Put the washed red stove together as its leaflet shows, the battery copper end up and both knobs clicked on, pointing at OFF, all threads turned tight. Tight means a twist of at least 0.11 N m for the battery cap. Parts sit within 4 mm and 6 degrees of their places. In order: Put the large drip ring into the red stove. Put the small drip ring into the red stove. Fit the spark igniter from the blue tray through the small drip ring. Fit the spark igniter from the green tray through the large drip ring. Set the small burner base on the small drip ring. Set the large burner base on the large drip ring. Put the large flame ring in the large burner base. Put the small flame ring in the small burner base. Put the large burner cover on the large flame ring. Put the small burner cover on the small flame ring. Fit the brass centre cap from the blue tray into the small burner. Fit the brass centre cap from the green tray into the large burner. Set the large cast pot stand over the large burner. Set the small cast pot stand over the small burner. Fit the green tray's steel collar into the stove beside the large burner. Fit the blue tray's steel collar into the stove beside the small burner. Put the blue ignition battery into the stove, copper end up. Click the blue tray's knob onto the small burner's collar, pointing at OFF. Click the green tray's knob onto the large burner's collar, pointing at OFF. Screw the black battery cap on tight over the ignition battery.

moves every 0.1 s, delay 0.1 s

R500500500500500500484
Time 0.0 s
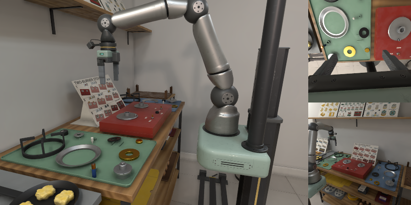C514 R454530451500600500525500597110e543457454

R494502498
R485505495
R473509491500501500500
R463512488500502500500
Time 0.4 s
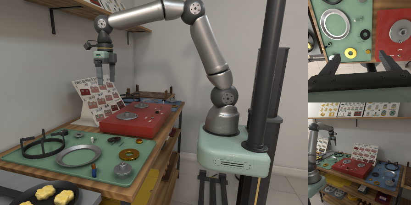C514 R448532449500600500525500597094e537460454

R458513488500502500500
R457513488
R465511489500501501500
R475509492
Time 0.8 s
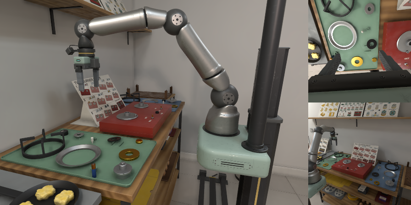C514 R431537444500600500527500596094e523469452

R486504495
hold
R499500500
hold
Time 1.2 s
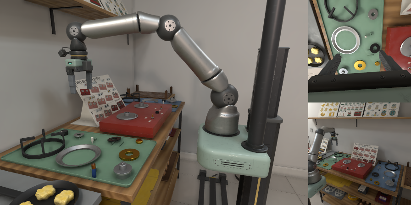C514 R426539443500600500528500596094e516474451

hold
R501505498
R501512493
R500522487
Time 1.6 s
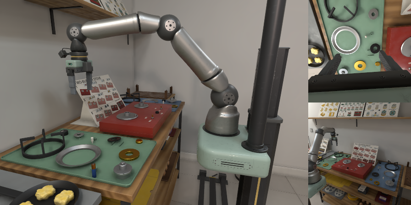C514 R426541441500600500528500596094e516474451

R500530483
R501536480500499500500
R501539478
R501540477500499500500
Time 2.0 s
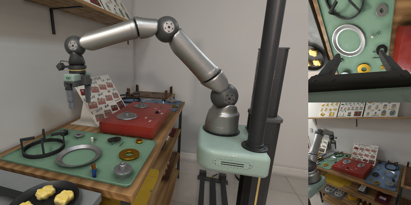C514 R426557433500600500527500596094e513477447

R501540477
R501538479500499500500
R500535480
R500528484
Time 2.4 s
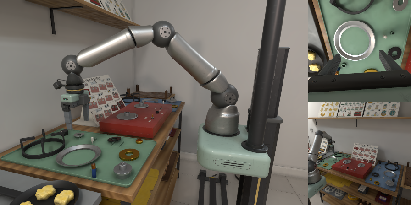C514 R426572424500600500526500597094e510481444

R500520489
R501511494
R500504498
R500500500500499500500
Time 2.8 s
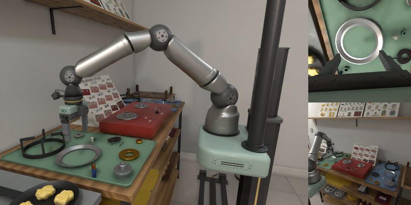C514 R426579420500600500525500597094e507485441

hold
hold
R500506500
R500516500
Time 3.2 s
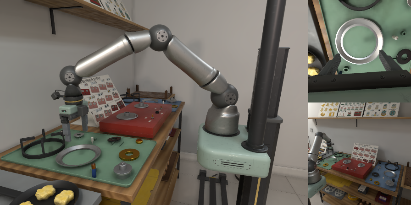C514 R426580420500600500525500597094e507485441

R500525500
R500530500
R500531500
R500532499
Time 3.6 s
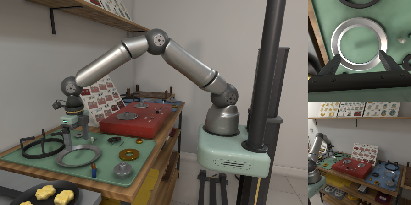C514 R426593420500600500525500597094e503490440

R500527499
R500520500
R500513501
R500509500
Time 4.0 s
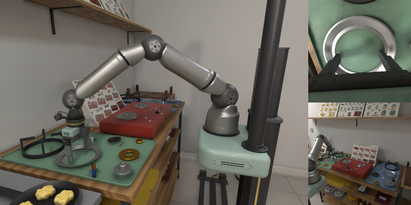C514 R426602420500600500525500597094e500495439

R500505500
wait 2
R500501500
R500500500500500500516
hold
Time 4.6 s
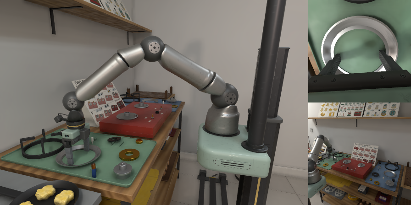C514 R426603420500600500525500597094e500495439

hold
hold
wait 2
R500490500
R500478500
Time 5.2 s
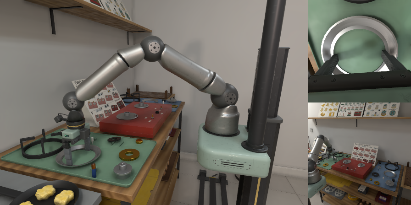C514 R426603420500600500525500597107e500495439

R501465503
R503459508
R510465522
R516477537
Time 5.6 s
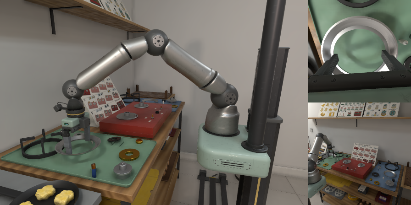C514 R428587423500600500525500597107e507485443

R519486545
R520489546
R520490547
R520491548
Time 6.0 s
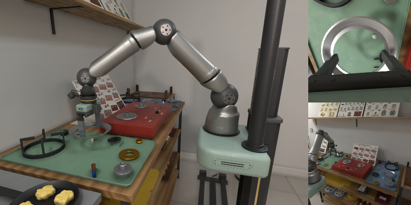C514 R436581442500600500525500597106e515475453

R520491547
R521491546
R521490547
R520491547
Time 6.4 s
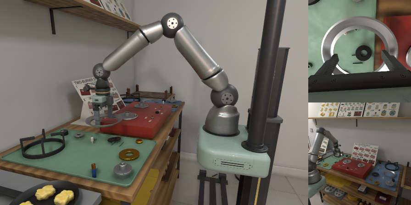C514 R446577463500600500525500597106e523469461

R520494547
R520496548
R521498548
R521499547
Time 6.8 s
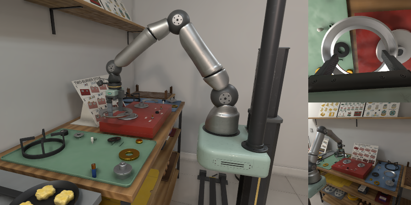C514 R454575481500600500525500597106e528466467

R519501544
R517503540
R512507527
R506511514
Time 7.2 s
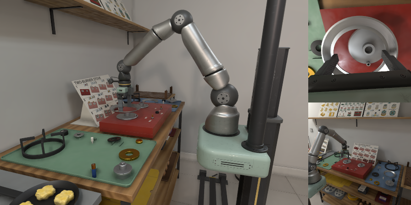C514 R463575500500600500524500597106e533465474

R502508505
hold
hold
hold
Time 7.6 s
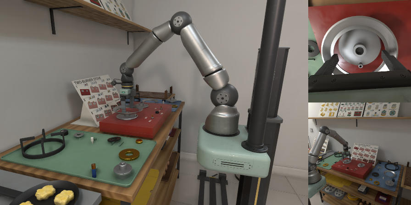C514 R465578504500600500525500597106e532466476

hold
R499502501
R498504501
R497505501
R498505500
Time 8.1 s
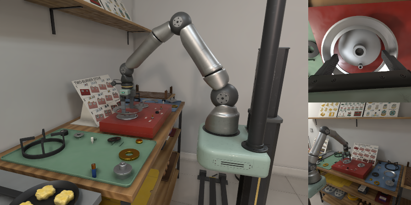C514 R464580504500600500525500597106e531467477

R498505500
R498505501
R499505501
R500505500
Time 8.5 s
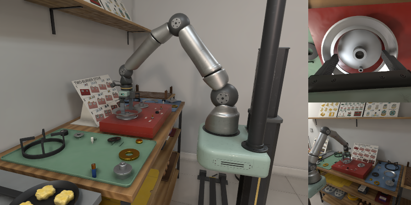C514 R463582505500600500525500597106e529468477

R500505500
R500506500
R500506500
R500505500
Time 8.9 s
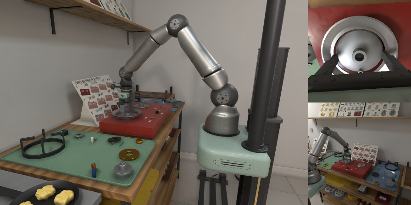C514 R463585505500600500525500597106e528469478

hold
hold
hold
R500500500500500500490
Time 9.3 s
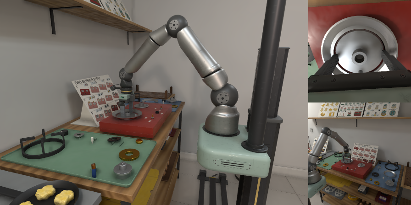C514 R463586505500600500525500597106e528469478

hold
hold
hold
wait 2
R500493500
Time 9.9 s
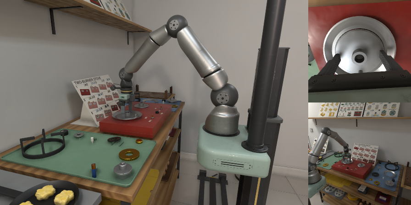C514 R463586505500600500525500597096e528469478

R500486500
R500481499
R500479500
R500481500
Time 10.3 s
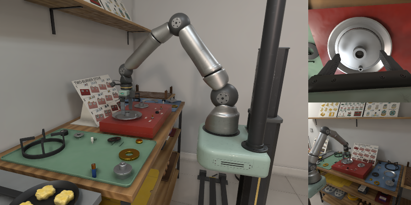C514 R463578505500600500525500597096e531466476

R500487500
R499493500
hold
R500500500
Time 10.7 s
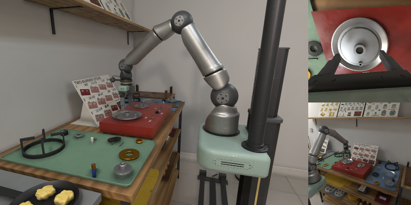C514 R463574505500600500525500597096e533465475

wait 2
B500493500
B499482500
B499470500
B499459501
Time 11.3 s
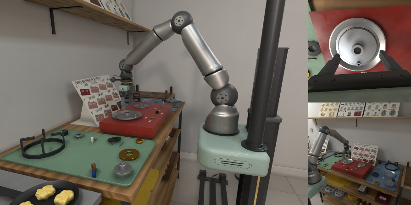C514 R465574510500600500525500597096e535465482

B498449501
B498442501
B498439500
B498438500
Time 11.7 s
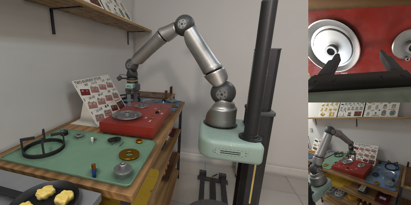C514 R471574532500600500524500597096e541465506

B498439501
B498443501
B498449501
B498458500
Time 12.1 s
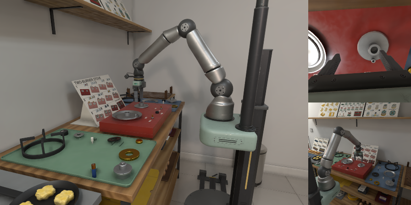C514 R478574557500600500524500597096e549465530

B499469500
B500481500
B499492501
hold
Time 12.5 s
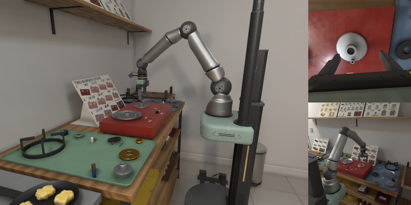C514 R481574568500600500524500597096e551465539

hold
hold
hold
hold
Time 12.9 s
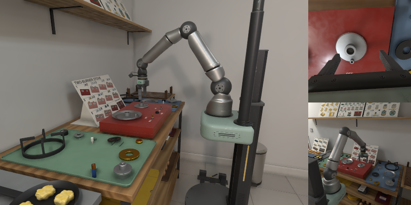C514 R482574568500600500524500597096e551465539

hold
R500491501500500500474
R501482505500502500500
R503478518500509500500
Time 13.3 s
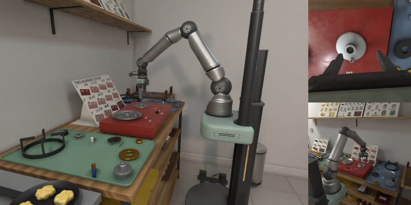C514 R482571569500600500524500597071e552465539

R504478532500517500500
R505478540500522500500
R506478542500523500500
R506478544500523500500
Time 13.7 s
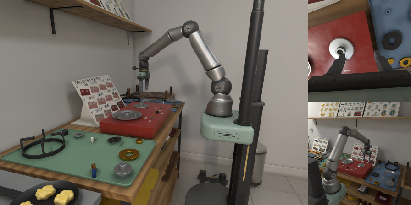C514 R484561583500600500549500587070e554464541

R505478544500523500500
R505478543500523500500
R505479543500522500500
R506479544500522500500
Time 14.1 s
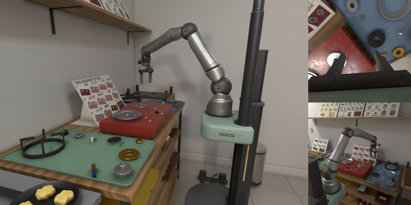C514 R487550604500600500579500561070e553467548

R506479543500522500500
R505480540500521500500
R504482536500519500500
R504486527501515500500
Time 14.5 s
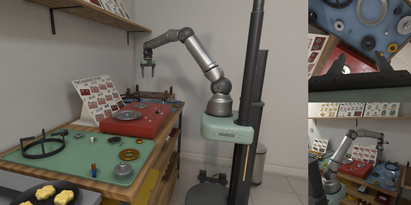C514 R489542620500600499593500536070e551471554

R503491518501510500500
R501496509
R500499503500501500500
R500500500
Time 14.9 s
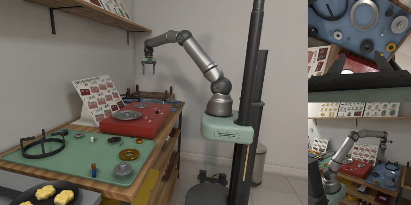C514 R490539627500600500597500524070e549475559

hold
R500502501500499500500
R500509505500494500500
R500518510500488500500
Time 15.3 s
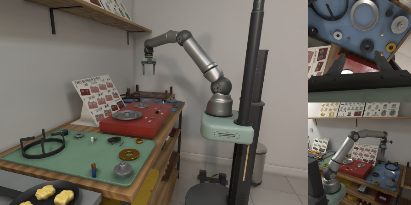C514 R490540628500600500597500526070e549475559

R501528517500480500500
R501535522500474500500
R501541525500472500500
R501543525500470500500
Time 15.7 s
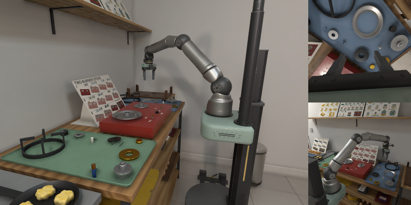C514 R491555637500600500580500560070e547483568

R501543526500469500500
R501542526500470501500
R502540524501472501500
R501536522501474500500
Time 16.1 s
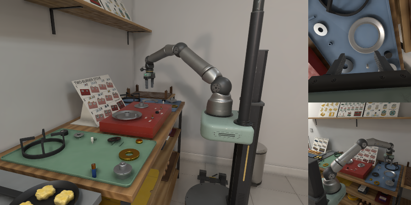C514 R492574648500600500545500589070e546495579

R500528517500480500500
R500519511500487500500
R501508505501494501500
hold
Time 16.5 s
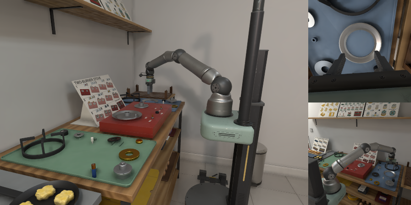C514 R492583653500600500525500597070e546502584

R500499500500500500500
hold
hold
hold
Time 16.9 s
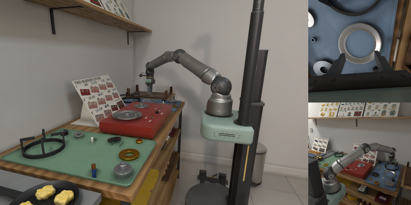C514 R492583653500600500525500597070e546502584

hold
R500509500
R500518500
R500525500
R501528500
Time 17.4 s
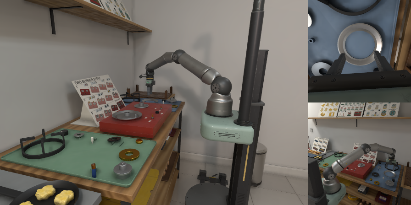C514 R492588654500600500525500597070e545505585

R501528501
R500525501
R500519500
R500514499
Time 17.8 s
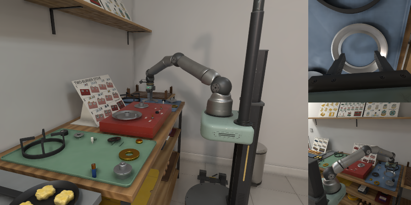C514 R492599654500600500525500597070e544509587

R500509500
R500506500
hold
hold
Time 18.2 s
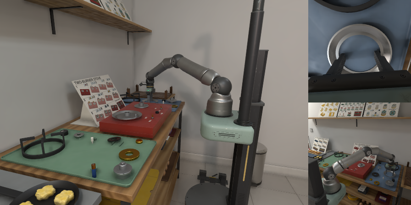C514 R492603654500600500525500597071e544511587

hold
R500501500500500500516
hold
hold
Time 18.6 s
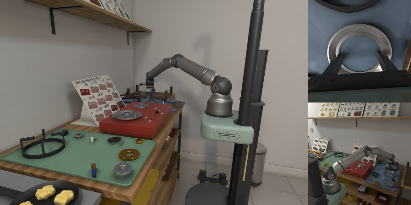C514 R492603654500600500525500597082e544511587

R500501500
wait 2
R500490500
R500478499
R500465497
R499460491
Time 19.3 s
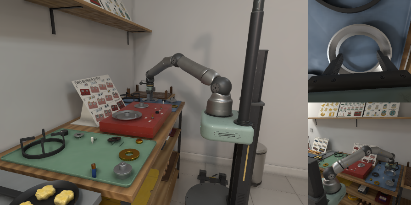C514 R492598654500600500525500597082e544508586

R497465475
R495477459
R494486451
R494490449
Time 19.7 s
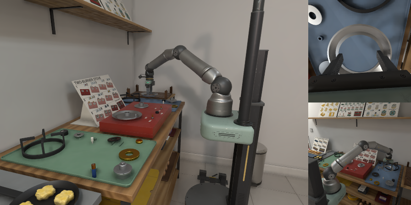C514 R490584640500600500525500597082e546490575

R494491449
R494492448
R494492449
R494491449
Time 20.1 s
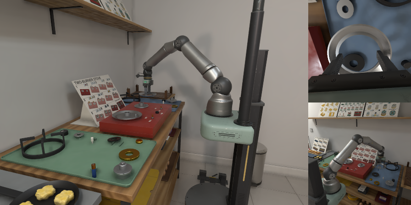C514 R488580617500600500525500597082e547478562

R494491448
R494492448
R494493449
R493494449
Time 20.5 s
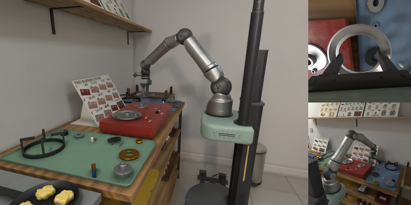C514 R484576594500600500525500597082e549470549

R493496448
R494499448
R495502451
R495506457
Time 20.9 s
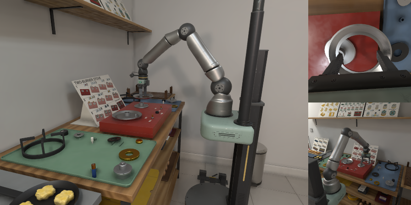C514 R481575572500600500525500597082e550466539

R496511472
R498515488
R500511497
hold
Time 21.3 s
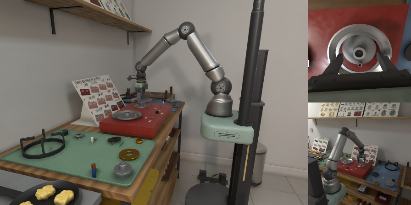C514 R480580562500600500525500597082e548467537

hold
hold
hold
R500502500
R500505500
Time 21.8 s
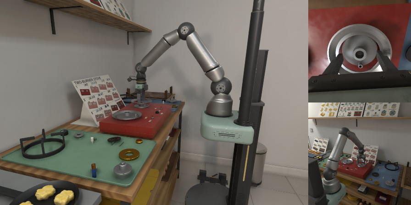C514 R480581561500600500525500597082e547467537

R500506500
R500505501
R500505501
R500505500
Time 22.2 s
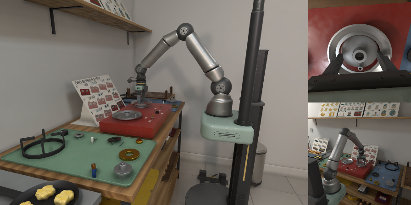C514 R480583562500600500525500597082e546468537

R500505500
R500505500
R501504500
hold
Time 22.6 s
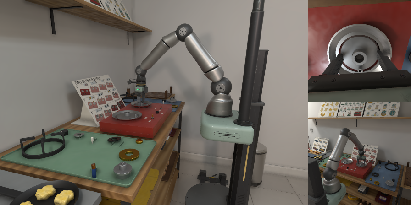C514 R480585562500600500525500597082e545469538

R500500500
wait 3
R500500500500500500490
hold
hold
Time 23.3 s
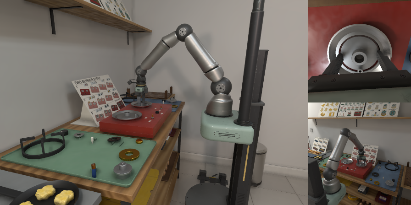C514 R480586562500600500525500597080e545469538

hold
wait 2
R500489500
R500477502500502500538
R503469512500510500500
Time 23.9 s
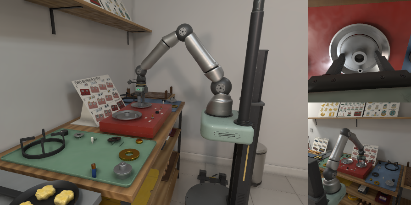C514 R480582562500600500525500597072e548467537

R505467523500519500500
R507469533500527500500
R508471540500533500500
R508472543500535500500
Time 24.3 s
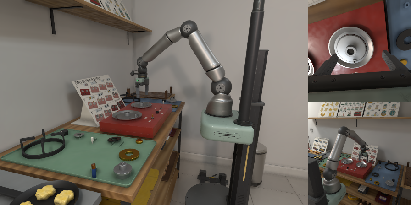C514 R482570571500600500549500587110e552464537

R508472542500535500500
R508472541500535500500
R509472542500535500500
R509473542499535500500
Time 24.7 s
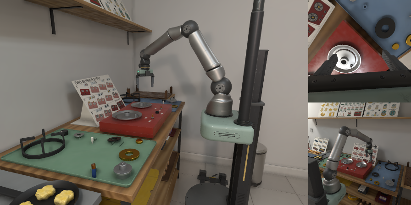C514 R486556592500600500590500543110e554464541

R508473542500534500500
R508474540500533500500
R507476536500530500500
R505481528500523500500
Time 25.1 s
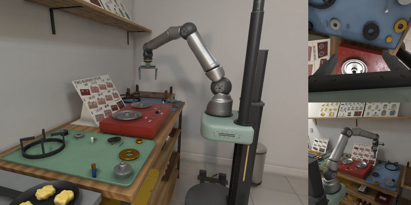C514 R490544610500600500600500492110e551467546

R504488519500515500500
R502494509500508500500
hold
hold
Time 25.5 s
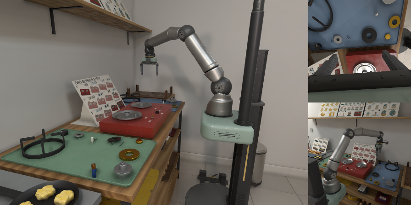C514 R492539617500600500596500472110e550469548

hold
R504506503500493500460
R509514506500486500460
R513521509500480500460
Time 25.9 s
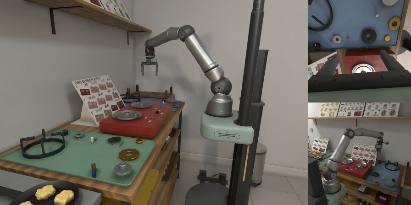C514 R494542618500600500598500482072e551469549

R516526510500474500460
R519531512500470500469
R520532512500468500500
R520533512501467500500
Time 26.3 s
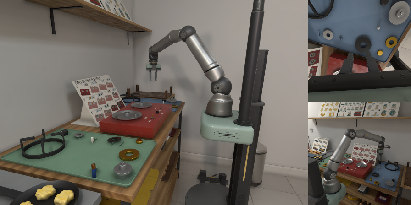C514 R502555623500600499597500526031e554469554

R521532513501467500500
R521532513500468500500
R520532513500468500500
R520533512500468500500
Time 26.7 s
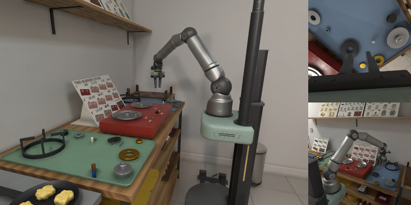C514 R511569628500600500572500569031e557471561

R520532512500468500500
R519530512500470500500
R517527510500473500500
R512521507500481500500
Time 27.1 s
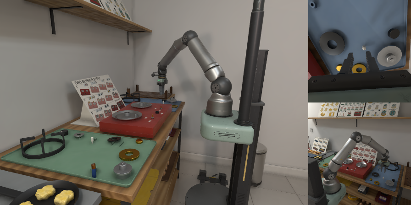C514 R519583633500600500534500594031e560475569

R507515504500489500500
R502508502
hold
R500500500
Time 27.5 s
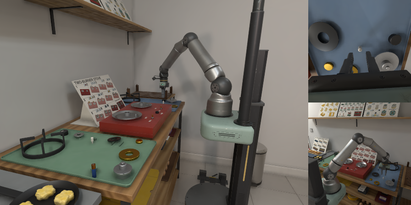C514 R521587634500600500525500597031e561476572

hold
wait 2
R500507500
R501515501
R501519501
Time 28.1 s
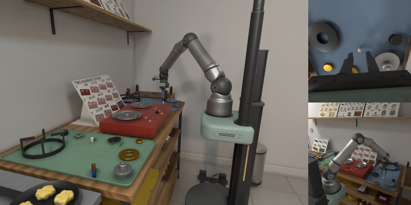C514 R521590634500600500525500597031e560478573

R500519500
R500517500
R500513500
R500509500
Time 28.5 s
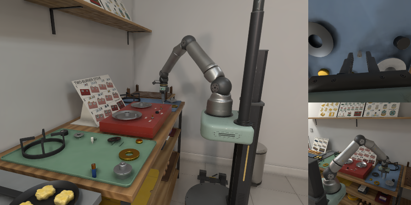C514 R522598634500600500525500597031e559481576

R500506500
R500503500
hold
hold
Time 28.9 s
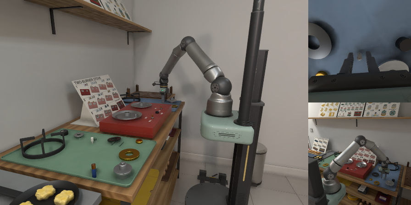C514 R522599634500600499525500597031e558482576

R500500500501500500470
hold
hold
R500500500
hold
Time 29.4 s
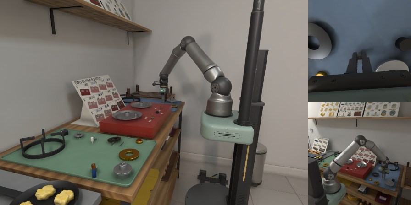C514 R521599634500600500525500597011e558482576

hold
R500489500
R500477500
R499466497
R497460491
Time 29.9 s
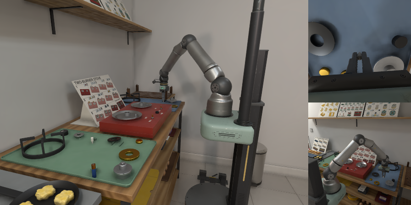C514 R521590634500600501525499597011e560477572

R491467476
R485480461
R481489454
R481492452
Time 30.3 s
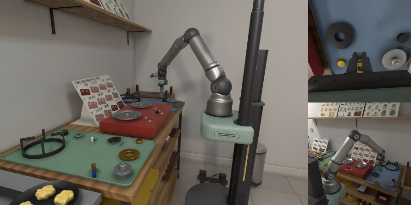C514 R515580619500600501525499597011e561469561

R481494452
R481494452
R481494452
R480494451
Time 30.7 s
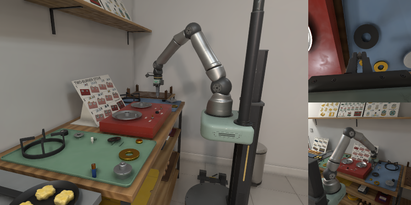C514 R506577598500600501525499597011e560464549

R480494452
R481493452
R481494452
R481494453
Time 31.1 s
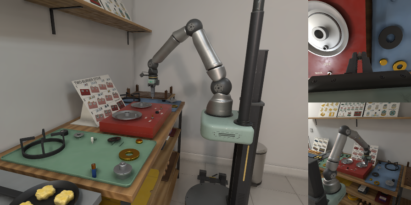C514 R498574579500600501525499597011e560461542

R482496455
R484499459
R489506472
R495512486
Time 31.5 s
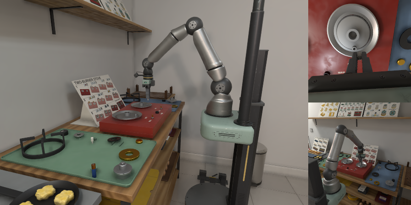C514 R490574560500600501525499597011e558461534

R498509496
hold
R500500500
hold
hold
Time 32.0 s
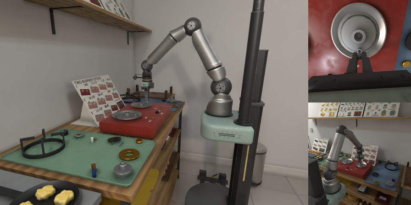C514 R490577558500600500525500597011e556461534

R500502500
R500505500499500500500
R500506500
R501505501
R501505500
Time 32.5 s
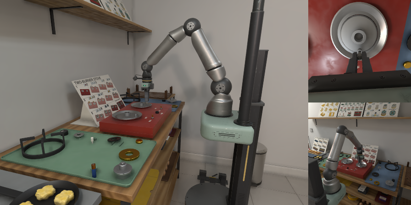C514 R490578559500600499525500597011e555462535

R500506500
R500506500
R500506500
R500505500
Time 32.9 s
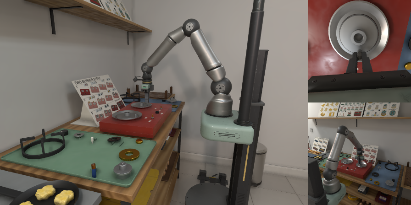C514 R490581559500600499525501597011e554463535

R500503500
hold
hold
R500500500500500500511
hold
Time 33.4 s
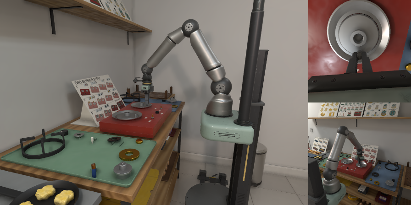C514 R490582559500600499525501597011e553463536

hold
hold
R500494500
R500484500
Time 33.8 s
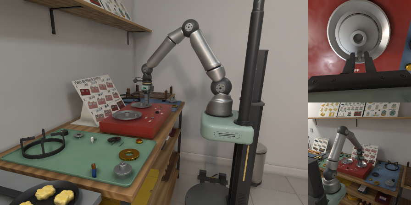C514 R490582559500600499525501597022e554463535

R497475492500497500540
R493470479500493500540
R489472466500490500540
R486478457500487500540
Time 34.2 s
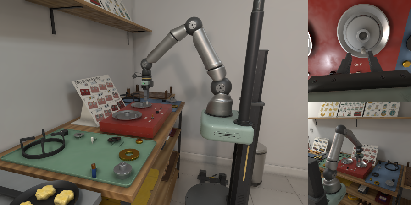C514 R488570552500600500518500598064e559459531

R484483453500486500540
R483484451500486500517
R484484451500485500500
R484484451500485500500
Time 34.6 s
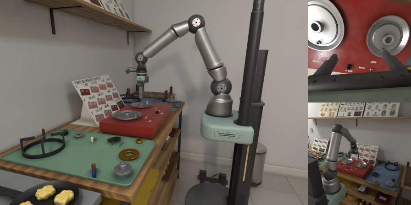C514 R480562532500600500497500600110e558459525

R484484451500486500500
R483484451500485500500
R484484452500485500500
R484484451499486500500
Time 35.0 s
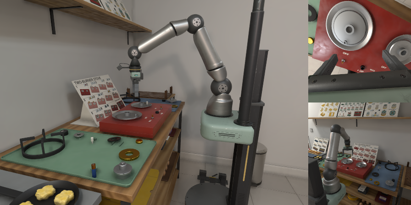C514 R474556513500600500477500597110e556460521

R484484451499486500500
R484484452500485500500
R484484451500485500500
R484484451500486500500
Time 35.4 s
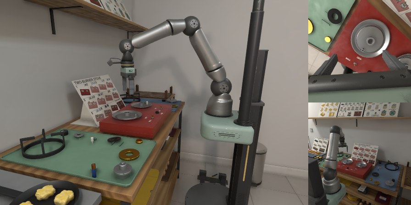C514 R465548488500600500453500588110e547465513

R484485453500486500500
R485485455500486500500
R487487462500488501500
R491491473500492501500
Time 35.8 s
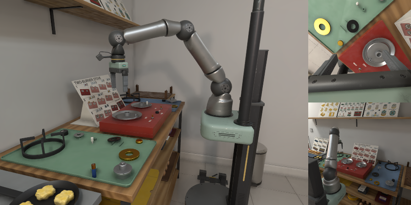C514 R458541468500600500435500576110e538472505

R495495484499495500500
hold
R500500499500500500500
hold
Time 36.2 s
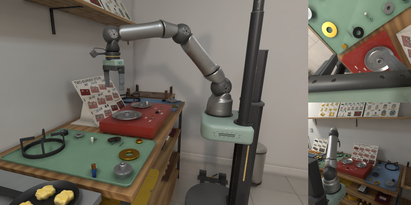C514 R456539462500600500430500572110e536474503

hold
R495509498500504500460
R489520495500509501460
R482532491500514501460
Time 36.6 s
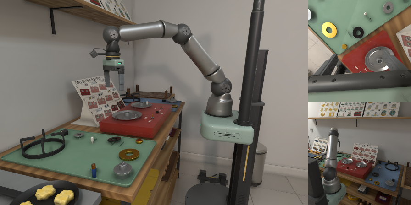C514 R455542462500600500434500575080e534476502

R478539490499518501460
R476545488499520501500
R475546489500521501500
R475546488500521501500
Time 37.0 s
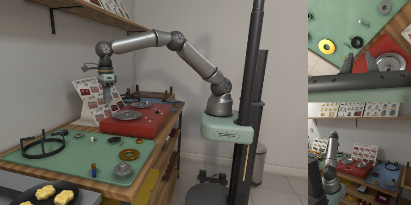C514 R445560457499600500457500590030e524489495

R475546488499520501500
R476544488499519501500
R478541489500518501500
R483531492500514501500
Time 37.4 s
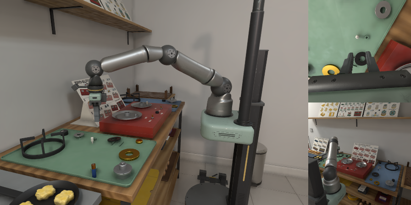C514 R434580452498600500486500599030e515509488

R489521495500509501500
R495510497500505501500
hold
hold
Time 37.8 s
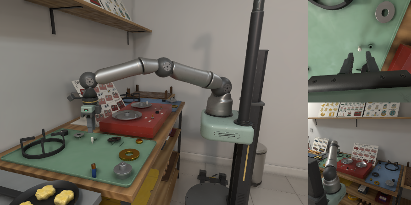C514 R430588450498600500499500600030e513516486

hold
R499504501500506501500
R499509501500513501500
R499513500500517502500
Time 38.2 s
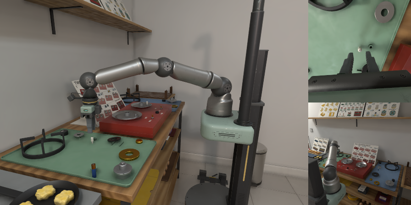C514 R430589451497600501506500600030e513516486

R499516500500517502500
R500517500500510501500
R499518500
R500514500
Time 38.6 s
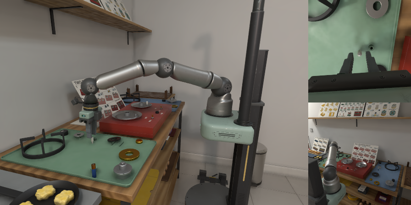C514 R429596451495600502524500597030e513518485

R500509500
hold
R500501500
R500500500500500500470
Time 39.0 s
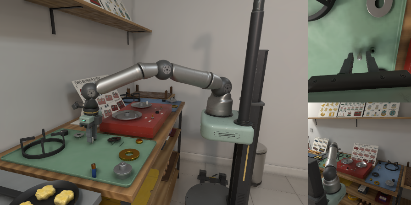C514 R429599451495600502524500597030e513519485

hold
hold
hold
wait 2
R500490500
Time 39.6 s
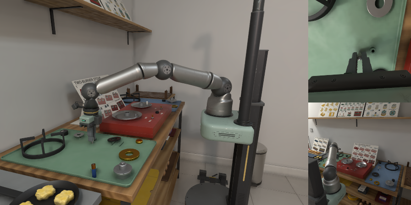C514 R429599451495600501524500597011e513519485

R501479501
R505469505
R510465511
R519469522e515452521
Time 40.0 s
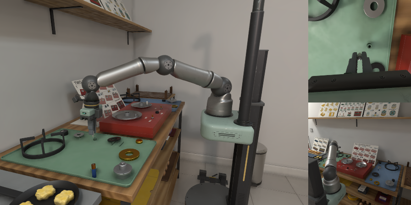C514 R432587453495600501524500597011e516508487

R527479531
R531485536
R533486536
R533487537
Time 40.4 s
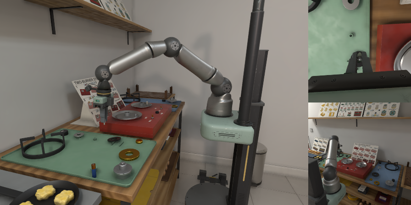C514 R445579467494600501524500597011e526486498

R532487537
R532489536
R533491537
R533493537
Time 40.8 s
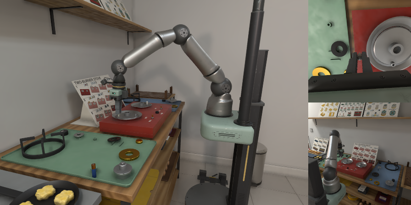C514 R458574481494600501524500597011e535475505

R532495537
R530498535
R527501530
R518507520
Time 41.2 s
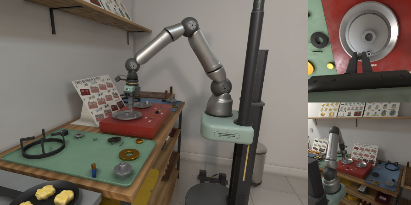C514 R473573498495600501524500597011e550463514

R509511510
R503509504
hold
hold
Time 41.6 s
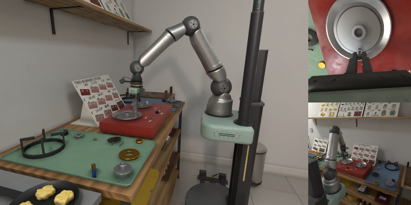C514 R476576501495600501524500597011e550463515

hold
hold
hold
R500500499
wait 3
R499501500
R499503500499500500500
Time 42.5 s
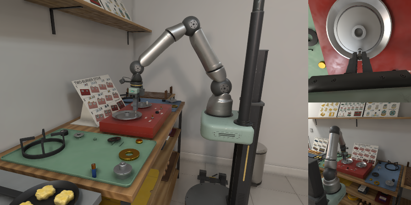C514 R476576501495600502524500597011e550463514

R500505500
R500506500
R500506500
R500506501
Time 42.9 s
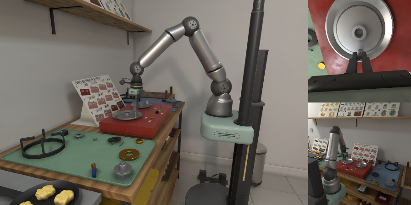C514 R476578501495600501524501597011e548464515

R501506500
R500507500
R500505500
R500504500
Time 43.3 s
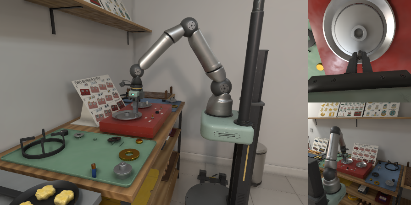C514 R476581501495600501524501597011e547465515

hold
hold
R500500500500500500511
hold
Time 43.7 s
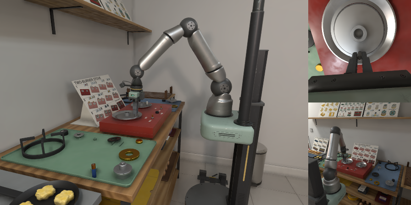C514 R476582501495600501524501597016e547465515

R500499500
R500490500
R500480498500500500519
R500474490
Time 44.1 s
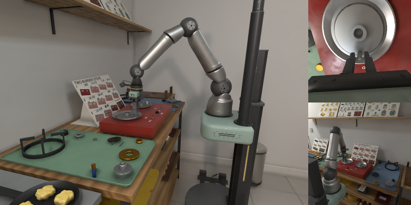C514 R476579501495600501524501597036e549463515

R500474479500500499500
R500485465
R501498454
R501505449500500499500
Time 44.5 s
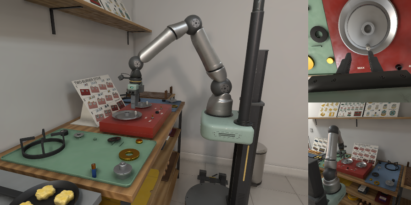C514 R476570492495600501524501597041e551462512

R501507449
R501508449
R501507449
R501506449499500499500
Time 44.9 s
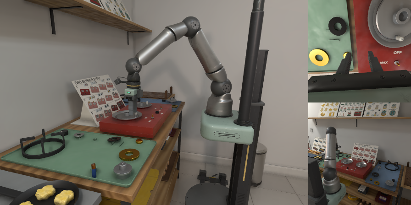C514 R476573466496600501524500597041e546468500

R501507450
R501507450
R501507449500500500500
R501507450500500499500
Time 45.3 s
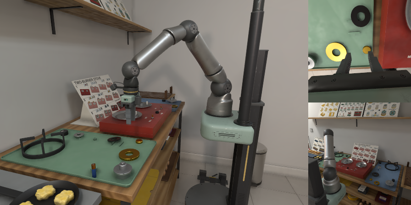C514 R476576444498600500525500597041e541475488

R501507450
R501507450
R501507449
R501508449
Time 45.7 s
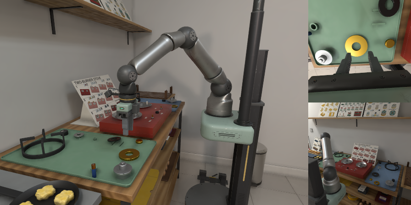C514 R476579422499600500525500597041e537485475

R501507450499500499500
R501507453
R500506457
R501505467500500500500
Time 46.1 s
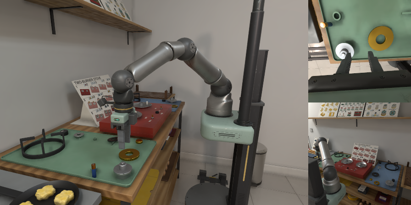C514 R476582400500600500525500597041e535500462

R500503478
R500501490
R500501497
hold
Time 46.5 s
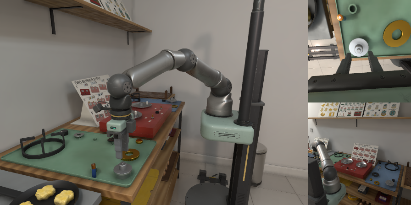C514 R476584392500600500525500597041e535506458

R500500500
R500501500
R500507499
R500514498
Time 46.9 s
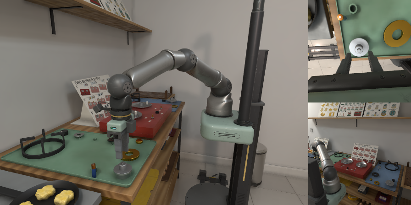C514 R476584392500600500525500597041e535507458

R500518499
R500519499
R500518500
R500514500
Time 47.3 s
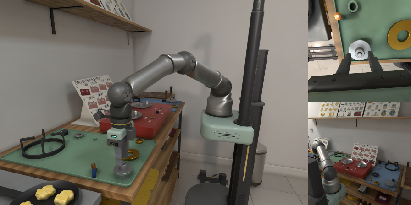C514 R476591391500600500525500597041e534510457

R500508500
R500506500
hold
hold
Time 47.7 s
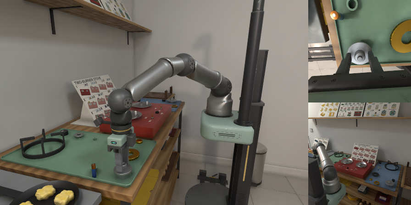C514 R476596391500600500525500597041e533512456

R500500500500500500460
hold
hold
hold
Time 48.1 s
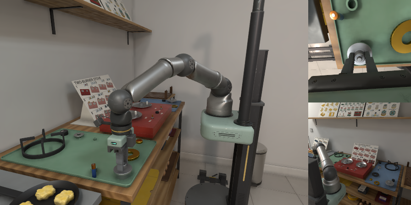C514 R476596391500600500525500597025e533512456

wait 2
R500490500
R500479503
R500474517
R500476533
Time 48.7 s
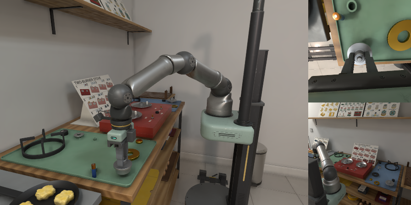C514 R476589394500600500525500597025e534505459

R500480544
R500485549e502461535
R500488551
R500487551
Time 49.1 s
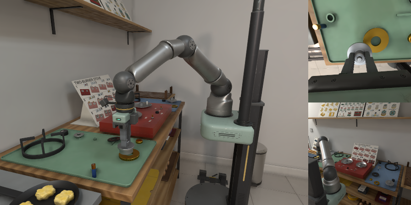C514 R476582415500600500525500597025e536488474

R501487551
R500488551
R500488551
R500487551
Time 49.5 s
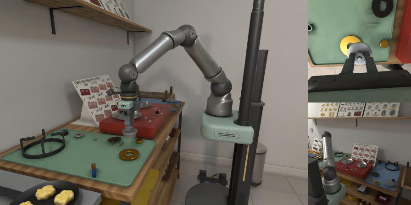C514 R477577438500600500525500597025e540476487

R500487551
R500488551
R500488551
R500488551
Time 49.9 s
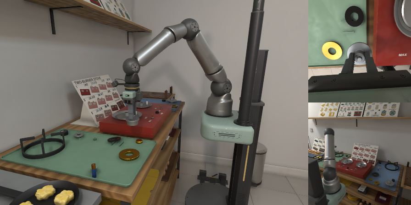C514 R477572458500600500525500597025e544469496

R500488551
R500488551
R500488551
R500488551
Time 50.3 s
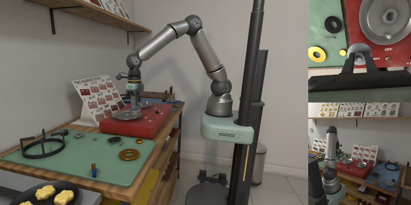C514 R478566483500600500525500597025e552462509

R500491551
R500494552
R500498552
R500502552
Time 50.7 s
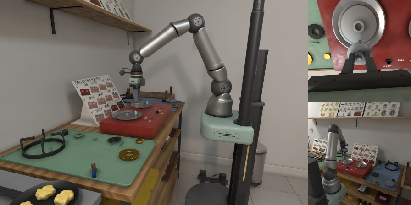C514 R478563506500600500525500597025e556460517

R500505552
R500505552
R500505552
R500505552
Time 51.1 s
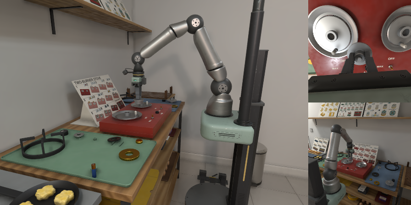C514 R479565527500600500525500597025e556460522

R500505552
R500505552
R500505549
R500505543
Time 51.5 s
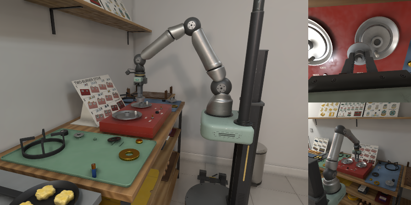C514 R479568550500600500525500597025e554461530

R501508531
R500510518
R500506507
hold
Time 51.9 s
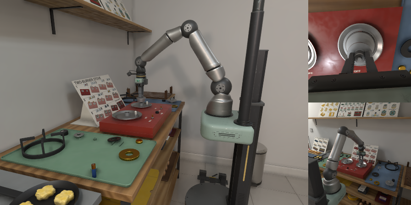C514 R479571562500600500525500597025e552464536

hold
hold
R500501500
R500502500
R500504500
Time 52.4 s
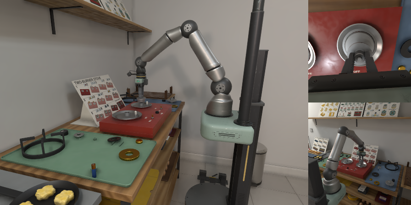C514 R480571561500600500525500597025e552464536

R500505500499500500500
R500506500
R500505500
R500505499
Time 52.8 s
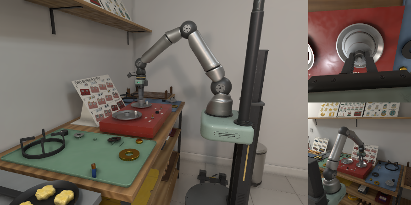C514 R480574562500600499525501597025e550465537

R500505499
R500506500
R500505500
R500505500
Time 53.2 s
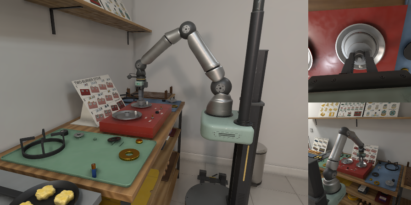C514 R480577561500600499525501597025e549466537

R500505500
R501505500
hold
hold
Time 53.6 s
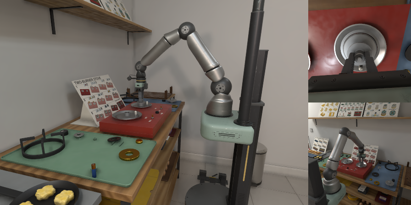C514 R480579561500600499525501597025e549466538

hold
R500501500500500500510
hold
hold
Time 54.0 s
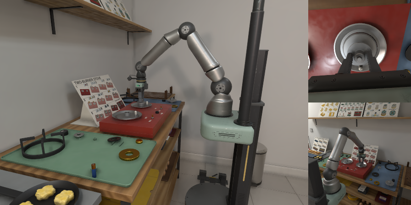C514 R480579561500600499525501597035e549466538

hold
R499497500
R499488500
R502479503500500500511
R507473510
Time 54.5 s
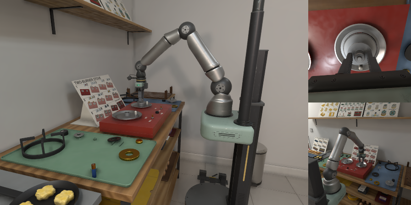C514 R480575561500600499525501597041e551465537

R513475519
R520486531
R525499539
R527507542
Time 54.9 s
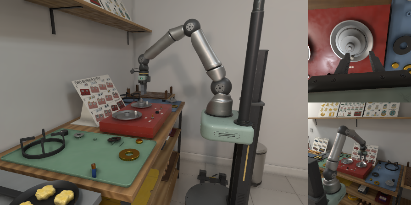C514 R487567572500600499525501597046e557462540

R528509542
R528509542
R528509542
R527509541501500500500
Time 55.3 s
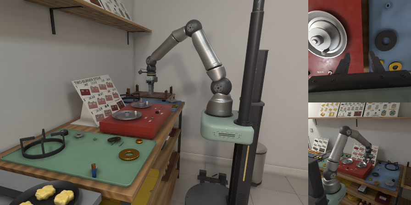C514 R498570588500600499525501597046e560462545

R527509542
R528509542
R528509542
R527508541
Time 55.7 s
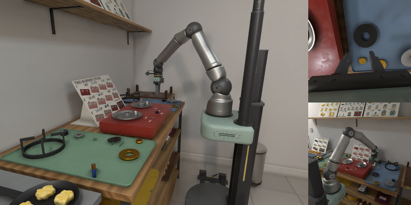C514 R511575606500600500525501597046e562464553

R527509541
R527509542
R528509542
R528508542
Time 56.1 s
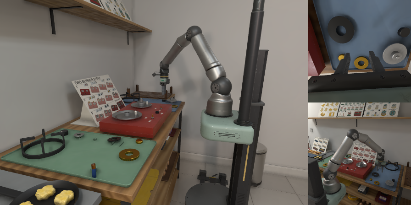C514 R525579627500600500525501597046e565470566

R527508541
R525508538
R522508533
R517506525
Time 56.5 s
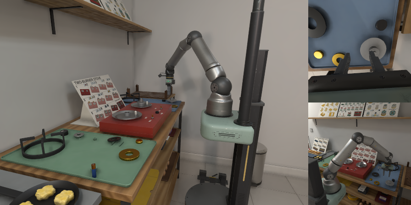C514 R537582644500600499525501597046e569476576

R511503516
R505501507
R501500502
hold
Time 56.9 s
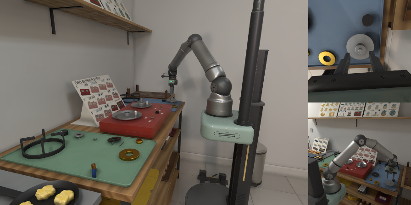C514 R541584650500600500525500597046e570478578

hold
R500507500
R500515500
R500519500
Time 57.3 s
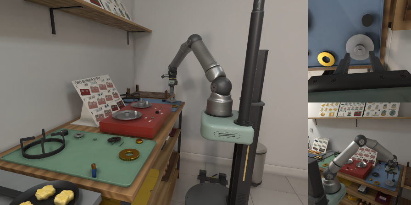C514 R541587650500600500525500597046e569479580

R500519500
R500517500
R500514500
R500509500
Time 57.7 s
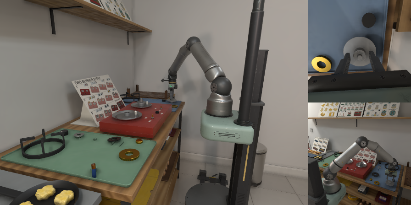C514 R541594650500600500525500597046e568482582

R500505500
R500503500
hold
hold
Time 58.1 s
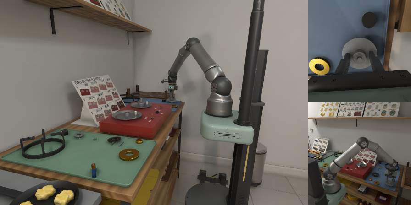C514 R541596650500600500525500597046e568483583

R500500500500500500460
R500500500500500500460
R500500500500500500460
hold
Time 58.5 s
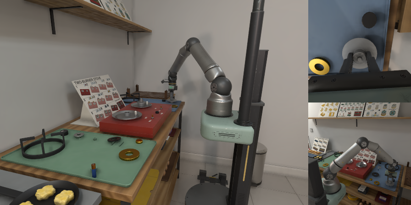C514 R541596650500600500525500597031e568483583

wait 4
R500489499
R498478496
R491474483
R484476469
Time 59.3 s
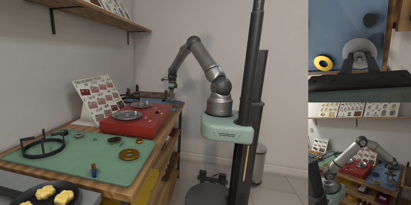C514 R539589647500600500525500597031e568478578

R479479459
R477484455
R476487454
R476487453
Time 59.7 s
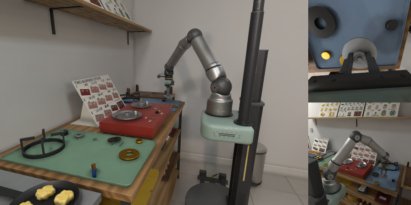C514 R530582630500600500525500597031e567471568

R476486453
R476487453
R476487453
R476487453
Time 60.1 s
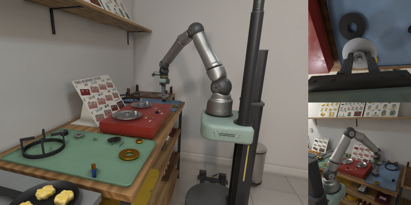C514 R519576610500600500525500597031e566464555

R476486454
R477487454
R477487453
R476487453
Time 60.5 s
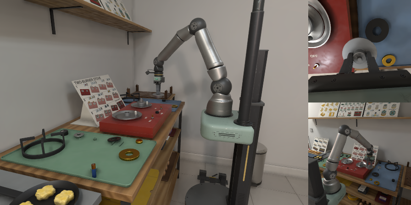C514 R507570586500600500525500597031e566459542

R476487454
R476487454
R476488452
R475491452
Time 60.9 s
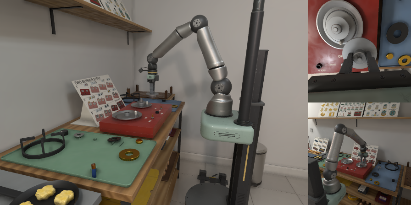C514 R496564566500600500525500597031e565457534

R476496453
R476501452
R475504452
R475505452
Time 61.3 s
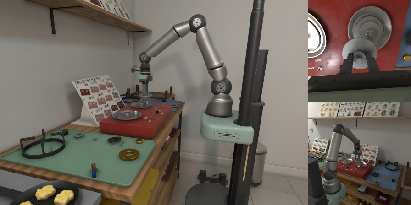C514 R484564545500600500525500597031e560458529

R476505453
R476505453
R475506452e479510490
R476506452
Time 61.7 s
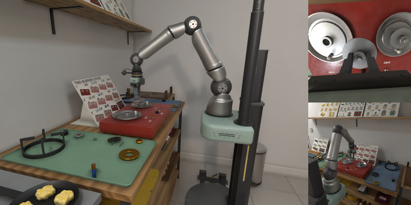C514 R473567524500600500525500597031e551462524

R477505455
R479505459
R485508471
R492510483
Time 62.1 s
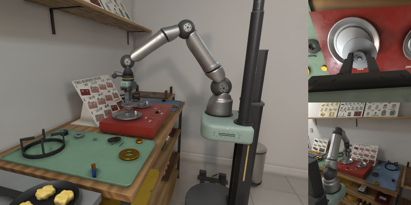C514 R464570507500600500525500597031e542468518

R497507493
hold
hold
hold
R500500500
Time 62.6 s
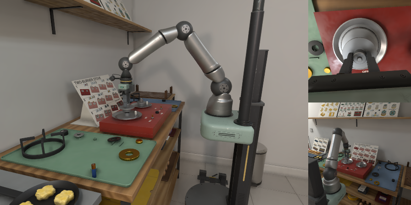C514 R463572505500600500525500597031e541469517

R500503501
R500505501
R500505500
R501505500
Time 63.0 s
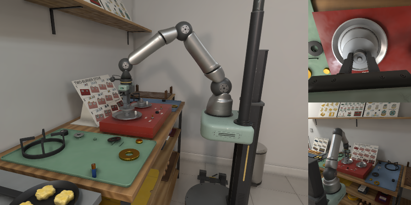C514 R463574505500600500525500597031e540469517

R501505500
R500504500
R499505500
R500505500
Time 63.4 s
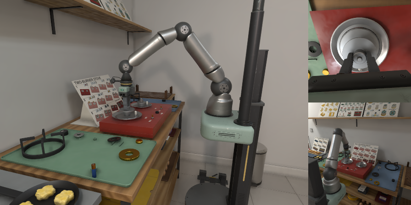C514 R463576505500600500525500597031e540470517

R500505500
R500505500
R500505500
hold
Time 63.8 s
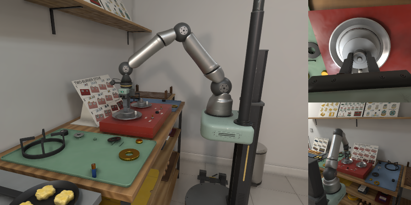C514 R463579505500600500525500597031e538471517

hold
hold
R500500500500500500510
hold
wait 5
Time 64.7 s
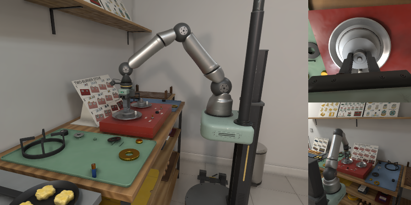C514 R463579505500600500525500597041e538471517

hold
R500496500
R500487500
R501478497500500500540
R503473488500500500540
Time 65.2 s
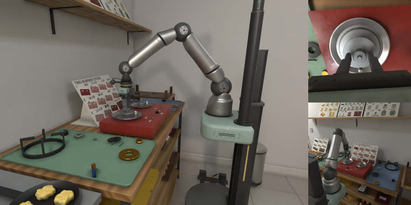C514 R463575505500600500525500597041e541469517

R504475476500500500540
R507487462500500500526
R509500453
R509509451
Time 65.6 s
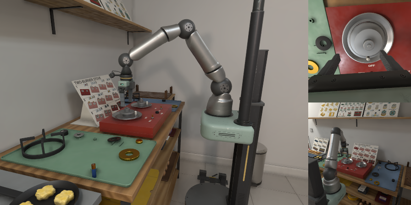C514 R465567495500600500525500597100e544467513

R509514452
R509517453
R509518453
R508518454500500500500
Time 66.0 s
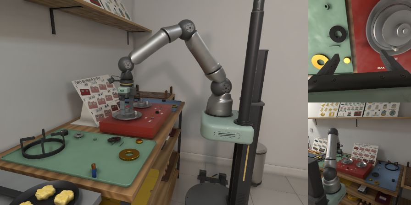C514 R469573471500600500525500597100e541471501

R509517453
R509517453
R508518454
R509518454
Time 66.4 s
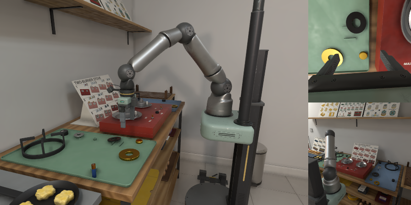C514 R473581450500600500525500597100e537477490

R509517454
R508516457
R507514464
R505510473
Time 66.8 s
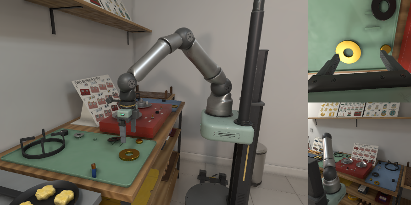C514 R475588432500600500525500597100e536483481

R503506482
hold
R501500498
hold
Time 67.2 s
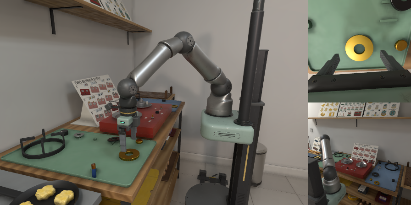C514 R477591424500600500525500597100e535487476

R500500500
R500504500
R499513500
R499521500
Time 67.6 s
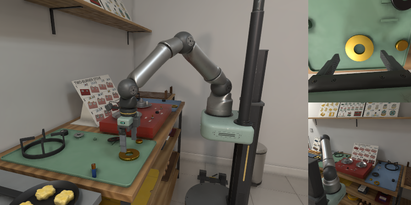C514 R477592424500600500525500597100e535487476

R500523500
R500520500
R500514500
R499507500
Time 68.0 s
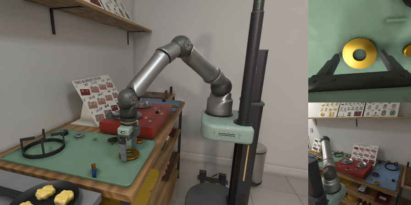C514 R477602424500600500525500597100e532492474

hold
hold
R500500500500500500460
R500500500500500500460
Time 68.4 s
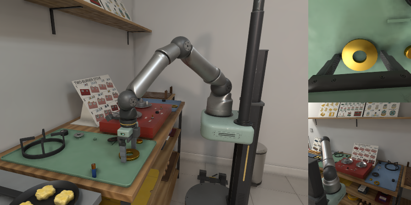C514 R477602424500600500525500597100e532492474

R500500500500500500460
R500500500500500500490
R500500500500500500490
R500500500500500500490
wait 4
R500490500
R500479503
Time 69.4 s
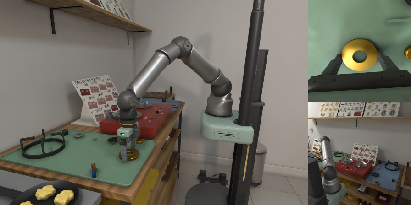C514 R477602424500600500525500597086e532492474

R498472515
R494472529
R492474539
R492477544
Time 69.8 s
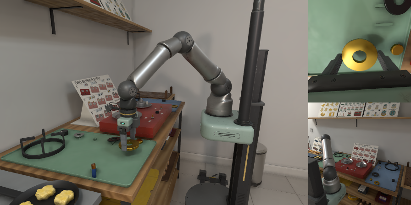C514 R475592430500600500525500597086e535485479

R492479547e504482531
R491480547
R491480547
R491480546
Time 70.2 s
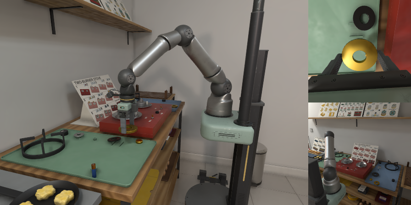C514 R472583451500600500525500597086e537477493

R491480547
R491480547
R492480547
R491481547
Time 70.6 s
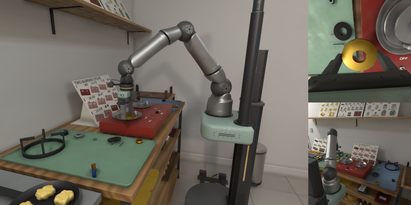C514 R468573474500600500524500597086e542469506

R491483547
R491487548
R491494546
R492502541
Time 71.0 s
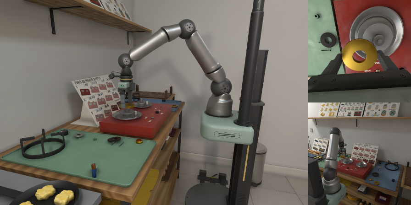C514 R465567493500600500524500597086e544467513

R495510526
R498513511
R500509502
hold
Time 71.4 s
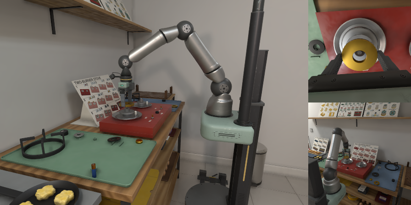C514 R463571505500600500525500597086e542469517

hold
hold
R500501500
R500503500
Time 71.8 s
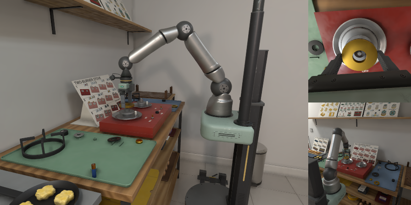C514 R463571505500600500525500597086e542469517

R500505500
R500505500
R500505500
R500505500
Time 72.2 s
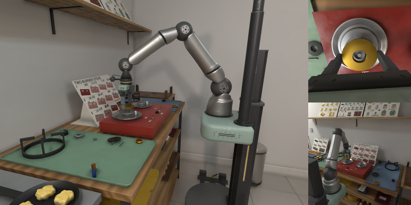C514 R463573505500600500525500597086e541469517

R500505500
R500504500
R500504500
R500505500
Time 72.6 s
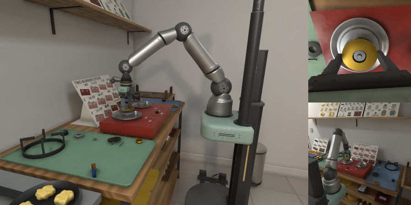C514 R463576505500600500525500597086e540470517

R500505500
R500505500
R500504500
R500502500
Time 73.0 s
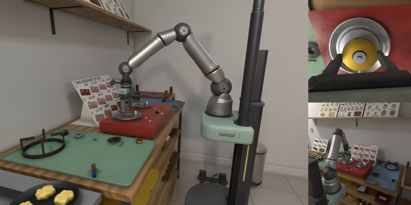C514 R463578505500600500525500597086e539471517

hold
hold
R500500500500500500510
hold
hold
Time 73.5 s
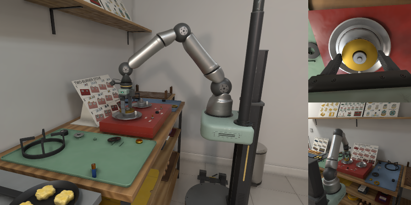C514 R463579505500600500525500597096e538471517

hold
R500496500
R500486500
R504477504500500500481
R511473515
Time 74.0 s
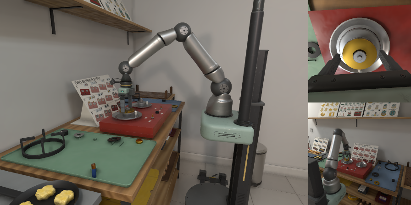C514 R463575505500600500525500597096e541469517

R519477528
R525488537
R529498542
R530503544
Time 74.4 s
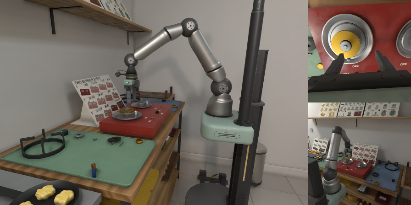C514 R473567518500600500525500597077e552462522

R530505545
R530506544500500499500
R530506543
R530506543
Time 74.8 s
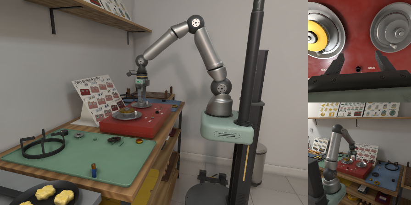C514 R485569535500600500524500597077e559459527

R530507544
R530508544
R530508544
R530509543
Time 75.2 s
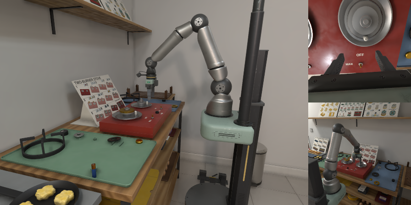C514 R500572557500600500524500597077e566457533

R529509543500500499500
R529509544
R530509544
R531510543
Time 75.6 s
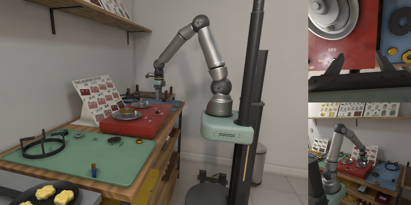C514 R514576576501600499524500597077e569457539

R529511543
R529512543
R529514542
R528518541
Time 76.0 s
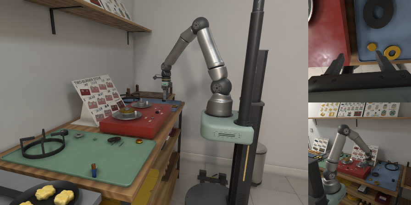C514 R527582594501600499524501597077e570460548

R527521540
R525522537500500499500
R521520532
R516515523
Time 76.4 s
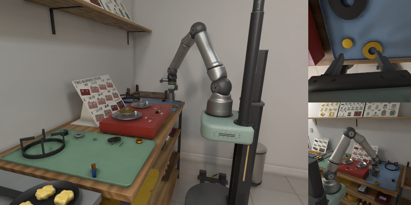C514 R539591611502600499524501597077e569466561

R510509514
R504504506
R501501502
hold
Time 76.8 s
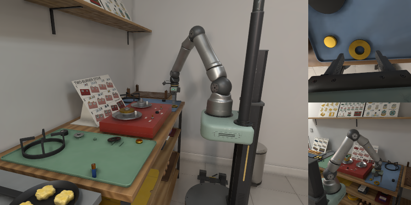C514 R543594617502600499524500597077e570467564

hold
R499507500500500501500
R499515500501500502500
R499516500
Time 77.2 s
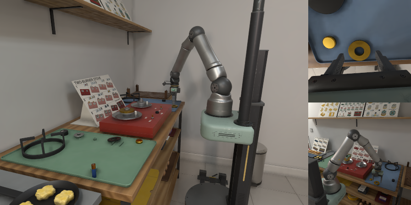C514 R543598617500600500524500597077e569469566

R500513499
R500510499
R500507500
hold
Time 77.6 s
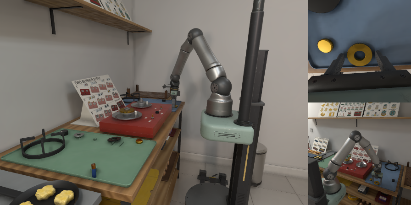C514 R543602617500600500524500597077e568471568

hold
R500500500500500500460
R500500500500500500460
R500500500500500500460
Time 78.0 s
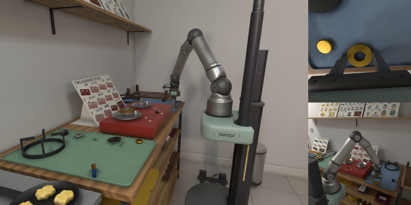C514 R543602617500600500524500597062e568471569

R500500500500500500490
R500500500500500500490
R500500500500500500490
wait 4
R500490500
R498479498
R489473489
R478473480
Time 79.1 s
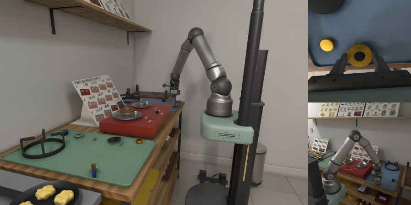C514 R542598616500600500524500597062e569469566

R469475473
R465479469
R464481467
R464481467
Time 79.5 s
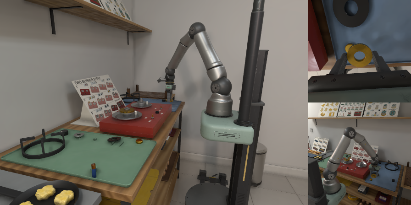C514 R530587605500600500524500597062e567463555

R464481467
R464481467
R465481467
R465482468
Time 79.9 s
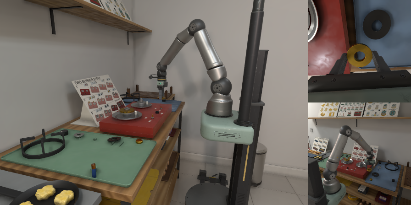C514 R513579591500600500524500597062e565461545

R464482468
R464481467
R464482467
R464484467
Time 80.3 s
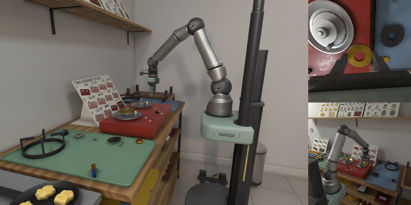C514 R495569575500600500524500597062e560460538

R465492469
R469501472
R480511482
R492515492
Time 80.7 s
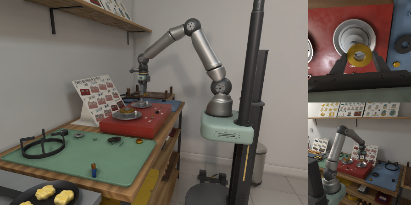C514 R481567562500600500524500597062e553463535

R498510498
hold
hold
hold
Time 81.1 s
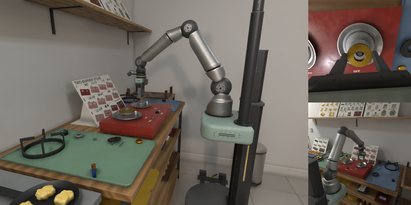C514 R480571561500600500524500597062e552464536

R500501500
R500503500
R501505500
R501505500
R500505500
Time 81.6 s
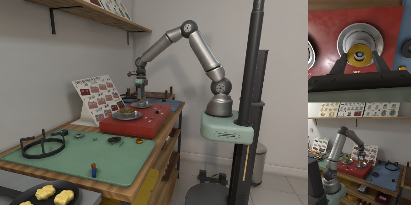C514 R480572561500600500524500597062e551464536

R500505500
R500505500
R500505500
R500506500e498502505
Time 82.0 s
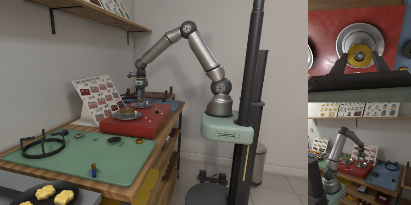C514 R480575561500600500524500597062e550465536

R500506500
R500505501
R500505500
R500504500
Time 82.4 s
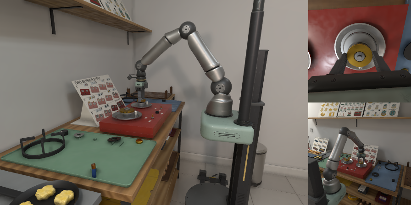C514 R480578561500600500524500597062e549466538

hold
hold
hold
R500500500500500500510
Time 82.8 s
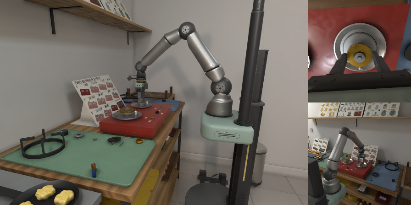C514 R480578561500600500524500597062e549466538

hold
hold
hold
R500496500
R500487500
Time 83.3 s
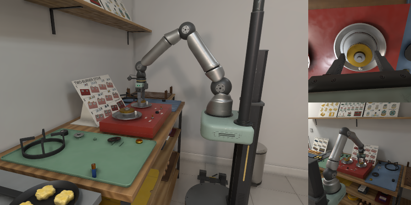C514 R480578561500600500524500597072e549466538

R502478503500499500533
R506473510500496500500
R511476522500493500500
R516487535500489500500
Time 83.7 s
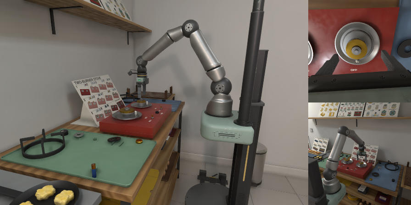C514 R483567566500600500519500598105e555463538

R519501542500486500500
R520511542500485499500
R520517541500485499500
R519520540500485500500
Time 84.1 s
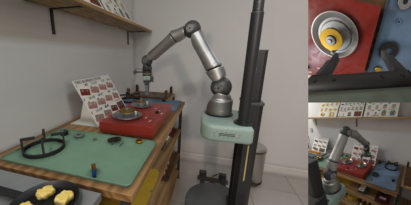C514 R491571584500600500496500600105e558464546

R520522540500485500500
R519523539501485500500
R517523537501486500500
R516523534500487501500
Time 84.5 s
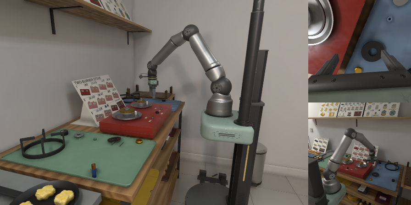C514 R499580599500600500476500597105e558467554

R514521528500489500500
R510516520500492500500
R505509512500495500500
R502504506
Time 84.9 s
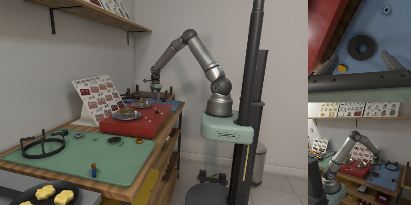C514 R505588611500600500461501592105e558473565

hold
R500500499
hold
R500504500500498500500
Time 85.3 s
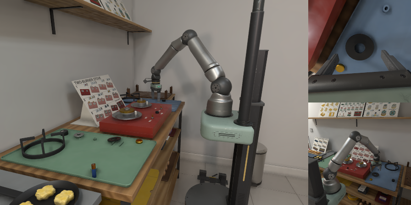C514 R505588611500600500461500592105e558473565

R500515500500494500500
R500523500500492500500
R500524500500492500500
R500520500501494500500
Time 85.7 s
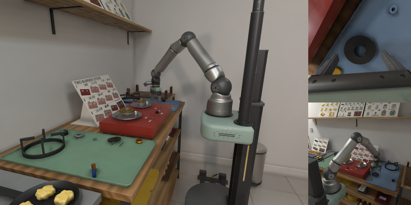C514 R505597611500600500451500587105e556477568

R500514500501497500500
R500507500
hold
hold
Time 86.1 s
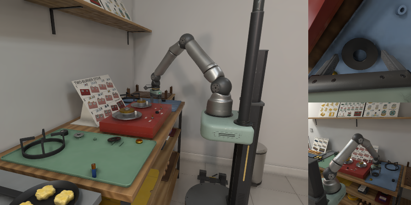C514 R505601611500600500449500586105e555479570

R500500500500500501460
R500500500500500500460
R501500500500500500460
R500500500500500500490
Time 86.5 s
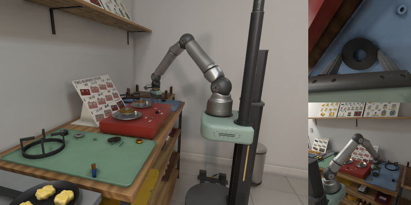C514 R505601611500600501449499586087e555478570

R500500500499500500490
R500500500500500500490
R500500500500500500500
hold
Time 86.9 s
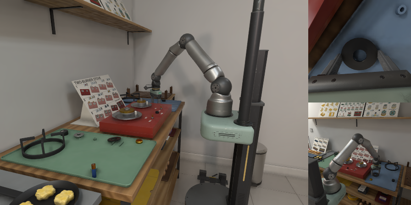C514 R505601611500600500449500586087e555479570

hold
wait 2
R500490499
R499479497
R496469489
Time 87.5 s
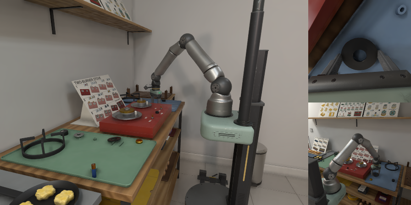C514 R505598611500600500449500586087e557476568

R492465479
R489464471
R487466466
R486470461
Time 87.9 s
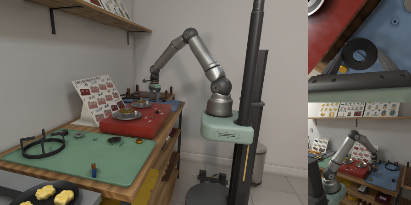C514 R502585603500600500449500586087e559470560

R485474458
R484477458
R484478457
R484481456
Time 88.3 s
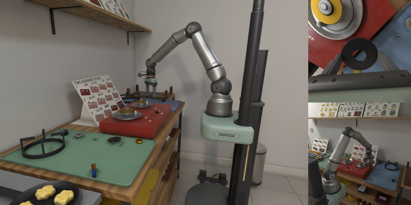C514 R494571583500600500449500586087e561462546

R483485456
R483492455
R483497453
R482500452
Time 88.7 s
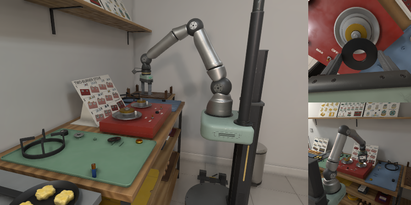C514 R486566563500600500449500586087e560461539

R482500452
R482501453
R483501453
R482501453
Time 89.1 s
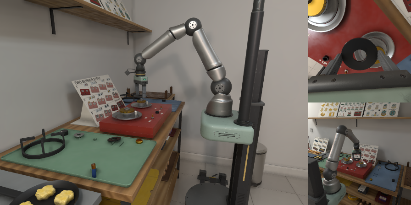C514 R478567542500600500449500586087e554462533

R482501452
R482502452
R483501453
R484501456
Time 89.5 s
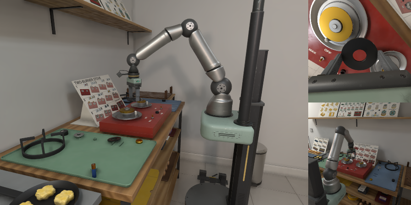C514 R469567520500600500449500586087e547465526

R485502460
R489506472
R494509485
R498505494
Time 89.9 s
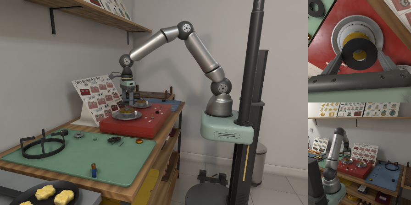C514 R464569506500600500449500586087e542469522

hold
hold
R500500500
hold
R500502500
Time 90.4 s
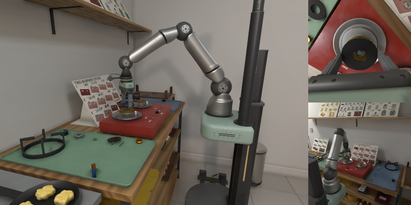C514 R463570505500600500449500586087e541469521

R500504500500500501500
R500506500
R500505500
R500505500
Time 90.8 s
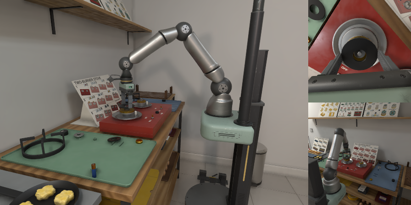C514 R463572505499600500449499586087e541469521

R500505500
R500505500
R500505500
R500505500
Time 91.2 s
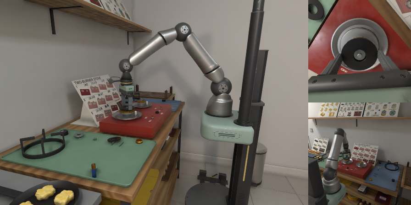C514 R463575505499600500449499586087e540470521

R500505500
hold
hold
R500500500501500500513
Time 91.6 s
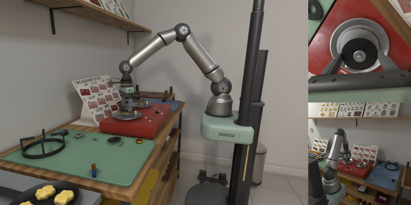C514 R463576505499600500449499586087e539471521

hold
hold
R500494501
R500485500500500500481
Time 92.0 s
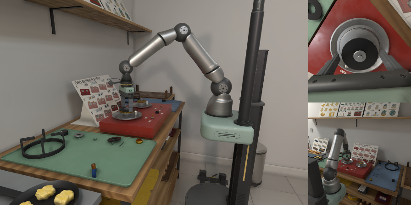C514 R463576505499600501449499586100e539471521

R498479490499494501500
R495479475497485501500
R493489462496477501500
R491503455496472501500
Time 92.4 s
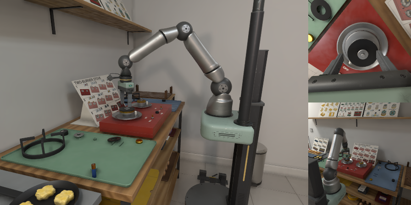C514 R462568500498600499440500580081e541469521

R491515453496469501500
R492522455495469500500
R492527457495469500500
R492530459495470499500
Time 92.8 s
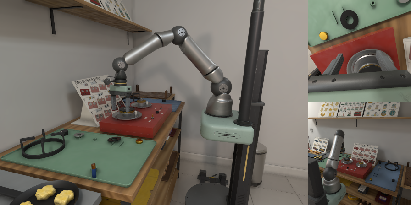C514 R457575477500600491408504540081e530479517

R494531462495471499500
R495530467495472499500
R497526474496478499500
R497520483498485499500
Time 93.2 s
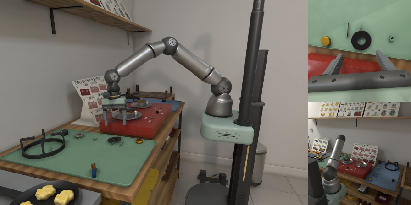C514 R455587463507599486400507501081e521490515

R499511490499491499500
hold
hold
hold
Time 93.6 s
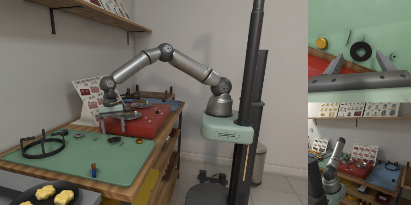C514 R454592458510598485401508485081e516497513

R500500500500500500500
R500502500
R500509500
R499516501501500501500
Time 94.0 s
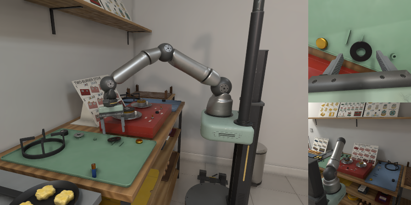C514 R454594458510598485401508485081e516498513

R499518501
R500515500
R500511500
R500506500
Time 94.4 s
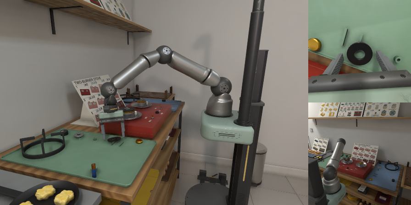C514 R454601458510598486401508485081e514501512

R500503500
R500501500
hold
R500499500500500500460
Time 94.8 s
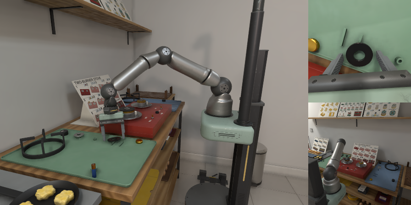C514 R454601458510599486401507485081e514501512

R500500500500500500460
R500500500500500500460
R500500500500500500490
R500500500500500500490
R500500500500500500490
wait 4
R500489500
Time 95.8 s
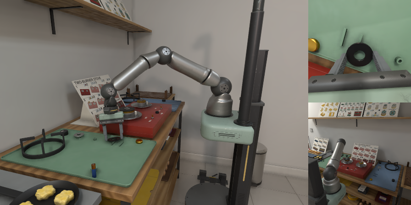C514 R454601458510598486401507485063e514501512

R501477501
R502464507501500500500
R503457514501500501500
R505456524502500501500
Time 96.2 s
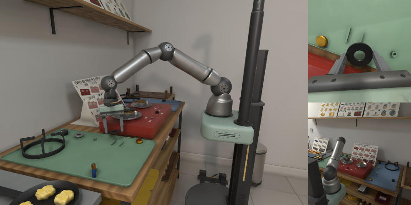C514 R455587461509599487401507485063e519493514

R508460532502500501500
R509466539502500501500e521473525
R510470544502500501500
R510476547502500501500
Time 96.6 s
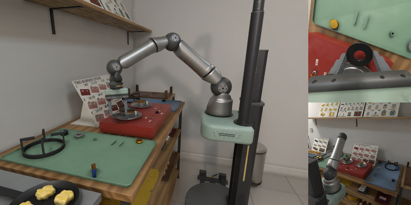C514 R459571478506599490401505486063e529480524

R511481548502500501500
R512488551502500501500
R512495552502500501500
R512499552
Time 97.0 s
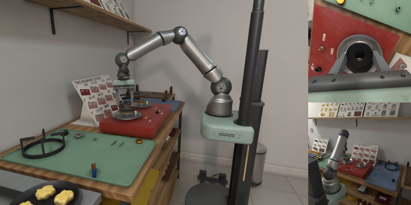C514 R464566497505600492401503486063e537473531

R512500552502500501500
R512500553502500501500
R512500553502500501500
R512501553502500501500
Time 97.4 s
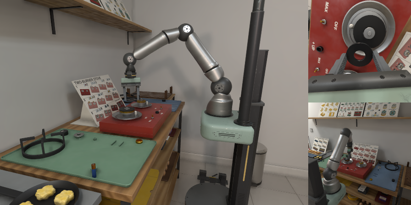C514 R470566524503600495401502486063e548467541

R513501552502500501500
R512500552502500501500
R512500552502500501500
R511502550502500501500
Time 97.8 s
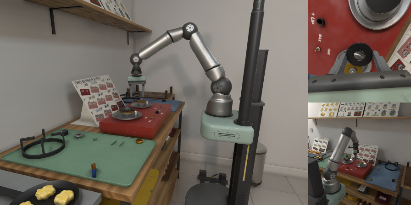C514 R476566547501600498401501486063e556465547

R510504545502500501500
R507508531502500501500
R504511517
R502508507
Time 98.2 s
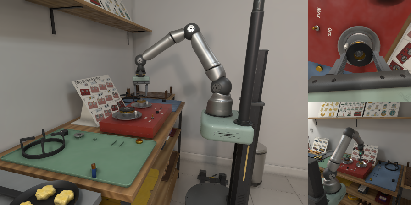C514 R480570561500600500401500486063e558466552

hold
hold
hold
R500500500
R500502500
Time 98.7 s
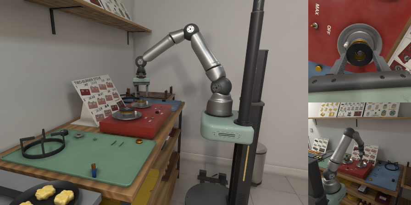C514 R480570561500600500401500486063e558466552

R499505500499500500500
R499506500
R500505500
R500505500
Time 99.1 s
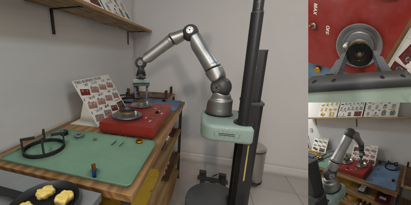C514 R480573561500600499401500486063e557467553

R500505500
R500505500
R500505500
R500506500
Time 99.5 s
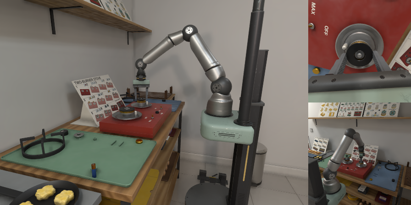C514 R480575561500600499401500486063e556468553

R500505500
R500503500
hold
hold
R501501500500500500512
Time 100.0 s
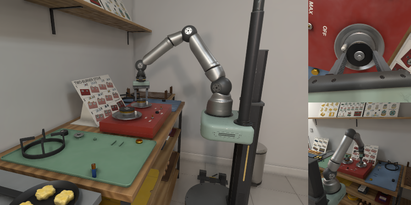C514 R480576561500600499401500486063e555468554

hold
R500500500
hold
R500495500
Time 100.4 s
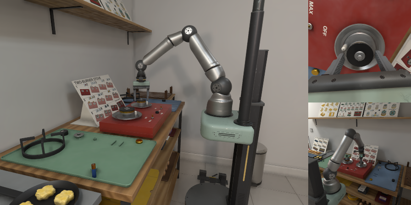C514 R480577561500600499401500486075e555468554

R500485500
R505478504500503500473
R517478513500509500500
R529487523500514500500
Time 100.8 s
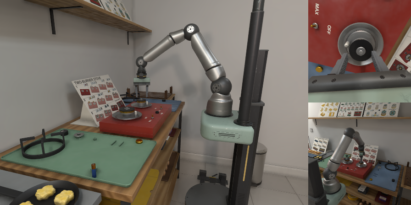C514 R483569564500600500400500492048e561464552

R536501528500517500500
R539512531500519500500
R539517531500520500500
R539519531500520499500
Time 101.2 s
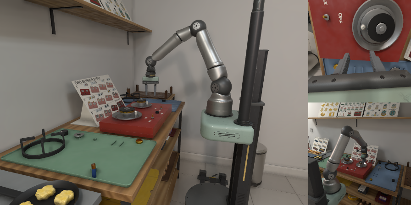C514 R498571575499600500401499516048e568461551

R538520531500519499500
R538521531500520500500
R537524529500520500500
R535526527500519500500
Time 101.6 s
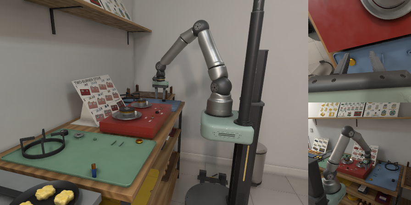C514 R515580588499600499411500546048e573461554

R532528525500518499500
R527525521501516499500
R519519515501511500500
R511512509500507500500
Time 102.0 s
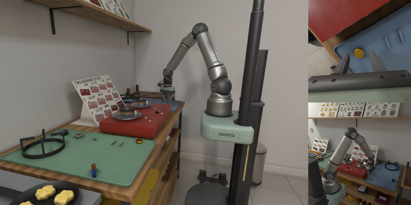C514 R529593599500600500426500568048e573464562

R505505504
hold
hold
hold
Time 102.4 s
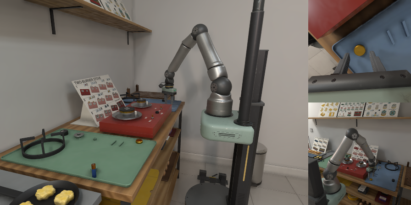C514 R530594600500600500428500570048e573465563

R500504500500505500500
R500507500500511500500
R499510500500515500500
R500512499500517500500
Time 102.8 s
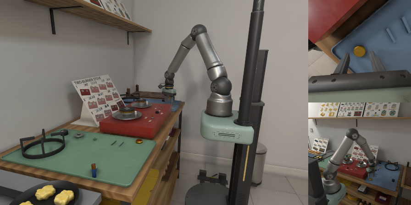C514 R530597600500600500439500579048e571466563

R500513499500512500500
R500512500500505500500
R500509500
R500506500
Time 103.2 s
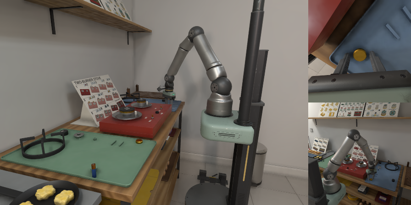C514 R530602600500600500449500586048e568468565

R500503500
R500501500500500500460
R500500500500500500460
R500500500500500500467
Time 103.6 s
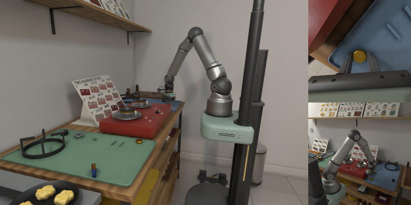C514 R530603600500600500449500586033e568469566

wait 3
R500489500
R498477498
R489467491
R479463484
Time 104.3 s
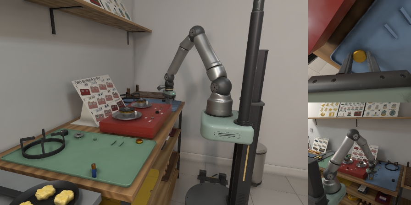C514 R529596599500600500449500586033e571465560

R472464477
R467468474
R463473471
R461477469
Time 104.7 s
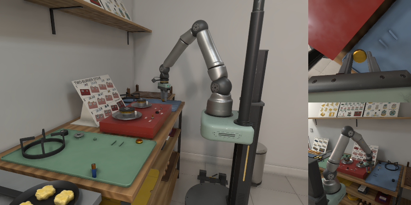C514 R516581589500600500449500586033e570460550

R460480469
R460481469
R460482468
R460483468
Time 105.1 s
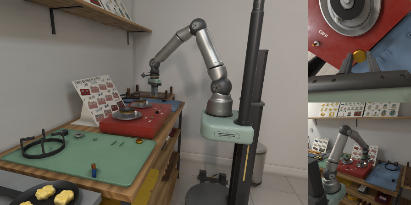C514 R498572575500600500449500586033e564460545

R461487470
R465494472
R475504480
R487511490
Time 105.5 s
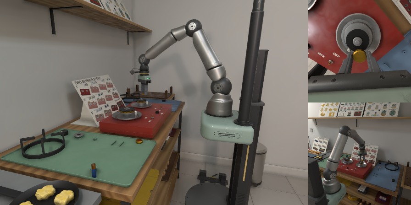C514 R482567563500600500449500586033e556463543

R495509497
hold
hold
hold
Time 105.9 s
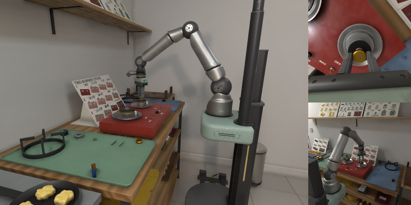C514 R480570561500600500449500586033e555464543

R500501500
R501503500
R501505501501500499500
R500505501
R500506500
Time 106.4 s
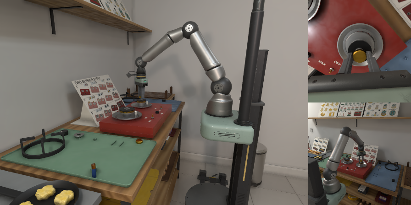C514 R480572561501600500449500586033e554465543

R500506500
R500505500
hold
hold
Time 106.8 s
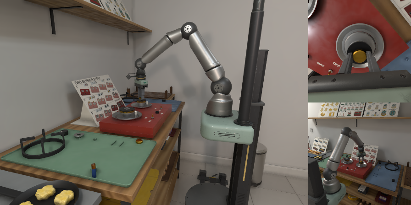C514 R480574561501600500449500586033e553466544

R500500500500500500510
hold
hold
R500492500
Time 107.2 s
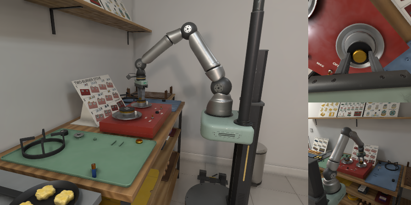C514 R480574561501600500449500586043e553466544

R500482499500500500505
R501479488500498500500
R502483472500495500500
R503490458500492500500e509492488
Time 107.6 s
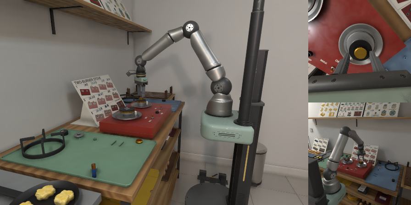C514 R480567558501600500447500585048e557462540

R503497452500490500500
R503501450500490500500
R503503448500490500500
R504503447499490500500
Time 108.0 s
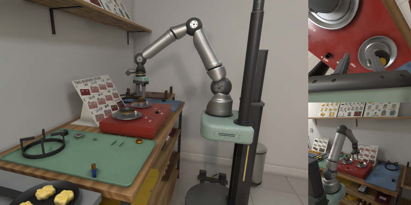C514 R481566539500600501436500577048e558460535

R503504448499490500500
R503503448500490500500
R504504448500490500500
R504505448500490500500
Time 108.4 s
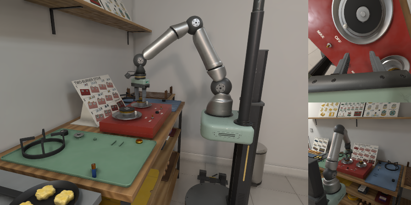C514 R482568513500600501424500565048e556460527

R503506449500490500500
R503508449499490500500
R503511450499490500500
R503514450500490500500
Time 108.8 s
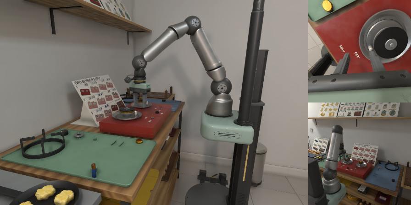C514 R483571490500600500415500552048e551463520

R503517450500490500500
R503520453499490500500
R503524455499490500500
R502528460500490501500
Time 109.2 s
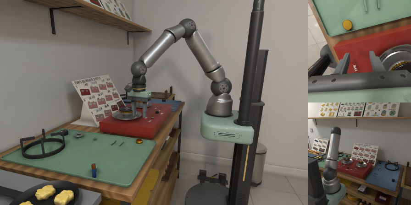C514 R484578471500600500408500540048e544467514

R502532466500490501500
R502529477500492500500
R501522486499495500500
R501512493
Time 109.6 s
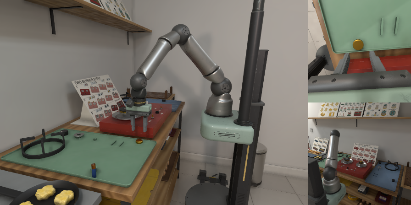C514 R485592456500600501403500526048e533476505

R500504498500499500500
hold
hold
R500508500
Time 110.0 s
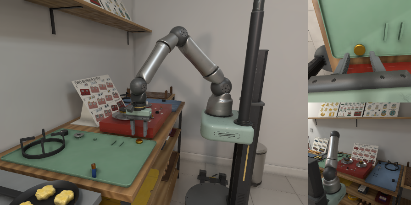C514 R485594454500600500403500525048e533477504

R499515499
R499517499
R500515500
R501511500
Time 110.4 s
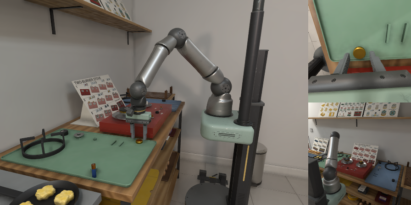C514 R484599454500600500403500525048e530480503

R500507500
hold
hold
R500500500500500500460
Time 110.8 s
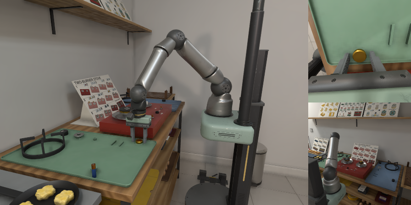C514 R484602454500600500403500525048e529481502

R500500500500500500460
R500500500500500500460
R500500500500500500490
R500500500500500500490
R500500500500500500490
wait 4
R500490500
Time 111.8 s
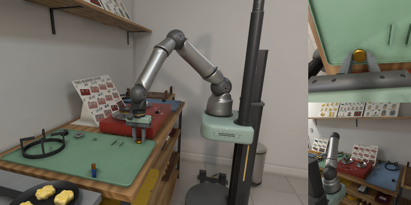C514 R484602454500600500403500525033e529481502

R500478501
R498466505
R495459511
R491458521500500500500
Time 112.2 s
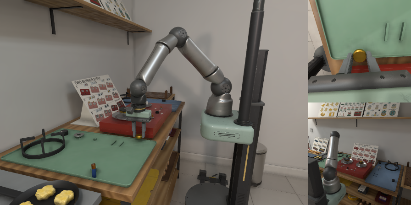C514 R484591456500600500403500525033e535475507

R487462529
R484470537
R482477542
R481481544
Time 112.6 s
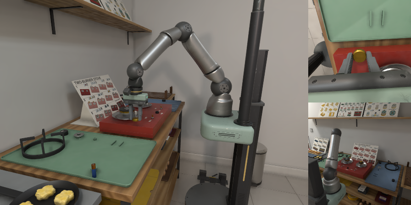C514 R479577467500600500403500525033e540470514

R480482544
R480483545
R480486545
R481492543
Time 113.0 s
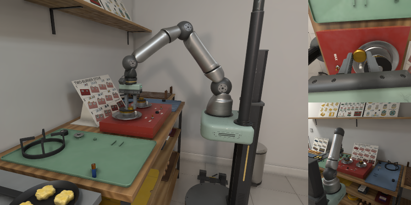C514 R470568490500600500403500525033e543468525

R483498539
R488506526
R494511513
R498509505
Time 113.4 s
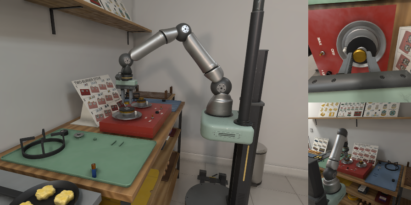C514 R464568504500600500403500525033e541470529

hold
hold
hold
R500500499e499502503
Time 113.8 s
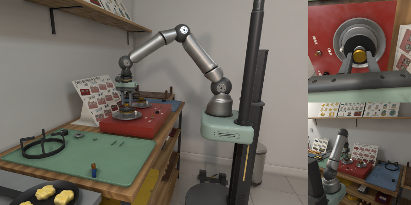C514 R463570505500600500403500525033e540471530

R500502499
R500505500501500499500
R500506500
R500505500
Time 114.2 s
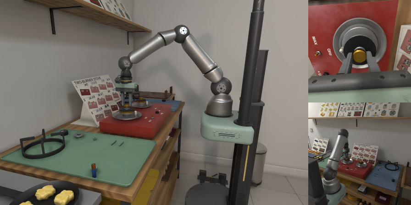C514 R463572505501600501403501525033e539472530

R500505500
R500506500
R500505500
hold
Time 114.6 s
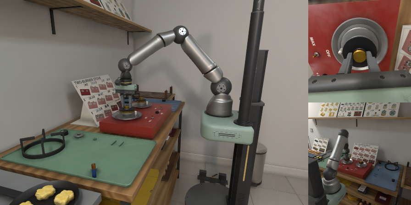C514 R463574505501600501403501525033e538473531

hold
R500500500500500500510
hold
hold
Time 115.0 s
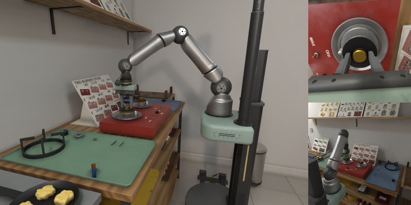C514 R463574505501600501403501525043e538473531

hold
R500498500
R500490500
R500482500
R500479500
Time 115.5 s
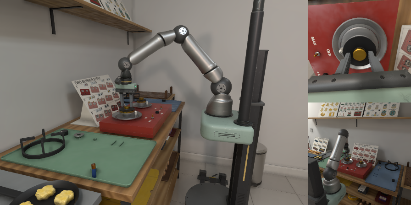C514 R463571505501600501403501525043e539472530

R500482500
R500489500
hold
hold
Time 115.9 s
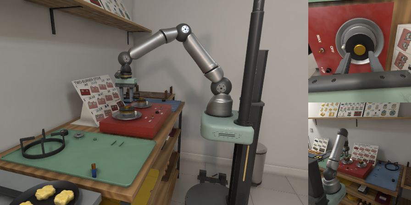C514 R463565505501600501403501525043e542470530

hold
hold
B500494500
B500483500
B499469500
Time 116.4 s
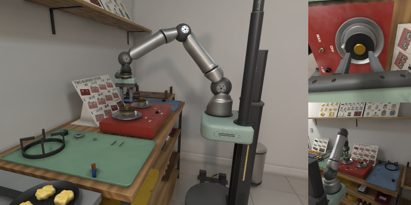C514 R464565506501600501403501525043e542470531

B498458500
B498449500
B498443500
B498439500
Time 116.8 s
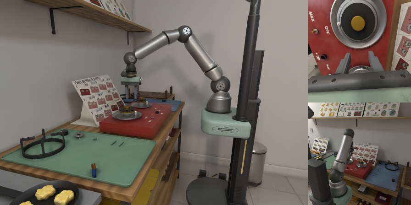C514 R470565528501600501403501525043e548470554

B498438500
B497439500
B497443500
B498450500
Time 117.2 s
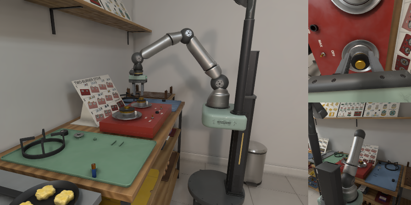C514 R478565555501600501403501525043e556470580

B499459500
B499470500
B499482500
B500493500
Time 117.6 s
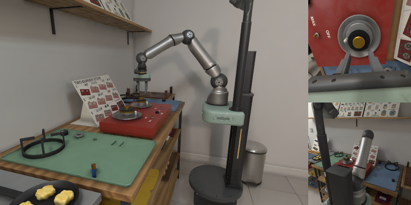C514 R482565569501600501403501525043e560470594

hold
hold
hold
hold
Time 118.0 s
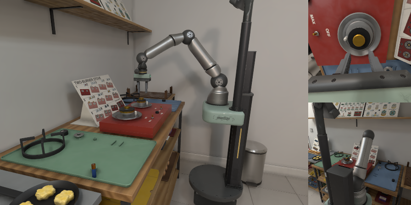C514 R482565568501600501403501525043e560470594

hold
R499491502500500500485
R497485507499502500500
R492491521498506501500
R486501536496509501500
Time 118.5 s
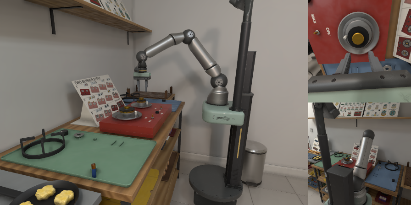C514 R481561571501600500404501527043e561469595

R483507544495510501500
R482508546496511502500
R482508545496512502500
R483509545495512503500
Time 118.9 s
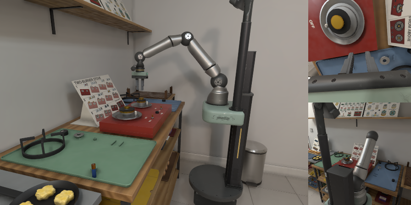C514 R474564590498600494409501542028e558474605

R482509546496511503500
R482508546496511503500
R482508546496511503500
R482508547496511503500
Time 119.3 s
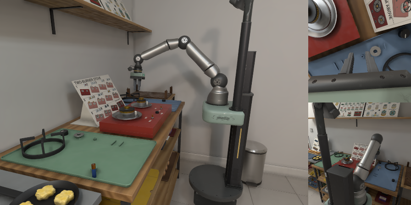C514 R467567608493599488417501555028e556478612

R481508546496511503500
R481509545497512504500
R482508546497512504500
R482508546497511504500
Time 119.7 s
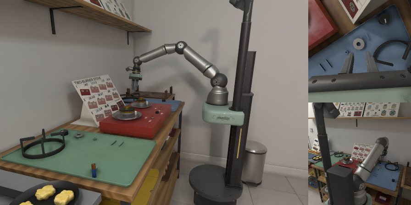C514 R458571631485598484429500571028e552490624

R481509546497511504500
R481508546497511504500
R482507544497511504500
R484507539498510504500
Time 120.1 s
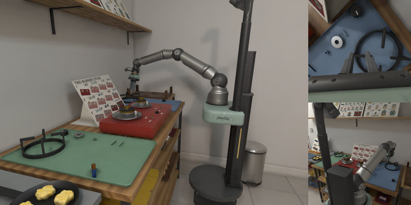C514 R451574649478596483441501580028e548501630

R488506530499508503500
R492504520499505502500
R496502510
R498500503500501501500
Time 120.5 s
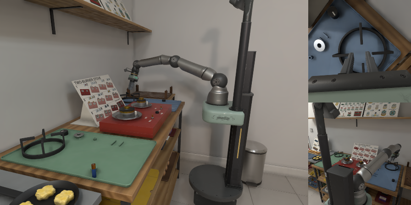C514 R446577664471594483451501587028e544515634

hold
hold
R500510500
R500520500500501500500
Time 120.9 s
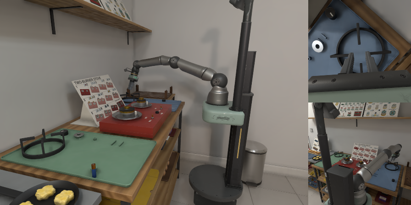C514 R446577664471594483451500587028e544515634

R500523500
R500520500
R500515500
R500509500
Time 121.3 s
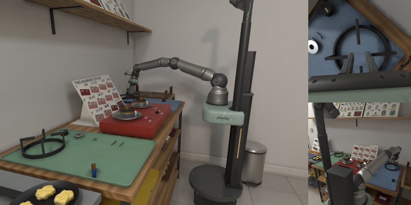C514 R446586664471594484452500588028e544517635

hold
R500501500501500500525
hold
R500500500500500500500
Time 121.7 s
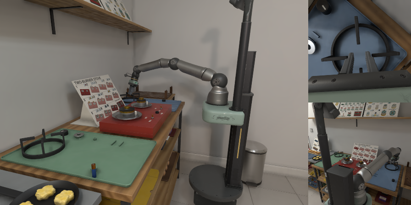C514 R446588664471594484452500588041e544517635

hold
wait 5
R500489500
R500477498
R501463489
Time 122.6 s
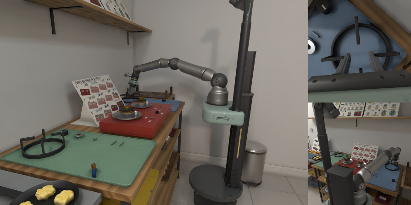C514 R446586664471594484452500588044e544516634

R503458478
R504456470
R505457466
R505458464
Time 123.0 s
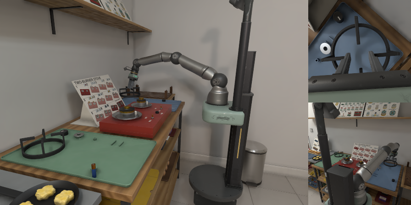C514 R447569654471594484452500588044e548500629

R505459464
R505459465
R505459465
R505458464
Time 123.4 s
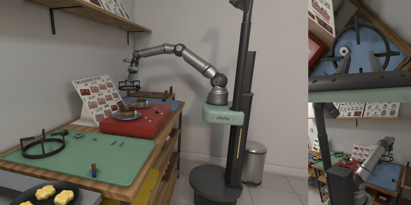C514 R448553640471594484452500588044e552489622

R505460464
R505468460
R506478455e511481483
R507488450
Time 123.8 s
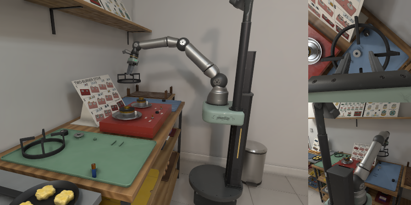C514 R450537620471594484452500588044e557477612

R507497449
R507503447
R507506448
R507507449
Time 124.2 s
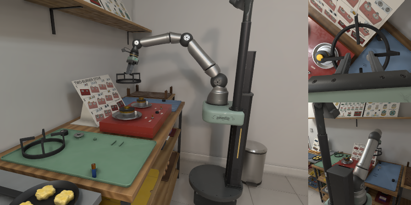C514 R453537597471594484452500588044e560471602

R507507449
R508507449
R508507448
R507507449
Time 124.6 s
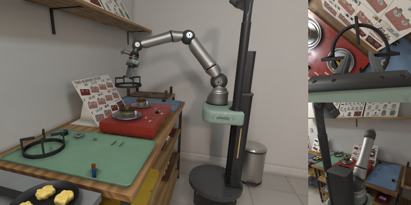C514 R455541574471594484452500588044e561469593

R507507448
R507507448
R507507448
R507507449
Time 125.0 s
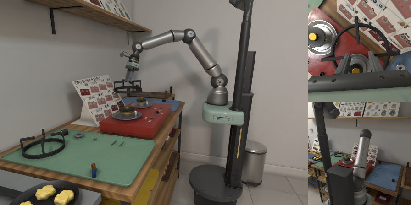C514 R457545554471594484452500588044e560469586

R507507449
R507506448
R508508449
R507513451
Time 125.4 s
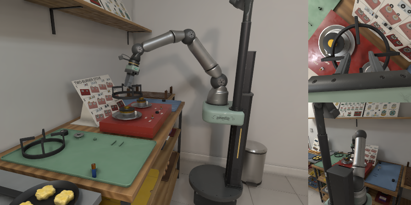C514 R460549531471594484452500588044e557471576

R506518454
R506525460
R505529469
R503525481500499500500
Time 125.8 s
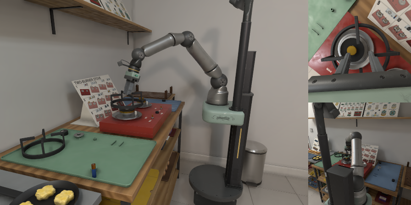C514 R462560509471594484452500588044e552477563

R502518490
R501508497
hold
hold
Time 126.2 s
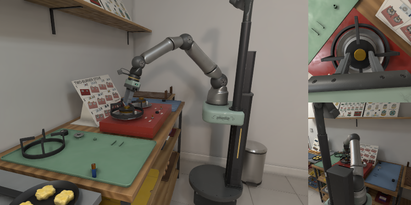C514 R463567504471594484452500588044e550480561

hold
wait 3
R500499500
R500501500
R500503500
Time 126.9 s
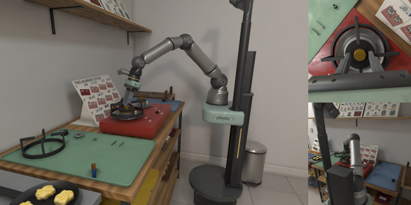C514 R463568505471594484452500588044e550480561

R501503501499500501500
R501503501
R501503501
R500503500
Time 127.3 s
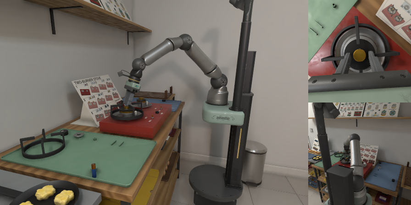C514 R463570505470594483452500588044e550480561

R500503500
R501503500
R501503500
hold
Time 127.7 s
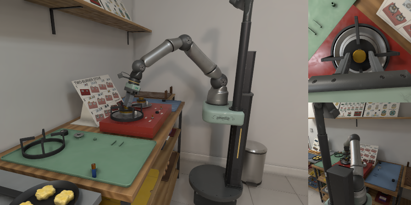C514 R463573505470594484452500588044e549481560

hold
hold
R500498500500500500490
R500498500500500500490
R501499500500500500503
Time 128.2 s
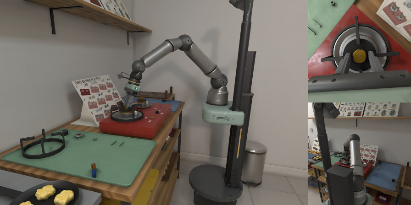C514 R463572505470594484452500588034e549481560

hold
R500498500
R500488501
R502480507
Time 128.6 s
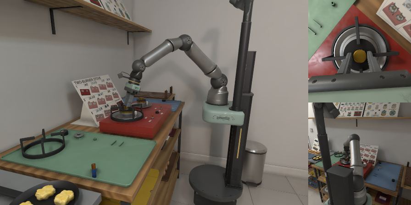C514 R463571505471594484452500588037e550480561

R506482524
R509488540
R511493548e515481532
R512496550
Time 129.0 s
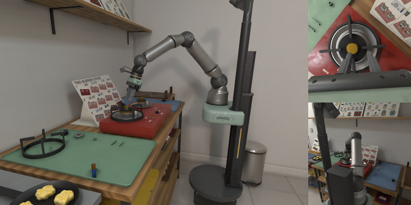C514 R465565514470594484452500588037e554474567

R512498552
R513499552
R513499552
R512498552
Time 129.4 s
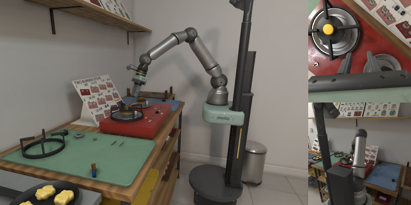C514 R472563540470594484452500587037e564466583

R511498548
R510499543
R507499532
R505500520
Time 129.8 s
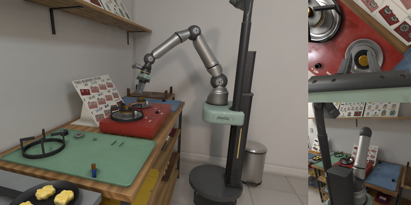C514 R477563560470594484452500588037e571462591

R502500509
R501500503
R500500500
hold
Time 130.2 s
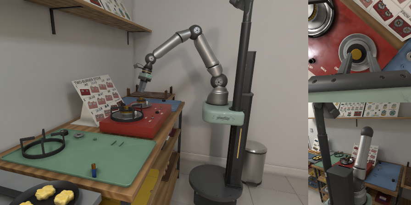C514 R478562564470594484452500588037e571462592

B500501500
B500505500
B500511500
B501518500
B501525500
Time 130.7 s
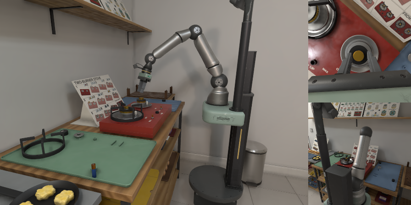C514 R477562561470594484452500588037e571462590

B501531501
B502537501
B502542501
B502548500
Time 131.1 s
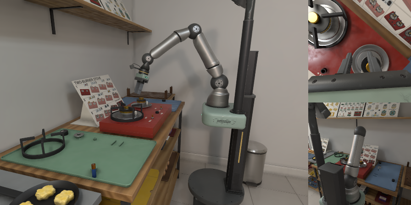C514 R472563544471594484451500587037e566462572

B502552500
B502557501
B502561501
B503564501
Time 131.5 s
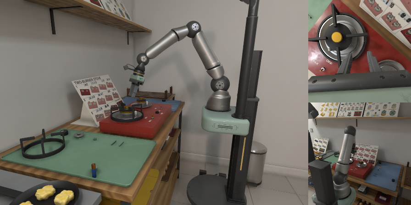C514 R466562519471594484451500587037e559462548

B503566501
B503568501
B503570501
B503571501
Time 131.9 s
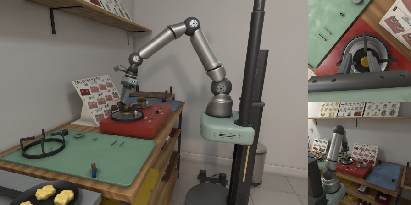C514 R458562494471594484451500587037e552462526

B504571501
B503570501
B503569501
B504567501
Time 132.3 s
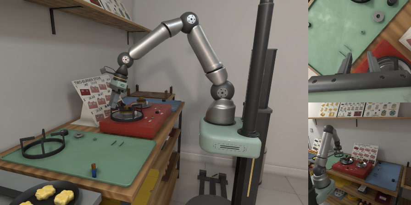C514 R449562459471594484451500587037e542462488

B503565501
B503562501
B503558501
B503554500
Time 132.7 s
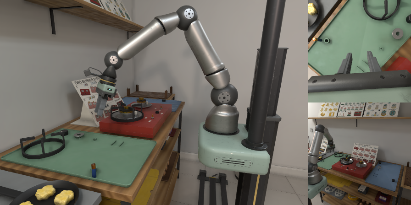C514 R441563432471594484450500587037e534462462

B503550500
B502545501
B502539501
B502533500
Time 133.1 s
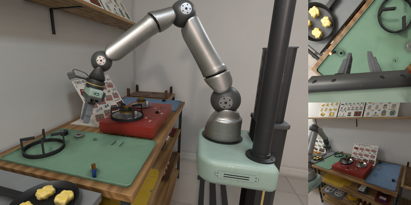C514 R436562414471594484450500587037e529462446

B501527500
B501521500
B501514500
B500507500
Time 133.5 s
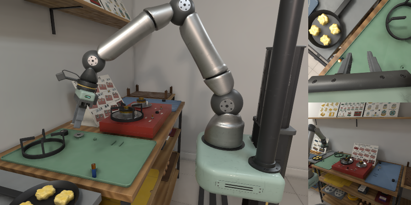C514 R432563403471594484450500587037e526462434

hold
hold
hold
hold
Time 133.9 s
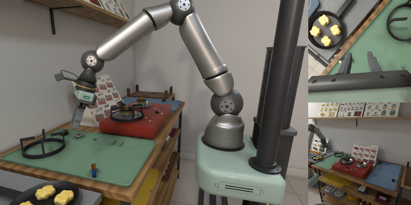C514 R432562403471594484450500587037e525462432

hold
R492502505500500500492
R483505511501500499500
R472508517501500498500
R465509520501500498500
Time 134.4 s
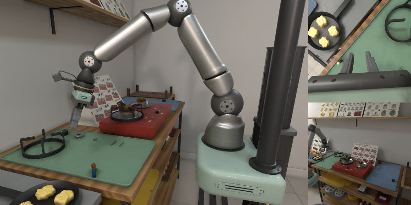C514 R429564405471594484450500587029e522464433

R461511524501501498500
R459512525501501499500
R458511526501500499500
R458511526501500498500
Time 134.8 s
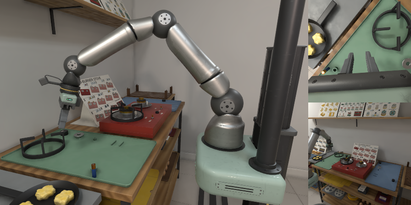C514 R410569417475596486451500587029e505478439

R459512526501501498500
R459512525502501499500
R461510523502500499500
R464509520501500499500
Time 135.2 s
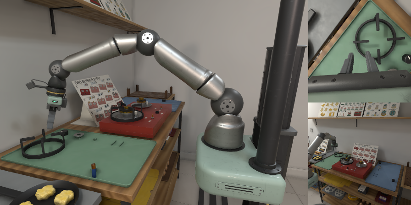C514 R394573427478597487451500587029e494492440

R473507516501501499500
R482505511
R491502506
hold
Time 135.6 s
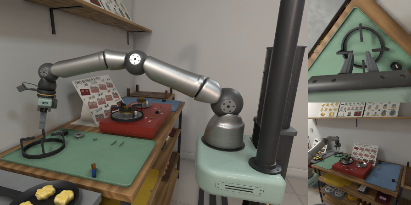C514 R382577435480597489452500588029e484511439

R499499499
hold
hold
hold
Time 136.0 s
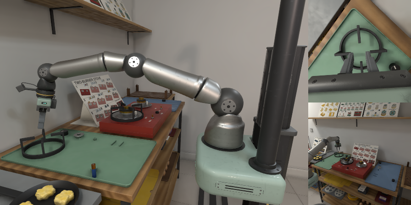C514 R381577435479597489452500588029e484511439

hold
R500500501
hold
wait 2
R500510500
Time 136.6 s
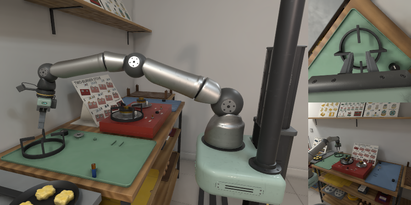C514 R381577435479597489452500588029e484511439

R500520501
R500524501
R500520501500501500500
R501514500
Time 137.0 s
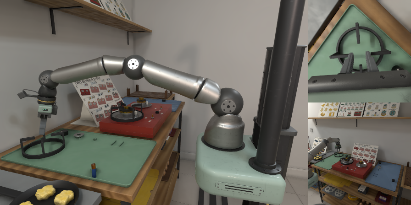C514 R381585435479597489452500588029e483514440

R500509500
R500504500
R500501500500500500525
hold
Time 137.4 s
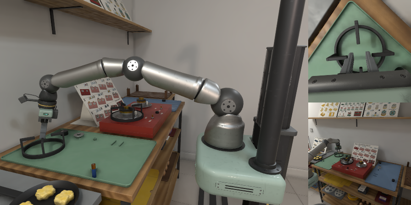C514 R382588435479597489453500588037e483515440

hold
hold
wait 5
R500489500
R502478503
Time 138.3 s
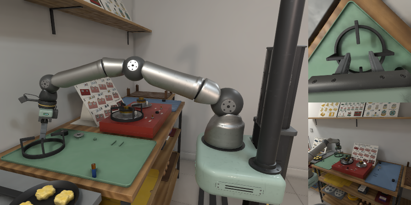C514 R382587435480597489453500588044e483514440

R509469512
R517468524
R524470533
R527473536
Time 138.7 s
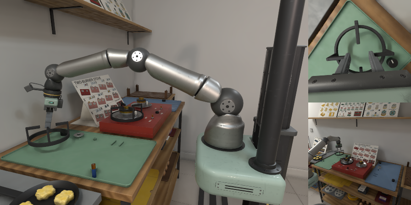C514 R387576442479597489453500588044e487506443

R528474537
R528474538
R529475538
R529475538
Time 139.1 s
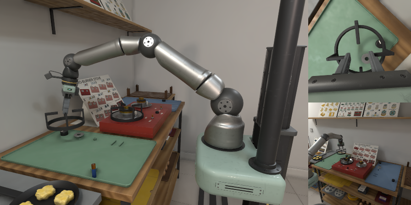C514 R400565459479597489453500588044e498492452

R528475538
R528475538500499500500
R529478538
R529481539e525487517
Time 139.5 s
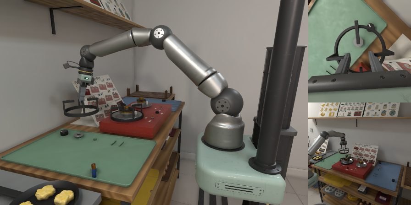C514 R414554477479597489452500587044e512481461

R530484541
R531489541
R531493541
R531496542
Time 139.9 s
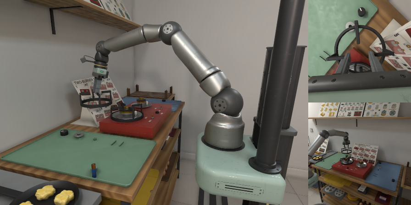C514 R428550495479597489452500587044e522477468

R531497543
R532498542
R532499542
R532498542
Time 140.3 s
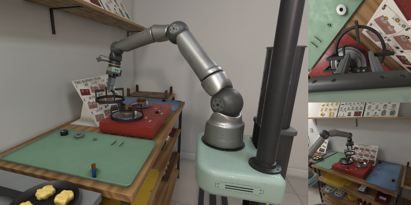C514 R442550514479597488452500587044e530476474

R531498542
R532498542
R532499542
R531499542
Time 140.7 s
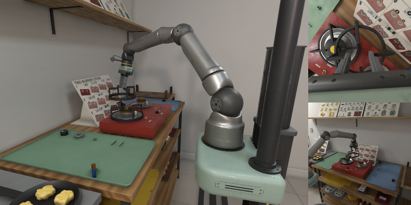C514 R457550532480597489452500587044e537479481

R531499542
R531501541
R530509539
R527518537
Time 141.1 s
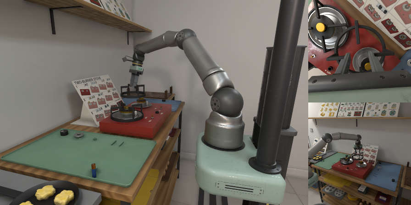C514 R469551548479597489452500587044e540482487

R523526531
R518530524
R511526514
R506519507
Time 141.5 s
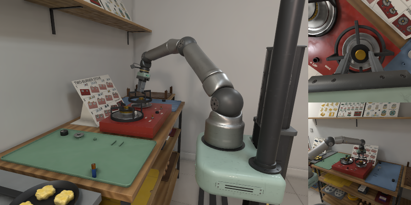C514 R479565561479597488452500588044e544492496

R502508502
hold
hold
hold
hold
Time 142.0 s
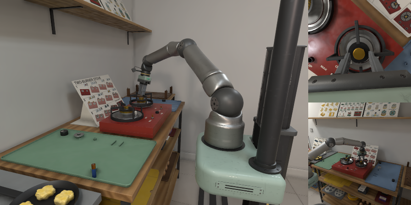C514 R479567562480597489452500588044e544493497

hold
R501499499
R501501499
R501502499
R501503500
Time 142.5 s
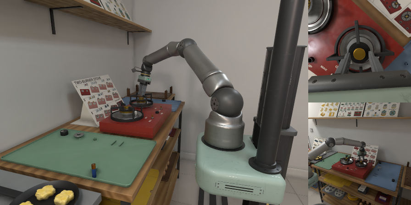C514 R479568561479597489452500588044e544492497

R501504500
R500504500
R500504499
R500503499
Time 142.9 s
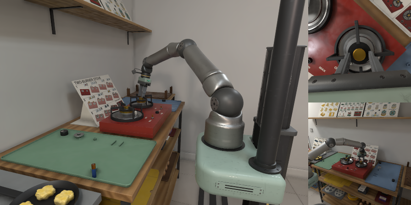C514 R479571561480597489452500588044e544493497

R501503500
R501502501
R500501500
hold
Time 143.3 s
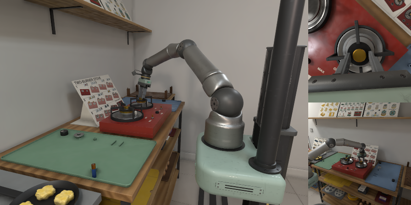C514 R480573561479597489452500588044e544494497

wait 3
R500498500500500500490
R500498500500500500490
R501499500
hold
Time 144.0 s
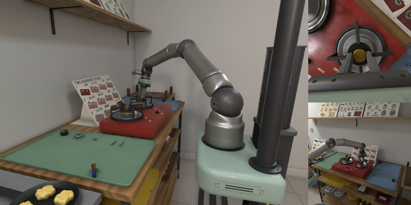C514 R479572561479597489452500588034e544493497

R500498500
R500489500
R498480497500500500531
R489479485501498499500
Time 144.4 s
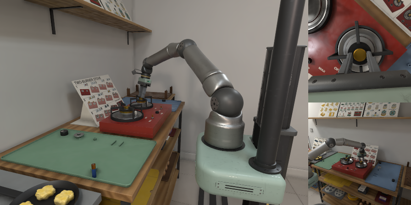C514 R480569561479597489452500588049e544492496

R479484472501496498500
R472491463501495498500e491486484
R470498460501495498500
R469501459502495498500
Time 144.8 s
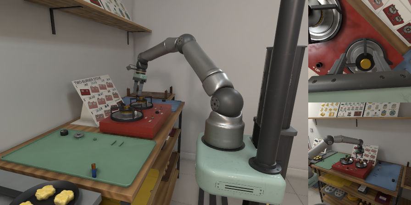C514 R470563549482598489447500585065e540486489

R468500458502495498500
R469500457501495497500
R468500458501495497500
R468500458502495498500
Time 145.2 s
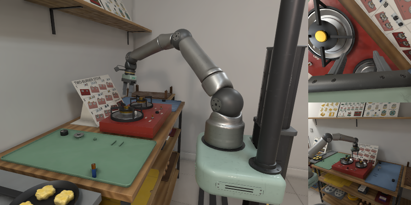C514 R455563530487599491440500580065e531482482

R469500458502495498500
R469500458501495498500
R468500459501495498500
R468500459502495498500
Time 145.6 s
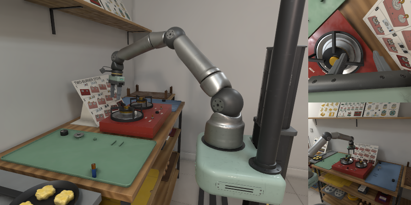C514 R441563512491599492434500576065e522482474

R469504459502495498500
R471515462502495498500
R473525465502495498500
R474530467502496499500
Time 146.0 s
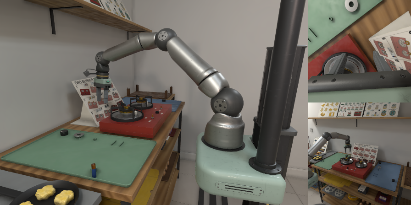C514 R429566496494600494429500571065e514485469

R475532467502495499500
R475532467502495498500
R475532468502495498500
R477530470502495499500
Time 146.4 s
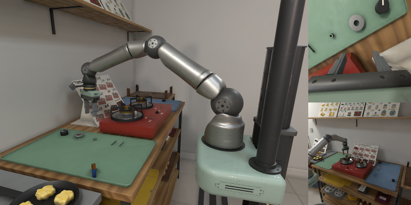C514 R417580482498600497424500565065e502494464

R479528472502496499500
R484521479502497499500
R489513486501498500500
R495506494
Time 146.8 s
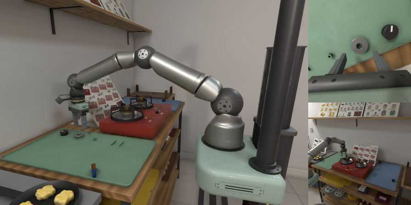C514 R408592470500600500420500560065e492504457

hold
hold
hold
R500502500500505500500
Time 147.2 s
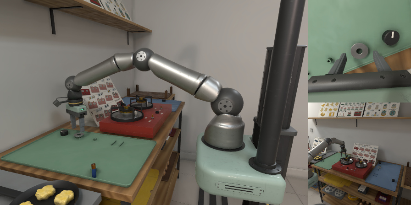C514 R406594469500600500420500560065e491506456

R500506500500510500500
R501509500500514500500
R501509500500516500500
R501509500500512500500
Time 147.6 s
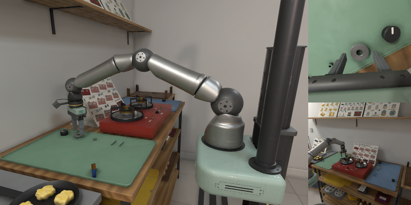C514 R407596469500600500431500572065e491506456

R500509500500507500500
R500507500
R500505500
hold
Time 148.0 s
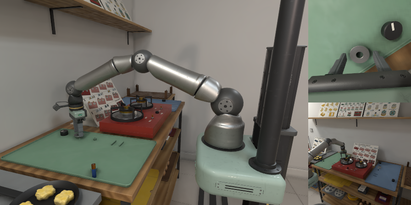C514 R407600469500600500438500579065e490508455

hold
R500500500500500500460
R500500500500500500460
R500500500500500500460
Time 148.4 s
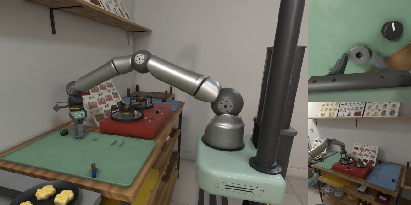C514 R407600469500600500438500579045e490508455

R500500500500500500490
R500500500500500500490
R500500500500500500490
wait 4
R501490500
R504479501
R515472505e516475507
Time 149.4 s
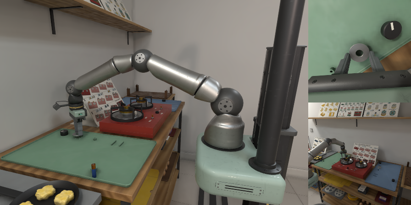C514 R407597469500600500438500579046e490507455

R527470509
R535468513
R538469513
R540470514
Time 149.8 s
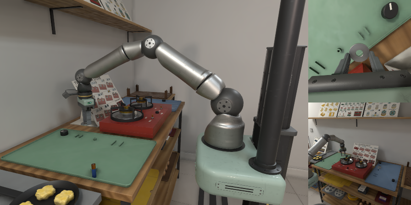C514 R421582473499600501438499579046e504488459

R541470514
R540470514
R540471514
R543475515
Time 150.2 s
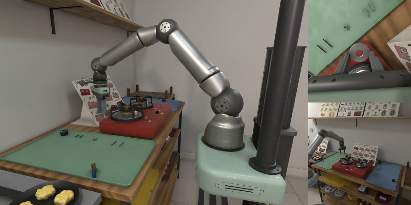C514 R437571479499600501438499579046e516477459

R545480516
R547488516
R549495517
R549498517
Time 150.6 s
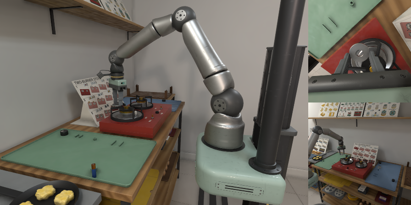C514 R461563486499600500438499579046e536463456

R548500517
R548504517
R547509517
R544517515
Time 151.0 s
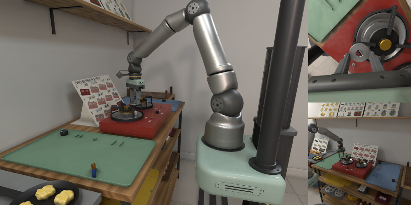C514 R482565493499600500438499579046e547458453

R541524514
R536528513
R530529511
R518526506
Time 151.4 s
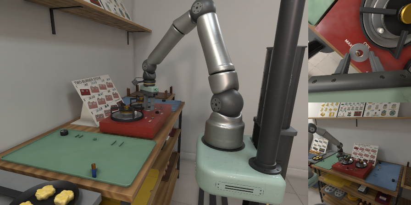C514 R497575498500600500438500579046e551458454

R507520502
R501511500
hold
R500500500
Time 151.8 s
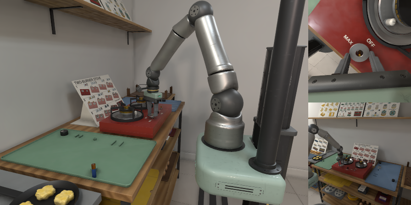C514 R500583499500600500438500579046e549460458

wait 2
R501501501
R502503502500500501500
R503504503
R502504502500500501500
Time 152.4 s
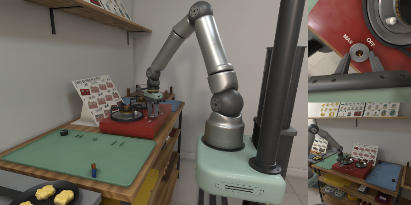C514 R501583499499600500438499579046e550460459

R501505501
R501505500
R500505500
R500505500
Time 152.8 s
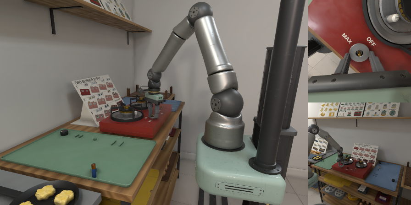C514 R501586500498600500438499579046e550460460

hold
hold
hold
R500500500500500500514
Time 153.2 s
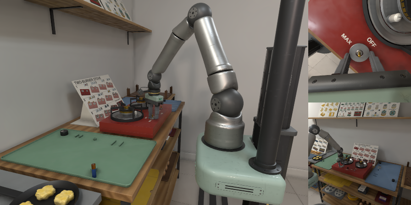C514 R501587500498600500438499579046e549461461

hold
hold
hold
R500498500
R500492500
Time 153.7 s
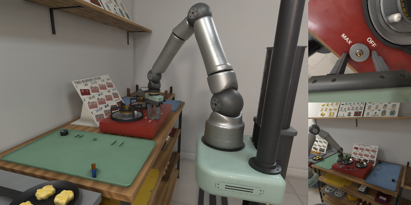C514 R501587500498600500438499579060e549461461

R500485500
R500480500
R500478500
R500482500
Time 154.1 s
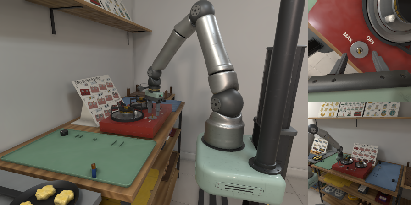C514 R501581500498600500438499579060e551459457

R500488500
R500494500
hold
hold
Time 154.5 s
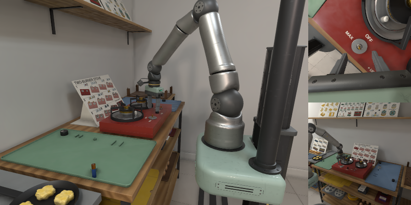C514 R501575500498600500438499579060e553457454

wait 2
B500498500
B500492500
B499481500
B498470500
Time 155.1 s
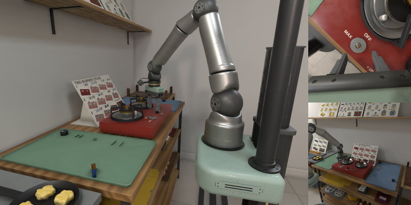C514 R502575503498600500438499579060e554457458

B498459500
B498450500
B497444500
B496439500
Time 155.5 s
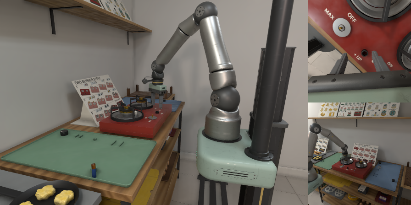C514 R508575524498600500438499579060e560457478

B497437500
B497437500
B496439500
B497442500
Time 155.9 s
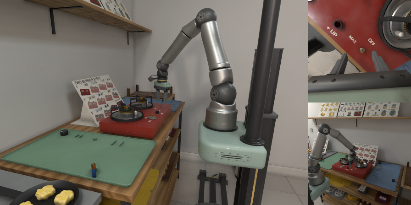C514 R516575551498600500438499579060e568457505

B498449500
B497457501
B498467501
B499477500
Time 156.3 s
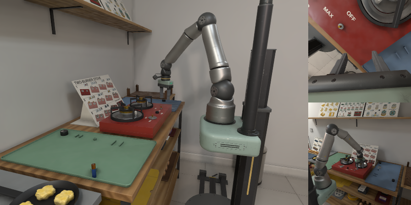C514 R521575570498600500438499578060e573457524

B499489499
hold
hold
hold
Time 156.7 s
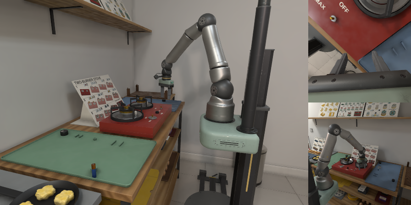C514 R522575572498600500438499579060e574457526

hold
hold
R492501506499504500505
R483502512499508501500
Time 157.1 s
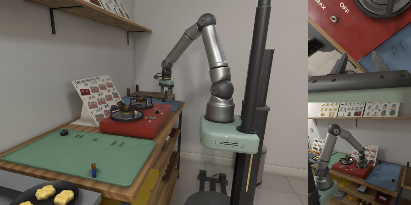C514 R521575573498600500440499580060e573458528

R474504519499513502500
R468504524498517502500
R462505528498519502500
R460505530498520503500
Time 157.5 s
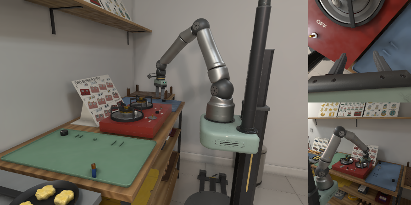C514 R510577582496600498457500590065e568462535

R460505530498520503500
R460505530499520503500
R460505530499520503500
R460505530499520504500
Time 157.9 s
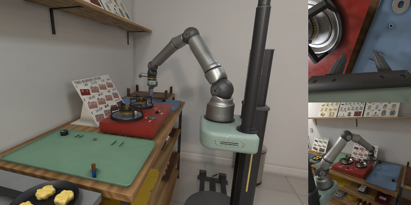C514 R490579597490600497491502600065e554475547

R460508531500520504500
R460511530500520504500
R461515529500521504500
R464519528500520504500
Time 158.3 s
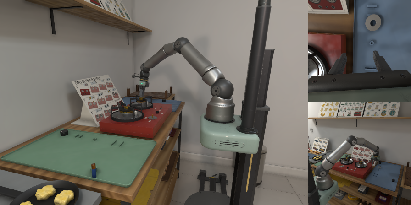C514 R475583609485599500518503598065e545486552

R467521526501519504500
R471521523501517503500
R478517516501512503500
R487512511501508502500
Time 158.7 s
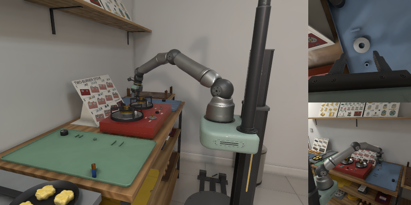C514 R460593621482598505545504589065e533506558

R494506506
hold
hold
hold
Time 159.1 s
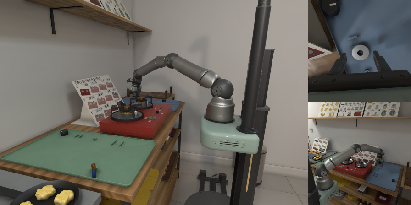C514 R459594622481598506548504587065e531509558

R500507500
R500513500499500499500
R500514500
R500511501500500499500
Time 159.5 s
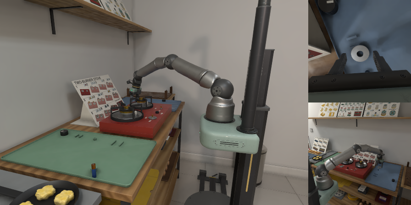C514 R459598622482598505548504587065e531511559

R501509500
R500506500
R500502500
R500501500
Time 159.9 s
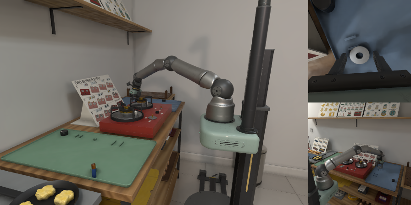C514 R459601623482598505548504587065e530514559

R500501500500500500460
R500500500500500500460
R500500500500500500460
R500500500500500500490
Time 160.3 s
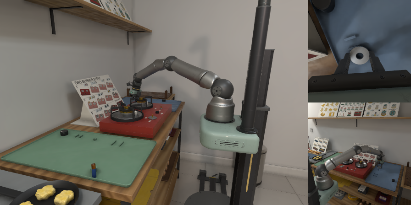C514 R459602623482598505548504587046e530514559

R500500500500500500490
R500500500500500500490
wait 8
R501489499
R502477497
R509468488499500499500
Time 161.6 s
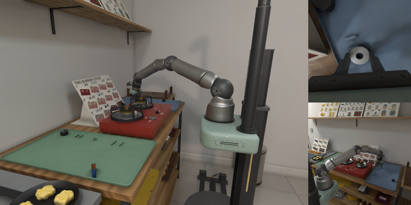C514 R459600622482598505548504587046e530513559

R517467477499500498500
R524466468499500497500
R527470464499500497500
R528473462499500497500
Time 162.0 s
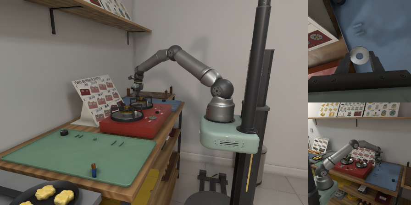C514 R467584611485599505548503587045e538489549

R529474461499500497500
R530475461499500497500
R530476461498500496500
R529476460498500496500
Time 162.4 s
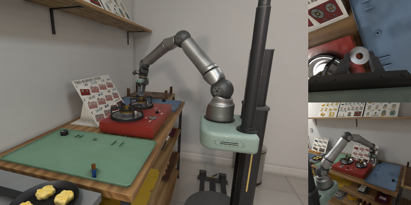C514 R478574596488599504549502587045e545475539

R529477459499500497500
R531483459499500497500
R532491458499500497500
R532500457499500497500
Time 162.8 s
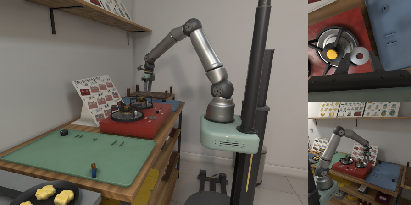C514 R493564576493600503549501587046e559460522

R532507457499500497500
R530517460499500496500
R528525463499500496500
R525529467498500497500
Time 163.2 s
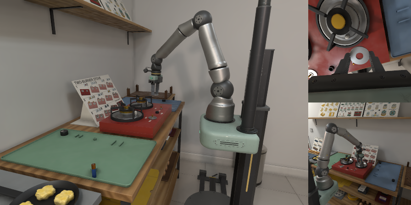C514 R505568559496600502549500587046e566456515

R521530472
R512527483
R505521493500500499500
R502512498
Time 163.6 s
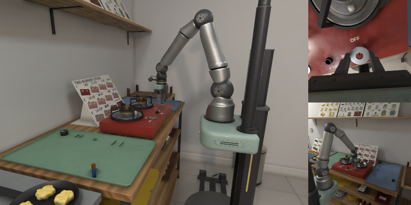C514 R513580547499600500549500587046e565455513

hold
hold
hold
hold
R499502500
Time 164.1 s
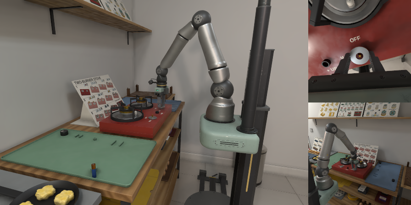C514 R514583547500600500549500587046e564456514

R499505501499500500500
R500506501
R501505500
R500505499
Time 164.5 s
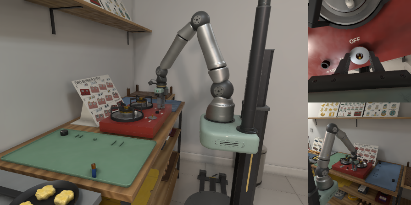C514 R514585547500600499549501587046e562457516

R500506500
R500504500
hold
R500500500
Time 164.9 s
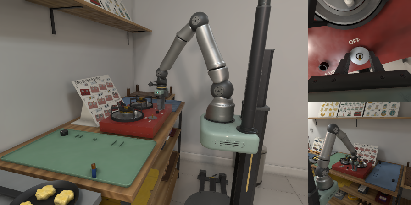C514 R514587547500600499549501587046e561458516

hold
R500500500500500500514
hold
hold
hold
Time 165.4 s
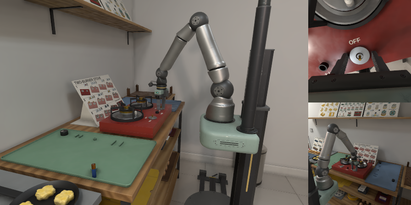C514 R514587547500600499549501587060e561458516

hold
R500494500
R500484500500500500473
R498476494
R494473483500499500500
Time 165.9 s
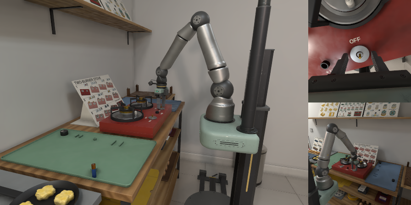C514 R514583547500600499549501587032e565456513

R489479470500498500500
R485491459500498500500
R482499452500498499500
R481500450500497500500
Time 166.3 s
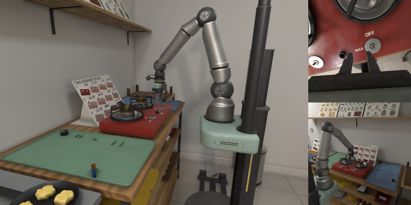C514 R508576532500600500547500588033e567454506

R482500451
R483500451499498500500
R482500451499497500500
R482501452500497500500
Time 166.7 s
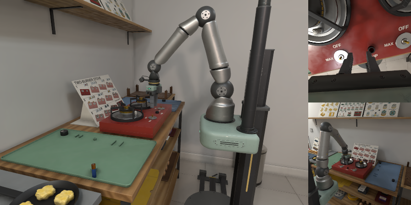C514 R500575513500600500544500590033e565454502

R482501452500498500500
R482500451500498500500
R482501451499498500500
R482503451499498500500
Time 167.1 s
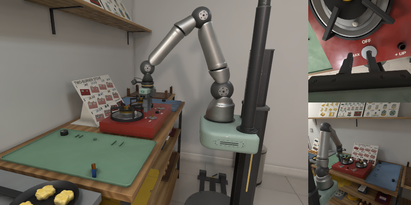C514 R491576489500600500540500592033e556457496

R482504451500497500500e479509490
R482504451
R482504452500498501500
R482504451499497501500
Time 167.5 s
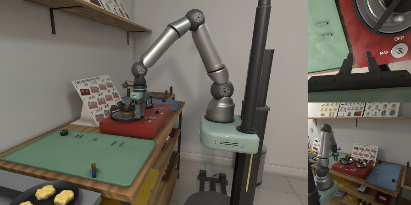C514 R482577467500600500537500593033e546461490

R483504452499497500500
R482504452500498500500
R482504451500498500500
R482504451500498501500
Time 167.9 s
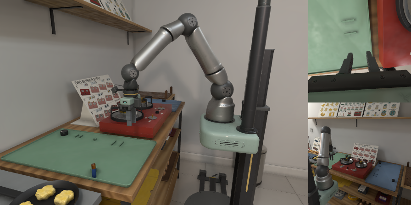C514 R474579446500600500534500594033e536469481

R482504452500498501500
R483504451499497500500
R482504451499497500500
R482504451
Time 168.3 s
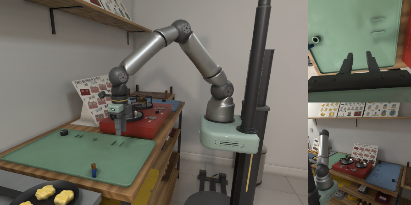C514 R466581424500600500530500595033e528479470

R483504451500498501500
R482504452500497501500
R482504454
R484504457500498500500
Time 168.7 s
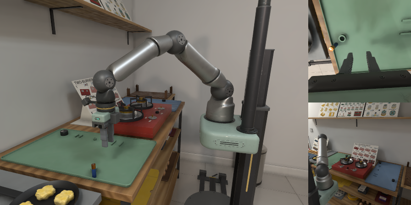C514 R458582403500600500527500596033e521494456

R487503464500498500500
R490503474
R494501486
R498500494
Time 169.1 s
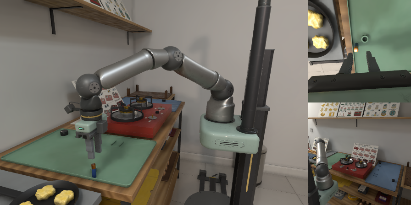C514 R452584390500600501525499597033e519506448

hold
hold
R499508501
R499516501
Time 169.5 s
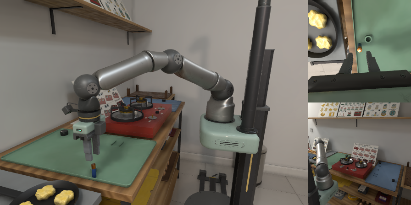C514 R452584388500600500525500597033e518508447

R499518500
R500515500
R500511500
R499506500
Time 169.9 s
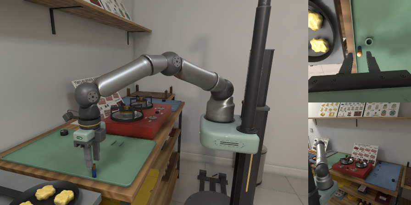C514 R452591388500600500525500597033e517510446

R500503500
R500501500500499500500
hold
R500500500500500500468
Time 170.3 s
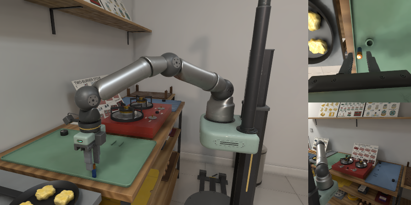C514 R452592388500600500524500597033e517511446

hold
hold
hold
hold
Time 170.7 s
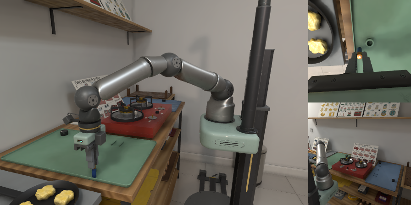C514 R452593388500600500524500597013e517511446

hold
R500489500
R501478501
R504468509
R507466519
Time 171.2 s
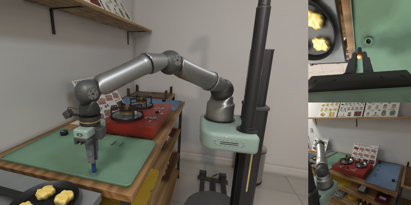C514 R452584390500600500524500597013e519505448

R512474533e508458530
R517487543
R519493549
R520493549
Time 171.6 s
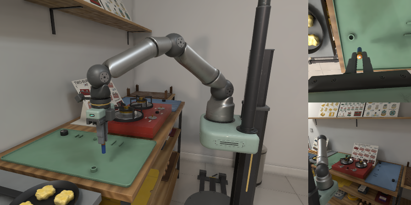C514 R459576407499600500524500597013e524486462

R519494549
R518494549
R519494549
R519493549
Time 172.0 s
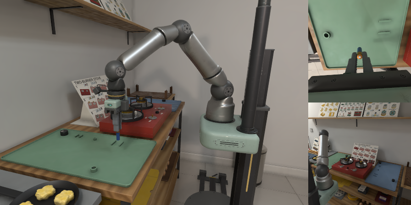C514 R467574426499600500525500597013e531475472

R519493549
R519494549
R519494548
R519494548
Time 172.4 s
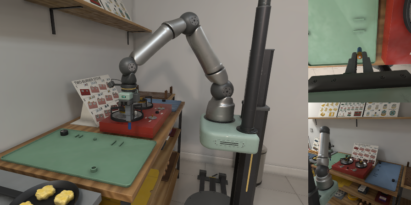C514 R477571450500600500525500597013e544463486

R518494549
R518494549
R519493549
R519493549
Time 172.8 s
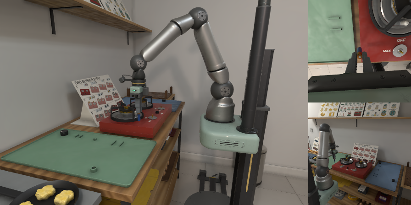C514 R485569469500600500524500597013e553458492

R519494549
R518495548
R519495548
R519497549
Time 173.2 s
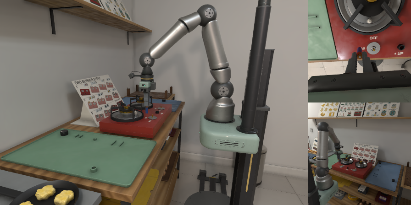C514 R495566493500600500524500597013e567453497

R519501549
R518505548
R517508546
R516509541
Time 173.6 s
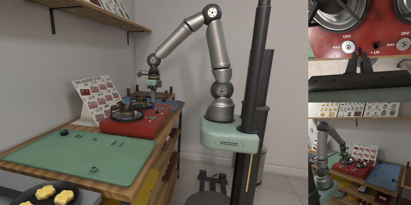C514 R503568514500600500524500597013e572452500

R511511529
R506511516
R502507506
hold
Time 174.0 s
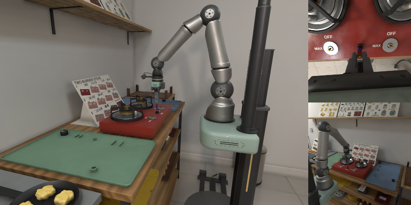C514 R507572523500600500524500597013e571452503

R500500500
hold
R500501500
R500503500
R500504500
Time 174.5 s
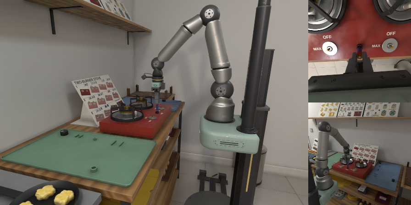C514 R507572523500600500524500597013e570452503

R500505500
R500506500
R500506500
R500505500
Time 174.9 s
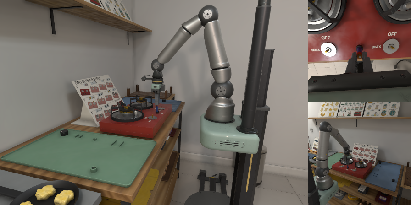C514 R507575523500600500524500597013e569453504

R500505500
R500505500
R500506500
R500506500
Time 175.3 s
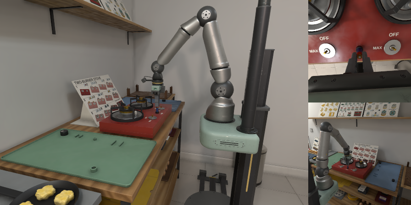C514 R507577523500600500525500597013e567454504

R500505500
R500505500
R500506500
R500506500
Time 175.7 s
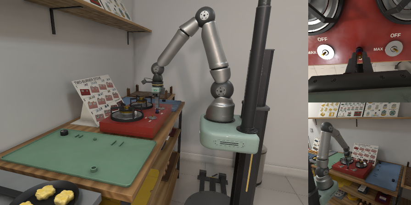C514 R507579523500600500525500597013e566454505

R500505500
R500505499
R500506499
R500506500
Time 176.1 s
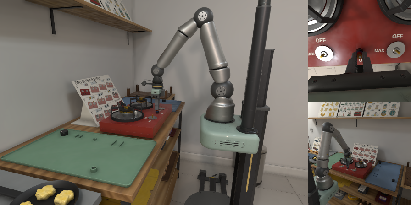C514 R507582523500600500525500597013e563455506

R500505501
R500505500
hold
R500501500
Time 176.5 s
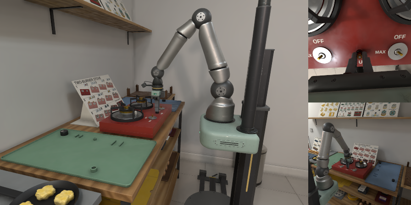C514 R507584523500600500525500597013e562455507

hold
hold
R500500500500500500511
hold
hold
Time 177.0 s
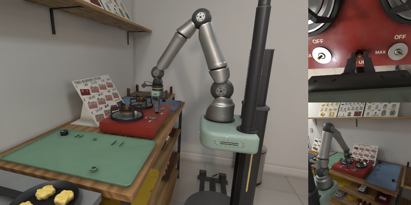C514 R507584523500600500525500597024e562455507

hold
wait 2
R500490500
R500481500
R501479500
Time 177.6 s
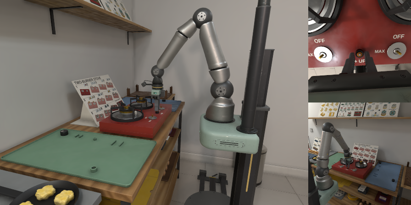C514 R507580523500600500524500597024e565454505

R500482500
R500489500
hold
hold
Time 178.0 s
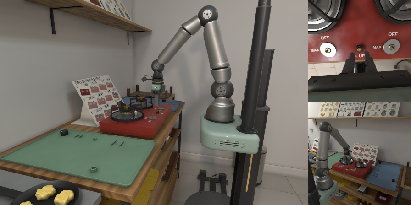C514 R507575523500600500524500597024e569453504

hold
B500495500
B499485500
B498473500
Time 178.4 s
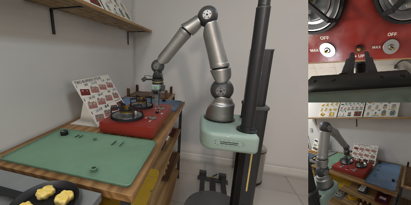C514 R507575524500600500524500597024e569453504

B498462500
B498453500
B497446501
B497441501
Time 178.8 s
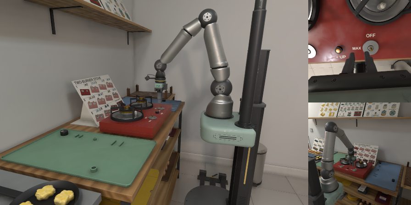C514 R513575545500600500524500597024e575453525

B497437500
B496436500
B496436500
B497438501
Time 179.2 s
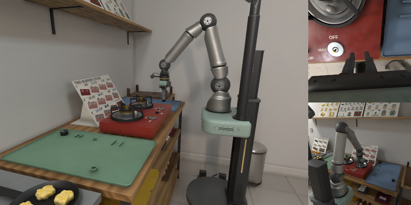C514 R521575572500600500524500597024e583453553

B497442501
B497448500
B497456500
B498465500
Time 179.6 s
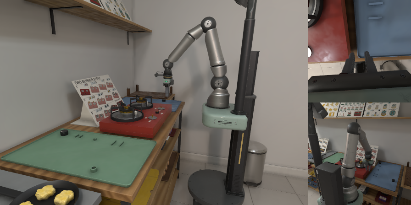C514 R527575594500600500524500597024e589453575

B499475500
B499486500
hold
hold
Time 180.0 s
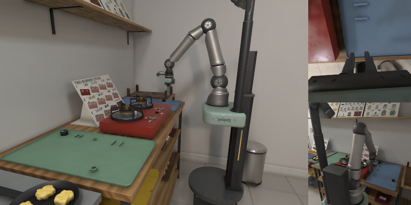C514 R529575601500600500524500597024e591453582

hold
hold
hold
R490501502500497502525
R479503505501494504500
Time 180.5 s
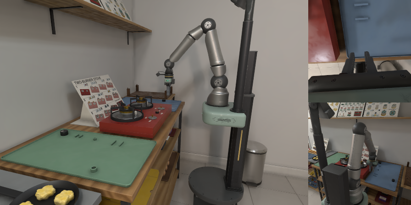C514 R529575601500600500524500597024e590453582

R467505507501491505500
R458506509501488507500
R452507511501487509500
R450507510500487509500
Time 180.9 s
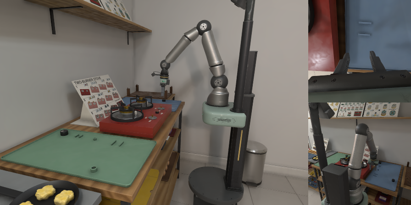C514 R513578605491600501508500600049e580457588

R449507510500486509500
R449507510500486510500
R449506510499486510500
R449506510498486509500
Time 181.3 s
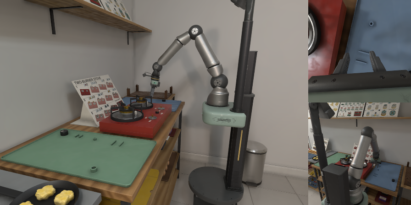C514 R494580609479598498490500599049e572463594

R449507510498486509500
R449506509497485510500
R450506509497485509500
R450506509497486509500
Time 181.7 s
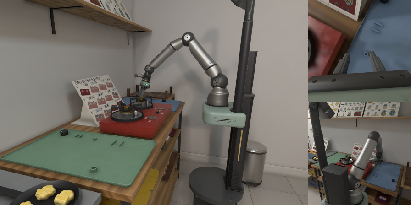C514 R468584614466593487466500594049e559478611

R450506508496486509500
R450506509495486509500
R450506509495486508500
R451506507495486508500
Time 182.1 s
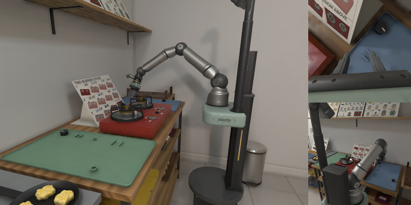C514 R446586619459588474446500584049e549497622

R454505507495487507500
R459505507495489506500
R469504505496491505500
R479503503497494504500
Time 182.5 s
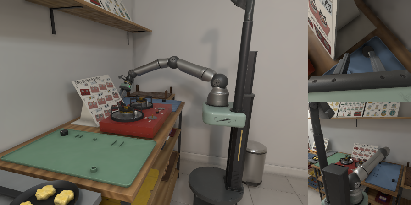C514 R427589622458581460431500573049e536523622

R488501501
hold
hold
hold
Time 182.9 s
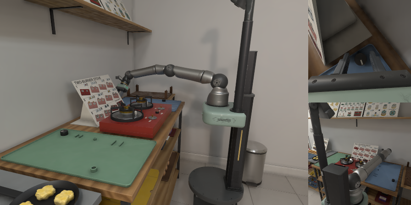C514 R423589622457580457429500570049e533530620

R500510501498500501500
R500519501498500502500
R500522501498500501500
R500518500
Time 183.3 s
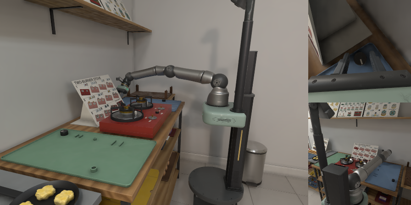C514 R423595623456578455429500570049e534534621

R500514500
R500508500
R500504500
hold
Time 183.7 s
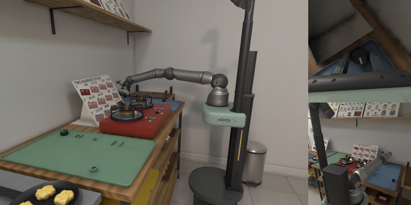C514 R423600623456578455429501570049e533537621

hold
R500499500500500500460
R500500500500500500460
R500500500500500500460
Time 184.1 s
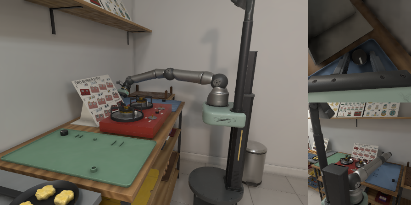C514 R423600623456578455429501570037e533537621

R500500501500500500490
R500500500500500500490
R500500500500500500490
hold
hold
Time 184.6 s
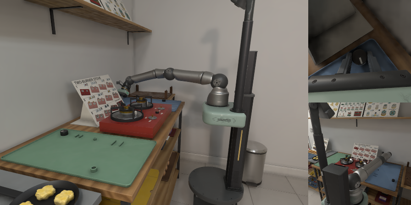C514 R423600623456578455429501570037e533537621

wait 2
R500489500
R502479500
R514477499
R526481498
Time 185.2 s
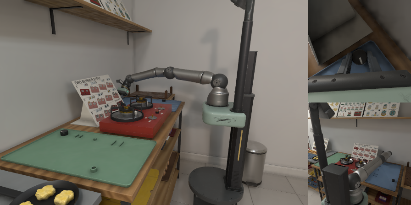C514 R424594623456578455429500570037e536528624

R539487497
R548495495
R554499495
R555500495
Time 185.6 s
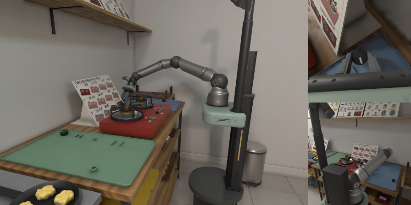C514 R442590621455578455429500570037e553507635

R554500494
R554501495
R554501495
R554500495
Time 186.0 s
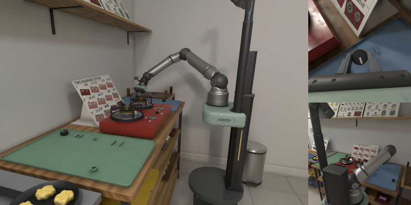C514 R463590619456578455429500570037e566497639

R554500495
R553500495
R550503495
R545508496
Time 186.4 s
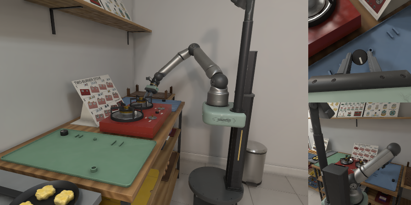C514 R490590616456578455429500570037e588487643

R530514497
R512518499
R502514500
R500506500
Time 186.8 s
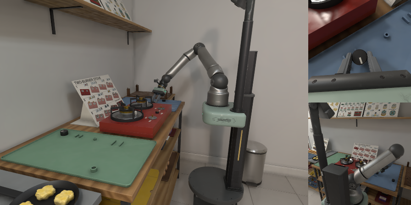C514 R501596615456577454429501570037e592489646

hold
hold
hold
R500501500
R500504500
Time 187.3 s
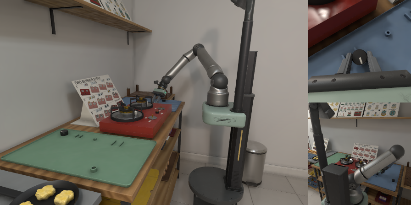C514 R501597615456578455429501570037e592489646

R500505500
R500505500
R500500500
hold
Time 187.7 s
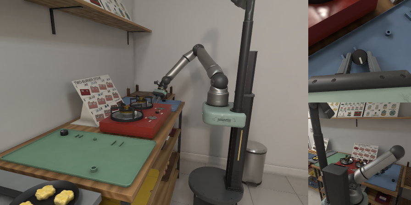C514 R501598615456577454428500570037e592490647

hold
hold
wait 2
R500500500500500500516
hold
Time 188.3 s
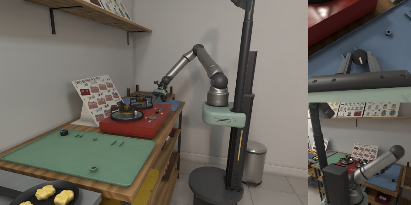C514 R501598615456578455429501570037e592490647

hold
hold
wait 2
R500490499
R499481499501501499500
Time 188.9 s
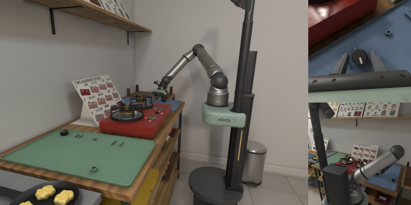C514 R501597614456578455429501570053e592489646

R498480500504507497500
R497486500506514493500
R498493501508521488500
R500499503510526485500
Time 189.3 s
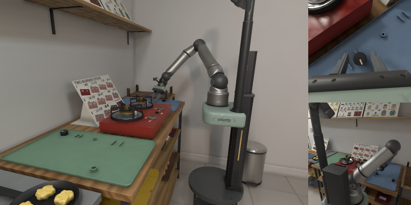C514 R500590614456582463437501577053e590479637

R500499503509528484500e469470435
R501498502507528484500e472481442
R502499503506527483500
R502499501504527482500
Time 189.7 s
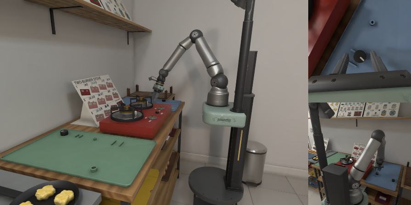C514 R500590616470595492478501598053e574465605

R502499500502526483500
R502500500501523484500
R502500499500518487500
R502500499499513491500
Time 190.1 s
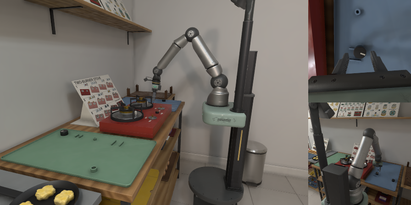C514 R501589616491600500512501599053e566466595

R501500500500508495500
hold
R500500499500500499500
hold
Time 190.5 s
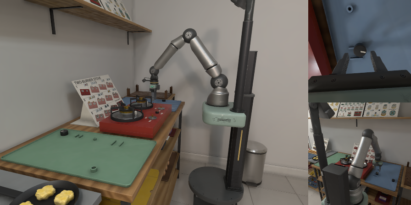C514 R501589615500600501525499597053e563467593

R500500500
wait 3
R500501501
hold
hold
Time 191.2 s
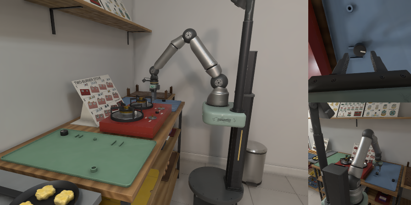C514 R502589615500600500525500597053e563468593

hold
R500509500
R501519500e493508508
R501522500e491509509
R501519500e490508506
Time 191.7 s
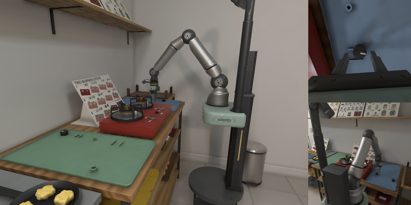C514 R502595615500600500525500597053e560470596

R500514500e492506503
R500509500e496504501
Re499502500
R500501500
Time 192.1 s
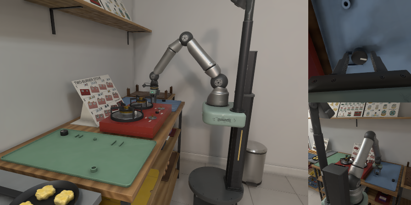C514 R502600615500600500525500597053e558473597

R500500500500500500460
R500500500500500500460
R500500500500500500460
hold
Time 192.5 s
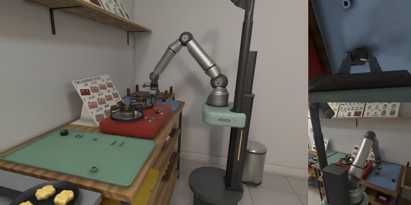C514 R502600615500600500525500597037e558473597

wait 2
R500490499
R501479496500498500500
R503474485500487500500
R505474472500476500500
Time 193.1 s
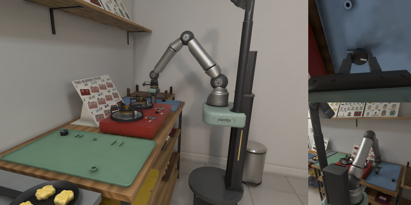C514 R502594614500600500521500598037e562468594

R507474464500470500500
R508475460500467500500
R509477458500466499500
R509479456500466499500
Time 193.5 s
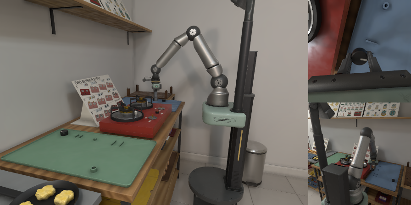C514 R505583598499600501474499597037e572461588

R509481456500467500500
R509482455499467500500
R509483455499466500500
R509486455500466500500
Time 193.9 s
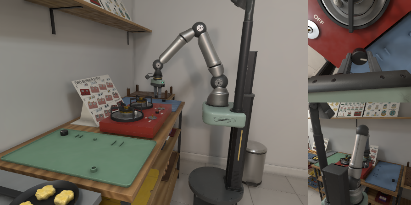C514 R509574578499600500429499571037e579457582

R509495454500466500500
R508506454500467499500
R508511456500469500500
R508511461500472500500
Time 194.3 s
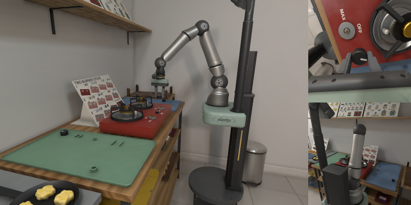C514 R512574557500600501404499526037e578457579

R506511473500480500500
R502512486499490500500
R501508494499496500500
hold
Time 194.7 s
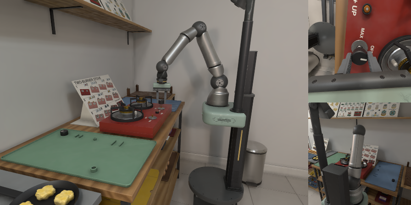C514 R514579547499600500400499501037e574459577

hold
hold
R500501501
R499503501
R499505500501500500500
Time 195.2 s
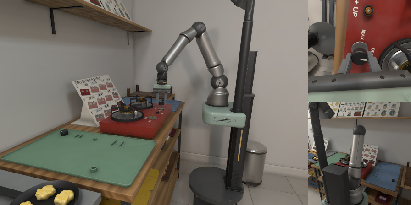C514 R514579547499600500400499501037e573459578

R500506500
R500506500
R500505500
R500505500
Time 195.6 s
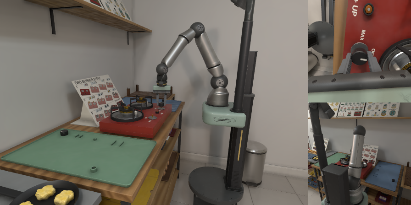C514 R514582547499600501400499500037e572460577

R500506500
R500506500
R500505500
R500505500
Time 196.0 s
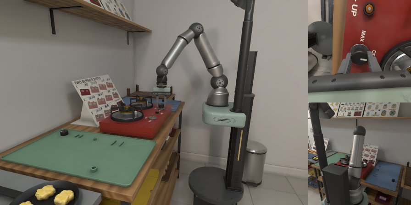C514 R514584547499600501400499500037e570461577

R500506500
R500507500
hold
hold
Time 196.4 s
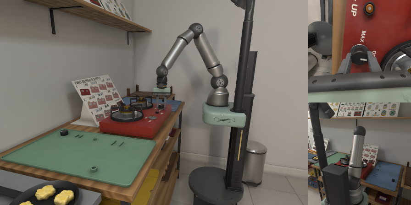C514 R514585547499600501400499500037e569461577

R500504500
R500502500
R500499500
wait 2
R500498500500500500511
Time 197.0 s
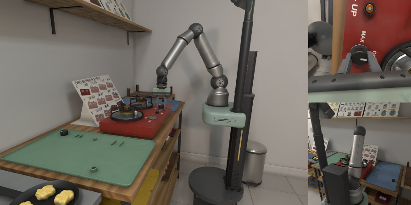C514 R514585547499600501400499500037e570461577

hold
hold
hold
R500498500
R500492500
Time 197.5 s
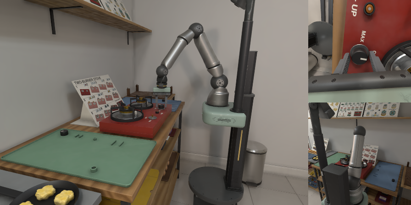C514 R514584547499600501400499500048e570461577

R500485500
R500480501
R500479500
R500483500
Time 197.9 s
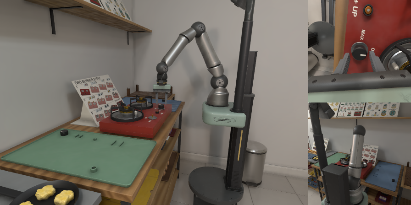C514 R514577547499600501400499500048e576458577

R500489500
hold
R500499500
hold
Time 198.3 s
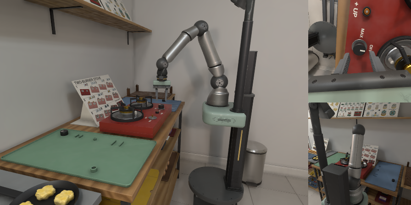C514 R514573547499600501400499500048e578457577

hold
B500502500
B500509500
B501520500
B502532500
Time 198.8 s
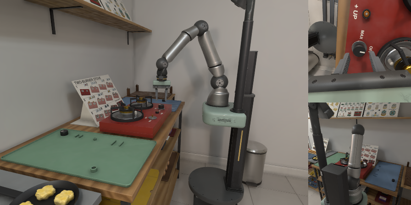C514 R513573543499600501400499500048e577457573

B503543500
B503552499
B503558499
B504562500
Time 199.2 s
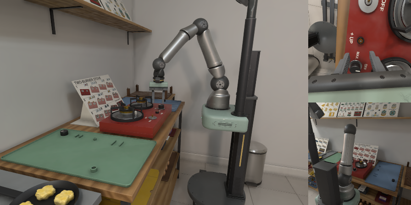C514 R507573522499600501400499501048e570457552

B503563500
B503563500
B504560500
B503555499
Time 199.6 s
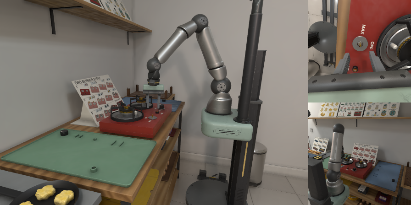C514 R498573495499600501400499501048e563457525

B502547499
B502538500
B502528500
B501517500
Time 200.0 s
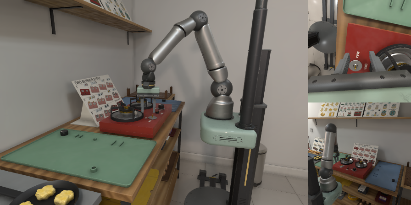C514 R494573480499600501400499501048e559457511

hold
hold
hold
hold
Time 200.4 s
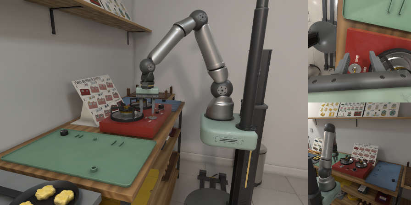C514 R493573477499600501400499501048e557457507

hold
R493492499498504500505
R483484498497509500500
R472480498495514500500
R463481497494518501500
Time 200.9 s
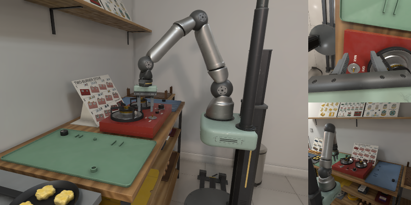C514 R488568477499600498401499510053e556458508

R455492497493520501500
R449505496493520502500
R446513497493521503500
R447513497493521504500
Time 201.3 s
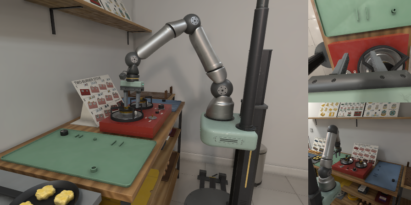C514 R468567476495599488408500540053e543465510

R447513497493520504500
R447514496493520505500
R446513497494521506500
R446513497495521506500
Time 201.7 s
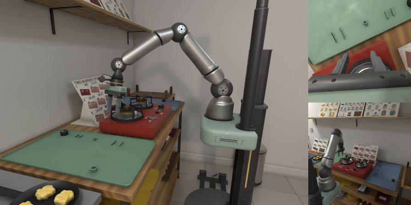C514 R444573475484597481425500566053e529476509

R446513497495521506500
R446513498495521507500
R446513499496521508500
R446514498497521508500
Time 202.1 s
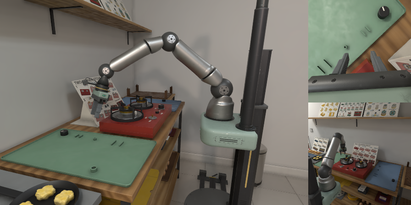C514 R420578475470594482450500587053e517489503

R447515498497521508500
R448516499497520508500
R450517500498520508500
R454516500499518507500
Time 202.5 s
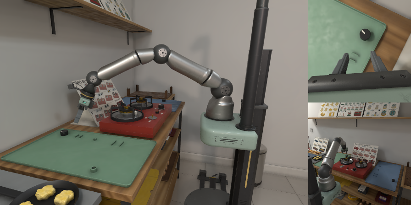C514 R397585475455589490480501598053e507508494

R465512499500514506500
R477508500500509505500
R488503500500505503500
R496501500
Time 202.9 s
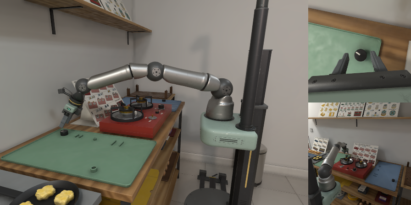C514 R384590475448586499498500600053e502524489

hold
hold
R500510500
R501519500
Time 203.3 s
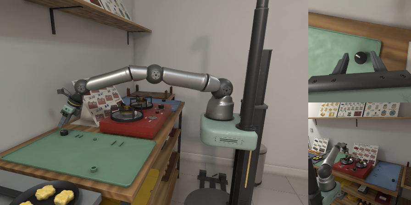C514 R383590475448585499499500600053e502525488

R501522501
R500519501
R500514500
R500508500
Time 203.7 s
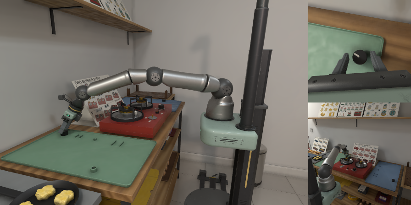C514 R384599475448585499499500600053e502529488

R500504500
hold
hold
R500499500500500500460
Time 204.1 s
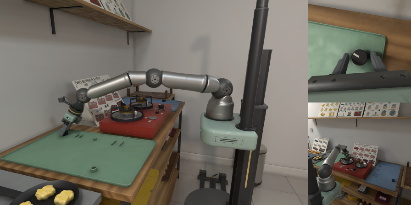C514 R384601475448585499499500600053e501530488

R500500500500500500460
R500500500500500500460
R501500500500500500490
R500500500500500500490
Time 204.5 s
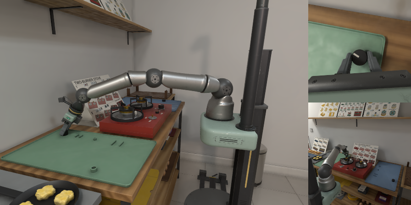C514 R384601475448585499499500600037e501529488

R500500500500500500490
hold
hold
hold
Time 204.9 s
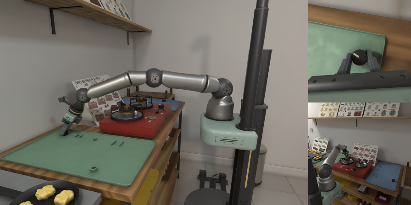C514 R384601475448585499499500600037e501529488

hold
R500490500
R503479500
R515470503500504500500
R527468506500509500500
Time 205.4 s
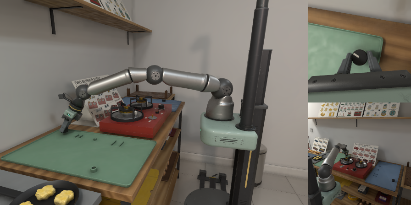C514 R385595475448585500500500600037e502525488

R538469509501513500500
R544473512501515499500
R546474512500515499500
R545474512500515499500
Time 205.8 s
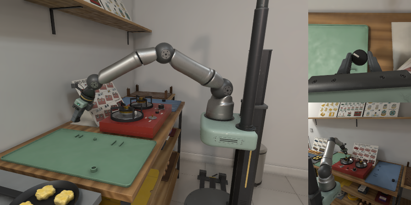C514 R405580480448585511522500598037e517493481

R545474511500515499500
R546474511500515499500
R546474512500515499500
R546475511501515500500
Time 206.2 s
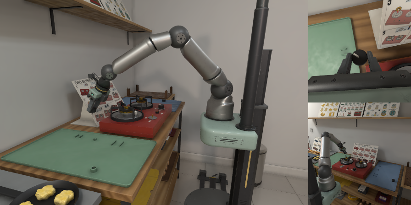C514 R423570484452585521540501591037e529481476

R547480511501515500500
R549486511500515499500
R550493512500516499500
R552497512501516499500
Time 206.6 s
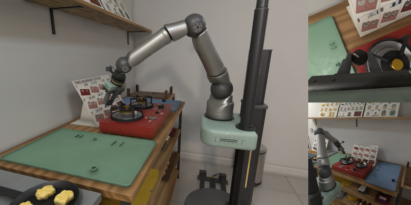C514 R447562489459585532562501578037e550467470

R553500512501515499500
R553500512500515500500
R553500512500515500500
R552502512501515499500
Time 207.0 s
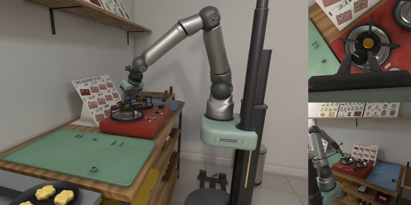C514 R471562494467585540578501562037e565460470

R550512511501515499500
R547522510501515499500
R543525509501514500500
R537524508500513500500
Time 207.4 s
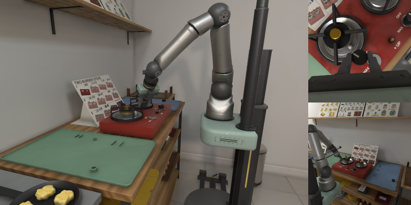C514 R492570498477585547590501544037e572459468

R526521506500509500500
R514517504500505499500
R506510501
hold
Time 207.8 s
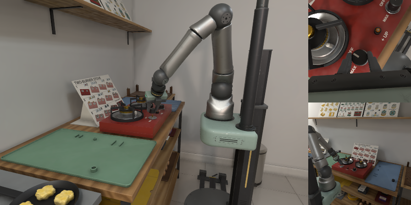C514 R499577500482585549594500535037e572461464

R500500500500500500500
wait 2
R500502500
R500505500500499500500
R500506500
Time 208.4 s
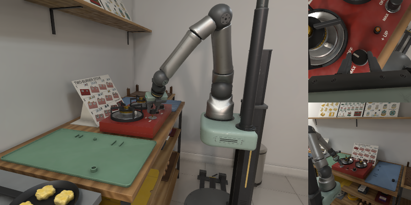C514 R500578500482585549594500535037e571461464

R500505500
R500505500
R500506500
R500506500
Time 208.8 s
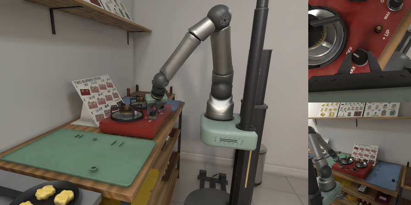C514 R499581500481585549593500536037e570462462

R500505500
R500505500
R500506500
R500506500
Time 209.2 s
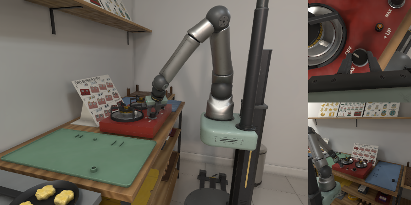C514 R499583500481585549593500536037e568464460

R500506500
R500507500
hold
R500505499
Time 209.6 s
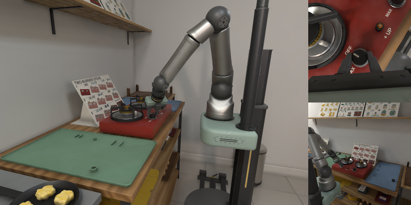C514 R499583500481585549593500535037e567464459

R500502499
R500500499
R500498499
hold
hold
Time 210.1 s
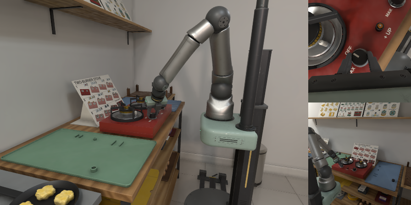C514 R499583500481585549593500535037e568464459

R500500500500500500500
hold
hold
hold
R500500500500500500510
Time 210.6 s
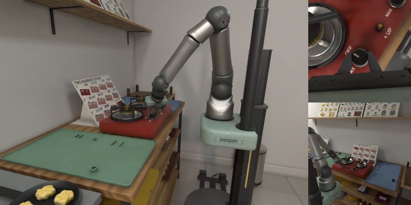C514 R499583500481585549593500535037e568464459

hold
hold
hold
R500496500
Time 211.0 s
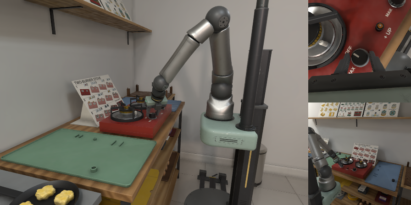C514 R499583500481585549594500535047e568464459

R500485500
R501476505499499500500
R502476519498496499500
R504482535497493498500
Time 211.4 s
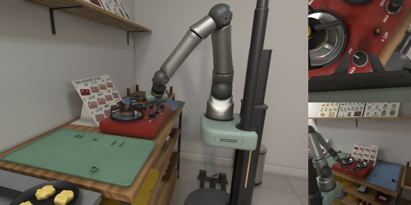C514 R500575504480586547592500538047e573458469

R505491545496491498500
R506498550496491498500
R506501552496490497500
R506501552496490497500
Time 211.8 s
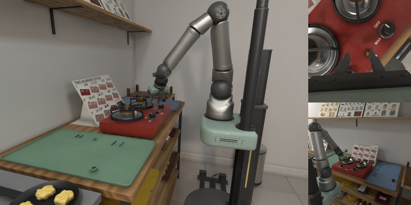C514 R503573525477590538586500551047e575453487

R506500551496491498500
R506499549497491498500e497499524
R506500548497491497500e493501519
R506501546497490497500e489502518
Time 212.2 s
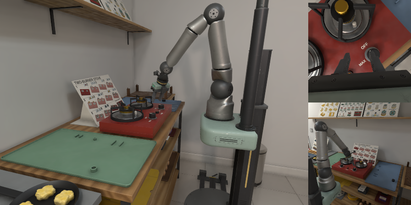C514 R506573544476592530579500561047e574452497

R505503545497491497500e484504518
R505506544497491497500e480506520
R506508545497491496500
R507508547498491496500
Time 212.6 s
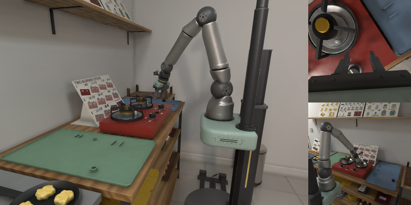C514 R508575564477595522570500571047e568454505

R507508548498490497500
R507509550497490497500
R507509552497490496500
R507509552498490496500
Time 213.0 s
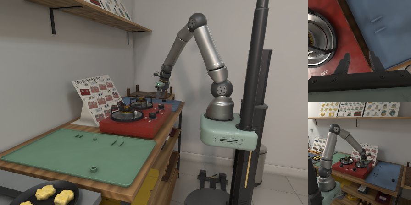C514 R512579586479597515559500581047e560458520

R508509552498490496500
R508509552498490495500
R507509552498490495500
R507509552498490496500
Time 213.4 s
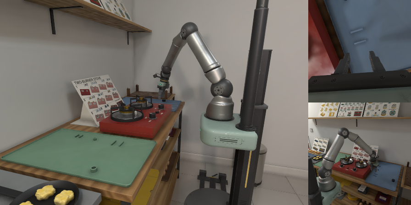C514 R516583612485599507544500590047e551470541

R508509553498490496500e488530537
R508509552499490495500
R507509552499490495500
R508509553499490496500
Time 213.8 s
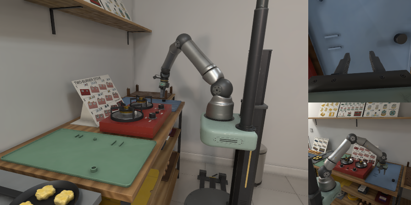C514 R519587632491600503531500595047e547480554

R508510552500491496500
R507509549500491495500
R506507543500492496500
R504505533500494497500
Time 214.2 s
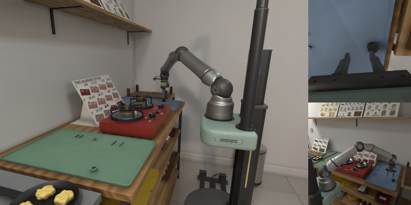C514 R523591656499600500515501599047e548503574

R503503521501496499500
R501502509
R500500502
hold
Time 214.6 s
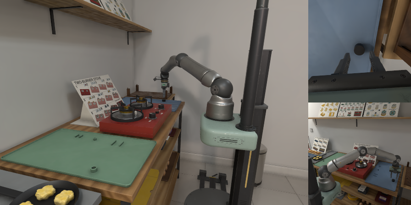C514 R524592662500600500512500599047e550509578

hold
R500509500
R499518500
R499521500
R500517500
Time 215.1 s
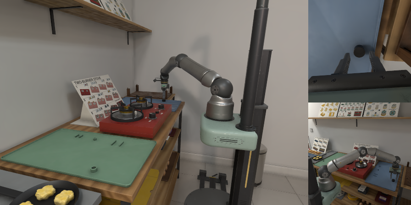C514 R524596662500600500512500599047e549511579

R500513500
R500508500
R500504500
hold
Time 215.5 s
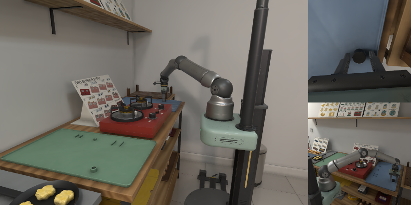C514 R524602662500600500512500599047e549514580

hold
R500499500500500499460
R500499500500500499460
R500500500500500500460
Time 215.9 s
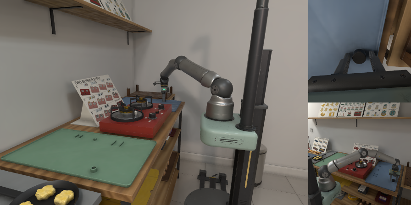C514 R524602662500600500512500599032e549514580

hold
hold
hold
R499489499
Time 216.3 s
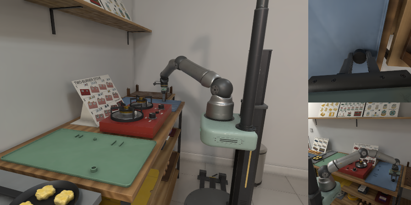C514 R524602662500600500512500599031e549514580

R499479496500498500500
R498475481500490500500
R496479465499480500500
R495482454500474500500e496454468
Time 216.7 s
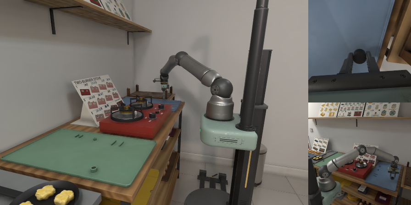C514 R523592654500600500496500600031e549501573

R495488449500472499500
R494489447499471499500
R495489448499471500500
R495489448500471500500
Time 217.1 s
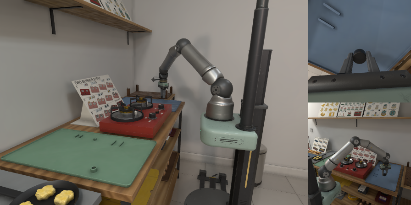C514 R520587631500600500453500589031e550483558

R494490447500471500500
R494490447499471499500
R495489447499471499500
R495489447500471500500
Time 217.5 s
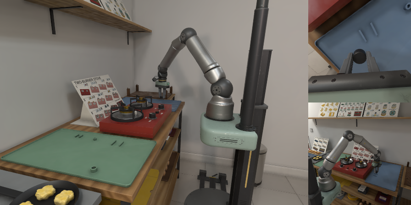C514 R517583607500600500419500559031e555470545

R495489448500471500500
R494490448499471500500
R494490448499471500500
R495489448500471500500
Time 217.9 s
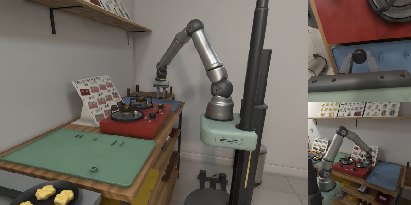C514 R514578584500600500402500518031e562461533

R495489448500471500500
R495490447499471499500
R494491447499471499500
R494494447500471500500
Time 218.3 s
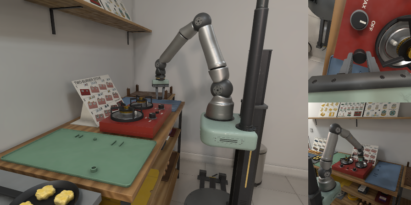C514 R512574564500600500402500478031e567457525

R494498447500471500500
R494501447499471500500
R494504448499471500500
R495509451499472500500
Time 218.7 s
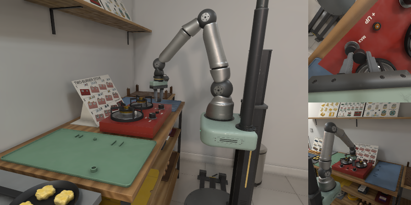C514 R508574537500600500426500433031e571454515

R496514456499475500500
R497516470500483500500
R499516485500492500500
R499510494499497500500
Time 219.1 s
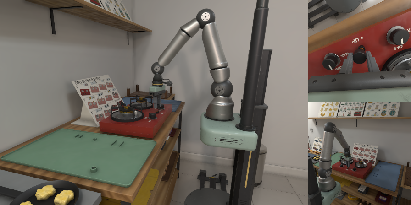C514 R507580523500600500446500416031e567455514

hold
hold
hold
hold
R500502500
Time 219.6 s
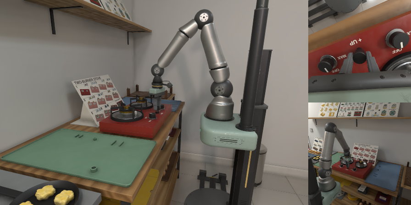C514 R507581523500600499447500415031e567455515

R500505500
R501506500
R501506500
R500506500
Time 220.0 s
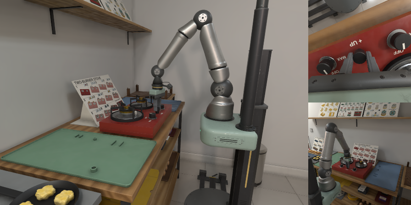C514 R507583523500600499447500415031e565456516

R499505500
R500505500
hold
R500500500
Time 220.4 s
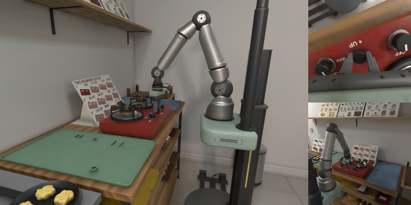C514 R507585523500600500447500415031e564456516

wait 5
R500500500500500500504
R500500501500504500500
R500501501500523500500
R500501500500543500500
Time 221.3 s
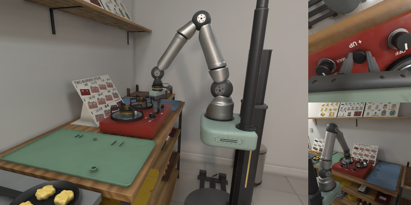C514 R507585523500600500441500419031e564456516

R500501500500551499500
R500501500500553499500
R500501501501554500500
R500501501501554500500
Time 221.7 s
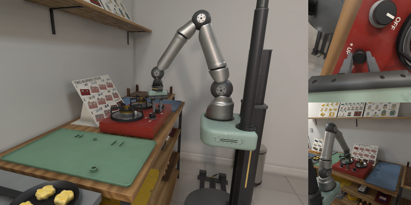C514 R507585523500600500400500494031e563456512

R500501501500553499500
R500501500500553499500
R500501500500553500500
R500501500500553500500
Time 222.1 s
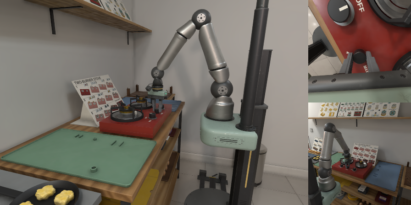C514 R507585523500600500427500569031e562456509

R500501501500553499500
R500501501500554499500
R500501500500553500500
R500501500500553500500
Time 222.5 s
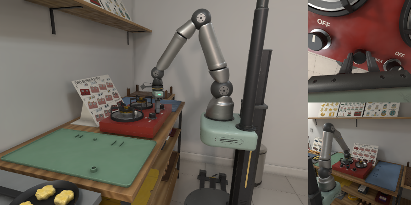C514 R507585523500600500500500600031e561456506

R500501500500553500500
R500501500500553500500
R500501500500553500500e496502488
R500501500500553500500
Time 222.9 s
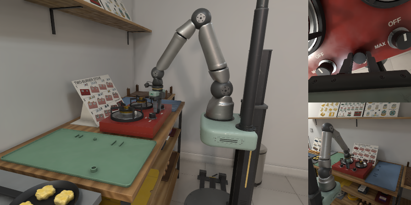C514 R507585523500600500566500575031e560456503

R500501500500553500500
R500501500500553500500
R500501500500553500500
R500501500500552500500
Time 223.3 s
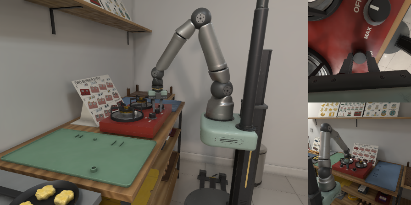C514 R507585523500600500600500494031e559457497

R500501500500553500500
R500501500500553500500
R500501500500553500500
R500501500500553499500
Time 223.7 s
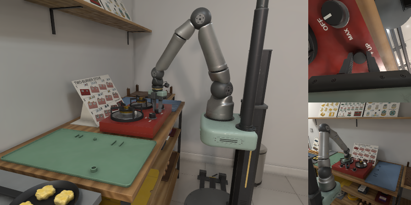C514 R507585523500600500564500423031e557458492

R500501500500553499500
R500501500500553500500e493506480
R500501500500553500500
R500501500500549500500
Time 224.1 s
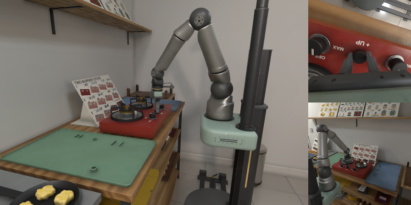C514 R507585523500600500488500401031e555460484

R500501500500530500500
R500501500500510500510
hold
hold
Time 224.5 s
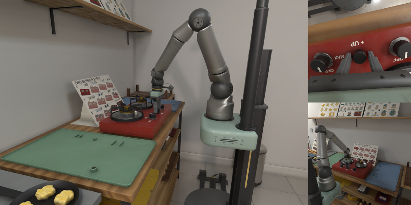C514 R507585523500600500462500408041e554462481

hold
R500500500500496500500
R500500500500477500500
R500500500500457500500
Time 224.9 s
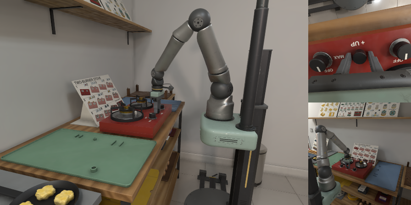C514 R507586523500600500469500405041e554462481

R500499501500448500500
R500499500500446500500
R500500500500447500500
R500500500500447500500
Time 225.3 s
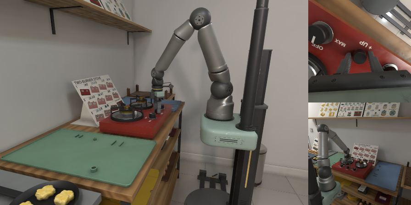C514 R507585523500600500554500416041e557458490

R500500500500446500500
R500500500499447500500
R500500500500447500500
R500500500500447500500
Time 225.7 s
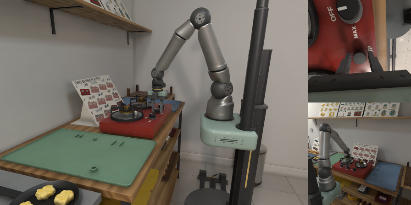C514 R507585523500600500598500482041e558457497

R500500500500446499500
R499500501500446500500
R500500500499447500500
R501500500500447500500
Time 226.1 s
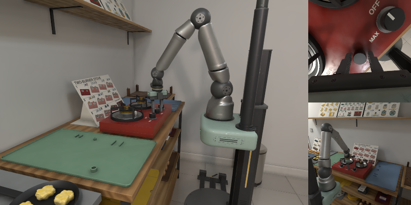C514 R507585523500600500580500560041e559456502

R500500500500446500500
R500500500500446500500
R499500500500447500500
R500500500500447500500
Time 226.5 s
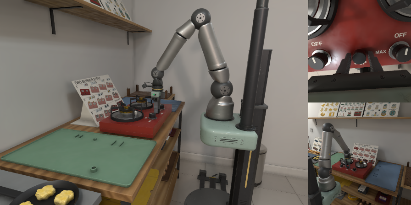C514 R507585523500600500510500600041e561456506

R500500500500446500500
R500500500500446500500
R500500500500447500500
R500500500500447500500
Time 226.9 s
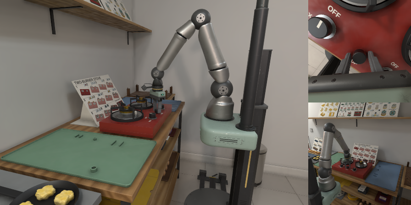C514 R507585523500600500434500575041e562456509

R500500500500446500500
R500500500500446500500e501501504
R500500500500447500500
R500500499500447500500
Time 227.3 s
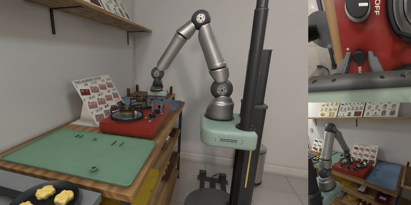C514 R507585523500600500400500502041e562456512

R500500501500446500500
R500500500500446500500
R500500500500447500500
R501500500500449500500
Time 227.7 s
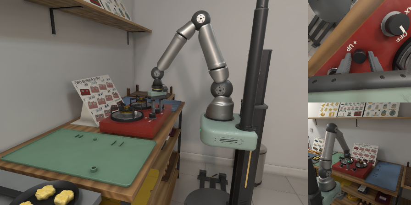C514 R507585523500600500431500428041e563456516

R500500500500459500500
R500500500500471500500
R500500500500477500500
R500500500500478500500e502502512
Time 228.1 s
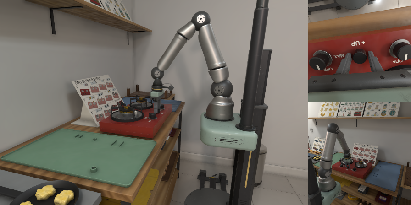C514 R507585523500600500475500403041e564456518

R500500500500481500500e503503519
R500500501500490500500
hold
hold
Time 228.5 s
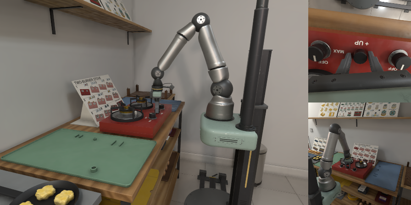C514 R507585523500600501493501400041e565457523

hold
R500500500499500500495
hold
R500500500500500500495
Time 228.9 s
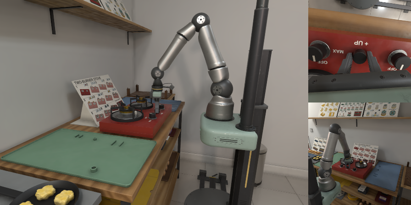C514 R507585523500600500493500400036e565457523

hold
R500500500500501500495
hold
R500500501500508500495e500501502
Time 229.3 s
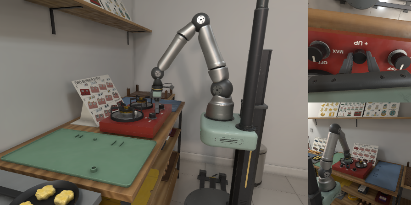C514 R507585523500600500492500400032e565457523

R500500501500529500500
R500500501501547500500
R500500500501553499504
R500500500500554500500
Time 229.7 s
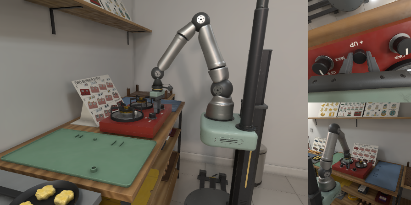C514 R507585523500600500437500423032e564457521

R500500500500554500500
R500500500500554499500
R500500500500554499500
R500500500500553499500
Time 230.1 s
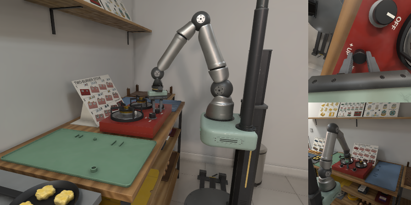C514 R507586523500600499401500484032e563456517

R500500500500553499500
R500500500500554499500
R500500500500554499500
R500500500500553499500
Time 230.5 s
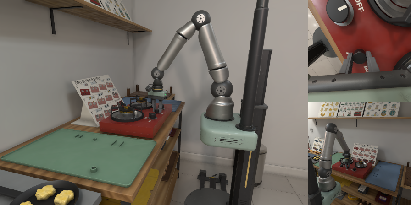C514 R507586523500600500421500562032e563456514

R500500500500553499500
R500500500500554499500
R500500500500554499500
R500500500500554500500
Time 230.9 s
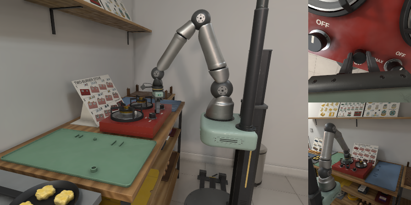C514 R507586523500600500502500600032e561456509

R500500500500553500500
R500500500499553500500
R500500500500554500500
R500500500500554500500
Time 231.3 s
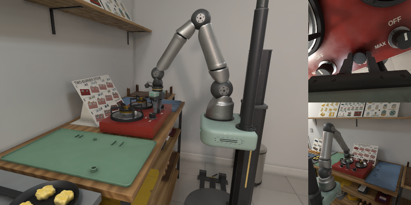C514 R507586523500600500575500566032e561456506

R500500500500554500500
R500500500500554500500
R500500500500553500500
R500500501500553500500
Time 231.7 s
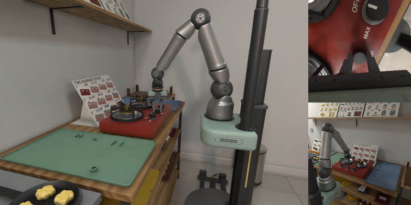C514 R507586523500600500600500490032e560457502

R500500501500554500500
R500500500500554500500
R500500500500553500500
R500500500500553500500
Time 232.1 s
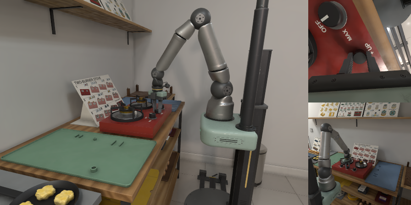C514 R507586523500600500560500420032e558457498

R500500500500554500500
R500500500500554499500
R500500500500553499500
R500500500500545500500e495505481
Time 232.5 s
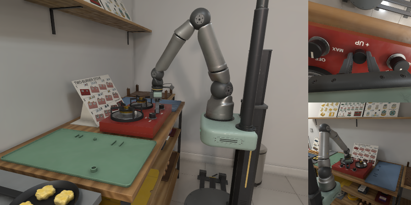C514 R507586523500600500482500402032e557458492

R500500500500524500500
R500500500500506500510
R500500500500500500500
hold
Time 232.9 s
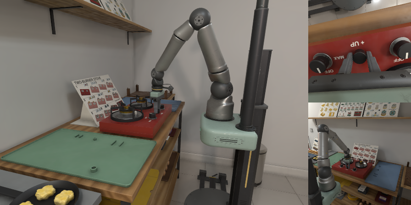C514 R507586523500600500462500408042e556459489

hold
R500500500500491500500
R500500500500471500500
R500500501500454500500
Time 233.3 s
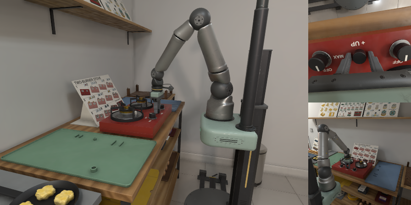C514 R507586523500600500481500402042e556459490

R500500501500447500500
R500499500500446500500
R500499500500446500500
R500500500499447500500
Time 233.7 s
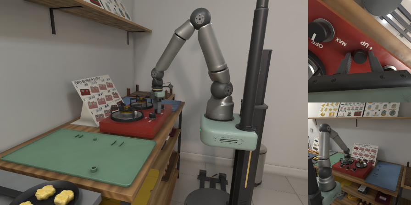C514 R507586523500600501559500419042e558457496

R500500500499447500500
R500500500500447500500
R500500500500447500500
R500500500500446500500
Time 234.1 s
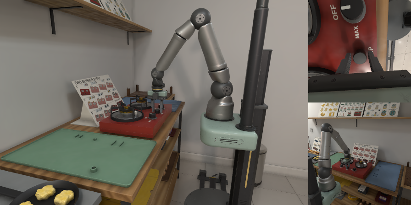C514 R507586523500600500599500488042e559457501

R500500500500446500500
R500500499499447500500
R500500500499447500500
R500500500500446500500
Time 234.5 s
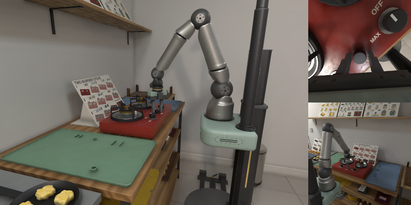C514 R507586523500600499583500556042e560456504

R500500500500447500500
R500500500500447500500
R500500500500447500500
R500500500500446500500
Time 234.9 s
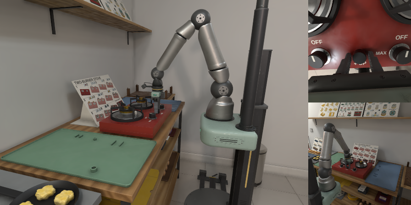C514 R507586523500600500504500600042e561456509

R500500500499447500500
R500500500499447500500
R500500500500447500500
R500500500500447500500
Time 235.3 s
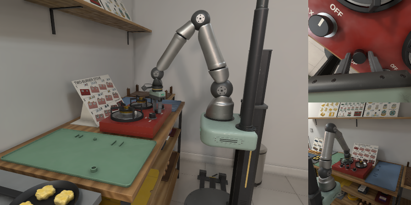C514 R507586523501600499438501578042e562456512

R500500500500446500500
R500500500500446501500
R501500500500446501500
R501500500500447500500
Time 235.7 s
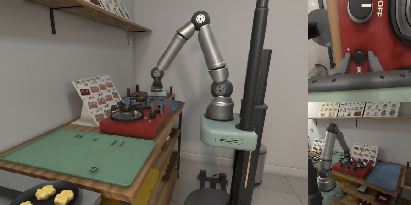C514 R507586523500600500400500507042e563456515

R500500500500447500500
R499500500500447500500
R500500501500447500500
R500500500499447500500
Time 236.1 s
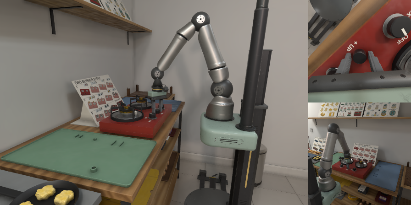C514 R507586523500600500427501432042e563457519

R500500500499447500500
R500501500500455500500e502502515
R500500500500476500500
hold
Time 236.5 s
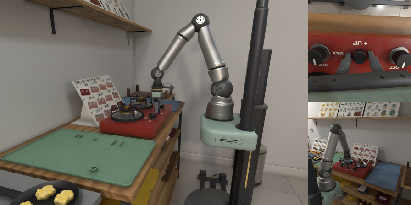C514 R507586523501600500490500400042e565458526

hold
R500501500500500500500
hold
R500500500
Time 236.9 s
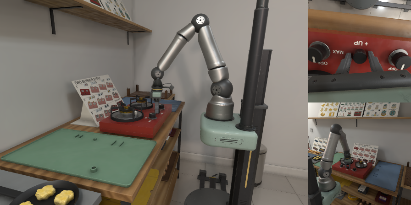C514 R507586523501600500491500400042e565458526

R500500500500500500494
hold
R500500500500500500494
hold
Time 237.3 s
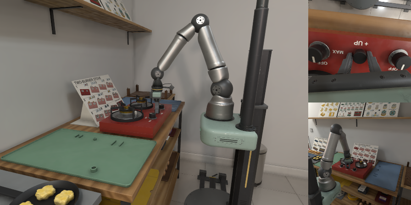C514 R507586523501600500491500400031e565458526

R500500500500500500494
hold
R500500500500509500494
R500500500500529500500
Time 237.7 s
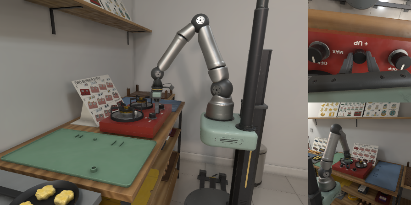C514 R507586523501600500485500401031e564458525

R500500500500545500500
R500500500500551500500
R500500500500552500500
R500500500500552500500
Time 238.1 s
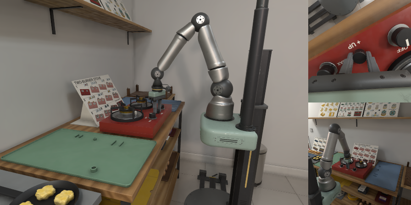C514 R507586523500600500422500437031e564457521

R500500500500552500500
R500500500500552500500
R500500500500552500500
R500500500500552500500
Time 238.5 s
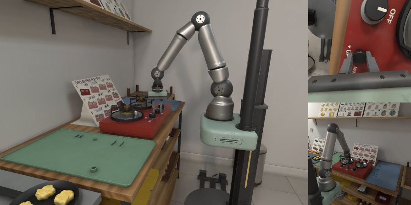C514 R507586523500600499401500512031e563456517

R500500500500552499500
R500500500500552499500
R500500500500552500500
R500500500500552500500
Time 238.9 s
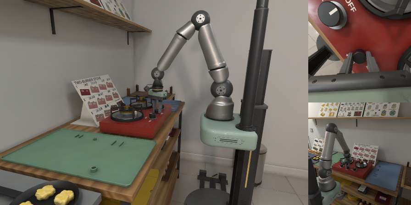C514 R507586523500600499439500580031e562456513

R500500500500552500500
R499500500500552499500
R499500500500552499500
R499500500500552500500
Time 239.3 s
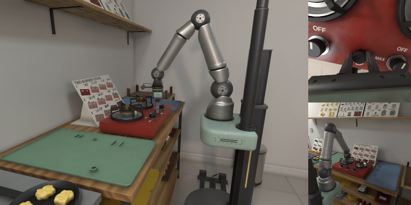C514 R507586523500600500515500599031e561456509

R499500500500552500500
R499500501500552500500
R499500501500552500500
R499500501500552500500
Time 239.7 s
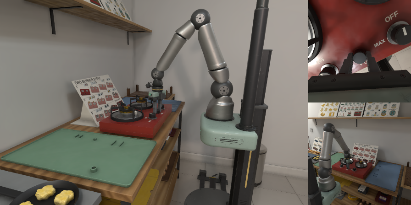C514 R507586523500600499575500566031e560456507

R500500501501552500500
R500500501501552500500
R500500501500552500500
R500499501500552500500
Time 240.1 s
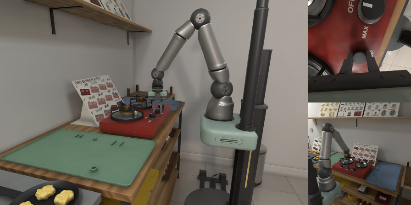C514 R507586523500600500598500482031e559457502

R500499501500552500500
R500499501500552500500
R500499501500552499500
R500499501500552499500
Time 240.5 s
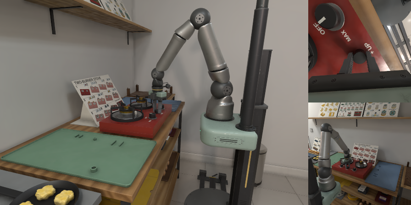C514 R507586523500600500556500417031e558457498

R500499501500550500500
R500499501500544500500
R500499500500537499500
R500499500500530500500
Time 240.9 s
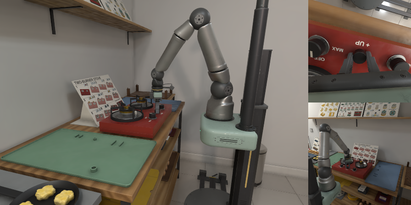C514 R507586523501600500493500400032e556458493

R500500500500524500504
R501500500500519500500
R500500500500514500500e498502491
R500500500500508500500
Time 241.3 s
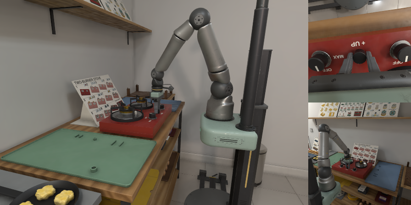C514 R507586523500600500464500407032e556459490

hold
hold
hold
hold
R500500500500500500510
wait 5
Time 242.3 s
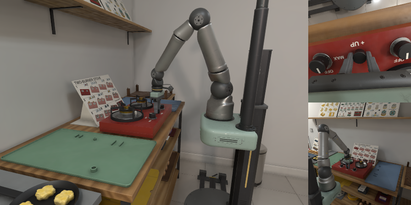C514 R507586523500600500462500408031e556459489

hold
hold
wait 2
R500500500500479500500
R500500500500458500500
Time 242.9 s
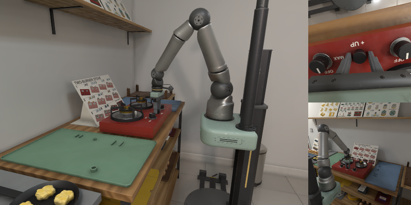C514 R507586523500600500474500403041e556459490

R500500501500452500500
R500500500500452500500
R500499500500451500500
R500500500500451500500
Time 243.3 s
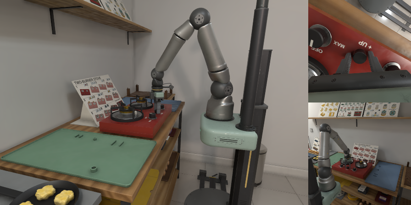C514 R507586523500600500547500412041e557458496

R500500500500452500500
R500500500500452500500
R500500500499451500500
R500500500499452500500
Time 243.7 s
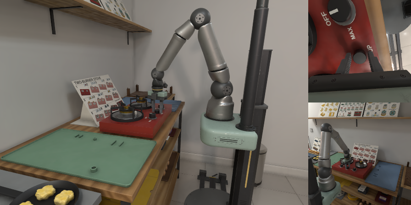C514 R507586523500600500591500458041e558457499

R500500500500452500500
R500500500500451500500
R500500500500451500500
R500500500500455500500
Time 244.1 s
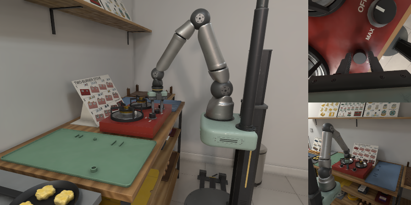C514 R507586523500600500592500540041e560456504

R500500500500473500500
R500500500500491500500
hold
R500500500
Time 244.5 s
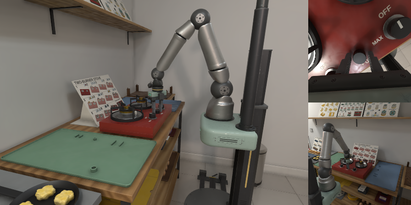C514 R507586523500600500579500561041e560456506

R500500500500500500492
R500500500
R500500500500501500492
hold
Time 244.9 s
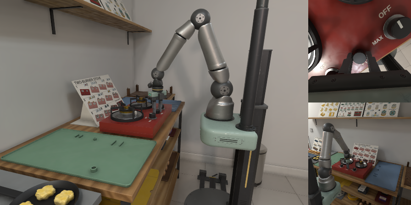C514 R507586523500600500579500561031e560456506

R500500500500504500500
R500500500500523500500
R500500500500543500492
R500500500500552500500
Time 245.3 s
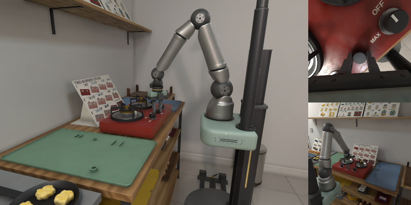C514 R507586523500600500591500541032e560456505

R500500500500555500500
R500500500500555500500
R500500501500555500500
R500500501500554500500
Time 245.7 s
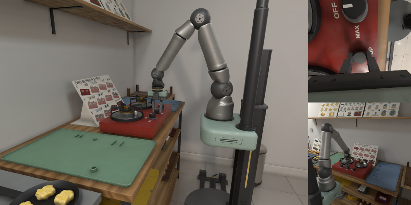C514 R507586523500600500593500462032e559457501

R500500500500554500500
R499501500500555500500
R499501500500553499500
R500501500501549500500
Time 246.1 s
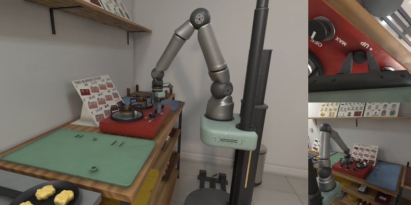C514 R507586523500600500527499404032e557458495

R500500500501541500500
R500500500500532500500
R500500500500527500500
R500500500500522500500
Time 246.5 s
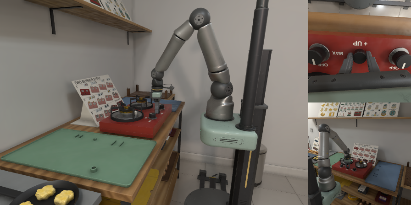C514 R507586523500600500477500403032e556459491

R500500500500516500500e497503491
R500500500500509500500
hold
hold
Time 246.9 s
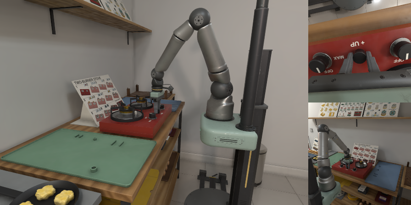C514 R507586523500600500463500407031e555459489

R500500500500501500510
hold
hold
hold
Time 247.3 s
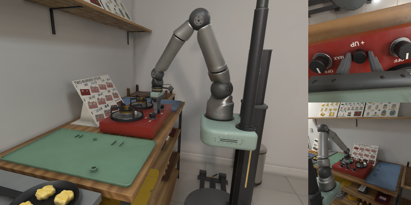C514 R507586523500600500462500408041e555459489

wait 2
R500490500e507498496
R500478500500500500540e516495492
R502465500500500500540e526491491
R503457500500500499540e533489493
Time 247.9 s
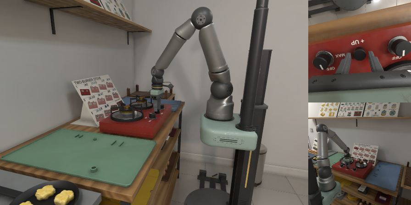C514 R507581523500600500462500408056e559458487

R505458498500500500529e536489503
R506465498e533490507
R507468499500500499500e526494499
R507466499e520499485
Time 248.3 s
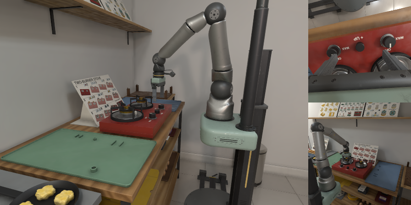C514 R509564523500600500462500408110e574453487

R507464498e515505468
R507466497e509509460
R505472498e503510464
R504482499e499508476
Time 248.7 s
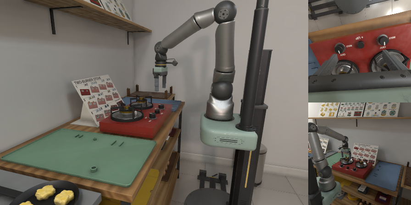C514 R512549522500600500462500408110e581455476

R502492500e499504489
hold
hold
hold
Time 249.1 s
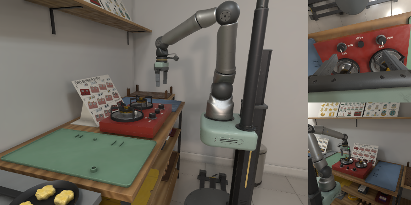C514 R513544522501600500462500408110e581457469

hold
hold
hold
hold
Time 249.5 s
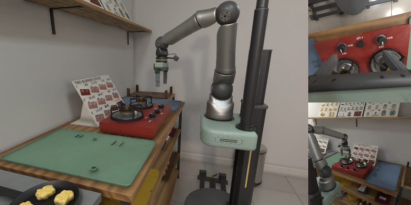C514 R513544522501600500462500408110e581457469

hold
hold
hold
hold
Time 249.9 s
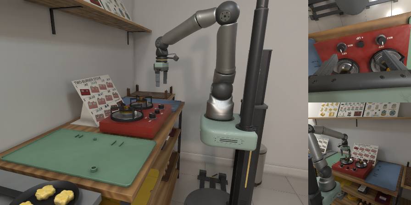C514 R513544522501600500462500408110e581457469

done
